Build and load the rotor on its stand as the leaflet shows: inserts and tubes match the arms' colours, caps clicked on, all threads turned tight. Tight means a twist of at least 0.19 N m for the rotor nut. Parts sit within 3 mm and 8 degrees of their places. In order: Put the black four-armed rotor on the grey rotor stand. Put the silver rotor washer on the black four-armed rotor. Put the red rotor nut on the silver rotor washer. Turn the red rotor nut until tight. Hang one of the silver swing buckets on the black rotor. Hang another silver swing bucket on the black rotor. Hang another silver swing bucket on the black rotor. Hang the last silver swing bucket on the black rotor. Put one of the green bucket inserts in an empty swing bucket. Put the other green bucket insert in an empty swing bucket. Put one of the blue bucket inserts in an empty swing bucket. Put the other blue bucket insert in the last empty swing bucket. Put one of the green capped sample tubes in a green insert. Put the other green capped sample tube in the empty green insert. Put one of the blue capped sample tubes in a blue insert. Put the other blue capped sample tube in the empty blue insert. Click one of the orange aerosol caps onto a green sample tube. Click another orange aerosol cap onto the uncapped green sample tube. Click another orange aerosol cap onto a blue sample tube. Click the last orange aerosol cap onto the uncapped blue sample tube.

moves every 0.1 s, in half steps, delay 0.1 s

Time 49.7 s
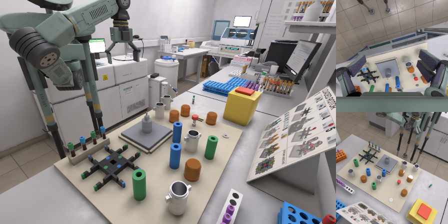C529 R448539442500600500577500563120e398519379

hold
B504502500
B513508500
B526515500
B538522500
B547527500
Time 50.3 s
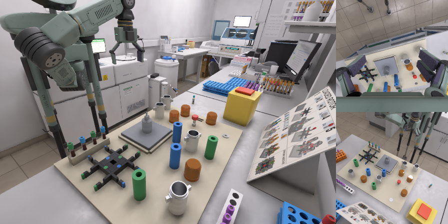C529 R458538438500600500577500563120e408519375

B550529500
B549528500
B545526500
B538522500
B526515500
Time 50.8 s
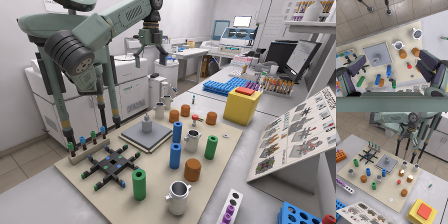C529 R486539427500600500577500563120e436519365

B513507500
hold
hold
hold
hold
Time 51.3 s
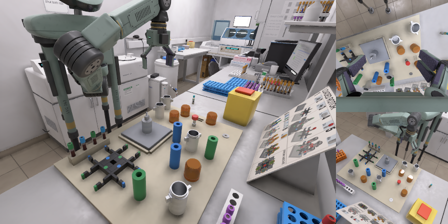C529 R489538426500600500577500563120e439519363

hold
R494494485500508500468
R488490466500516500500
R480508443500524500500
R475530427500532500500
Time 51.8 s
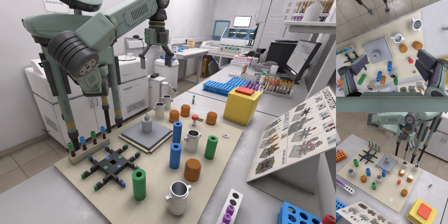C529 R488537421500600500582500557111e436519362

R471546419500536500500
R471550419500536500500e417536468
R469552417499536502500e396516483
R470550420499536502500e400514491
R471550421500536500500e416528490
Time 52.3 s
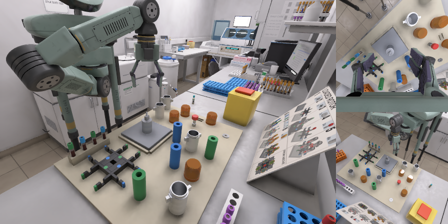C529 R479550399500600500596500527088e414527354

R471552419500536500500e412522497
R471552419498536499500e410508511
R468550419497536500500e420514510
R471550419500536500500e436528505
R472552417500536500500e440528508
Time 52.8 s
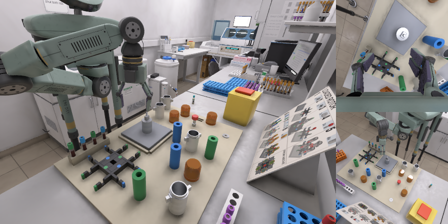C529 R471565377500600500600500493088e391532354

R470550420497536500500e439502522
R470550420497536500500e442496524
R471550421498536499500e456510515
R473552423498534499500
R476550432500530500500
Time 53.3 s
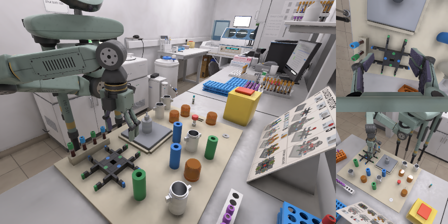C529 R462580353500600500590500457088e374538358

R480544446500526500500
R489534464497520500500
R493524480497512500500
R496516492
R498510496
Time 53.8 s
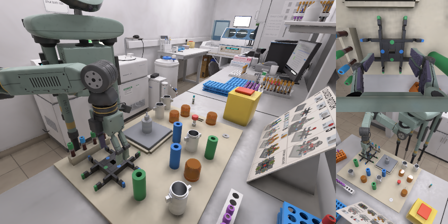C529 R459589345500600500582500443088e371542359

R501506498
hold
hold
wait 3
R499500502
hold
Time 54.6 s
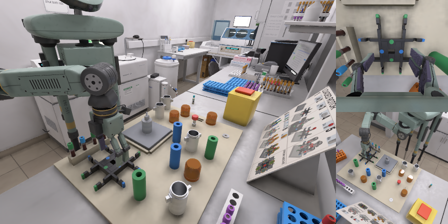C529 R459590344500600500582500443088e371542359

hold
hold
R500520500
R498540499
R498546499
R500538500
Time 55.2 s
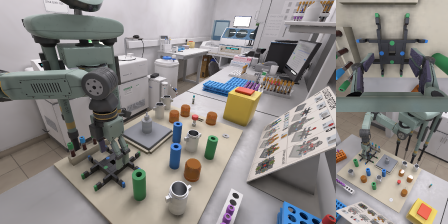C529 R459594345500600500582500443088e370544358

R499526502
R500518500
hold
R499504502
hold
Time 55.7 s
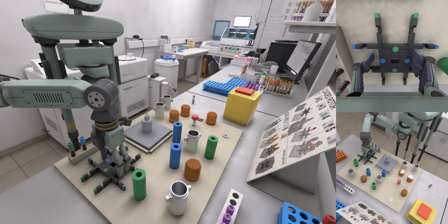C529 R459601344500600500582500443089e369548358

hold
R499480502
R498460499
R501444496
R502442494
R505458494
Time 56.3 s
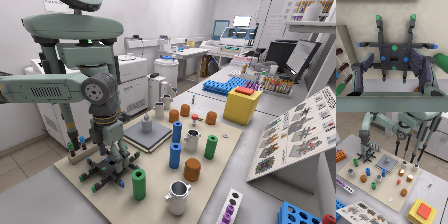C529 R459594343500600500582500443088e370545358

R504482491
R502500494
R500508497
R500506500
hold
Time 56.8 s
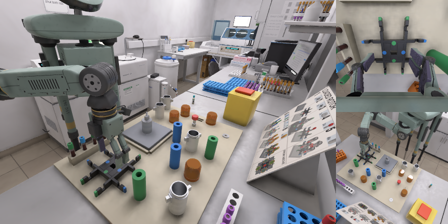C529 R459590342500600500582500443088e372543358

hold
R501500496500498500500
R503500492
R503500492500498500500
R502500494500498500500
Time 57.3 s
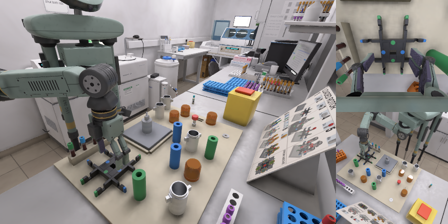C529 R460590341500600500583500444088e372543358

R501500496
R501500498
hold
hold
R500520500498498499500
R500540500
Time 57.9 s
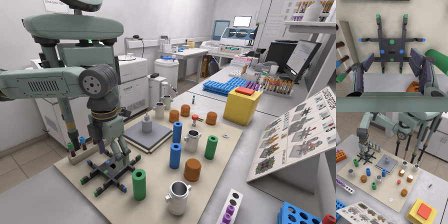C529 R460590340500600500583500445088e372544357

R500546500
R500540500
R500528500
R500516500
R500508500
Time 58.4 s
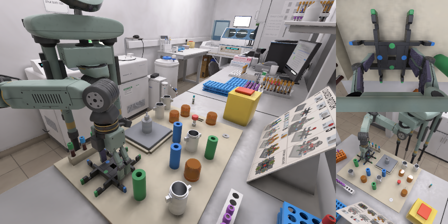C529 R460600340500600500584500446088e371548357

hold
hold
hold
R500500500500500500473
hold
hold
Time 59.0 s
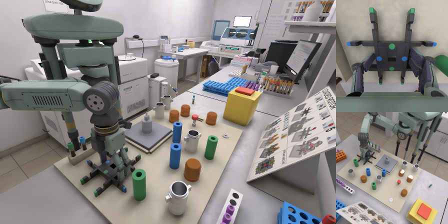C529 R460601340500600499584499446086e371548357

hold
hold
hold
hold
hold
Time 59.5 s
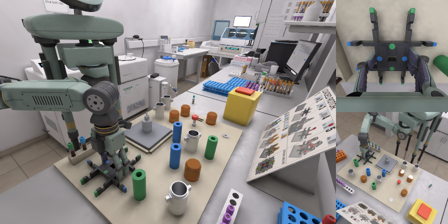C529 R460601340500600500584500445074e371548357

R500488500500504500500
R500468500500512500500
R500446500500522500500
R500432500500532500500
R500432503500536500500
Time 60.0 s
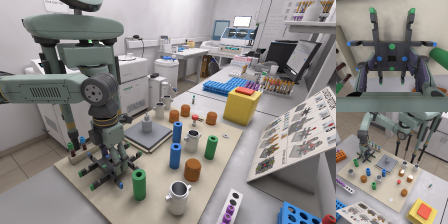C529 R460591340500600500574500433074e372542358

R502432507500538500500
R506436515500538500500
R509438524500538500500
R515446534500538500500
R518456543500538500500
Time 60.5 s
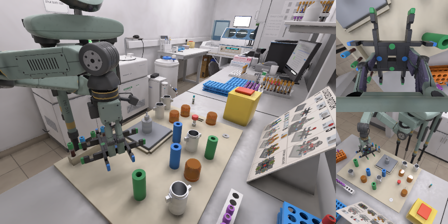C529 R462576344500600500548500413074e374532361

R520464550500538500500e516482502
R522472554501538498500e517490497
R522480554501536498500e520490497
R524482558500538500500e523494492
R525486561500538500500e528498489
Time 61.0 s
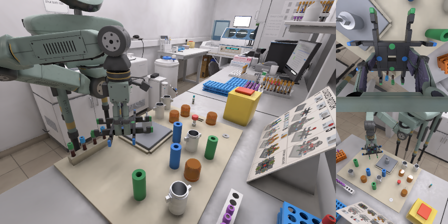C529 R468569358500600499515499401074e378526362

R525486561502538501500e528496489
R523486557503538500500e532496491
R523486559501538498500e532496491
R524488558500538500500e537496490
R525488561500538500500e542494491
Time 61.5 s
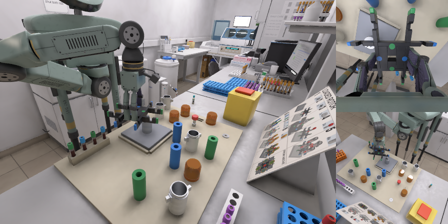C529 R474565375500600500478500403074e386525359

R524494558500536500500e540494493
R524500558501538498500e544502488
R520508547501532498500e543516482
R513516532500524500500e531516485
R507516518500514500500e515510494
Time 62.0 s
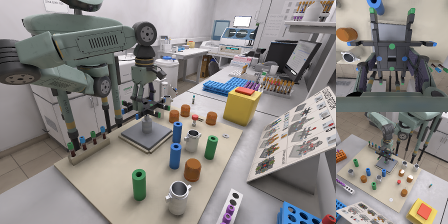C529 R481566389500600499448500415074e398525356

R501512508e504504498
R500508503
R500502500
hold
hold
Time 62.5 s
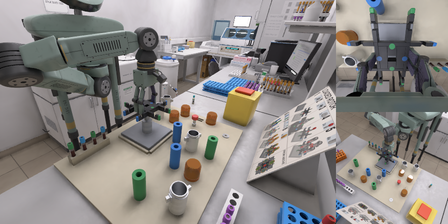C529 R481569390500600499444500417074e400527355

R500512500502502501500
R500526500
R500530500
R500524500
R497520500
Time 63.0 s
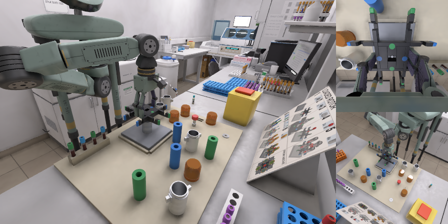C529 R481575390500600500443500418074e400528354

R497516500
R500516500
R502516501
R500514500
R500508500
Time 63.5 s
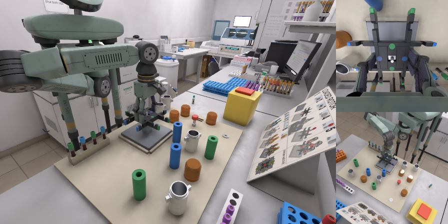C529 R481580391500600500444500417074e400530353

R500502500
hold
hold
R500498500
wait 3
R500500500500500500514
hold
hold
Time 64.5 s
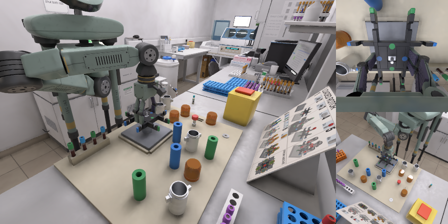C529 R481581390499600500443500417076e400531353

hold
hold
hold
R500494500
R499476502
R509458502500494500500
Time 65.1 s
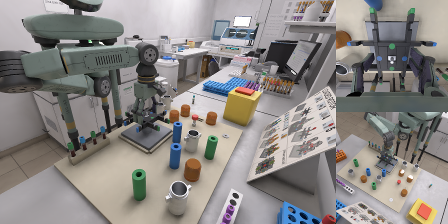C529 R481580390500600500443500417088e400531353

R536450502500480500500
R568460503500468500500
R588484505500464500500
R597502507500464500500
R600512507500464500500
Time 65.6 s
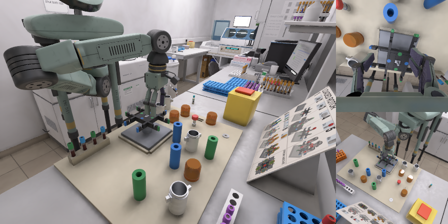C529 R494571391500600500461500408088e414528354

R601518505498464499500
R601520505500466497500
R601518505500464497500
R600518507500464497500
R600518507500464497500
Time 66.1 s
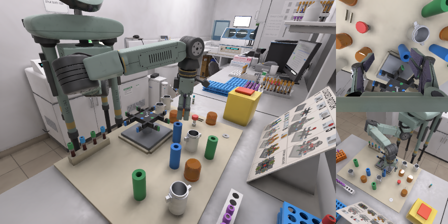C529 R524575392499600500498500400088e445533358

R602518506498464499500
R601518505498464499500
R601518505500464497500
R601522505500464497500
R601528505500464497500
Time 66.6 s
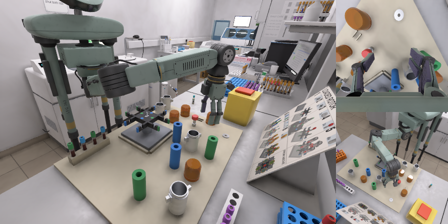C529 R548579394499600501528501404088e465537367

R588534505498466496500
R570542502498470496500
R549544501500476497500
R527540500500484497500
R513528500498490499500
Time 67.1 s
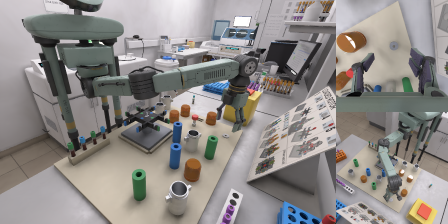C529 R570589395499600501556501417088e482545382

R504518498498496499500
R501510498
R500506500
R500502500
hold
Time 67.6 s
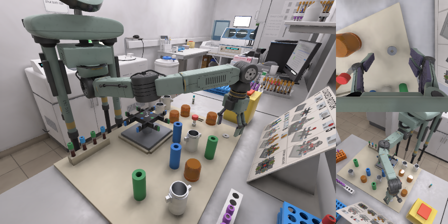C529 R571593395500600500558500418088e483546382

hold
hold
R500512500500500500460
R500524500500500500460
R500530500500500500460
R500526500500500500460
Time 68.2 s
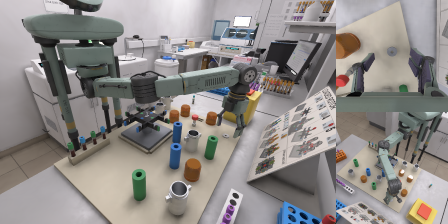C529 R571595395500600500558500419084e482548381

R500520500500500500466
R500514500
R500508500
R500506500
hold
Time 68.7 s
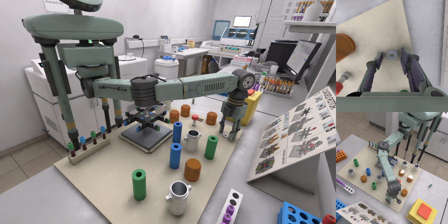C529 R571600395500600500558500419043e482550380

hold
hold
R502500501500500500474
hold
R500500500
hold
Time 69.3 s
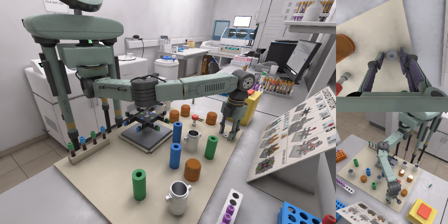C529 R571601395500600500558500418036e482550380

hold
hold
hold
hold
R497488500500496500500
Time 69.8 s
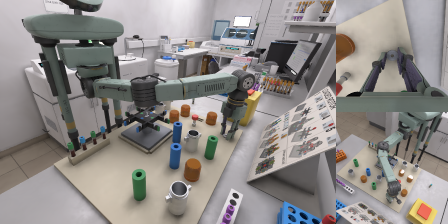C529 R571601395500600500558500419027e482550380

R494466501500492500500
R476446499500482500500
R446436495500472500500
R420442493500466500500
R405452494502462501500
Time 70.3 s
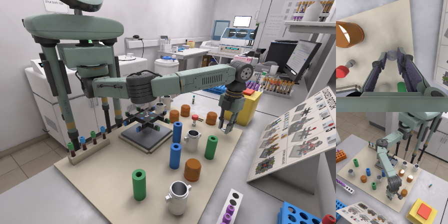C529 R565591395500600500568499427027e477545376

R399462495502462501500
R395466494500460503500e422490444
R393468493500460503500e422496450
R396468493502462504500e423498456
R393468493500462503500e419492462
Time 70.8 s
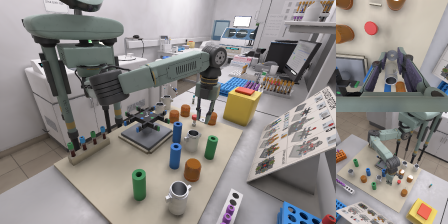C529 R538580393501600499590498456027e456540360

R393468493500460503500e410474471
R395468494500460503500e409472478
R395466494502460504500
R395468494502462504500e410488483
R393468493500462503500e403480490
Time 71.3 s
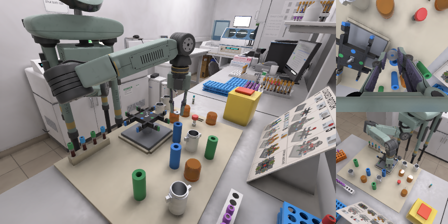C529 R509571392501600500600499491027e432536352

R398474494500462503500e409494492
R406486495500466503500e412496497
R429502495500474503500e427496501
R455512497500482503500e451504499
R478518499502490501500
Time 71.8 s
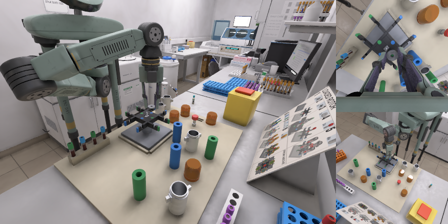C529 R483566390501600500597499524027e406534351

R491516498502496501500
R497510500
hold
R500500500
hold
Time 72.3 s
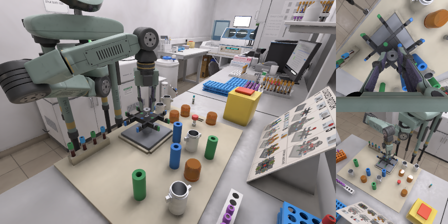C529 R481569390500600500596500527027e405536350

hold
hold
hold
R501500498
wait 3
R500502500
R499506502
R499510502
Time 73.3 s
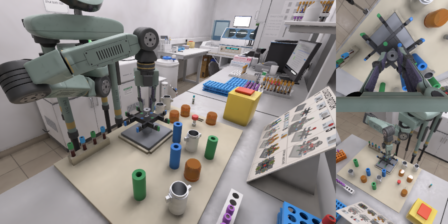C529 R481569390500600500596500526027e405536350

R500510500
R500510500
R499510502
R500510500
R500512500
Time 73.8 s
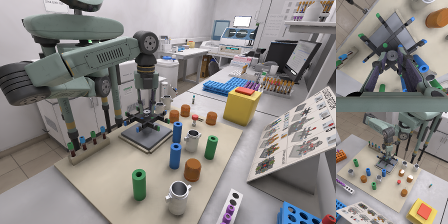C529 R481572391500600500596500526027e405537350

R500512500
R500510500
R500510500
R500510500
R500506500
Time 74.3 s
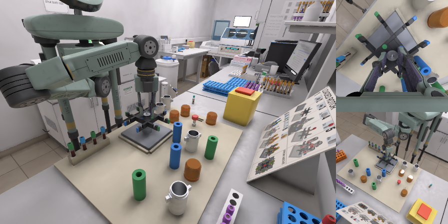C529 R481576390500600500596500526027e404539349

R500502500
R500502500
hold
hold
R500502500500500500516
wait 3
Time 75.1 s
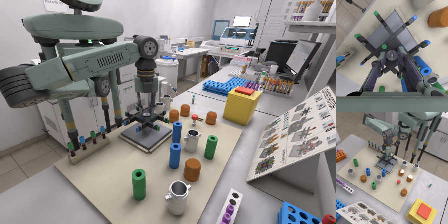C529 R481576390500600500596500526031e404539349

hold
hold
R500490500
R502470501
R515452506
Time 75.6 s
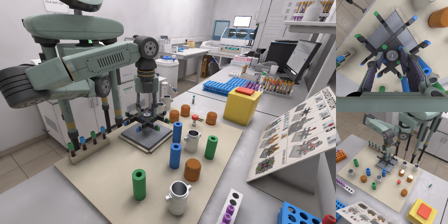C529 R481574390500600500596500526043e405538350

R538442516
R564456528
R584486535
R593512539
R593526539
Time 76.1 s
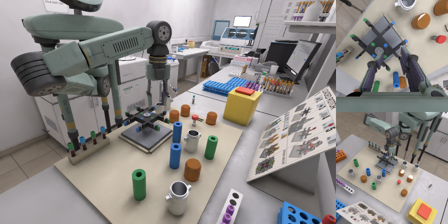C529 R494564396500600501596500526043e419530353

R593530539
R591530538
R591530538
R592532541
R583532536
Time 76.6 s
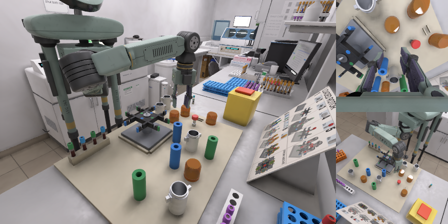C529 R519572406499600501596501526043e444529359

R570532530
R549530519
R532526511
R517520507
R508514503
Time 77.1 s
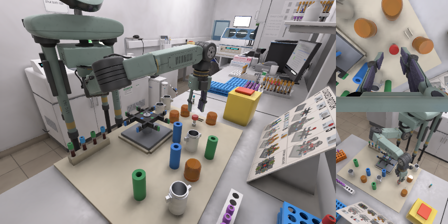C529 R535579413499600500596501526043e460533366

R503508500
hold
hold
hold
R500518500
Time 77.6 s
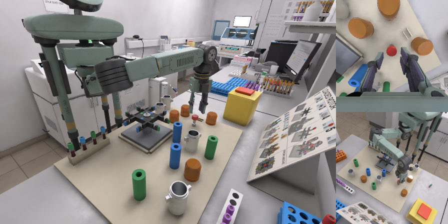C529 R537581413500600500596500526043e460534366

R500534500498500499500
R500538500
R500532500e500506497
R499522502
R499512502
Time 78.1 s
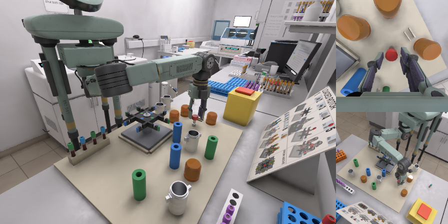C529 R537589413500600500596500526043e460536365

R500506500
hold
hold
hold
R500500500500500500477
hold
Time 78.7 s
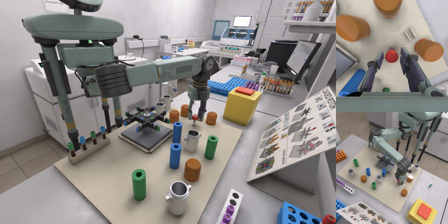C529 R536591413500600500596500526043e460536365

hold
hold
hold
hold
hold
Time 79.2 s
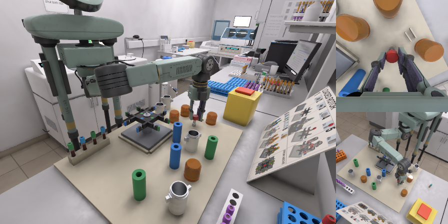C529 R536591413500600500596500526030e460536365

hold
R500488500
R500466500
R494440495
R482420484
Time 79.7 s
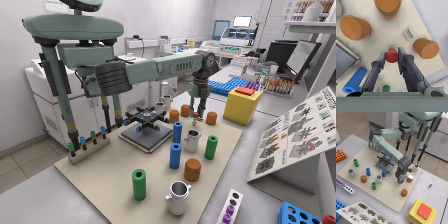C529 R536586413500600500596500526030e460535365

R465414469
R446428452
R429446445
R417462444
R409470448500500503500
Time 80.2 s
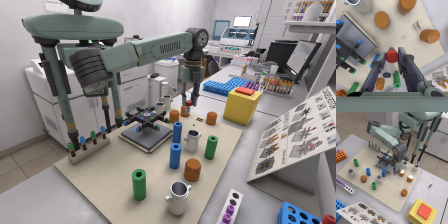C529 R523567402501600500596499526030e447527361

R403472453
R401472462
R395472467
R401478476
R412484485
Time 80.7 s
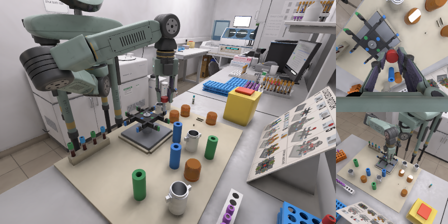C529 R496559392501600500596499526030e421527354

R429492492
R452502497
R471508499
R486510499
R496508499
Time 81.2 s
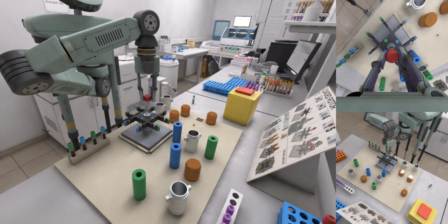C529 R482558390500600500596500526030e407530353

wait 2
R500500500
hold
R500502500
R500506500e496496502
R500510500
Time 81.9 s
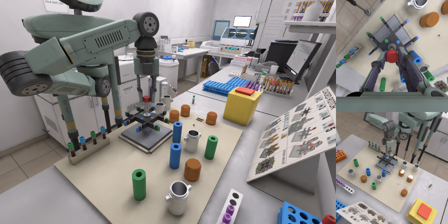C529 R481559390500600500596500526030e406531352

R500510500
R500510500
R500510500
R500510500
R500510500
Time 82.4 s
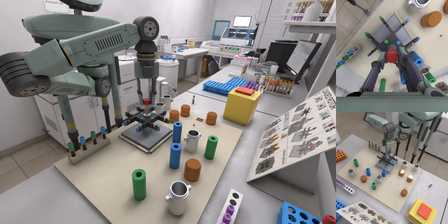C529 R481562390500600500596500526030e405532352

R500508500
R500504500
hold
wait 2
R500502500500508500500
R500502500500544500500
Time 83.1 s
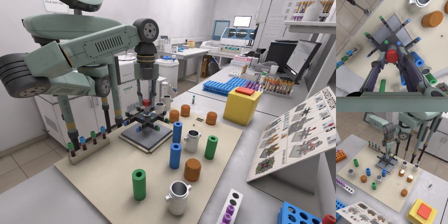C529 R481563390500600500597500526030e405532352

R500502500500586500500
R500504500500604500500e474456525
R500504500500610500500e484472518
R500504500500608500500e496494505
R500502500500608500500e501502498
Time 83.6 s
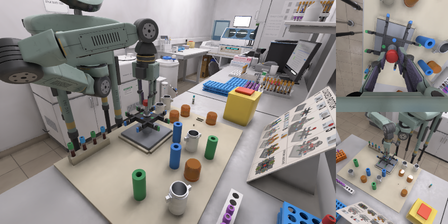C529 R481563390500600500584500446030e400524357

R502502501500610500500e501502498
R500504500500610500500e500500500
R500504500500608500500e502506497
R500504500500608500500e501502498
R501504498500608500500e501502498
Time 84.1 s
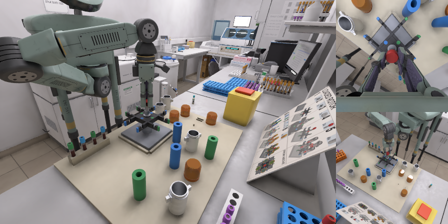C529 R481563390500600500508500400030e400524356

R500504500500608500500e501502498
R501504498500608500500e501504498
R501504498500610500500e500500500
R500504500500606500500e502506497
R500504500498608499500e500502500
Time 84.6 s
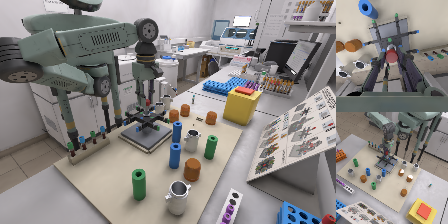C529 R481563390500600500420500441030e400524356

R500502500500610500500e498496503
R500504500500608500500e497498500
R500504500500608500500e492488507
R500504500500600500500e492488507
R500504500500564500500
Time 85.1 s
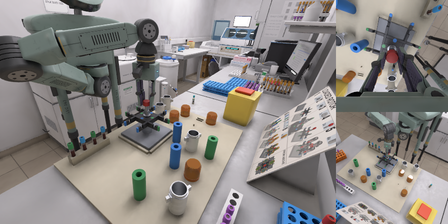C529 R481563390500600500407500537030e400522357

R500502500500524500500
hold
hold
R500504500500500500511
hold
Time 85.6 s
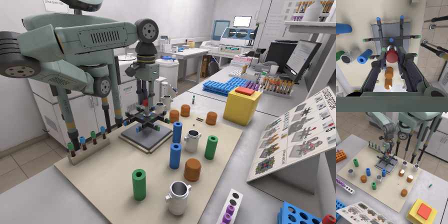C529 R481563390500600500422500562030e399521358

hold
hold
hold
hold
R500500500500476500500e510522487
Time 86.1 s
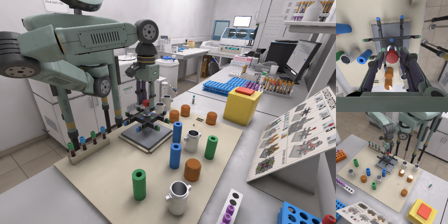C529 R481564390500600500422500562041e399521358

R500498500500434500500
R500500500500404500500
R500500500500396500500
R500502500500396500500e523536482
R500500500500394500500e509510494
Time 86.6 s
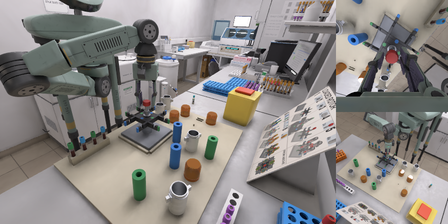C529 R481564390500600500400500495041e404532352

R500500500499398502500e503500500
R500500500500398500500e503502500
R500500500500396500500e500502500
R500500500500396500500e497496500
R500500500500394500500e500498500
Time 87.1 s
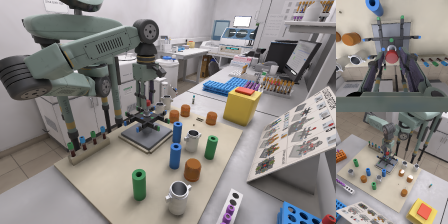C529 R481564390500600500448500415041e406533351

R500500500500396500500e501504498
R500500500500398500500e501504498
R500500500500396500500e499498502
R500500500500396500500e492490504
R500500500500394500500e495492504
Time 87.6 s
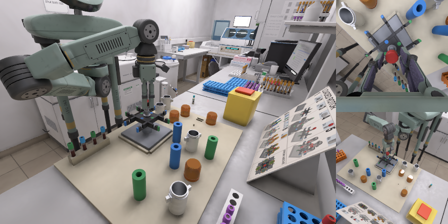C529 R481564390500600500542500409041e406533351

R500500500500398500500e501502498
R500500500500398500500e501504498
R500500500500398500500e499498502
R500500500500396500500e499498502
R500500500500396500500e501504498
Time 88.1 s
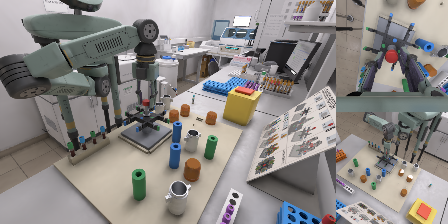C529 R481564390500600500600500494041e405533352

R500500500500398500500e501502498
R500500500500394500500e500498500
R500500500500398500500e502498501
R500502500500396500500e503504500
R500500500500394500500e503502500
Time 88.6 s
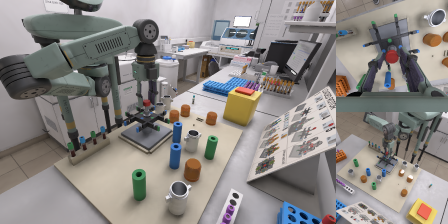C529 R481564390500600500569500573041e405533351

R500500500500398500500e499496502
R500500500500398500500e509512494
R500500500500420500500
R500500500500462500500
R500500500
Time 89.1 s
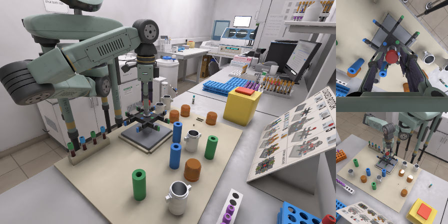C529 R481564390500600501490499599041e408537350

hold
hold
R500500500500500500481
R500500500
hold
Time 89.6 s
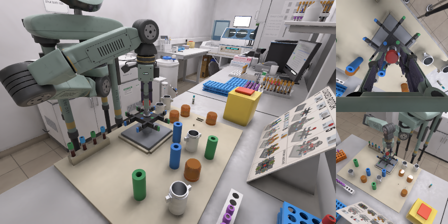C529 R481564390500600500490500599037e408537350

hold
hold
hold
R500500500500524500491
R500500500500564500500e474458518
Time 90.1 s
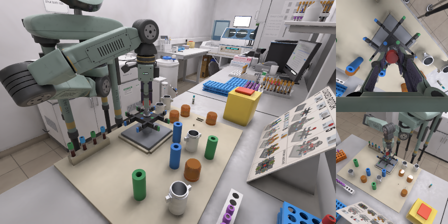C529 R481564390500600500492500600030e408537350

R500500500500594500500
R500500500500600500500
R500500500500602500500e478460523
R500500500500604500500e490478513
R500500500500604500500e495490506
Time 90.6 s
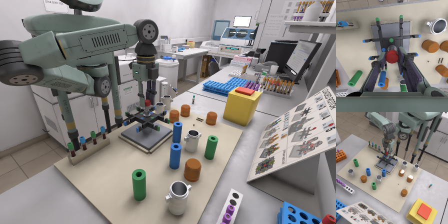C529 R481564390500600500572500569030e401525356

R500500500500602500500e498496503
R500500500500602500500e503502500
R500500500500604500500e500498500
R500500500500604500500e504502498
R500500500500604500500e501502498
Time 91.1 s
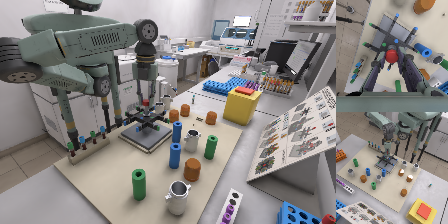C529 R481564390500600500596500471030e400524356

R501500498500604500500e500502500
R500500500500604500500e500502500
R501500498500602500500e500500500
R501500498500604500500e498494503
R500500500500606500500e500500500
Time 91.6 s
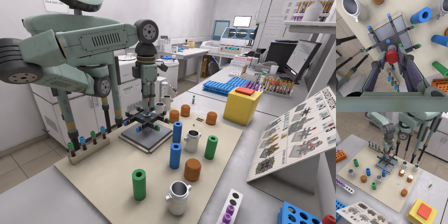C529 R481564390500600500530500404030e400524357

R500500500500602500500e502506497
R500500500500604500500e504506495
R500500500500602500500e500500500
R500500500500602500500e496496502
R500500500500602500500e496496502
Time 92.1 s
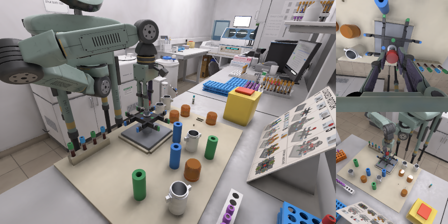C529 R481564390500600500446500416030e400524356

R500500500500604500500e500500500
R500500500500606500500e500500500
R500500500500604500500e502504497
R500500500500604500500e501502498
R500500500500604500500e500500500
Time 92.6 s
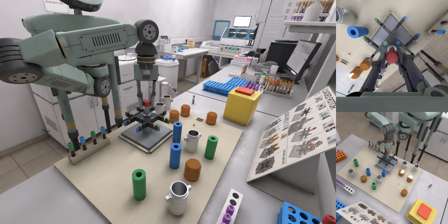C529 R481564390500600500400500507030e400524356

R500500500500602500500e488480513
R500500500500578500500
R500500500500538500500
R500500500500512500500
hold
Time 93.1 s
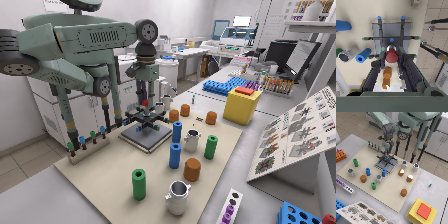C529 R481564390500600500419500559030e398520359

hold
R500500500500498500511
hold
hold
hold
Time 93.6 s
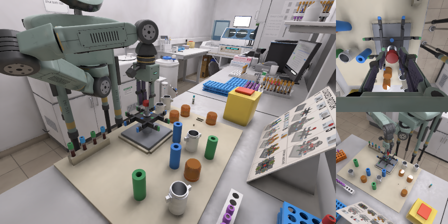C529 R481564390500600500419500559040e398520359

hold
hold
R500500500500478500500
R500500500500436500500e520540473
R500500500500408500500
R500502500500398500500
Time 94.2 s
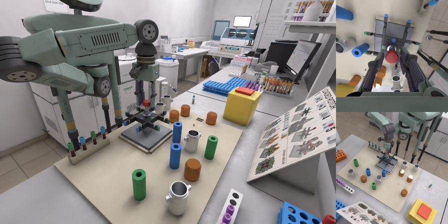C529 R481564390500600500402500521041e402527355

R500502500500398500500
R500500500500398500500e520528487
R500500500497398500500e503502500
R499500502498396499500e496492505
R500500500500396500500e499498502
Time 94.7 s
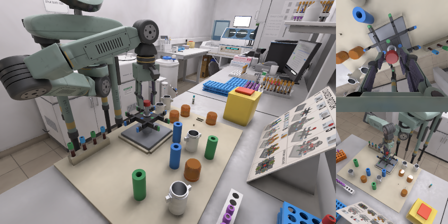C529 R481564390500600500427500432041e405533351

R501500498500396500500e504504498
R500500500500398500500e503502500
R499500502500398500500e499496502
R500500500500398500500e499498502
R500500500500394500500e503502500
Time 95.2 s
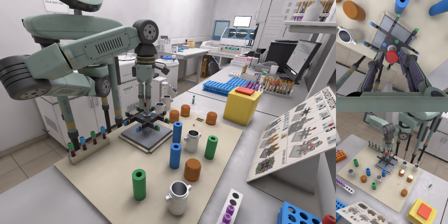C529 R481564390500600500505500400041e405533351

R500500500500398500500e503500500
R500500500500398500500e499496502
R500500500500396500500e499498502
R500500500500398500500e503504500
R500500500500400500500e503502500
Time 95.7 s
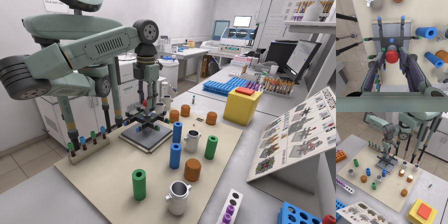C529 R481564390500600500585500448041e405533351

R500500500500396500500e499496502
R500500500500394500500e500498500
R500500500500396500500e503502500
R500500500500396500500e503500500
R500500500500398500500e499496502
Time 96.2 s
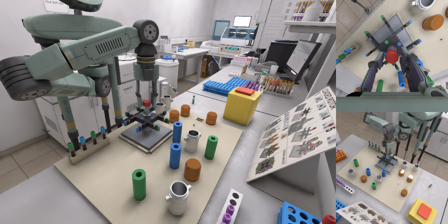C529 R481564390500600500587500550041e406534351

R500500500500400500500e499498502
R500500500500398500500e503502500
R500500500500398500500e503500500
R500500500500396500500e510516493
R500500500500420500500e510516493
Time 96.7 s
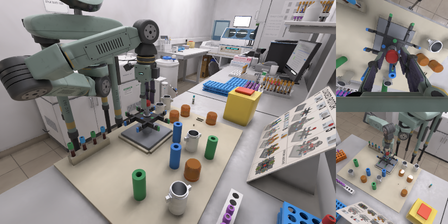C529 R481564390500600500519500598041e406534351

R500502500500462500500
R500500500498490499500
hold
hold
R500500500500500500482
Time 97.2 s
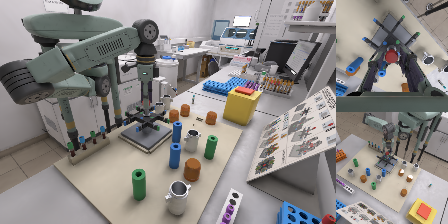C529 R481564390500600500491500600041e407536350

hold
hold
hold
hold
hold
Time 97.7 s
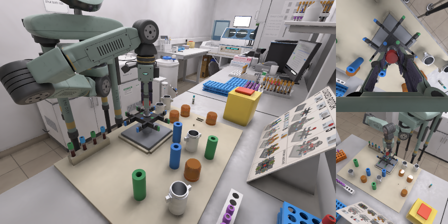C529 R481564390500600500491500600030e407536350

R500500500500524500500
R500500500500566500490e474460518
R500500500500594500500
R500500500500602500500
R500500500500602500500e480466520
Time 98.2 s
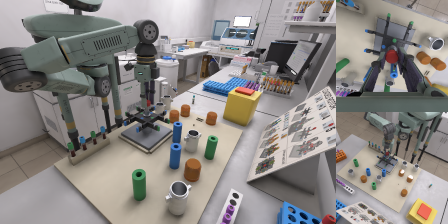C529 R481564390500600500541500591030e403529353

R500500500500602500500e494490505
R500500500500602500500e497498500
R500500500500604500500e496496502
R500500500500604500500e496498502
R500500500500602500500e498502499
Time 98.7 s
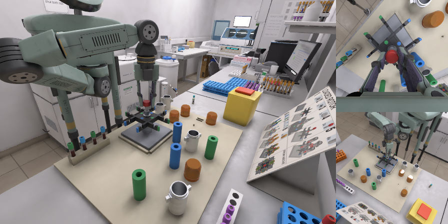C529 R481564390500600500599500517030e400524356

R500500500501602498500e498502499
R500500500500604500500e501504496
R500500500500602500500e501502498
R500500500500602500500e498502499
R500500500498604499500e500502500
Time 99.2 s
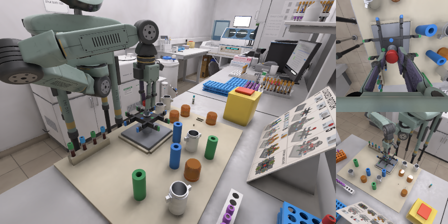C529 R481564390500600500570500428030e400524356

R500500500498602499500e499498502
R500500500500602500500e496494505
R500500500498602499500e498496503
R500500500498604499500e500500500
R500500500500604500500e505508494
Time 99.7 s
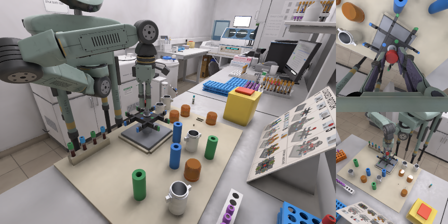C529 R481564390500600500481500402030e400524357

R500500500500602500500e504504498
R500500500500602500500e499496502
R500500500500604500500e499496502
R500500500500606500500e502500501
R500500500500604500500e502500501
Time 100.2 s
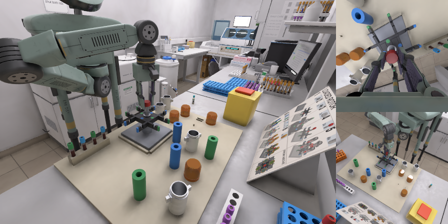C529 R481564390500600500408500460030e400524356

R500500500500602500500e498494503
R500500500500604500500e498494503
R500500500500606500500e490480513
R500500500500582500500e493482512
R500500500500538500500
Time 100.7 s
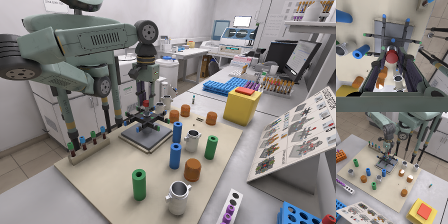C529 R481564390500600500414500552030e399522358

hold
hold
R500500500500500500511
hold
hold
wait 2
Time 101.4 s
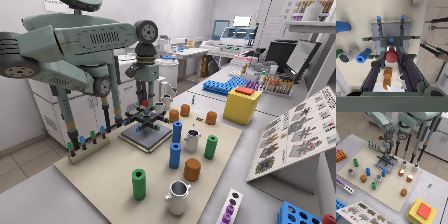C529 R481564390500600500420500560031e399521358

hold
R500500500500492500500
R500500500500456500500
R500500500500418500500e528552469
R501500498500400500500
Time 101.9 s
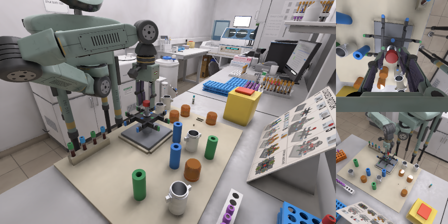C529 R481564390500600500409500540041e400523357

R500500500500396500500
R500500500499398502500e516520489
R500502500497398500500e502496501
R500500500500398500500e495492504
R500500500500394500500e496496502
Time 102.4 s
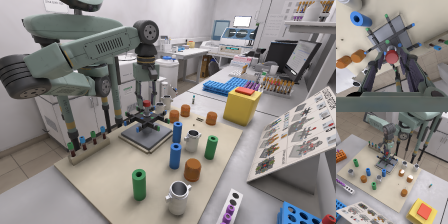C529 R481564390500600500421500439041e405533352

R500500500500398500500e501502498
R500500500500396500500e502506497
R500500500500396500500e499498502
R500500500500398500500e498496503
R500500500500398500500e503502500
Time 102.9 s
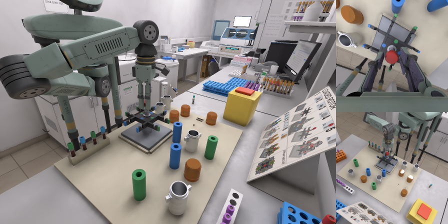C529 R481564390500600500495500400041e405533351

R500500500500396500500e502506497
R500500500500398500500e497498500
R500500500500396500500e498494503
R500500500500394500500e500500500
R500500500500396500500e504504498
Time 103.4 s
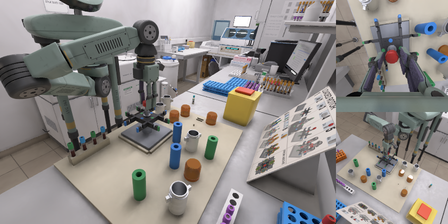C529 R481564390500600500585500448041e405533351

R500500500500396500500e500500500
R500500500500396500500e499496502
R500500500500396500500e504500501
R500500500500396500500e504504498
R500500500500396500500e500500500
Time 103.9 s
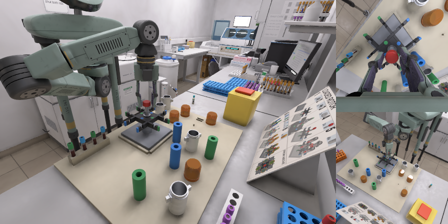C529 R481564390500600500595500532041e405533351

R500500500500396500500e499496502
R500500500500398500500e500500500
R500500500500396500500e503502500
R500500500500398500500e504506498
R500500500500404500500e509512494
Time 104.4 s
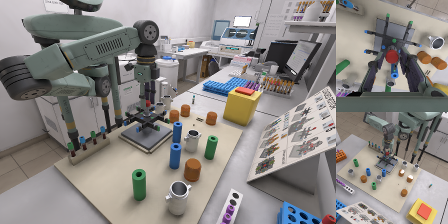C529 R481564390500600500526500597041e406534351

R500500500500440500500
R500500500500480500500
hold
R500500500
R500500500500500500482
hold
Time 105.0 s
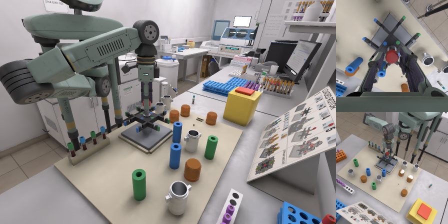C529 R481564390500600500490500599041e407536350

hold
hold
hold
hold
R500500500500508500492
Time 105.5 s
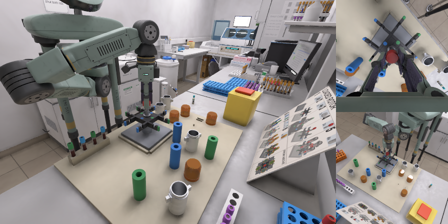C529 R481564390500600500490500599030e407536350

R500500500500544500500
R500500500500582500500e467448525
R500500500500600500500
R500502500500604500500e474456525
R500500500500602500500e489476514
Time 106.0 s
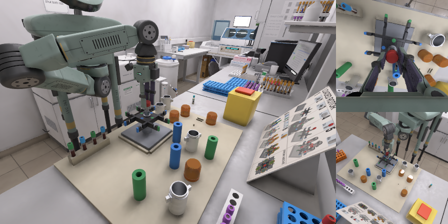C529 R481564390500600501557500582030e400525356

R500500500500602500500e495490506
R500500500500602500500e503500500
R502500501500604500500e506508495
R502500501500604500500e506508495
R502500501500604500500e502498501
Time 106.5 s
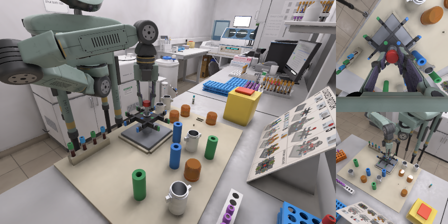C529 R481564390500600500600500509030e400525356

R500500500500604500500e498494503
R500500500500604500500e502498501
R500500500500602500500e503502500
R501500498500602500500e500496503
R501500498500604500500e502500501
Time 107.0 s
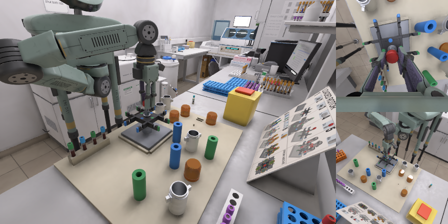C529 R481564390500600500564500423030e400525356

R501500498500606500500e503502500
R501500498500604500500e504504498
R501500498500598500500e501502498
R501500498500576500500e502504497
R501500498500550500500
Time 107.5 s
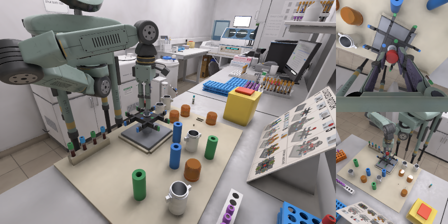C529 R481564390500600500471500404030e401525356

R500500500500538500500e494490505
R500500500500534500500e498500499
R501500498500534500500e505510494
R501500498500538500500
R500500500500562500500e496498502
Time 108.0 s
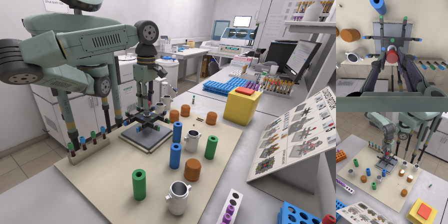C529 R481564390500600500443500418030e401525356

R500500500500588500500e498502499
R500500500500602500500e504508495
R500500500500604500500e500502497
R500500500500602500500e497498500
R500500500500602500500e497500500
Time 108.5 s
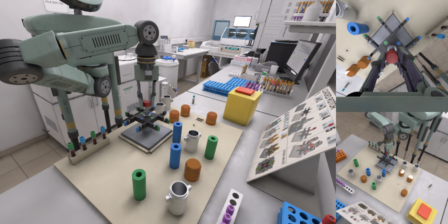C529 R481565390500600500400500498030e400524356

R500500500500604500500e490484510
R500500500500596500500e491486508
R500500500500562500500e499498502
R500500500500522500500
hold
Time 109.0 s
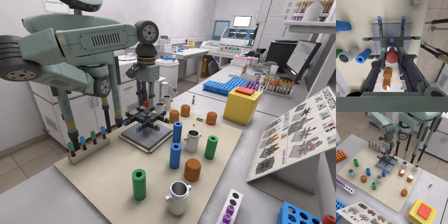C529 R481565390500600500420500559030e399523357

hold
R500500500500500500511
hold
hold
hold
hold
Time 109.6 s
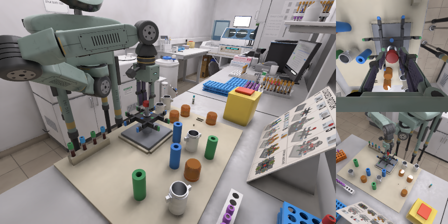C529 R481565390500600500420500560041e399523357

hold
R500500500500476500500
R500500500500434500500e522542474
R500502500500406500500
R500502500500398500500e528548476
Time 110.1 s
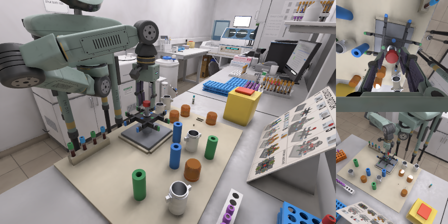C529 R481565390500600500402500522041e403530353

R500500500500398500500e517526487
R500498500498398499500e504506498
R500500500498396499500e499498502
R500500500500398500500e499498502
R500500500499396502500e503500500
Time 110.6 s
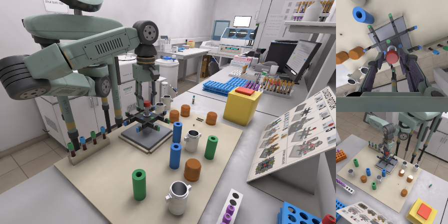C529 R481565390501600500421500439041e405533351

R500500500499396502500e503500500
R500500500500396500500e499498502
R500500500500398500500e497500500
R499500502500396500500e501504498
R500500500500394500500e501502498
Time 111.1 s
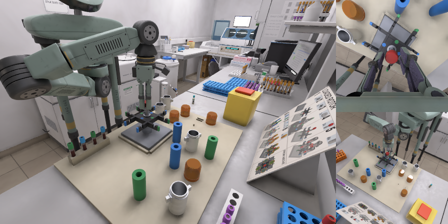C529 R481565390500600500505500400041e405533351

R500500500500394500500e499496502
R500500500500398500500e499498502
R500500500500398500500e503504500
R500500500500396500500e503502500
R500500500500396500500e499496502
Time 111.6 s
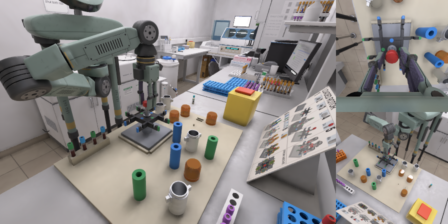C529 R481565390501600500590500457041e406534351

R500500500499396502500e500496500
R500500500499396502500e504502498
R500502500500396500500e500502500
R500500500500394500500e497500500
R500500500500398500500e500500500
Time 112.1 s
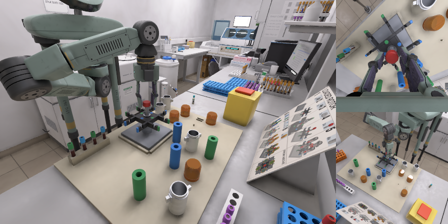C529 R481565390500600500586500551041e406534351

R500500500500396500500e503502500
R500500500500396500500e502500501
R500500500500394500500e499496502
R500500500500396500500e508510496
R500500500499422502500
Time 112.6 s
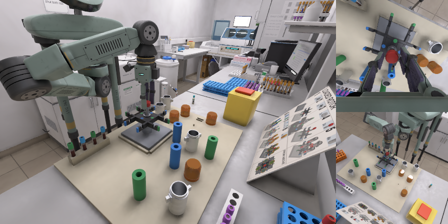C529 R481565390500600500506500600041e406535351

R500500500500460500500
hold
hold
hold
R500500500499500502482
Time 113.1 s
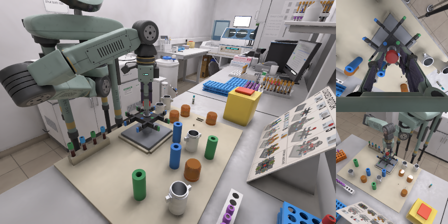C529 R481565390500600500488500599041e408538350

R500500500
hold
hold
hold
hold
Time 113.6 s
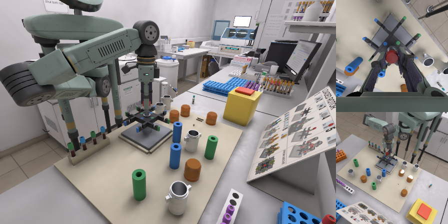C529 R481565390500600500488500599030e408537350

R500500500501500498492
hold
R500500500500524500500
R500500500500568500500
R500500500500598500500e463440527
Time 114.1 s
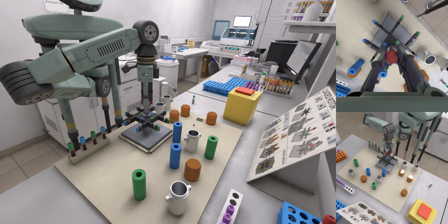C529 R481565390500600500502500600030e407536350

R500500500500604500500
R500500500500604500500e475458524
R500500500500604500500e489482512
R500500500500606500500e500500500
R500500500500608500500e501502498
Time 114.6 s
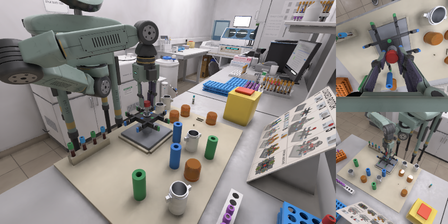C529 R481565390500600500584500554030e400524356

R500500500500608500500e500500500
R500500500500606500500e500500500
R500500500500606500500e499498502
R500500500500606500500e501502498
R500500500500606500500e500500500
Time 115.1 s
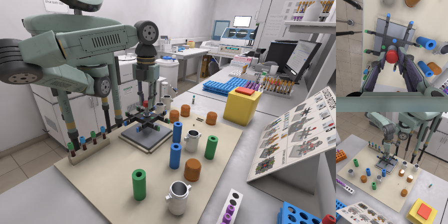C529 R481565390500600500585500448030e400525356

R500500500500606500500e499498502
R500500500500606500500e500500500
R500500500500606500500e499498502
R500500500500608500500e501502498
R500500500500608500500e500500500
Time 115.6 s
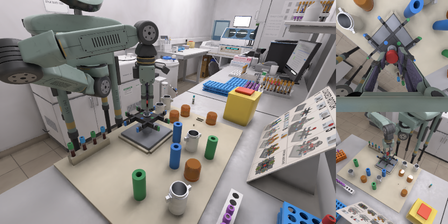C529 R481565390500600500512500401030e400524356

R500500500500604500500e500500500
R500500500500606500500e500500500
R500500500500606500500e499496502
R500500500500610500500e501502498
R500500500500596500500e501504498
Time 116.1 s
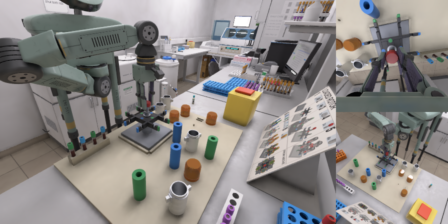C529 R481565390500600500423500436030e400524356

R500500500500582500500e504504498
R500500500500562500500e502504497
R500500500500550500500
R500500500500538500500e496492505
R500500500500530500500e504510495
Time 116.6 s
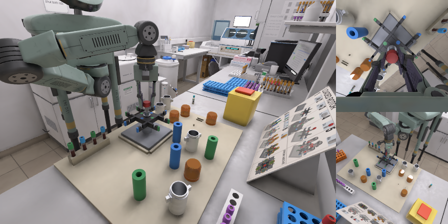C529 R481565391500600500400500496030e400524356

R498500499500522500500e507516490
hold
R500500500
hold
hold
R500500500500510500490
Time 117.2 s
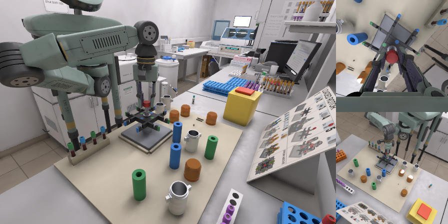C529 R481565390500600500400500505030e401526355

R500500500500516500500
R500500500500518500500
R500500500500516500500
R500500500500510500500
hold
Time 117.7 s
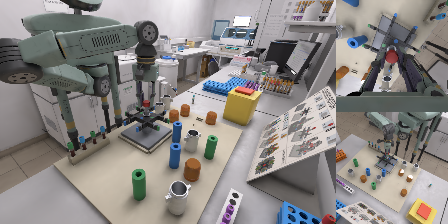C529 R481565390500600500401500516030e400524356

hold
R500500500500502500526
hold
hold
R500500500500502500500
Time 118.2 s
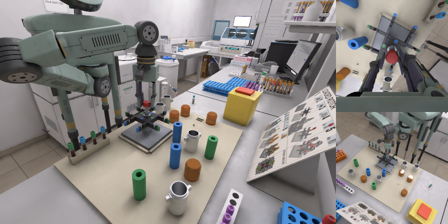C529 R481565390500600500401500517043e400524356

hold
hold
R499488502
R499468502500498500500
R501464523500492500500
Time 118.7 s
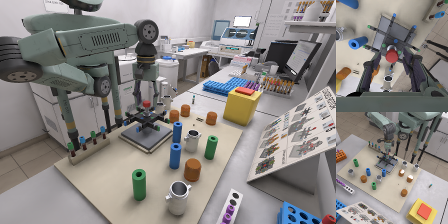C529 R481562390500600500401500517056e400522357

R499482562500482500500e532492501
R503506590500474500500e562516486
R510526597500472500500e577516487
R520538597500472500500e584506497
R530544594500470500500e606518499
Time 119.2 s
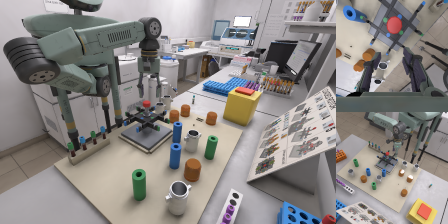C529 R483563410500600499400500497056e412523356

R536544586502472501500e609522504
R536544572502476501500e590512512
R529536551501482498500e569516511
R521528533501488498500e556532502
R514522515501492498500e538534496
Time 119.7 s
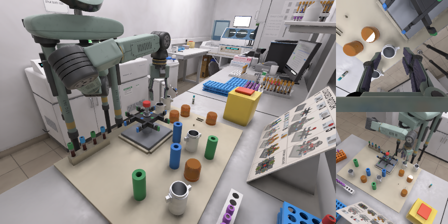C529 R491573429500600499403500476056e437526358

R508516506e518522496
R502508504
hold
R500502500
hold
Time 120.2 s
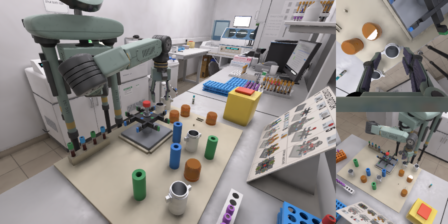C529 R493576431500600500404500473056e442531357

hold
R500512500
R500524500502500501500
R500528500
R500522500
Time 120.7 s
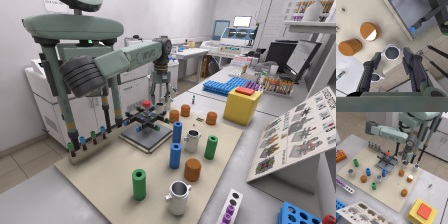C529 R493580430500600500404500474056e442532357

R500514500
R498510499
hold
R500502500
hold
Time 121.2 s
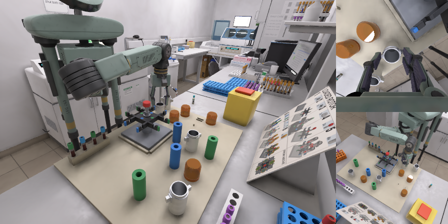C529 R493583430500600500404500474056e442534356

hold
R500500500500500500474
hold
hold
hold
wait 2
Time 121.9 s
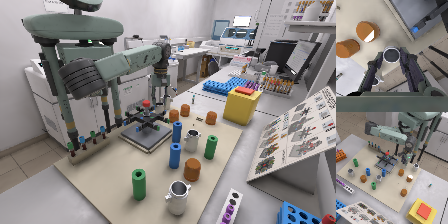C529 R493583430500600500404500474042e442534356

hold
hold
R500496500
R500478500500498500500
R500454500500494500500
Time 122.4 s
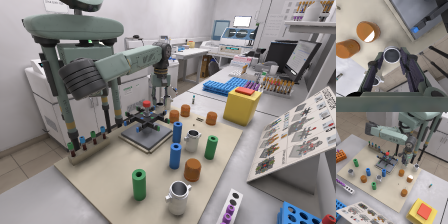C529 R493583430500600500404500474041e442534356

R500426500500488500500e503480510
R500404497500484500500e505476514
R489400484500482500500e493476510
R475408469500480500500e480484500
R458428449500480500500e462504484
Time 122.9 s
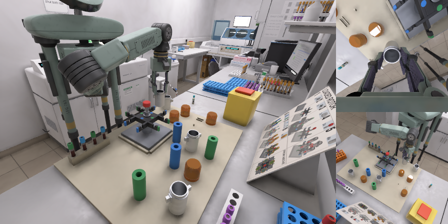C529 R492563429500600501407500463041e441529358

R442454430497480500500e430510473
R438482419499480502500e392502475
R433496416499480502500e365498480
R430510416499480502500e358502490
R439522425499482502500e366504500
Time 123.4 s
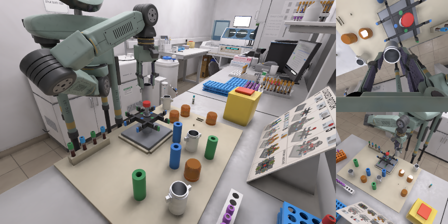C529 R477552411500600500416501445041e418529353

R461546451499488502500e402508505
R484562481e451518499
R498554496
R500536500
R500522500
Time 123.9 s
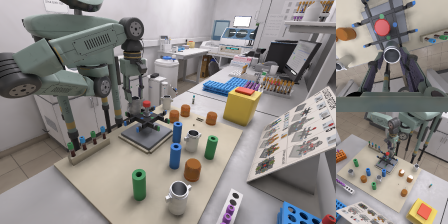C529 R468564400500600500422500438041e397534352

R500512500
R500504500
hold
hold
R500502500
R500506500
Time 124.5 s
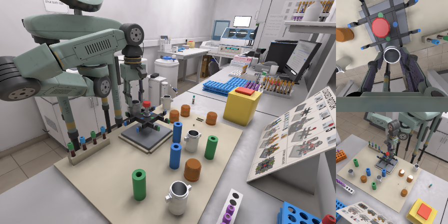C529 R468567400500600500422500438041e397535352

R500508500
R500508500
R500508500501502498500
R500508500
R499510502500500500500
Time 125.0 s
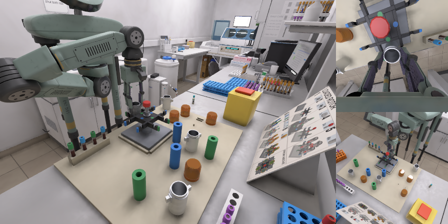C529 R468569400500600500421500438041e396536352

R499510502
R500508500
R500508500
R500508500
R500508500
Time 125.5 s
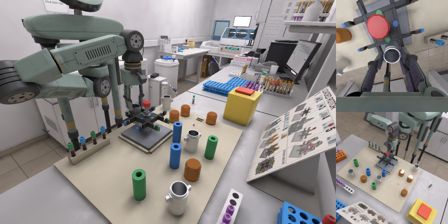C529 R468572400500600500421500438041e396537351

R500508500
R500510500
R500508500
hold
hold
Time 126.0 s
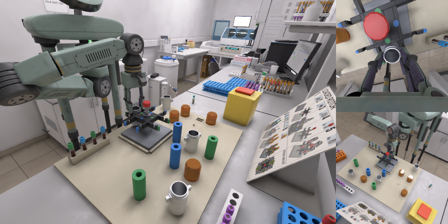C529 R468575400500600500421500438041e396538351

R500502500500500500515
hold
hold
hold
hold
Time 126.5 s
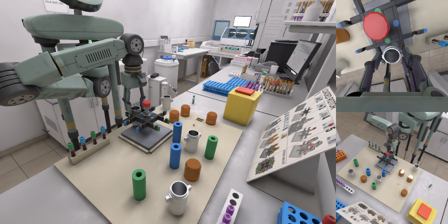C529 R468575400500600500421500438056e395538351

hold
R500488500
R500470500
R504446498
R512424494
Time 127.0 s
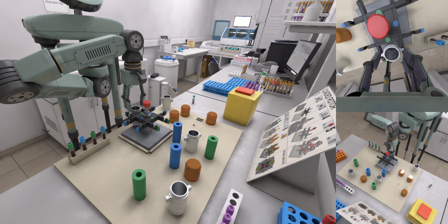C529 R468570400500600500421500438056e396537351

R530422487e533462509
R555436476e550468507
R576460464e561476505
R587488460e566488502
R592504456e567496500
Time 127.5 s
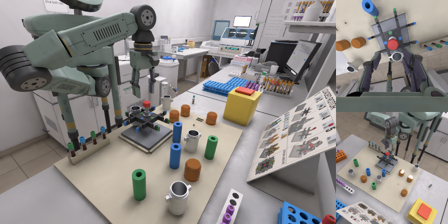C529 R481554394500600501421500438056e406528354

R596512454e567502500
R594516457e568504503
R594516457e568504506
R592516456e567506507
R592518456e569508511
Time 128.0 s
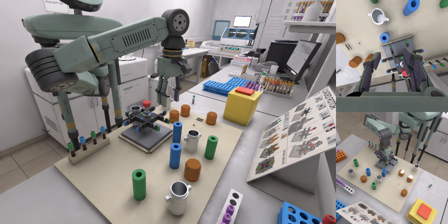C529 R508557380499600501421500438056e428528355

R590530459e564514510
R583548462e560524507
R564560470
R541564481
R522554491
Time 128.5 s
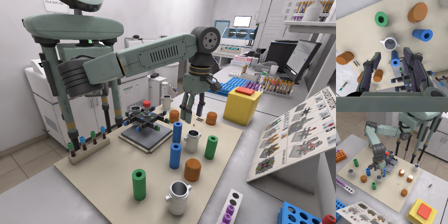C529 R527570372500600501421500438056e442534356

R508540496
R502526497
R501516498
R502510501
hold
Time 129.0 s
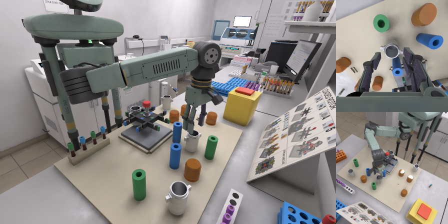C529 R528576371500600500421500438056e442537355

hold
hold
R500512500
R500526500
R500528500499500502500
R501522498
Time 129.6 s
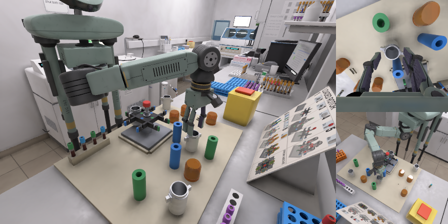C529 R528579371500600500421500438056e441539354

R500516500
R500510500
R500504500
R500502500
hold
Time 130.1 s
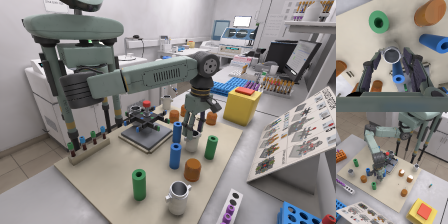C529 R528583371500600500421500438056e441540354

hold
R500500500500500500474
hold
hold
hold
hold
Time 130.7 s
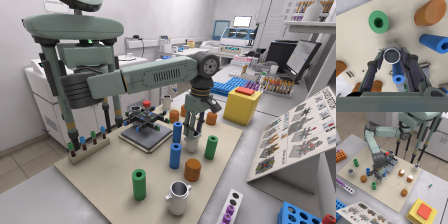C529 R528583371500600500421500438042e441540353

hold
hold
hold
R500496500
R500480500500496500500
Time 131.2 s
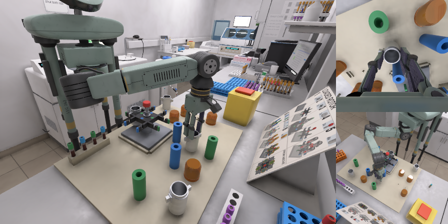C529 R528583371500600500421499438041e441540354

R499456502500492500500
R499430502500486500500
R494412501500480500500
R481406506500474500500
R463408510500472500500
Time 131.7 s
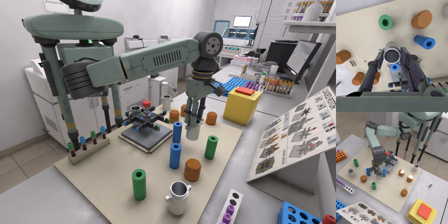C529 R527567371500600500430500429041e442534356

R440426518500474500500e464478498
R422448522500474500500
R411468523502474501500
R405484527502474501500
R412512525502474501500e420496488
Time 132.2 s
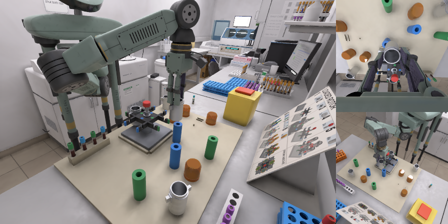C529 R508551377501600500450500413041e431529355

R425538521500478503500e424504488
R455554514500488503500e454520485
R486560505502496501500e481530486
R500550500
R500532500
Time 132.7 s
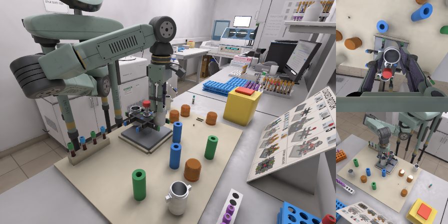C529 R495564381500600500462500408041e415533351

R499518502
R500512500
R501506498
hold
hold
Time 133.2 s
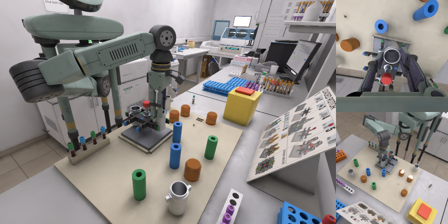C529 R495567381500600500462500408041e415535350

hold
R500504500
R500508500
R500510500
R500510500
R500510500
R500510500
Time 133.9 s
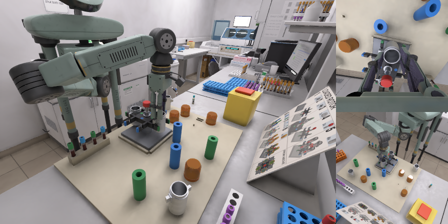C529 R495569381500600500462500408041e415536350

R500510500
R500510500
R500510500
R500512500
R500512500
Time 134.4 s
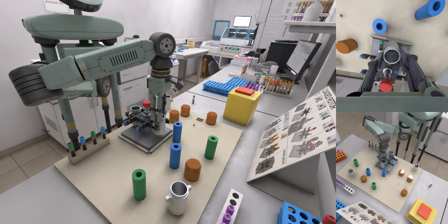C529 R495573381500600500462500408041e414538349

R500508500
R500504500
hold
hold
R500502500502500501515
hold
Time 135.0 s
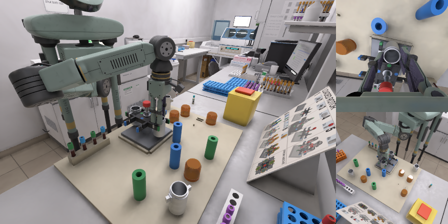C529 R495574381500600500462500408041e414538349

R500502500500500500500
hold
hold
hold
R500488503500496500500
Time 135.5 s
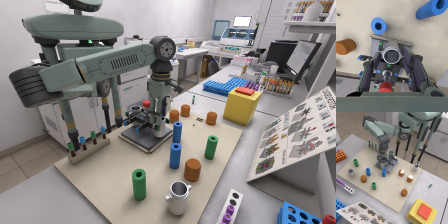C529 R495575381500600500462500408057e414538349

R503470510500492500500
R513464530500484500500
R528472560500474500500
R534486585500466500500
R533500594500462500500
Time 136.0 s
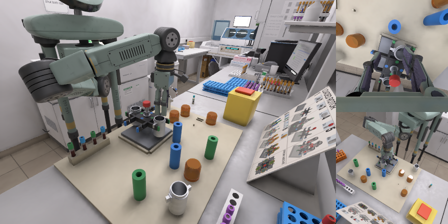C529 R500568393500600500480500402057e425534352

R526506596500462500500
R522508598500462500500
R516508599500462500500e575500523
R512506598503464500500
R506506599503462500500
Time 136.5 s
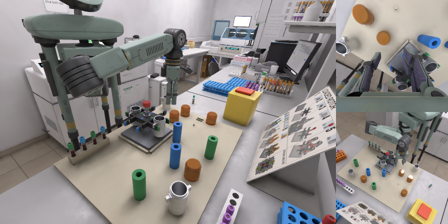C529 R505570417499600499513499401057e441532356

R499508599501462498500
R493508597500464500500
R489508599502464501500
R485510594502464501500
R482514581501468498500
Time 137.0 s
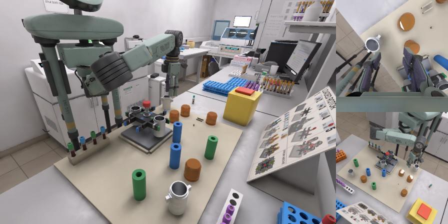C529 R504572444499600499546500411057e459530367

R484516562501474498500
R489516542503482500500
R493516522502490501500
R497512510
R499508504
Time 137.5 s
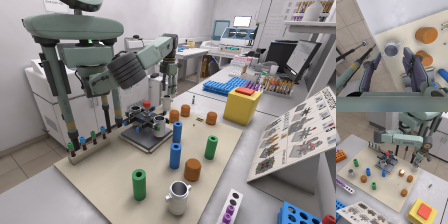C529 R501576456500600499561500421057e468530374

hold
hold
hold
R500514500
R500526500
R500526500e505518494
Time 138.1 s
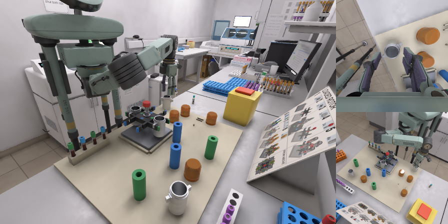C529 R501579457500600500561500421057e469532374

R500520500
R500516500
R500510500
R500506500
R500502500
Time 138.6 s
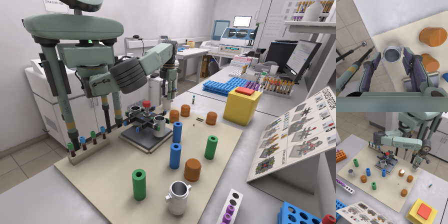C529 R501583457500600500561500421057e470534373

hold
hold
R500500500501500498473
hold
hold
hold
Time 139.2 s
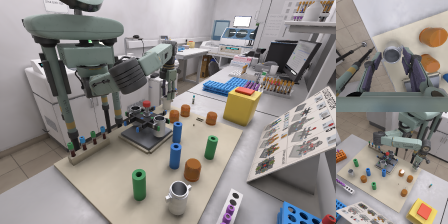C529 R501583457500600500561500421050e470534373

hold
hold
hold
hold
R500488500499502502500
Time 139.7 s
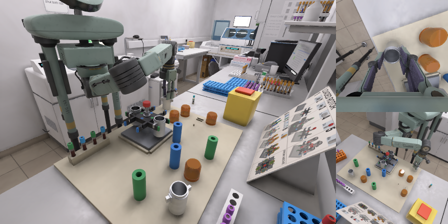C529 R501583457500600500561500421041e470534373

R500468497499504502500
R497448488500506500500
R494430468501510498500
R490426446500514500500
R486432428500516500500
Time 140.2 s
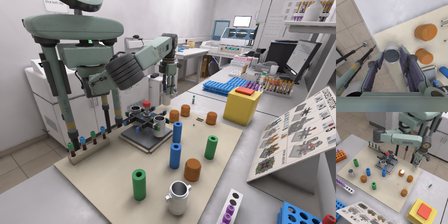C529 R501573454500600500557500418041e466530372

R484446418500516500500
R482454410499516502500
R482458407499514502500e440512460
R482458407499514502500
R481460404500516500500e423494470
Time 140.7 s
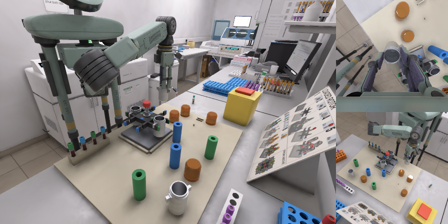C529 R496558431500600501545500411041e449529361

R481464404500516500500e411482476
R483486413499514502500e421494479
R486520422497514500500e423498483
R490550443497510500500e436510482
R495560476
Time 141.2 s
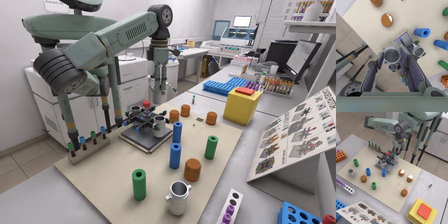C529 R491553407500600501532500405041e427529354

R501556496500502500500
R500540500
R499524502
R499514502
R500508500
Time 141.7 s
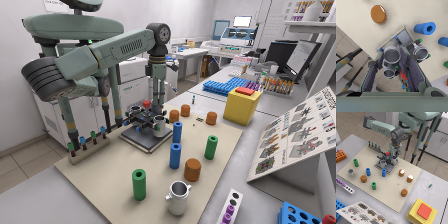C529 R490566404500600500529500404041e422534351

hold
hold
hold
R502500501
R502506501
R500510500
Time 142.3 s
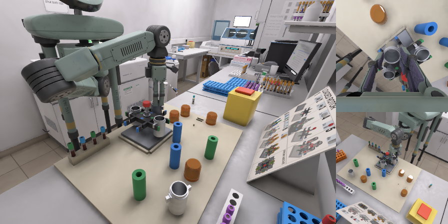C529 R491568404500600500529500404041e422534351

R500510500
R500510500
R500510500
R500510500
R500510500
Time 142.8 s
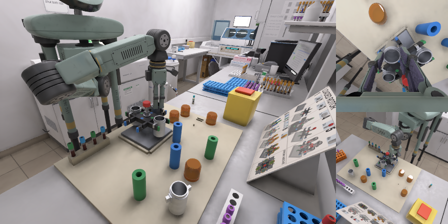C529 R491571404500600500529500404041e422536351

R500510500
R500510500
R500510500
R500510500
R500506500
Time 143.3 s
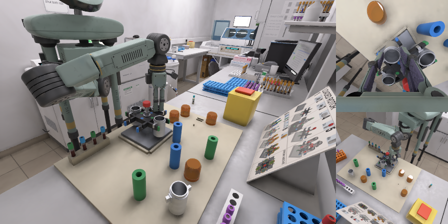C529 R491574404500600500529500404041e422537350

R500502500
hold
hold
R500502500500498500515
hold
R500500500500500500500
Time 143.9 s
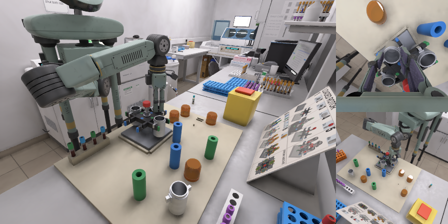C529 R491575404501600500530500405044e422538350

R500500500
hold
hold
R501490496
R502470491500502500500
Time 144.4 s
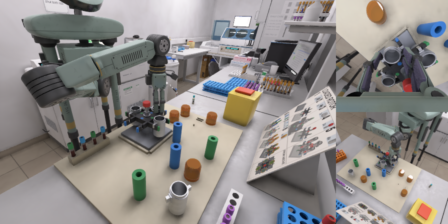C529 R491574404500600500530500405056e422538350

R508462469500504500500
R517470433500508500500e472482504
R522484407500512500500e462480504
R523494395500512500500e470494500
R524500391500512500500
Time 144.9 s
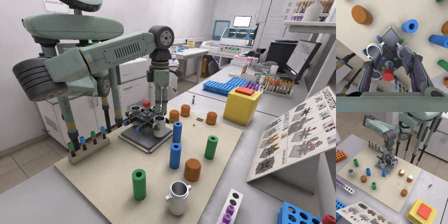C529 R495567385500600501522501403056e416534351

R525504392498510499500
R526504395497510500500
R526504395497512500500
R525504392498512499500e502484507
R524504393498510499500e508478509
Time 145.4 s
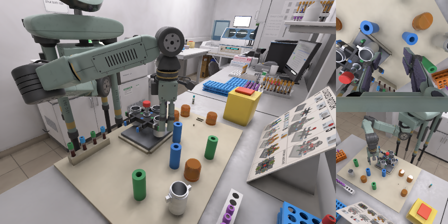C529 R502568356500600501512501401056e416535350

R524502393497512500500
R527504393497512500500
R526506395497510498500
R526506395497512498500
R524512403498510499500
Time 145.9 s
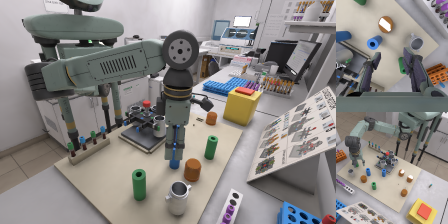C529 R507569330500600501503501400056e423535351

R521522414497510500500
R516528435497508500500
R510526463
R507522483497502498500
R505516494
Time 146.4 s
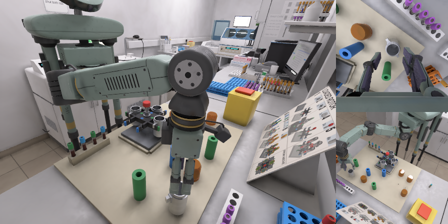C529 R511575312500600501496501400056e434538352

R501510498
hold
hold
hold
R500514500
R500526500
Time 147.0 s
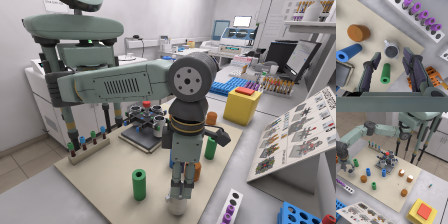C529 R511577312501600500495500400056e433540351

R500528500
R500522500
R500516500
R500512500
hold
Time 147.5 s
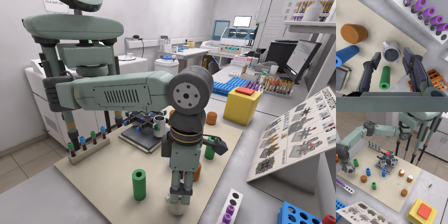C529 R511582312500600500495500400056e432542350

hold
hold
R500500500499500502474
hold
hold
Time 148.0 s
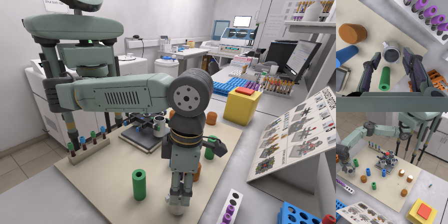C529 R511583312500600499495499400055e432543350

hold
hold
hold
hold
hold
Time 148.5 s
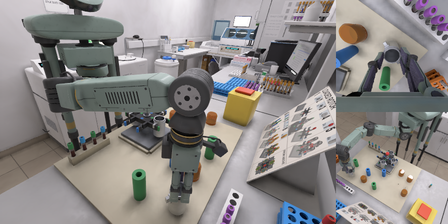C529 R511583312500600499495499400041e432542350

R499490502500504500500
R498470506500508500500
R489452522500516500500
R474446545500526500500
R459448562500532500500
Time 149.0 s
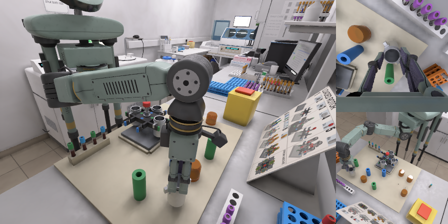C529 R510576315500600499486499401041e431540351

R452454571503536500500
R451460576503536500500
R453464577502536501500
R453464577502536501500
R453464577503536500500
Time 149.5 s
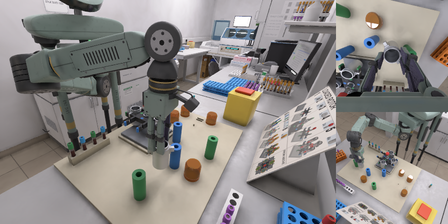C529 R497565335500600499455499411041e414531352

R452462579503536500500
R453462577503536502500
R453464577503536502500
R453464577502536501500e459484515
R451466576502536501500e463496510
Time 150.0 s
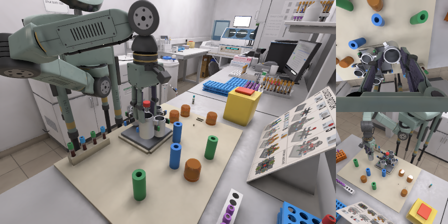C529 R485555356500600499427499431041e399521358

R450470578503536500500e460486517
R454490575503536500500e455482524
R458522566502536501500e462506507
R471548546502526501500e477532488
R489560519503512500500e487536483
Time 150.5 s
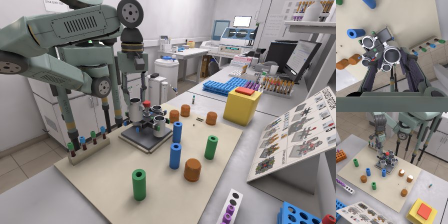C529 R473555375500600499409500458041e388520362

R498558506
R500540500
R500526500
R500514500
R500508500
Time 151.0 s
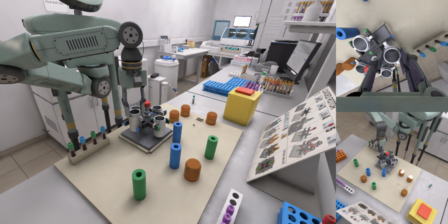C529 R472567377500600501408500461041e386526359

hold
hold
hold
R500500500499500502500
R500506500
R502510501500500503500
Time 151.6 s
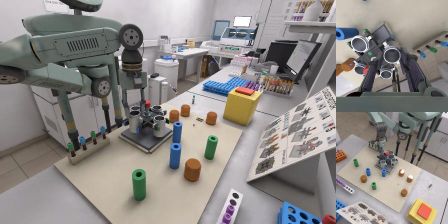C529 R472568377499600500408500461041e386526359

R502510501500500503500
R500510500499500502500
R500510500
R500510500
R500510500
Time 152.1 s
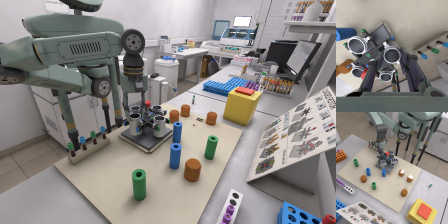C529 R472571377498600500408498461041e387527358

R500510500
R500510500
R500510500
R500510500
R500508500
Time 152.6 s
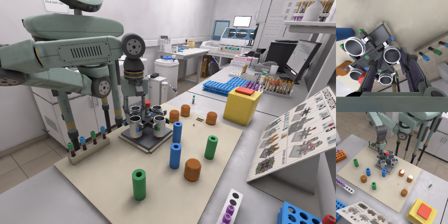C529 R472574377498600500408498461041e386528358

hold
hold
R500502500500500500515
hold
hold
hold
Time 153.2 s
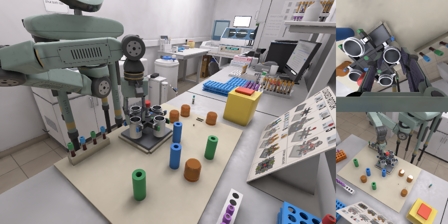C529 R472575377498600500408498461047e386528358

hold
hold
R500488497
R502470491
R508464469
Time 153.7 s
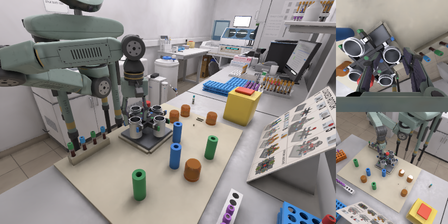C529 R472574377498600500408498461056e386528358

R517472433
R522486407
R523498398
R523504395500500497500
R524506393
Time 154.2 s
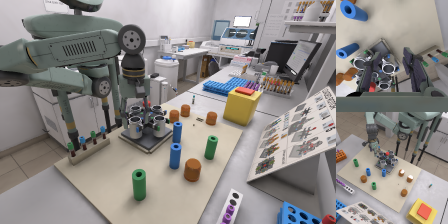C529 R477568355498600501408499461056e391530356

R525508396e533520482
R527508393e540520483
R524510401
R520512415
R516514435497500498500
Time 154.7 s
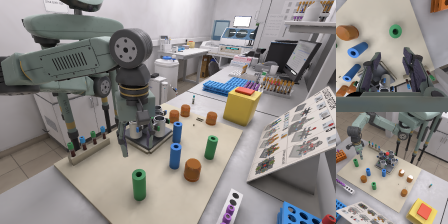C529 R483570330499600501408500461056e399534352

R511518456
R506516475
R503512490
R501508496
hold
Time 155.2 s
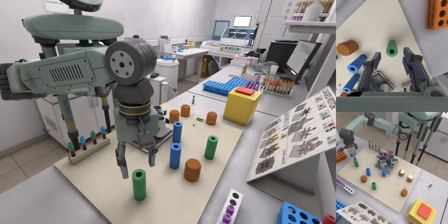C529 R485573319500600500408500461056e404536350

hold
hold
R500514500500500500493
R500530500
R500534500
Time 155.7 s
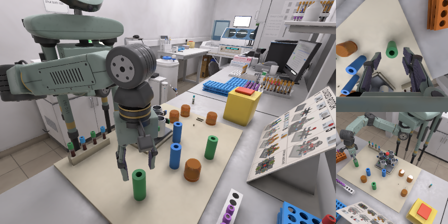C529 R485576319500600500408500461053e403537350

R499528502
R499518502
R500512500
hold
hold
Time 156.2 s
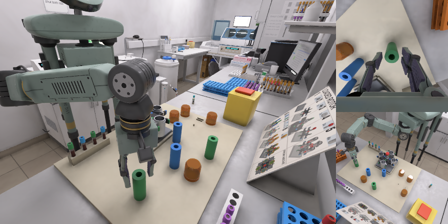C529 R485582319500600500408500461049e402540349

hold
R500500500500500500473
hold
hold
hold
hold
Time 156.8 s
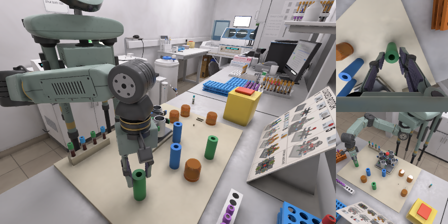C529 R485582319500600500408500461034e402540349

hold
hold
hold
R500488500
R499470502500498500500
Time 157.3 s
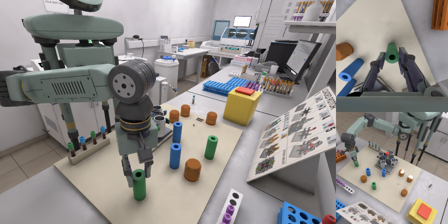C529 R485582319500600500408500461034e402540349

R494446511500496500500
R486426522500494500500
R476420539500492500500
R463432560500490500500
R457446575500490500500
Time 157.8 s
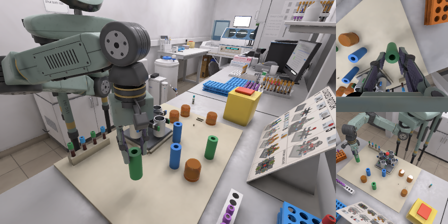C529 R481565326500600500410500456034e400533352

R457458585502490501500
R461464590503490502500
R464468593503490502500e464490515
R468468593502490501500
R474470593503490500500
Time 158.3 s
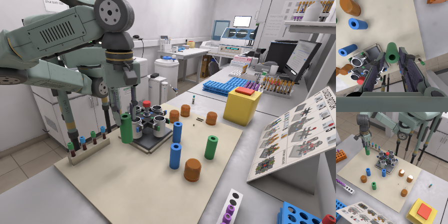C529 R470553352500600499415500447034e386526359

R477468598502490501500
R483468597502490501500
R489468602502488501500
R495470598504490501500
R501472600503490500500
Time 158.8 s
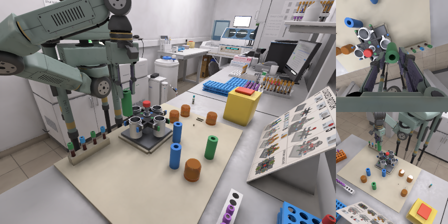C529 R466546376500600499420500439034e384521363

R503480600502490501500
R506500589502490501500e531486498
R507524568503492500500e537516477
R506536542503494500500e526524475
R503534520503496500500
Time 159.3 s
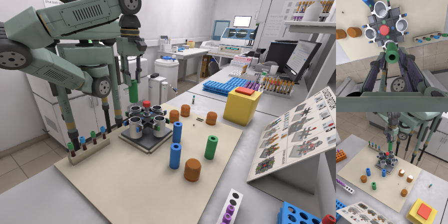C529 R467546398500600499426499433034e390516364

R501524508
R502516501
R501510498
R500504500
hold
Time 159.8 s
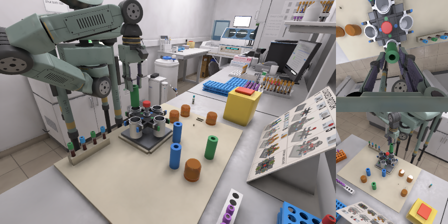C529 R468551400500600500426500432034e391519362

hold
R502508501499500502500
R502518501
R500522500499500502500
R500524500
R500534500
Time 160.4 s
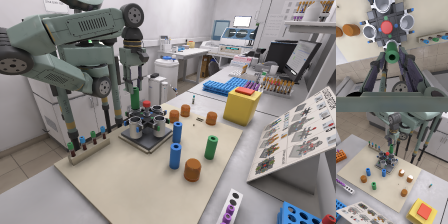C529 R468554400499600499426499432033e391519361

R500544500
R498552499
R500552500
R500544500
R500532500
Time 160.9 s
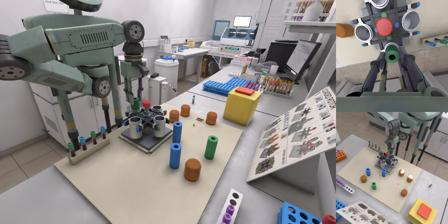C529 R468567400499600499426499432033e390524359

R500522500
R500512500
R500506500
hold
hold
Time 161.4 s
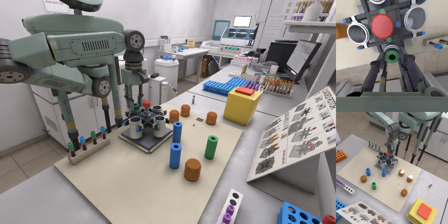C529 R468572400499600499426499432033e390525358

R500500500500500500515
hold
hold
hold
hold
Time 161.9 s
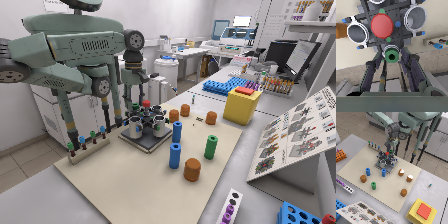C529 R468572400499600499426499432049e390525358

hold
R500488500
R500466500
R509442494
R524420488
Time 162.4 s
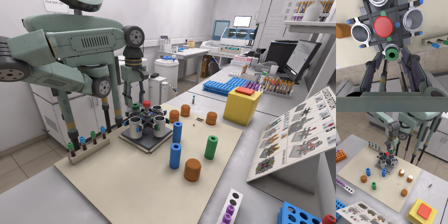C529 R469565399499600499426499432049e390522359

R548426476e549474504
R575454463e581504481
R591488455e589516477
R599510451e582510486
R601520451e576506494
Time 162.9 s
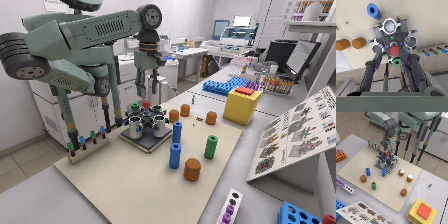C529 R485554391499600500426499432049e405521357

R601522451e574508498
R600522449e574512500
R599522451498500496500
R600524449
R600524449
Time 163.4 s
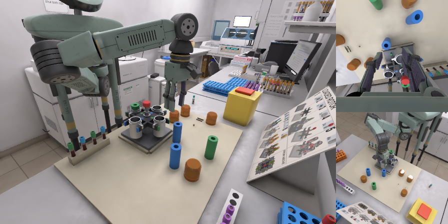C529 R512560377499600500427499432049e426524357

R600524449
R599526451
R591530455
R579536461
R556538472
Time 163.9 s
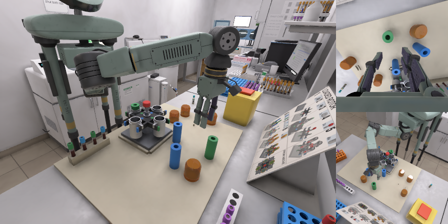C529 R537567364499600500426499432049e449529361

R533534482
R516526492
R508518496
R503512500
hold
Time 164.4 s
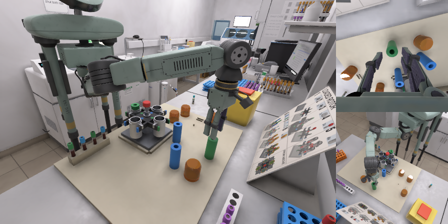C529 R544574361500600499427499432049e456533363

hold
hold
R500516500
R500530500
R501534498503500500500
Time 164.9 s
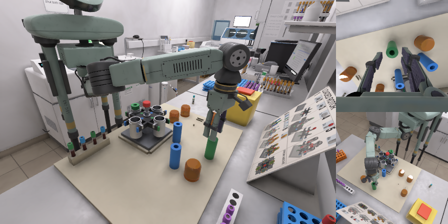C529 R544576361500600499426499432049e456534363

R501526498
R500518500500500500500
R500512500
R500506500
hold
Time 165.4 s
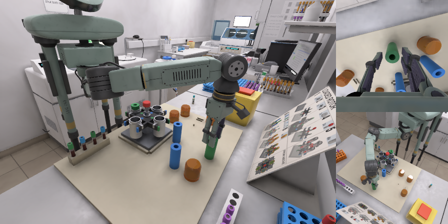C529 R544582361500600500426500432049e455537361

hold
R500500500500500500473
hold
hold
hold
hold
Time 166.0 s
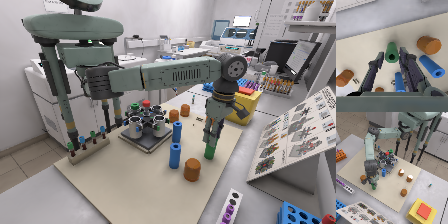C529 R544582361500600500426500432035e455537361

hold
hold
hold
R500496500
R498480499
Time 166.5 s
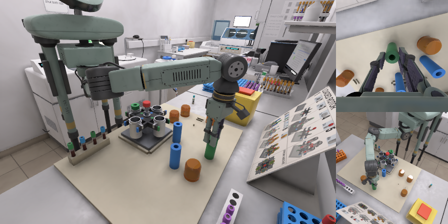C529 R544582361500600500426500432034e455537361

R496458502
R484434508
R469422515
R450422520
R433432527
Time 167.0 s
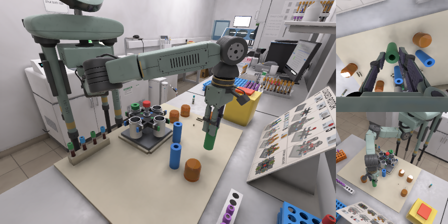C529 R539567363500600500426500432034e450529362

R420446530
R413456533
R412462535
R411462536e428484489
R412464535
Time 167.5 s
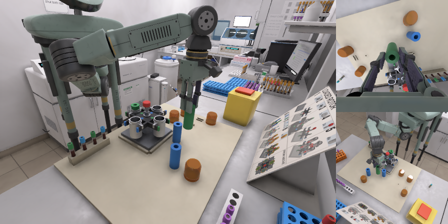C529 R519554371501600499426500432034e434522360

R415468534
R423480533
R435492527
R458506516
R477516508
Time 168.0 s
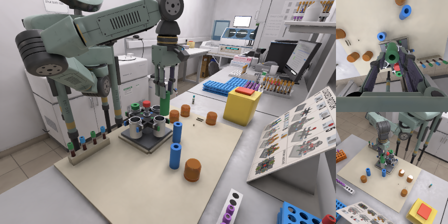C529 R497548380501600499426500432034e414519358

R489516504
R496512502
hold
hold
hold
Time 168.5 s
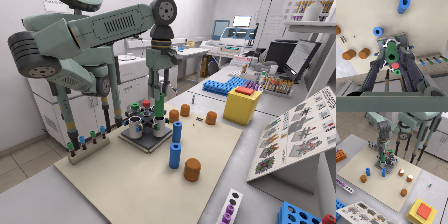C529 R495551381500600500426500432034e413520358

R500510500
R501520498
R501524498501500498500
R500524500
R500532500
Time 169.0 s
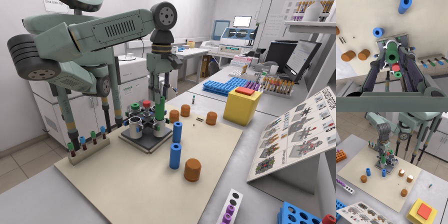C529 R495555381500600501426501432034e412522356

R500544500
R500552500
R500552500
R500544500
R500532500
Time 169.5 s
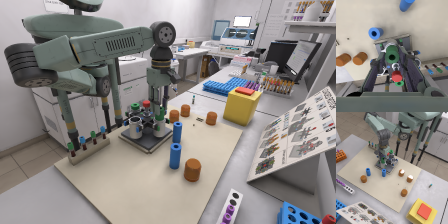C529 R495566381500600501426501432034e411527354

R500522500
R500514500
hold
hold
R500502500500500500515
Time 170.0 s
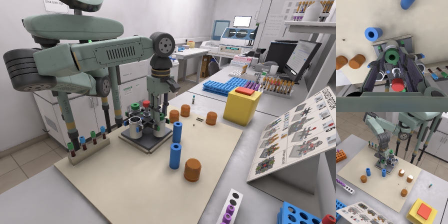C529 R495572381501600501426501432034e410529353

hold
hold
hold
R500496500
R500478500500496500500
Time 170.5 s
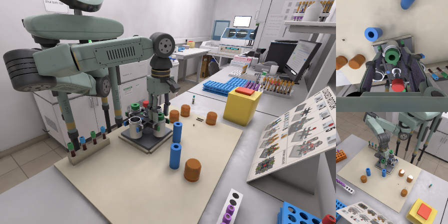C529 R495572381501600501426501432049e410529353

R504460501500490500500
R526460502500478500500
R548472503499466502500
R559490504497462500500e569508501
R562504504498464499500
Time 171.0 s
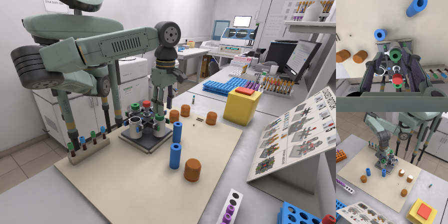C529 R500564381500600501438501421049e417527354

R555524503500464500500
R542540501500466500500
R524540501498472499500
R510532500498480499500
R504520501
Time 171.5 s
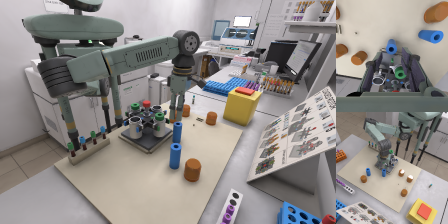C529 R513571382500600500468500405049e431534353

R502514501
hold
hold
hold
R500516500
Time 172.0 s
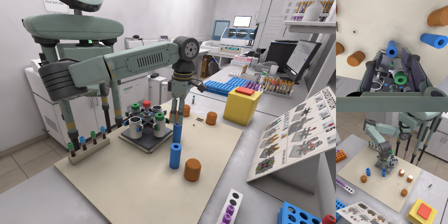C529 R513574382500600500470500405049e431535352

R500530500500498500500
R500532500
R500526500
R500518500
R500512500
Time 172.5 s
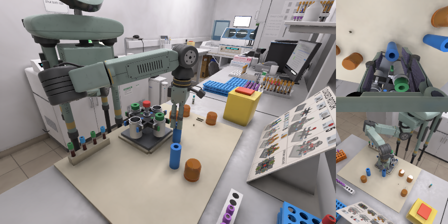C529 R513581382500600500471500404049e430538351

R500506500
hold
hold
R500500500500500500473
hold
hold
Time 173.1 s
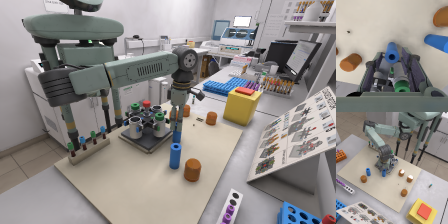C529 R513582382500600500471500404047e430538351

hold
hold
hold
hold
hold
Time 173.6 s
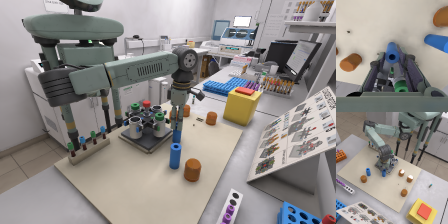C529 R513582382500600500471500404034e430538351

R501496498
R500478500500496500500
R500456500500492500500
R500428500500482500500
R499408502500474500500
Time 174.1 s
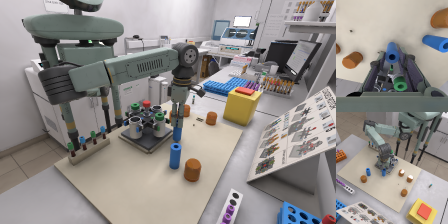C529 R513577382500600500474500404033e431536352

R492396507500470500500
R485400514500470500500
R467416531500470500500e502472514
R449430549500468500500
R435456561500468503500
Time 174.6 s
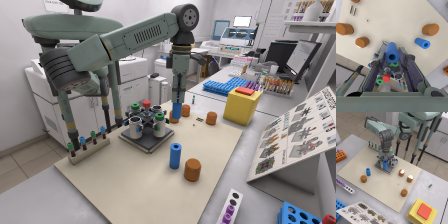C529 R510552385501600500500500400033e432527356

R427478568500468503500
R434500563500474503500
R448514551502478501500
R466522532502484501500
R483522517502490501500
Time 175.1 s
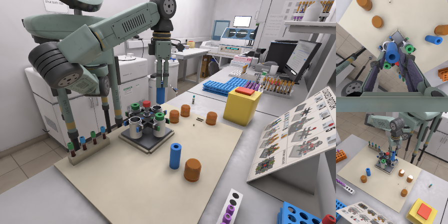C529 R493546402501600500527499404033e426526356

R491520508
R496514502
hold
R500502500
hold
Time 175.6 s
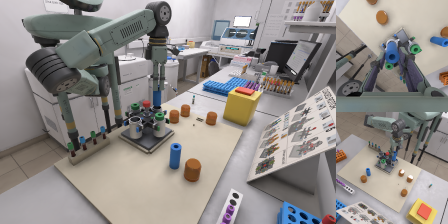C529 R490551404500600500531500405033e425528354

hold
R500510500
R499518502497500500500
R499522502
R500524500
R500532500
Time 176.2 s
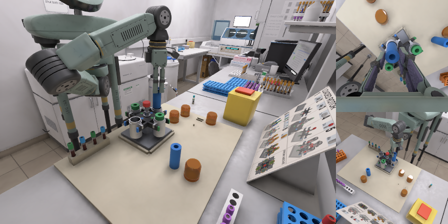C529 R490554404500600499531499405033e425529354

R500544500e488510493
R500552500e478500496
R500552500e481504496
R500544500
R500534500
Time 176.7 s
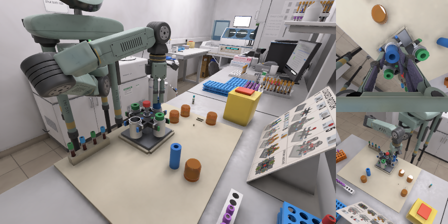C529 R490566404500600499531499405033e422531352

R500522500
R500512500
R500504500
hold
R500500500
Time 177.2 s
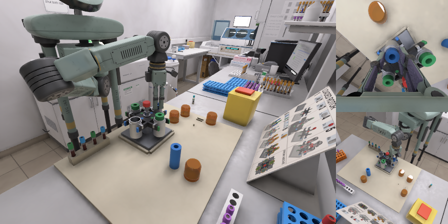C529 R490572404500600499531499405033e421534351

hold
R500500500500500500515
hold
hold
hold
hold
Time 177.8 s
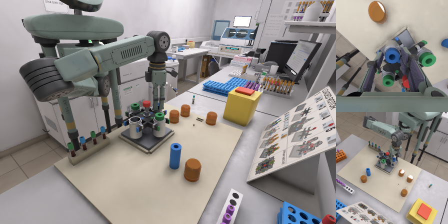C529 R490572404500600499531499405048e421534351

hold
R500496500
R500480500
R502462494
R510454470
R521458441
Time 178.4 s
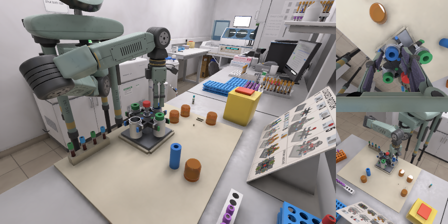C529 R491567404500600499531499405048e421532352

R531474418
R534498411e487502498
R535510406500500500500e484494501
R534512403e491502498
R533512405
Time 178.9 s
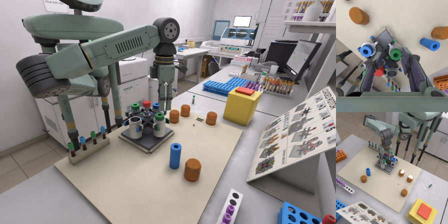C529 R498563382500600500531500405048e419532352

R534514403
R537518403
R533522408
R529526424
R523530442498500499500e511506498
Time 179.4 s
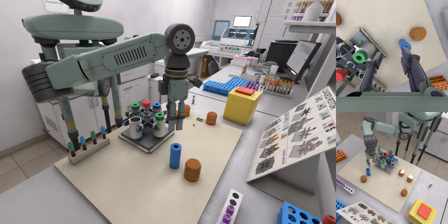C529 R507567357500600501531501405048e422536351

R513530465e502496501
R506526482e496492502
R503518492e494496501
R502510497
R501506498
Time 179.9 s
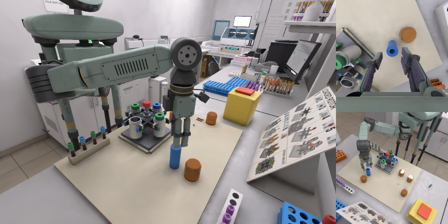C529 R510573348500600500531500405048e423536351

hold
hold
hold
R500516500
R500530500
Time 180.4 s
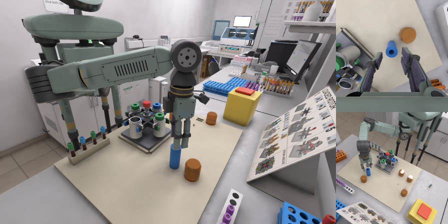C529 R510574348500600500531500405048e423536351

R500532500
R499526502
R499518502
R500512500
hold
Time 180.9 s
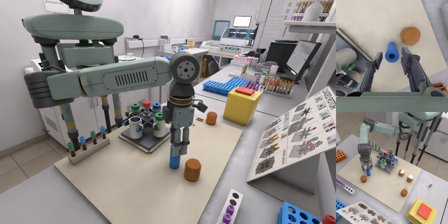C529 R510581348500600500531500405048e422540349

R498502499
hold
hold
R500500500500500500474
hold
hold
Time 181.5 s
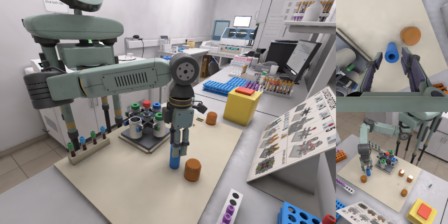C529 R510582348500600500531500405048e422540349

hold
hold
hold
hold
hold
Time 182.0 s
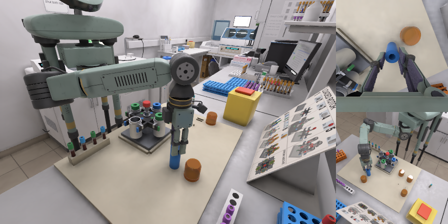C529 R510582348500600500531500405033e422540349

R500498500
R500480500
R500458500
R498432503
R492416507
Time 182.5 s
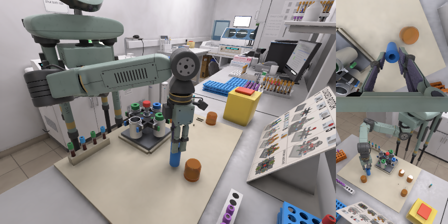C529 R510577348500600500531500405033e422538350

R480412517
R463418530
R443434540
R431454549
R424468556
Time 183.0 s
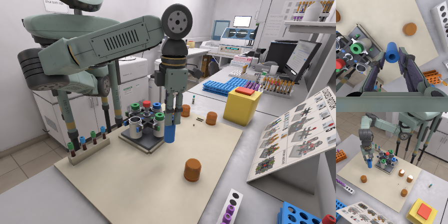C529 R502556354501600499531499405033e418527354

R422476559
R420482558
R420484558
R431490549
R446498540
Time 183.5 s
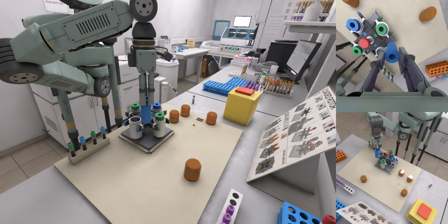C529 R481549370501600499531499405033e399524356

R463504527
R478508516
R488510509
R494510505502500501500
hold
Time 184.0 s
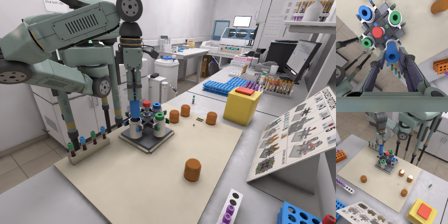C529 R472550377500600500531500405033e391525358

hold
hold
R500510500
R500520500498500499500
R500522500
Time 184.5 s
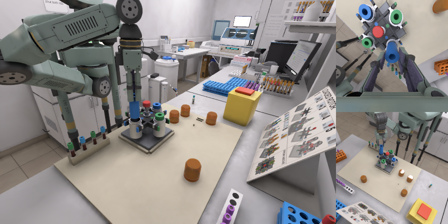C529 R472552377500600500531500405033e391526357

R499524502
R499534502
R500544500
R498552499
R500552500
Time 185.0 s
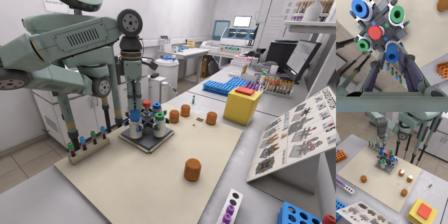C529 R472562377500600499531499405033e389531355

R500542500
R500534500
R500522500
R500514500
hold
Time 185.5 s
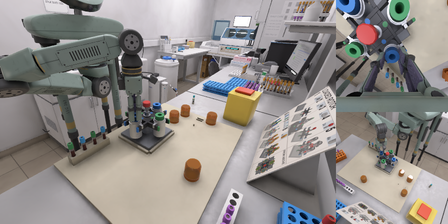C529 R472571377500600500531499405033e388535354

hold
hold
R500502500500500500516
hold
hold
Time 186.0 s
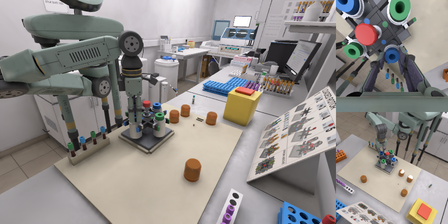C529 R472572377500600500531500405035e388535354

hold
hold
hold
R500488500
R498468499500496500500
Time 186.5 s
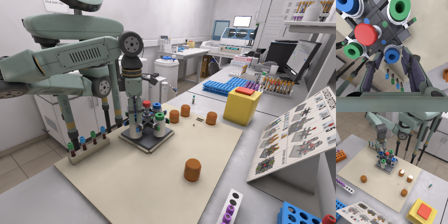C529 R472572377500600500531500405049e388535354

R482458494500488500500
R451458481499478502500e453484523
R426474472500470500500e418488536
R412498467500466500500e403508540
R406518465502466501500e396516550
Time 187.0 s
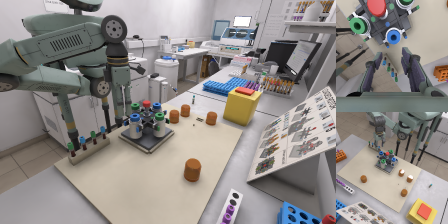C529 R457564372501600499551499414049e372534361

R406526465500466503500e398508564
R415530470500468503500e407502568
R433534476500472503500e432510552
R456534482499480502500e455510537
R477528491500488500500e474502525
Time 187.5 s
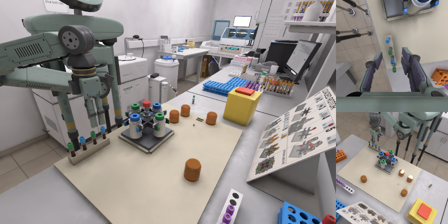C529 R437572364500600500572500431049e351537376

R488522496500492500500e486500515
R496516499
R498508499
hold
R500500500
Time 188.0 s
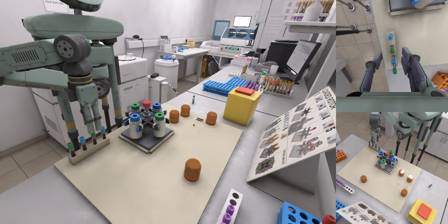C529 R436575364500600500575500433049e349537378

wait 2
R500518500500500500478
R500536500
R500540500
R500532500
R500522500
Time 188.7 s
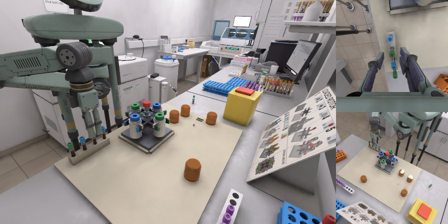C529 R436581364500600500574500433037e348540377

R500516500
hold
hold
hold
R500500500502500501473
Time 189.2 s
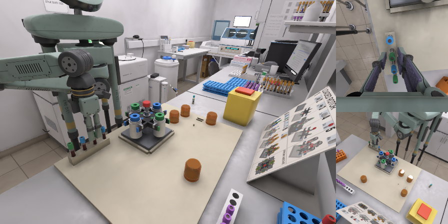C529 R436585364500600500574500433027e348542377

hold
hold
hold
hold
hold
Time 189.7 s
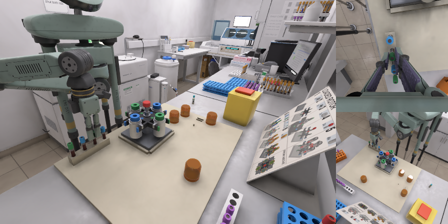C529 R436585364500600501574501433014e348542377

hold
hold
R500488500
R500468500
R502444501
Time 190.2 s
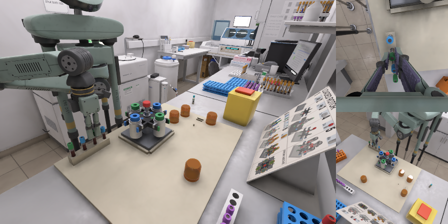C529 R436583364500600501574501433013e348542377

R502420501
R507406508e520448507
R517406520e530444503
R534416538e544456485
R550434554e559474461
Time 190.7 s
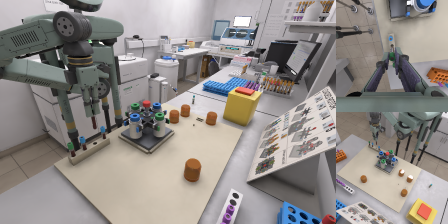C529 R440558368500600500574500433013e355529376

R560452567e571476455
R562470574e574474460
R567480577500500500500e579474464
R570482580e581460478
R564486572e569456494
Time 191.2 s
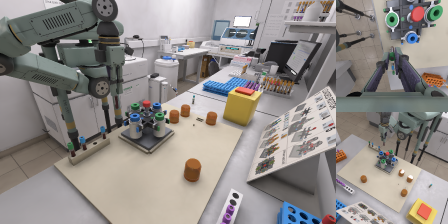C529 R457549388499600499575500433013e376520367

R554492562e568472488
R541500548e564496478
R529506531e547508477
R515510516e529512481
R508510509e519514484
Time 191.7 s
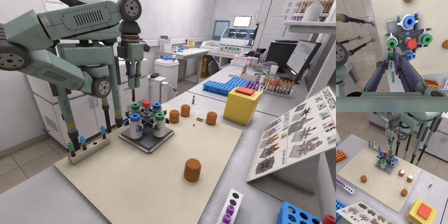C529 R467549399499600500575500433013e390517363

R504508505e512514487
hold
hold
hold
R500508500501500498500
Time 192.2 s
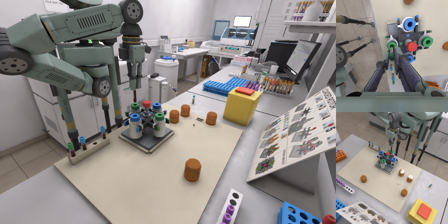C529 R468550400500600500575500433013e392519361

R498518499503500500500
R498520499503500500500
R500520500
R500526500
R500534500
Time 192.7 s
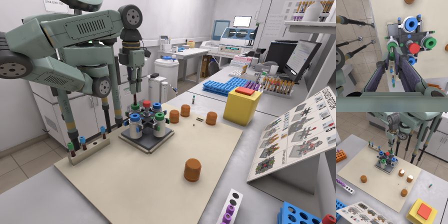C529 R467555400500600501575501433013e391521360

R500540500
R500542500
R500536500
R500524500
R500516500
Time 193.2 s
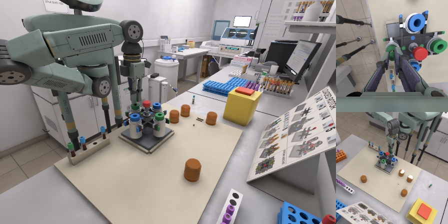C529 R467566400500600501575501433013e390526358

R500510500
hold
R500502500
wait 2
R500500500500500500514
hold
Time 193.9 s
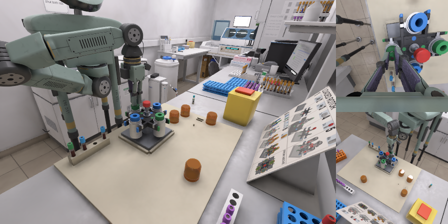C529 R467567400500600502574501433013e390527357

hold
hold
hold
hold
R500490500
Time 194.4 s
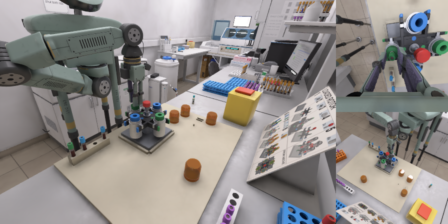C529 R467567400500600501574501433027e390527357

R500470500
R493450490
R479438475
R463452455
R448482436
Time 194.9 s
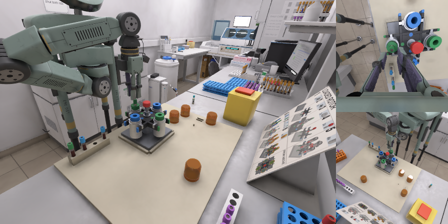C529 R464556396501600501575500433027e386526359

R439510425499500502500e422536514
R440526423e403514540
R439530425e403508550
R439530425e415510551
R438530422e424508553
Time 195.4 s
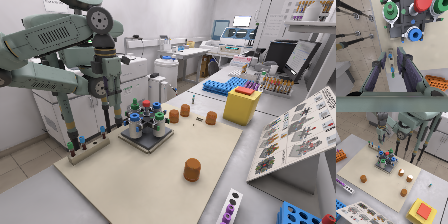C529 R448560376501600502574501433027e362533368

R437530424e434506553
R437532424497500500500e442500554
R439532425e455512541
R446532432e467512531
R456532442e475500531
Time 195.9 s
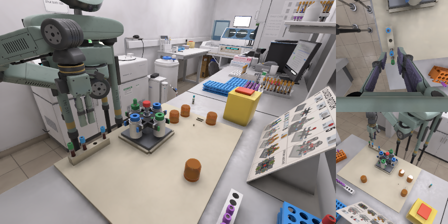C529 R432568358500600501575501433027e349535379

R470526460e485498521
R481522476
R491518486
R495512494
R497508498
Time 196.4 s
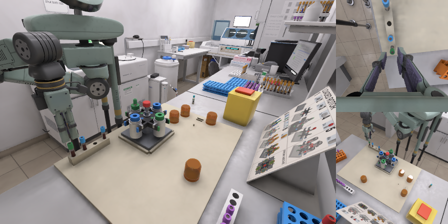C529 R425575348501600501575500433027e345537383

R500504500499500502500
hold
hold
hold
R500518500
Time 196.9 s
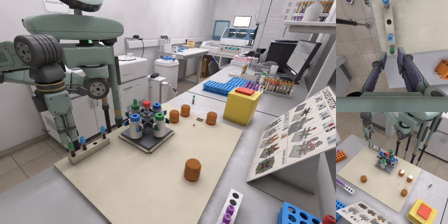C529 R424576347500600500575500433027e345537383

R500536500
R500538500
R500532500
R500522500
R500516500
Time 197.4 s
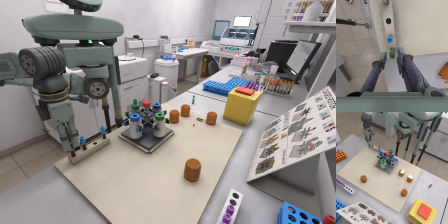C529 R424583347500600500575500433027e344541383

hold
hold
hold
R500500500500500500473
hold
hold
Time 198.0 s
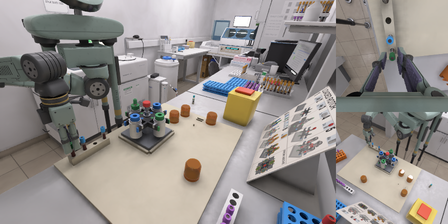C529 R424585347500600500575500433026e343542383

hold
hold
hold
hold
hold
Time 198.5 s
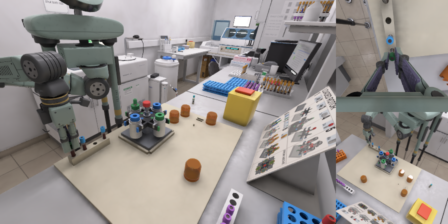C529 R424585347500600500575500433013e343542383

R500488500
R500466500
R503440500
R507414500
R523406502
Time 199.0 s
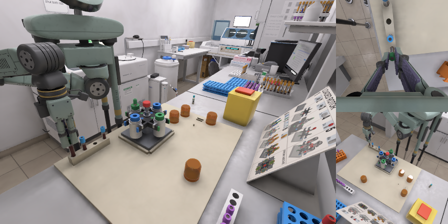C529 R424578347500600500575500433013e344539383

R548408506
R572430511500500500500e563466455
R591452515e574486438
R602470521e582484439
R603480529e584480450
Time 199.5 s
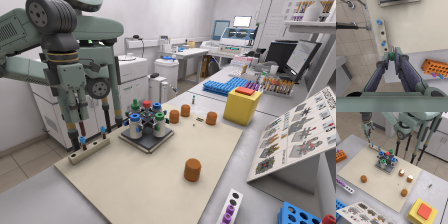C529 R442556350500600500575500433013e363527370

R604484537
R602484541
R597484547
R595484553e587486473
R590484559e589490477
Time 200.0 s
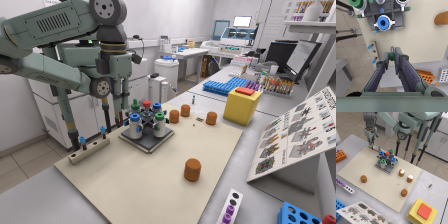C529 R470551361499600500574501433013e388519362

R585484563e590494482
R580486564e589498484
R569494561500500497500e580500490
R551502548e563510489
R532506534e546516489
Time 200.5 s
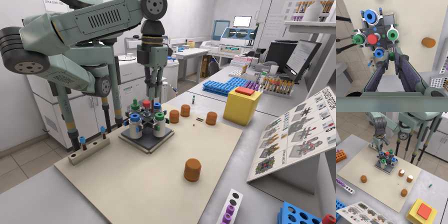C529 R490548376500600500574500433013e407518359

R519508519e525512493
R508510509
R502508504
hold
R500502500
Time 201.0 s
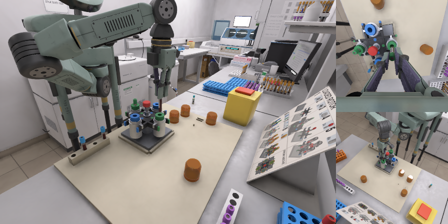C529 R495550381500600500574500433013e413520358

hold
hold
R500508500502500501500
R500518500
R500520500
R498520499
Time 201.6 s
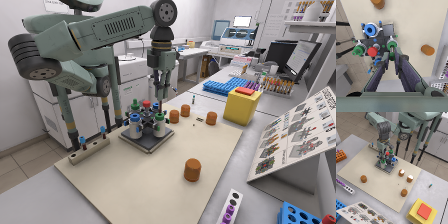C529 R495552381500600501574501433013e413521357

R498524499
R500534500
R502542501
R500544500
R500534500
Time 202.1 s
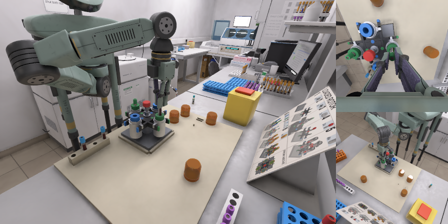C529 R495560381500600501574501433013e412525355

R500526500
R500516500
R500510500
hold
R500502500
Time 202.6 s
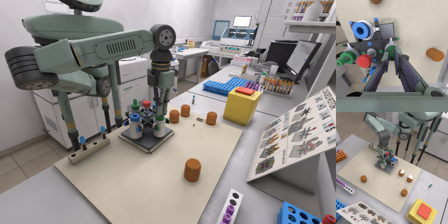C529 R495567381500600501574500433013e411528354

hold
hold
R500500500500500503514
hold
R500500500500500500500
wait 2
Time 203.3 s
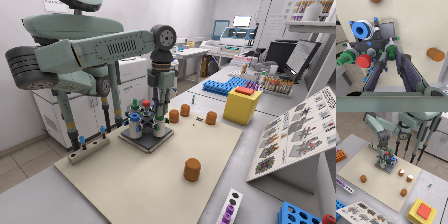C529 R495567381499600501574501433027e412528354

hold
R500490500
R500470500
R488450499
R468440496
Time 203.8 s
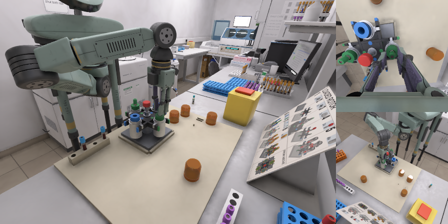C529 R495564381499600501574501433027e412527354

R444452488
R419484485
R406512483
R403528483500500500500
R403532483e400538508
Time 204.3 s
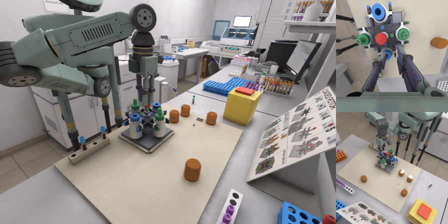C529 R475557378500600500574500433027e391530355

R403534483e390520528
R403536483e389518539
R405540484e389516552
R418542486e402510559
R436540490e422504554
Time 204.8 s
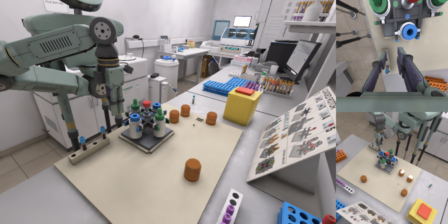C529 R452566374501600500574500433027e367535364

R458536493e448510536
R476530495
R490522497
R497514498
R498508499
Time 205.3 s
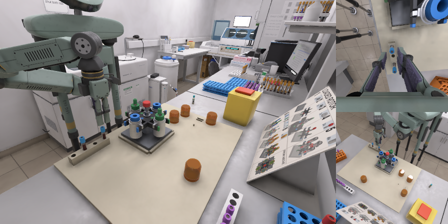C529 R441574372500600500574500433027e355538372

R500504500
hold
hold
R500518500
R500536500498500499500
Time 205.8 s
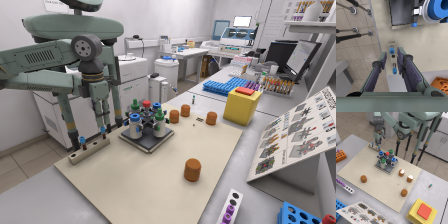C529 R441576372500600500574500433027e354538372

R500538500
R500532500
R500524500
R500516500
hold
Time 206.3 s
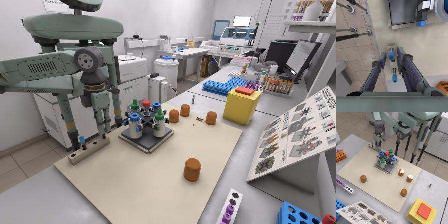C529 R441585372500600500574500433027e353543371

hold
hold
R500500500500500500473
hold
hold
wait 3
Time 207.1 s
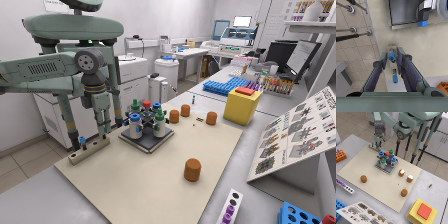C529 R441585372500600500574500433017e353543371

hold
hold
hold
hold
R500488500
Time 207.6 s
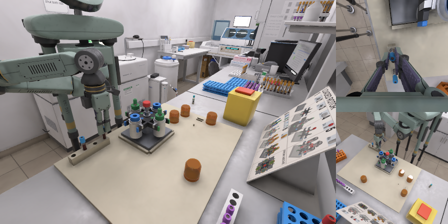C529 R441585372500600500574500433013e353543371

R500468500
R500442500
R502420501
R510404507
R519404514e534434505
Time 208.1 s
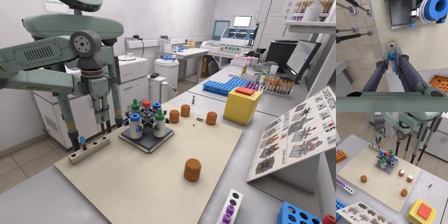C529 R442570372501600500574499433013e355538372

R537410525e550438492
R554422535e572452474
R568436543e586454471
R578448550e599460467
R582456554e599458477
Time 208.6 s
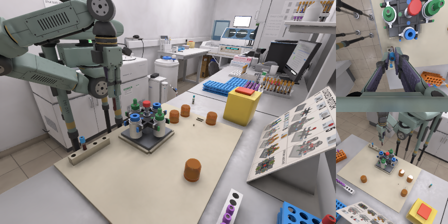C529 R457548382500600500574500433013e375521366

R586458556e596450494
R581462555e602466491
R581462555e617486480
R582474554e614488487
R582496554e607492497
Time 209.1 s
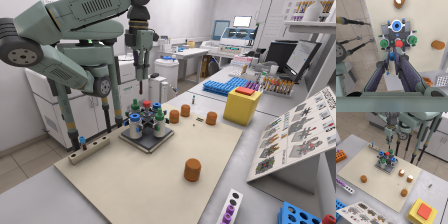C529 R478538396500600500575500433013e399513363

R567524544e590514489
R543550527e563540475
R520556510e532540474
R508544503
R502528501
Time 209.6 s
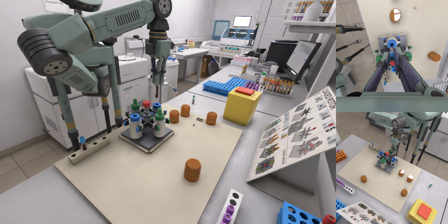C529 R490547404500600500574500433013e419518359

R500518500
R500510500
hold
hold
hold
R500508500
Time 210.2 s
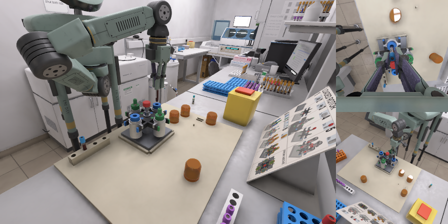C529 R491550404500600500574500433013e419520358

R499518502
R497520500
R498520499
R500526500
R500534500
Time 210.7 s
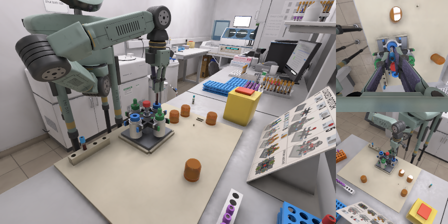C529 R490554404500600500574500433013e419522357

R500540500
R500542500
R500536500
R500526500
R500516500
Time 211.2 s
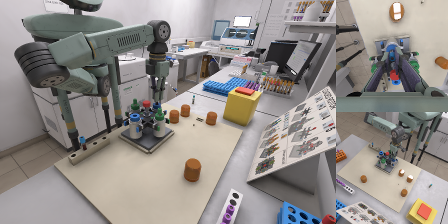C529 R490564404500600500574500433013e418526355

R500512500
hold
hold
hold
R500500500501500498514
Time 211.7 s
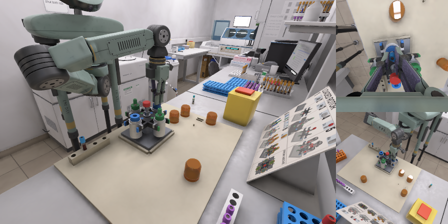C529 R490567404500600500574500433013e418527354

hold
hold
hold
hold
hold
R500488500
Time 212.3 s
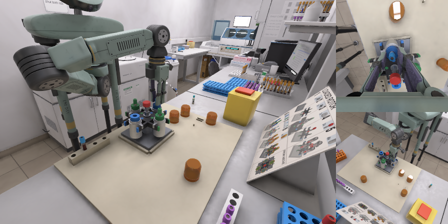C529 R490567404501600500574499433027e418527354

R500470500
R490450493
R475434479
R455446464
R436474448
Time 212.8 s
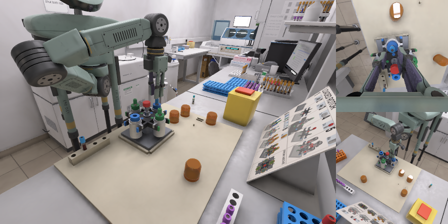C529 R488557402501600500574499433027e415524355

R425500437499500502500
R420514433e401534496
R419520435e377508521
R420520436e378500534
R420520436e386506540
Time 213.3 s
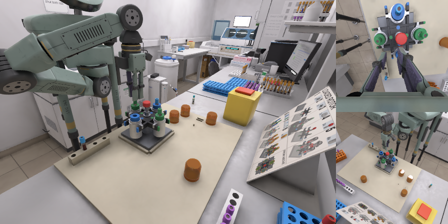C529 R468556386501600500574499433027e390530355

R422522434e393508547
R423520436e403508550
R420520436e410506558
R422524437e419502562
R422530437e428506561
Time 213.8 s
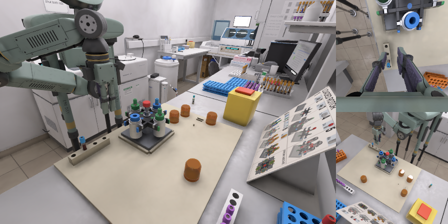C529 R444562367501600500574499433027e357533372

R435536447e443498557
R451544459e459506542
R471540476499500502500
R484534488
R494524495
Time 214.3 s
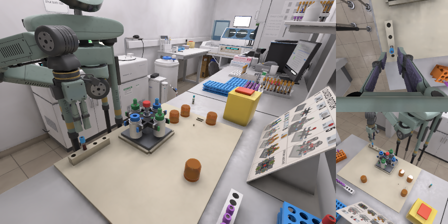C529 R431572356501600500574500433027e347536381

R498516499
R500508500
hold
R500500500
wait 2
R500518500
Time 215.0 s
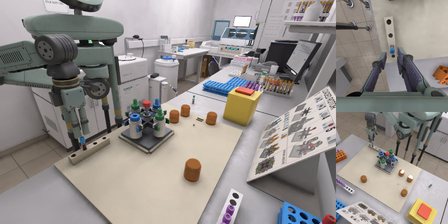C529 R430576356500600500574500433027e346538381

R500536500
R500540500
R501534498
R500522500
R500514500
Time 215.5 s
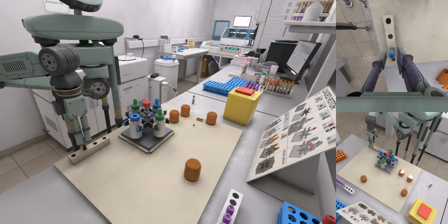C529 R430583356500600500574500433027e345542380

hold
R502502501
hold
R500500500
R500500500500500500473
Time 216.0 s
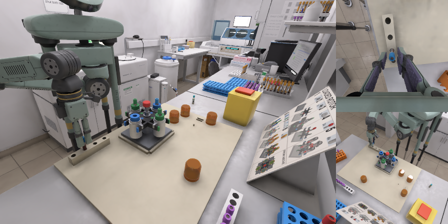C529 R430585356500600500574500433027e345543380

hold
hold
hold
hold
hold
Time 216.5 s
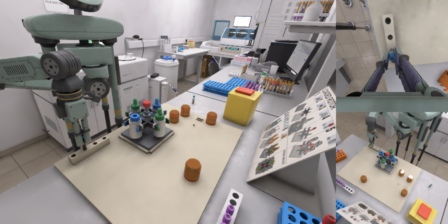C529 R430585356500600500574500433014e345543380

hold
hold
R500496500
R500480500
R500458500
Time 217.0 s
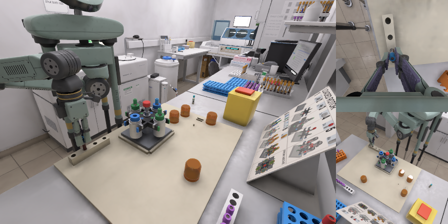C529 R430585356500600500574500433013e345543380

R502434501
R508416503e520450503
R522410511
R537412520e546450482
R557428530e561470458
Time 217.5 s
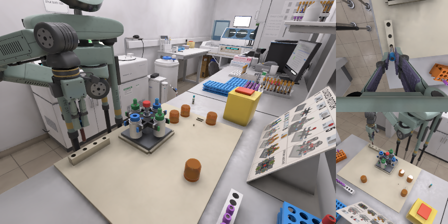C529 R432567357501600500574499433013e349533380

R573446536e574482443
R582460541e581478448
R587470544e581468461
R588476545e586470464
R587478544e588476465
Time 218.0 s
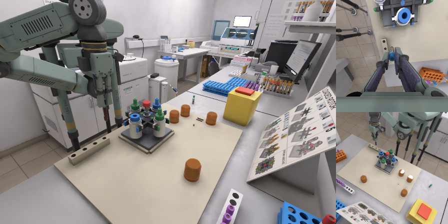C529 R452552367500600500574500433013e368525369

R573486539e574476480
R557492530
R537500520
R526506512
R515508506500500500500
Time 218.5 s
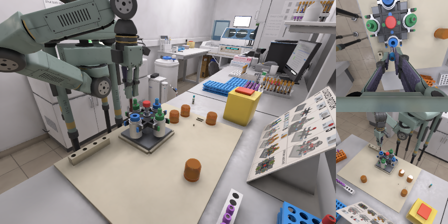C529 R470549376500600500574500433013e386518364

R506508502
hold
R500502500
hold
hold
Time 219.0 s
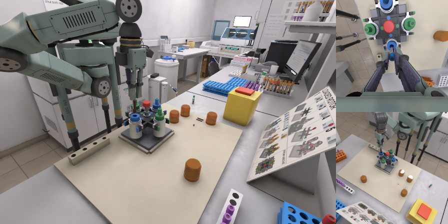C529 R472550377500600500574500433013e388518363

R499508502501500498500
R499518502
R500520500501500498500
R500520500
R498526499
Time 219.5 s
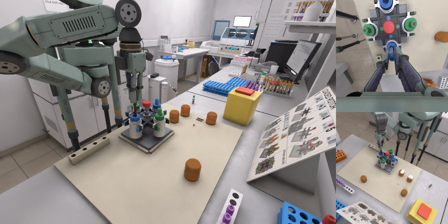C529 R472554377501600501574500433013e386520362

R500534500
R500540500
R500542500
R500536500
R500526500
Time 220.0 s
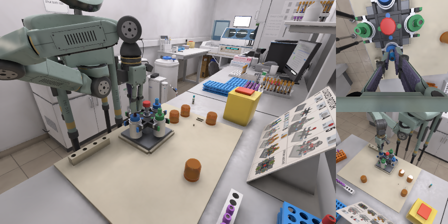C529 R472564377501600501574500433013e385524360

R499516502
R500512500
hold
hold
hold
R500500500498500499540
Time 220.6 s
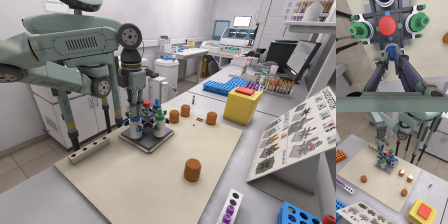C529 R472567377501600501574500433013e385526360

R500500500498500499540
R500500500500500500540
R500500500500500500540
R500500500500500500535
hold
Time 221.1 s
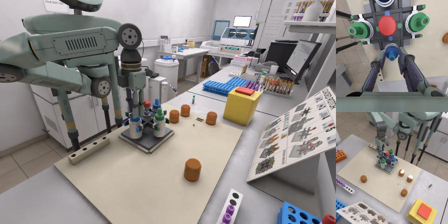C529 R472567377501600500574499433037e384525360

hold
hold
hold
hold
R500492500
R500474500
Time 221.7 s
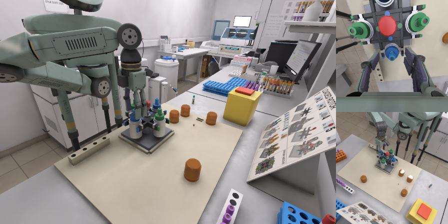C529 R472567377501600500574499433063e384525360

R507456508500506500500e515484504
R524444528500516500500e541480498
R543452549500524500500e564474498
R559476568500528500500e587484490
R566498576502530501500e604504480
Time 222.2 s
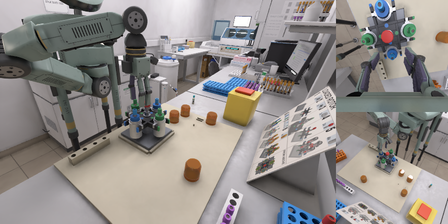C529 R477556383501600500567499426063e392521360

R569508578502530501500e611508485
R570512580500532500500e612508493
R566512579500530500500e605502506
R569514578501530498500e603504512
R567522577501530498500e606514514
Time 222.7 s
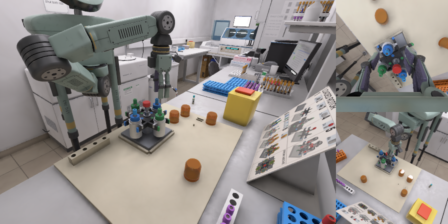C529 R495557404500600500543500410063e422521358

R560536570501530498500e591516518
R550560557501530498500e579532511
R538574543501528498500e559540501
R522576524501524498500e532532497
R508566509501520498500
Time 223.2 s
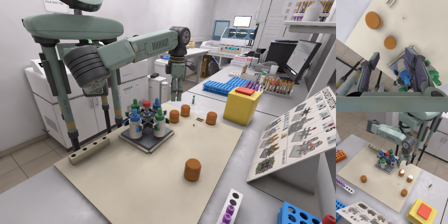C529 R511570421499600500516500401063e446527361

R502546501501512498500
R500530500501506498500
R498518499500504500500
R498510499
hold
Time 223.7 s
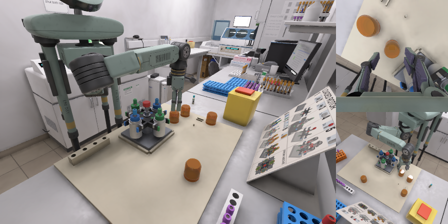C529 R512582422500600500505500400063e447531360

hold
R500518500
R500534500
R500544500500498500500
R500546500
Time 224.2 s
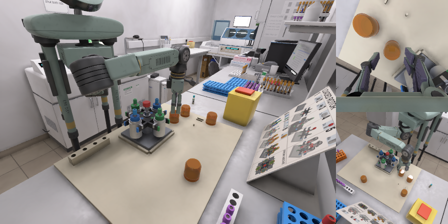C529 R512586422499600500505500400063e448532359

R500540500
R500526500
R500518500
R500512500
hold
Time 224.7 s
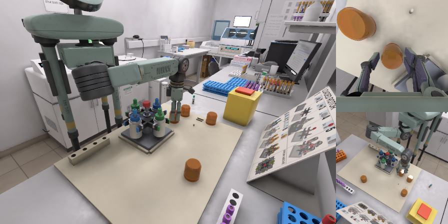C529 R512595422500600500506500400063e448536358

hold
hold
R500500500500500500473
hold
hold
hold
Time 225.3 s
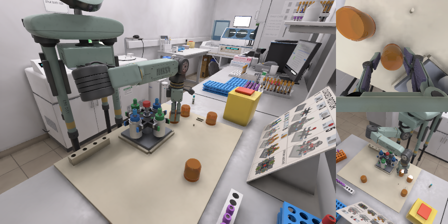C529 R512596422500600500506500400055e448536358

hold
hold
hold
hold
R500490500
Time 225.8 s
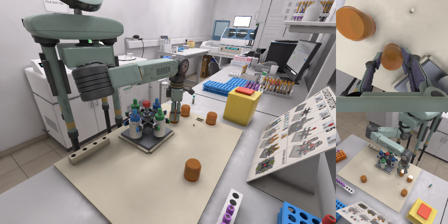C529 R512596422500600500506500400049e448536358

R500470500
R500444500
R500422500
R500406500
R498402499500500500500
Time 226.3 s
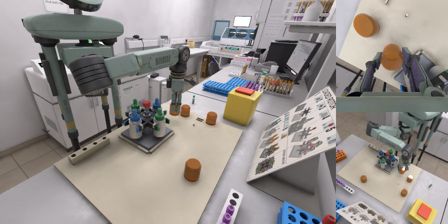C529 R512579422500600500506500400049e447529360

R491400496
R477404488e478468509
R457416478e462478497
R439436468e445488487
R422454457e429498478
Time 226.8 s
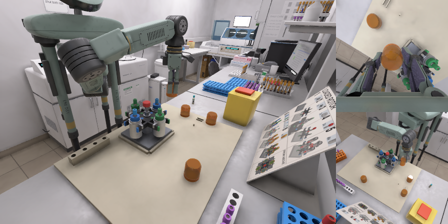C529 R505557419501600500506500400049e441522362

R413474456499500502500e423512473
R409484452
R409486452
R410494453
R409504452e393516490
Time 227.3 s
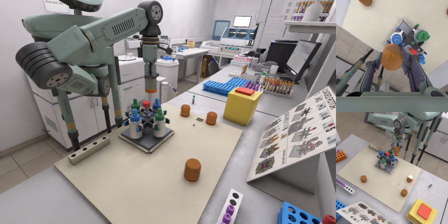C529 R481550407501600500506500400049e420526355

R427522461e401516496
R455542477e423510503
R480550490e448502506
R495538496
R498526499
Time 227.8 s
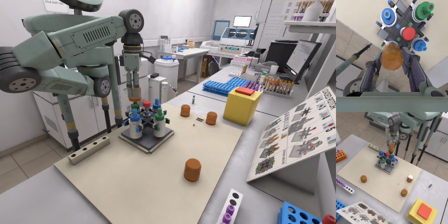C529 R468559400500600500506500400049e397530354

R500518500
R500510500
hold
hold
R500508500
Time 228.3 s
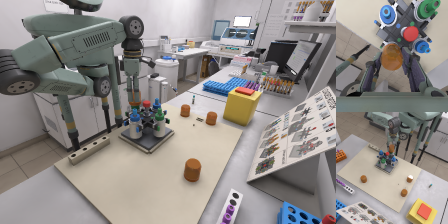C529 R468562400500600500506500400049e396531354

R500516500502500501500
R500520500
R500520500
R500518500
R500516500
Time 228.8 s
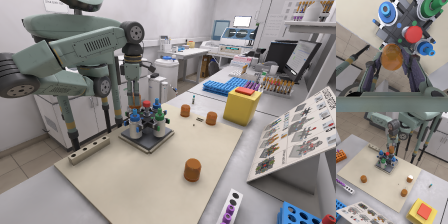C529 R468567400500600501506501400049e396533353

R500512500
R500508500
hold
hold
hold
R500506500
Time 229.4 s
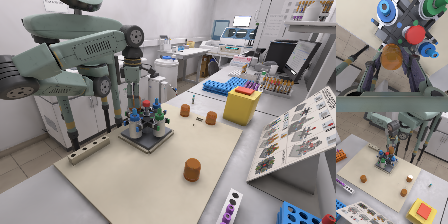C529 R468568400500600501506501400049e396534352

R500512500
R500512500
R500516500
R501518498502500501500
R501518498
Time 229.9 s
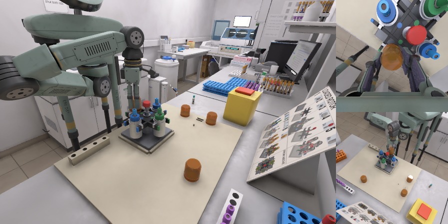C529 R468569400500600500506500400049e396535352

R500510500
R500502500
R500496500
R500492500
R500492500
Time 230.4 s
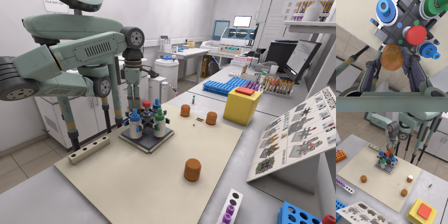C529 R468569400499600501506501400048e396535352

hold
hold
R500502500
R498506499
hold
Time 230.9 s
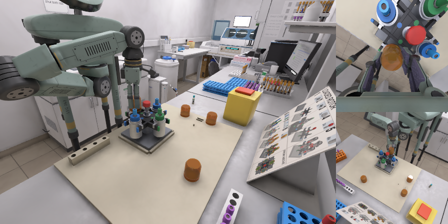C529 R468570400499600501506501400048e395535352

R500500500
hold
hold
R500500500500500500514
hold
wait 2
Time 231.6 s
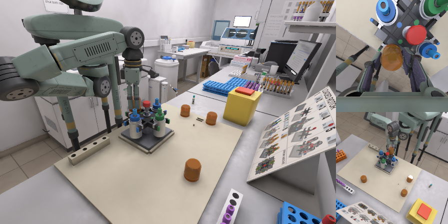C529 R468569400499600501506501400060e395535352

hold
hold
R500488500
R500468500
R502442497
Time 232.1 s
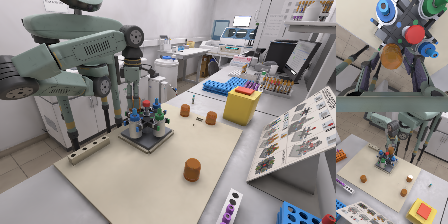C529 R468566400500600501506501400063e396533353

R508418493
R522418477
R546442452
R566476432
R573504425
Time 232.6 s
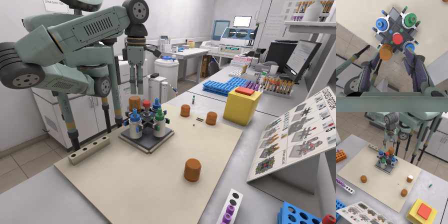C529 R477550390499600502506502400063e403527354

R573520422
R573526422497500498500
R574528420
R573528422e541504498
R573530422e540490507
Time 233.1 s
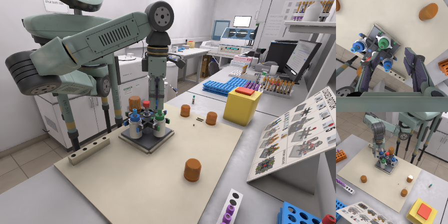C529 R494555371499600502506502400063e413530352

R573528422
R573528422
R574530420
R572538424
R566552432
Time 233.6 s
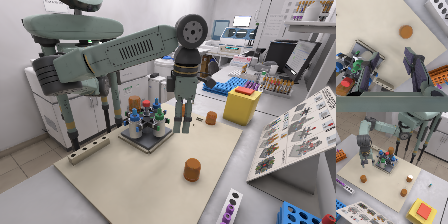C529 R514562350499600502506502400063e428532353

R554564443
R537572460
R522566477
R508548489
R502530497
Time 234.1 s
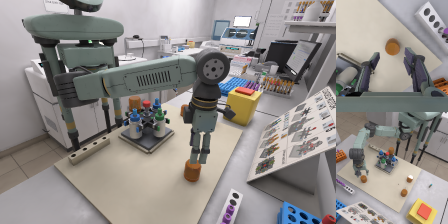C529 R524578339500600501506501400063e438540353

R501520498
R501512498498500499500
hold
hold
hold
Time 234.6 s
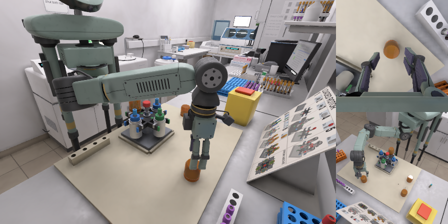C529 R524582338500600500506500400063e437542352

R500516500
R500534500
R500546500
R502546501
R500538500
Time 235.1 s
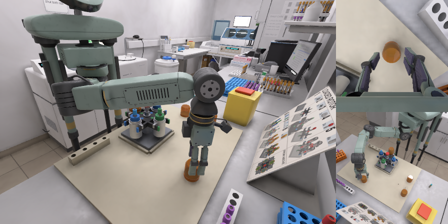C529 R524590338500600500506500400063e436545351

R500526500
R499518502
R500512500
R500506500
hold
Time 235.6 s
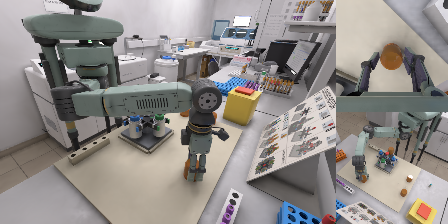C529 R524596338500600500506500400063e436548350

hold
R500500500500500500473
hold
hold
hold
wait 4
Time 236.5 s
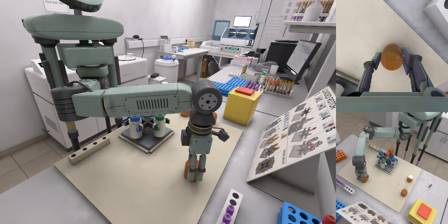C529 R524596338500600500506500400051e436548350

hold
hold
R500496500
R500478500
R498456503
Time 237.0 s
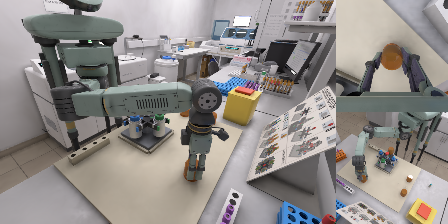C529 R524594338500600500506500400049e436547350

R490434513
R483418523
R473416537
R464422553
R455430564500500503500
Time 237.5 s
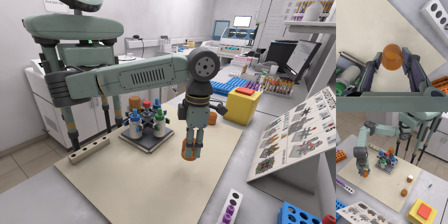C529 R520575345501600500506500400049e433539351

R453438567
R452440571
R449444572
R449444572
R448446574e471474509
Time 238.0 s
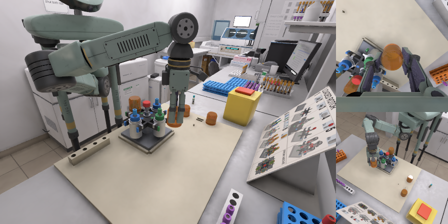C529 R507559364500600499506499400049e423529354

R447458575
R448476574
R465514551
R484546525
R496550509
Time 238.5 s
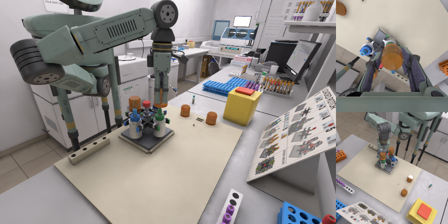C529 R495556381500600499506499400049e414525355

R499532502
R500520500
R500514500
hold
hold
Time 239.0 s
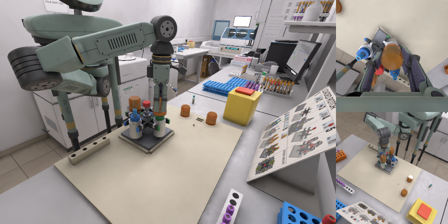C529 R495561381499600500506500400049e414528353

hold
R500508500
R500518500498500499500
R500522500
R500520500
R498518499
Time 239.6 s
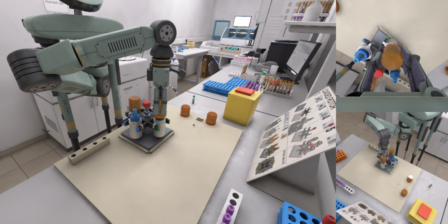C529 R495565381500600499506499400049e413530353

R498514499
R500512500
R502510501
R502508501500500500500
R500508500
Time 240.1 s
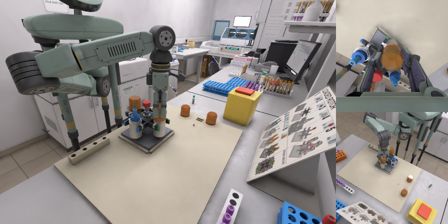C529 R495567381500600499506499400049e413531352

hold
hold
R502502501
R502496501
hold
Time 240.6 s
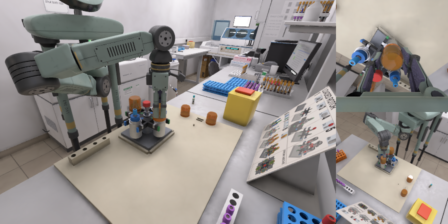C529 R495567381501600499506499400049e412531352

R502500501
R500504500
R500508500
R500508500
hold
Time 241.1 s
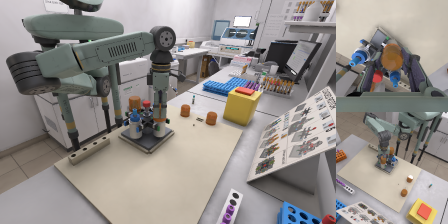C529 R495568381500600499506499400049e413531352

hold
hold
R500504500
R500510500
R500512500
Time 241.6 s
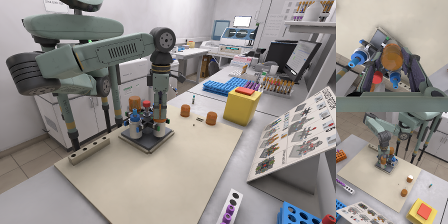C529 R495569381500600499506499400049e413531352

R500516500
R500518500
R501520498
R501512498
R501504498
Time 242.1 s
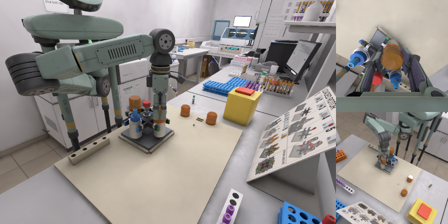C529 R495570381501600499506499400049e413531352

R500498500
R500494500
R500494500
hold
hold
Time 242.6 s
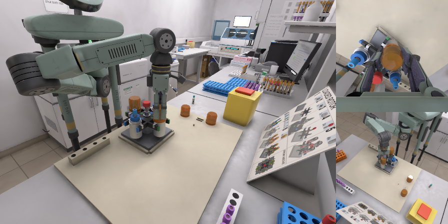C529 R495569381500600499506499400049e413531352

hold
R500500500
R500504500
R500504500
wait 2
R500502500500500500514
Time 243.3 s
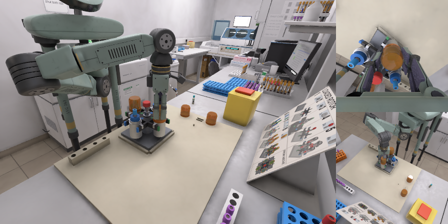C529 R495569381500600499506499400049e413531352

hold
hold
hold
hold
hold
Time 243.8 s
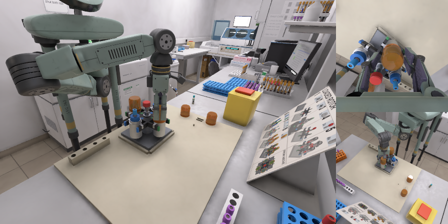C529 R495570381500600499506499400063e413531352

R500488500
R500466500
R502438504
R506416512
R518426533
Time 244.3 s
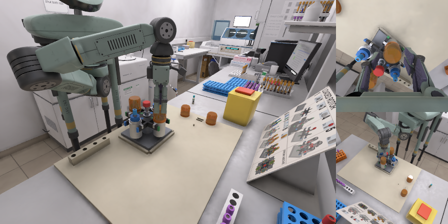C529 R495557382500600499506499400063e415525355

R535464563
R547502585
R551530590e577506510
R547544587e585528503
R549550589e582520511
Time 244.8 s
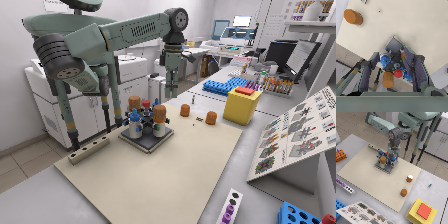C529 R506556401500600499506499400063e428521359

R547548587501500498500e581522515
R546548586e587532517
R547552587e585528526
R549550589
R545546581
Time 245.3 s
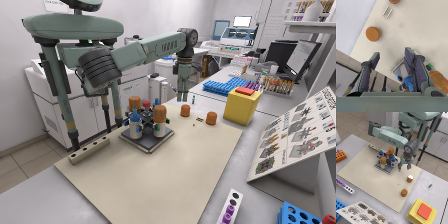C529 R520571427500600499506499400063e456528366

R538546570
R529540551503500500500
R517530530
R511522516
R505516506
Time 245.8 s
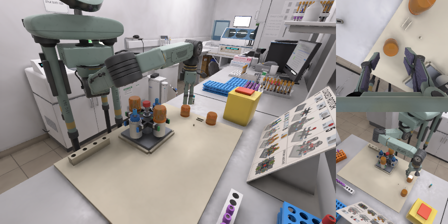C529 R527580439499600500506500400063e467530373

R500508503
hold
R500500500
hold
hold
R500518500
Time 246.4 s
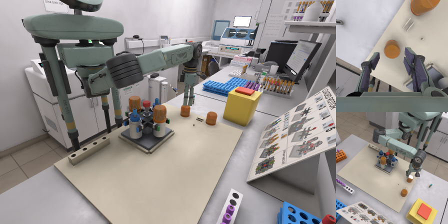C529 R527582440500600500506500400063e467531373

R500534500
R501544498
R501546498
R500540500
R500526500
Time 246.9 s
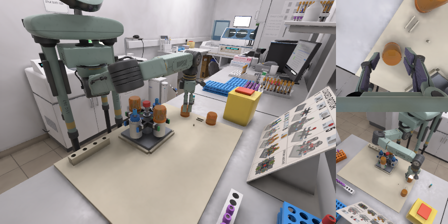C529 R528592439500600500506500400063e468534372

R500518500
R500512500
hold
hold
hold
R500500500500500500473
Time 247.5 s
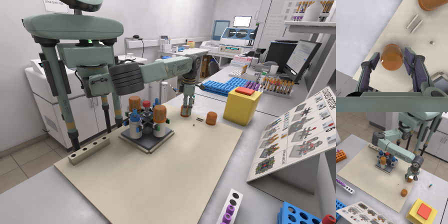C529 R528595439500600500506500400063e469536371

hold
hold
hold
hold
hold
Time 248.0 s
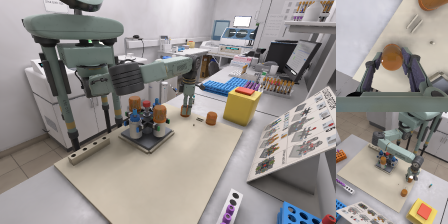C529 R528595439500600500506500400049e469536371

hold
hold
R498490499
R498470499500498500500
R495444494500496500500
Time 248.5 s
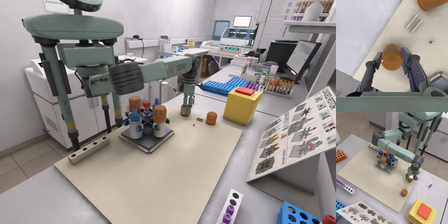C529 R527594439500600500506500400048e468536371

R485424486500492500500
R475416474500490500500
R461418461500490500500
R451428451500490500500
R442434444499490502500e439490465
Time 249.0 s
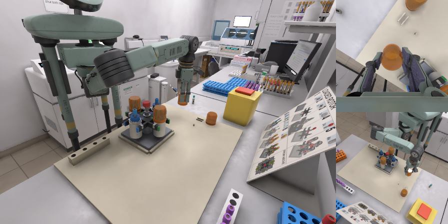C529 R521573433501600500514500401048e460528369

R438440442499490502500
R440444440499490502500
R438442439500490503500
R438444439500488503500
R438452436499488502500
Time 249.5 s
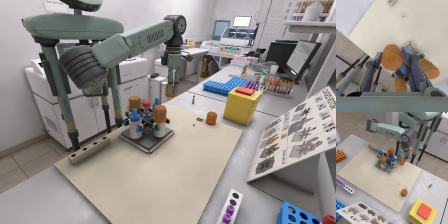C529 R504557417501600501523500403048e442526360

R434468434499490502500
R443496446499492502500e425506480
R467534468499494502500e444508486
R490548487e473514490
R498540496
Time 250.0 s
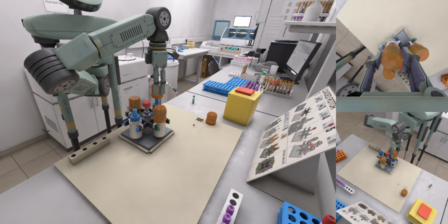C529 R491556404501600500531499405048e424529354

R500526500
R500516500
R500508500
R500504500
hold
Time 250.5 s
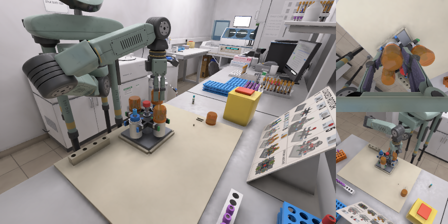C529 R491561404501600500531500405048e423532352

hold
hold
R500508500502500501500
R500516500
R500520500500500503500
R500520500
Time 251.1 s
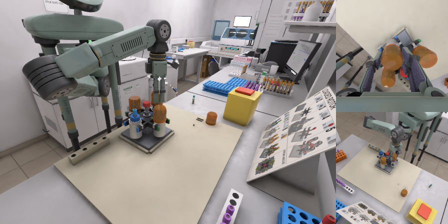C529 R491564404500600501531500405048e423533352

R500518500
R498516499
R498512499
R500508500
hold
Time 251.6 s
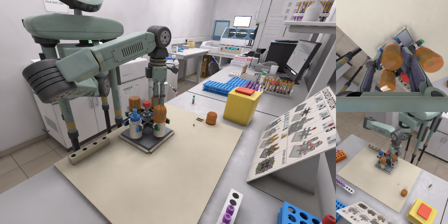C529 R491568404499600500531501405048e423535351

hold
hold
R500506500
R500512500
R500514500
R500516500
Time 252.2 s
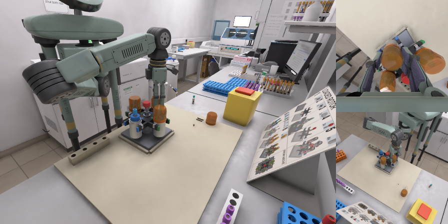C529 R491569404500600500531500405048e423535351

R500518500
R500518500
R500512500
R500504500
R500498500
R498494499
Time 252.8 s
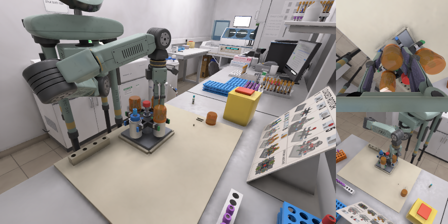C529 R491569404500600500531500405048e423535351

R500494500
hold
hold
hold
R498502499
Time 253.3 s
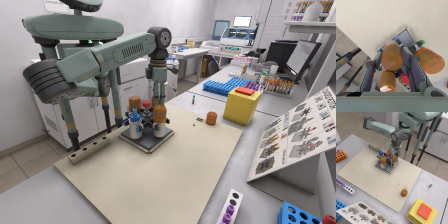C529 R491569404499600500531501405048e423535351

R498506499
hold
R500502500498500499500
hold
hold
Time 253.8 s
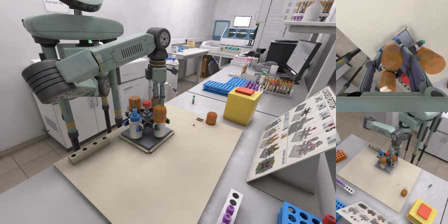C529 R491569404500600500531500405048e423535351

R500502500500500500514
hold
hold
hold
R500496500
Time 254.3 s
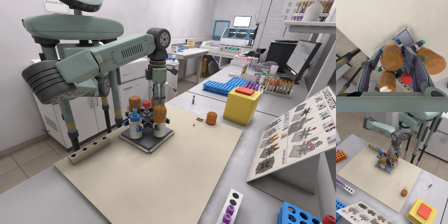C529 R491569404500600500531500405063e423535351

R500476500
R502454501
R515430504500502500500
R531422508500504500500
R564456518500504500500
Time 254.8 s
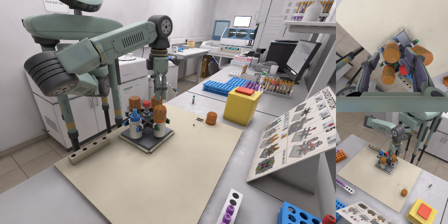C529 R494556405500600500530500405063e426528355

R591498525500506500500
R601528528500506500500
R600538527498508499500
R601544528498508499500
R603546529500506497500e585518533
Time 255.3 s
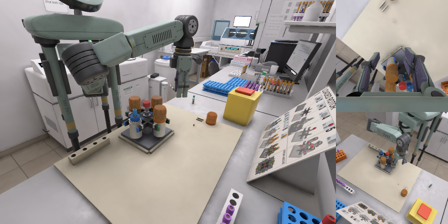C529 R517560411499600500524500403063e443525361

R601546528500506497500
R603546526500508497500
R600544527500508497500
R600546527500506497500
R588546523500506497500
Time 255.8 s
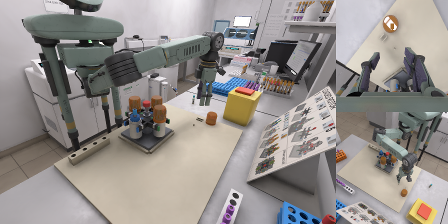C529 R544571418499600500518500402063e466529373

R572544521500506497500
R552536514
R530528507498502496500
R515520504
R506514502
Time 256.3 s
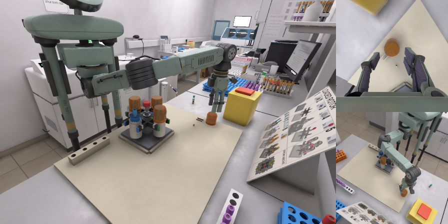C529 R559580422500600500514500401063e479535382

R503508500500500500500
R500504500
hold
hold
hold
Re494478505
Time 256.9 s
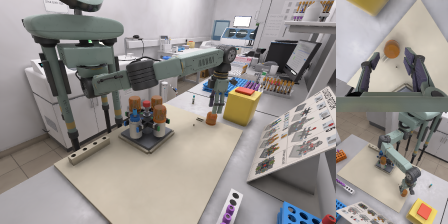C529 R559582422500600500514500401063e479536382

Re489458512
R500498500e485450516
Re486452519
Re487456520
hold
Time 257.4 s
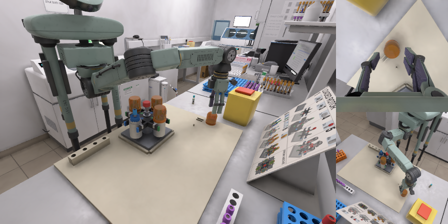C529 R559582422500600500514500401063e477526386

hold
hold
R501518498
R501536498e507532483
R501548498e511548476
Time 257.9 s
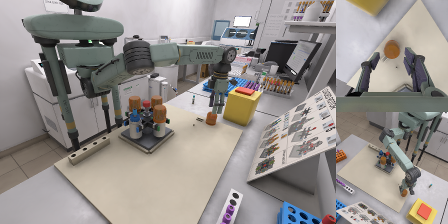C529 R559584422500600500514500401063e476526386

R501546498e509548477
R500538500e507538483
R500530500e507530488
R500518500e504522491
R500512500e503520492
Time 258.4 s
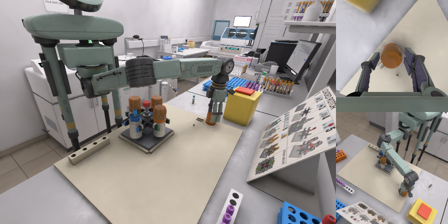C529 R560594422500600500514500401063e478535382

hold
hold
hold
R499500502502500501473
hold
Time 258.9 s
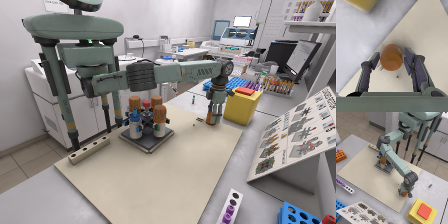C529 R560596422500600500514500401063e479537381

R500500500500500500500
hold
hold
hold
hold
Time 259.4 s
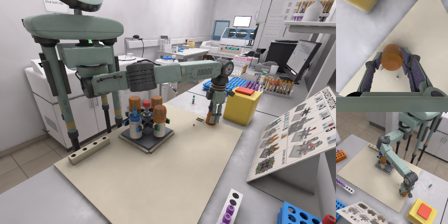C529 R560596422500600500514500401049e479538381

hold
R500488500
R500468500
R498440499
R497414498
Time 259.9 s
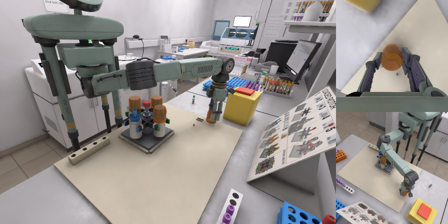C529 R559589422500600500514500401048e478535382

R486402492
R469404485
R449416475e463476475
R430434463e449486455
R417454454e433484446
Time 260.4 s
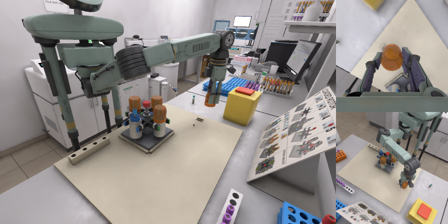C529 R551567418501600500514500401048e472526381

R410464451
R407472451
R405474450
R405476450
R404474449
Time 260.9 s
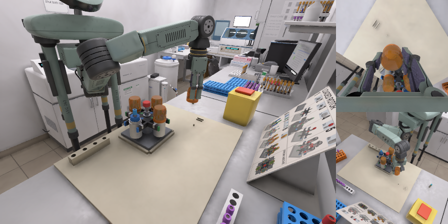C529 R526557405501600500514500401048e451522367

R405474450
R405474450
R407476451
R405474450
R407474451
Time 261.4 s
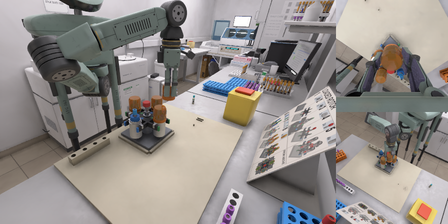C529 R500550391501600500514500401048e425522358

R407476451e410506493
R407490451e409514495
R410512451e408528494
R430538460e421530496
R461560479e446532495
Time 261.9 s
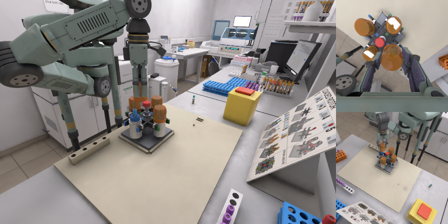C529 R476548379501600500514500401048e400526355

R483564493
R495548496
R498530499
R500520500e490498503
R500510500e490488507
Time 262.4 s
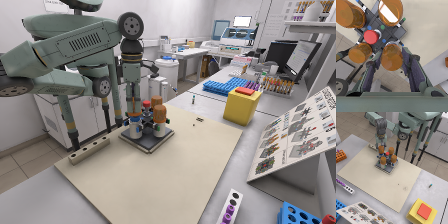C529 R472561377500600500514500401048e392533354

R500502500
hold
hold
R500508500
R500516500
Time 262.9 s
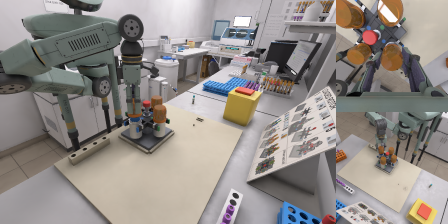C529 R472562377500600500514500401048e390532355

R500520500502500501500
R500520500
R500518500
R499516502
R499512502
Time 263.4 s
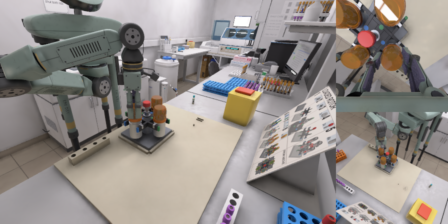C529 R472567377500600501514501401048e390534354

R500508500
hold
hold
hold
R500506500
R500510500
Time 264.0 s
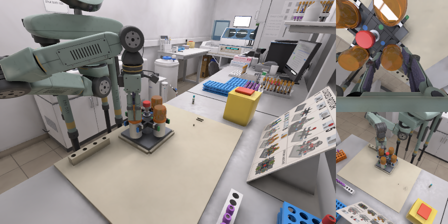C529 R472569377500600501514501401048e389535353

R500512500
R500518500500500500500
R500520500
hold
R500512500
R500504500
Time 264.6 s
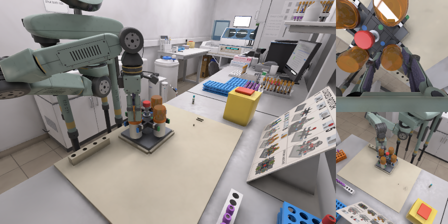C529 R472570377500600501514501401048e389536353

R500498500
R500496500
R500494500
hold
hold
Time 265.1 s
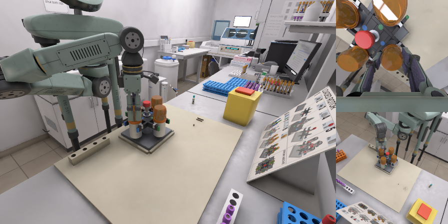C529 R472569377500600501514501401048e389535353

hold
R498502499
R498506499
hold
R500502500
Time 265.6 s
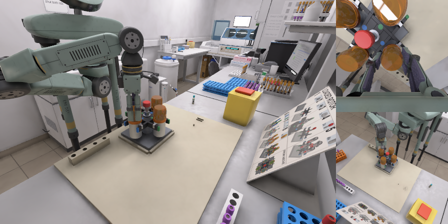C529 R472569377500600501514501401048e389536353

hold
hold
R500502500500500500514
hold
R500502500
hold
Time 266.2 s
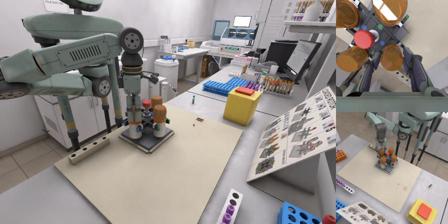C529 R472570377500600501514501401059e389536353

hold
hold
R500490500
R500470500
R500444500
R499422502
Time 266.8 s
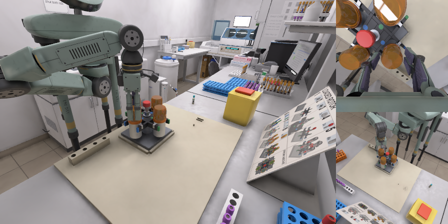C529 R472567377500600501514501401063e389534354

R490408510
R476408522
R466420532
R463442537
R466462532
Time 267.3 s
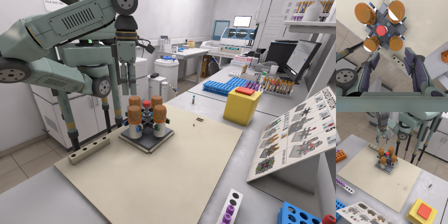C529 R467542382501600500514500401063e389522360

R475478524
R484488515
R490492510
R495494504
hold
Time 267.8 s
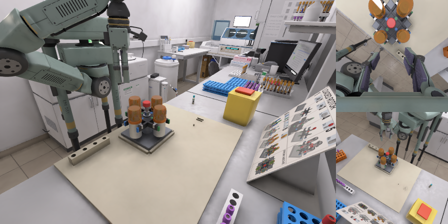C529 R462538387500600500514500401063e386520362

hold
hold
hold
hold
hold
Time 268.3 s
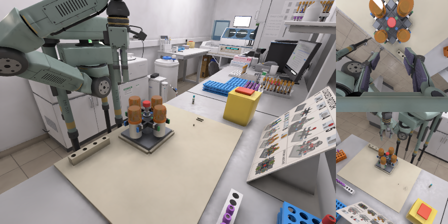C529 R461537387500600501514501401063e386520362

hold
hold
hold
hold
hold
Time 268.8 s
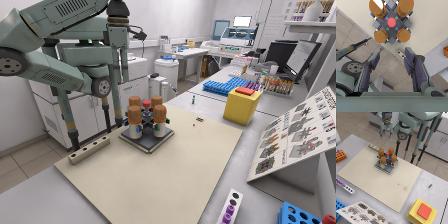C529 R461537387500600501514501401063e387520362

done
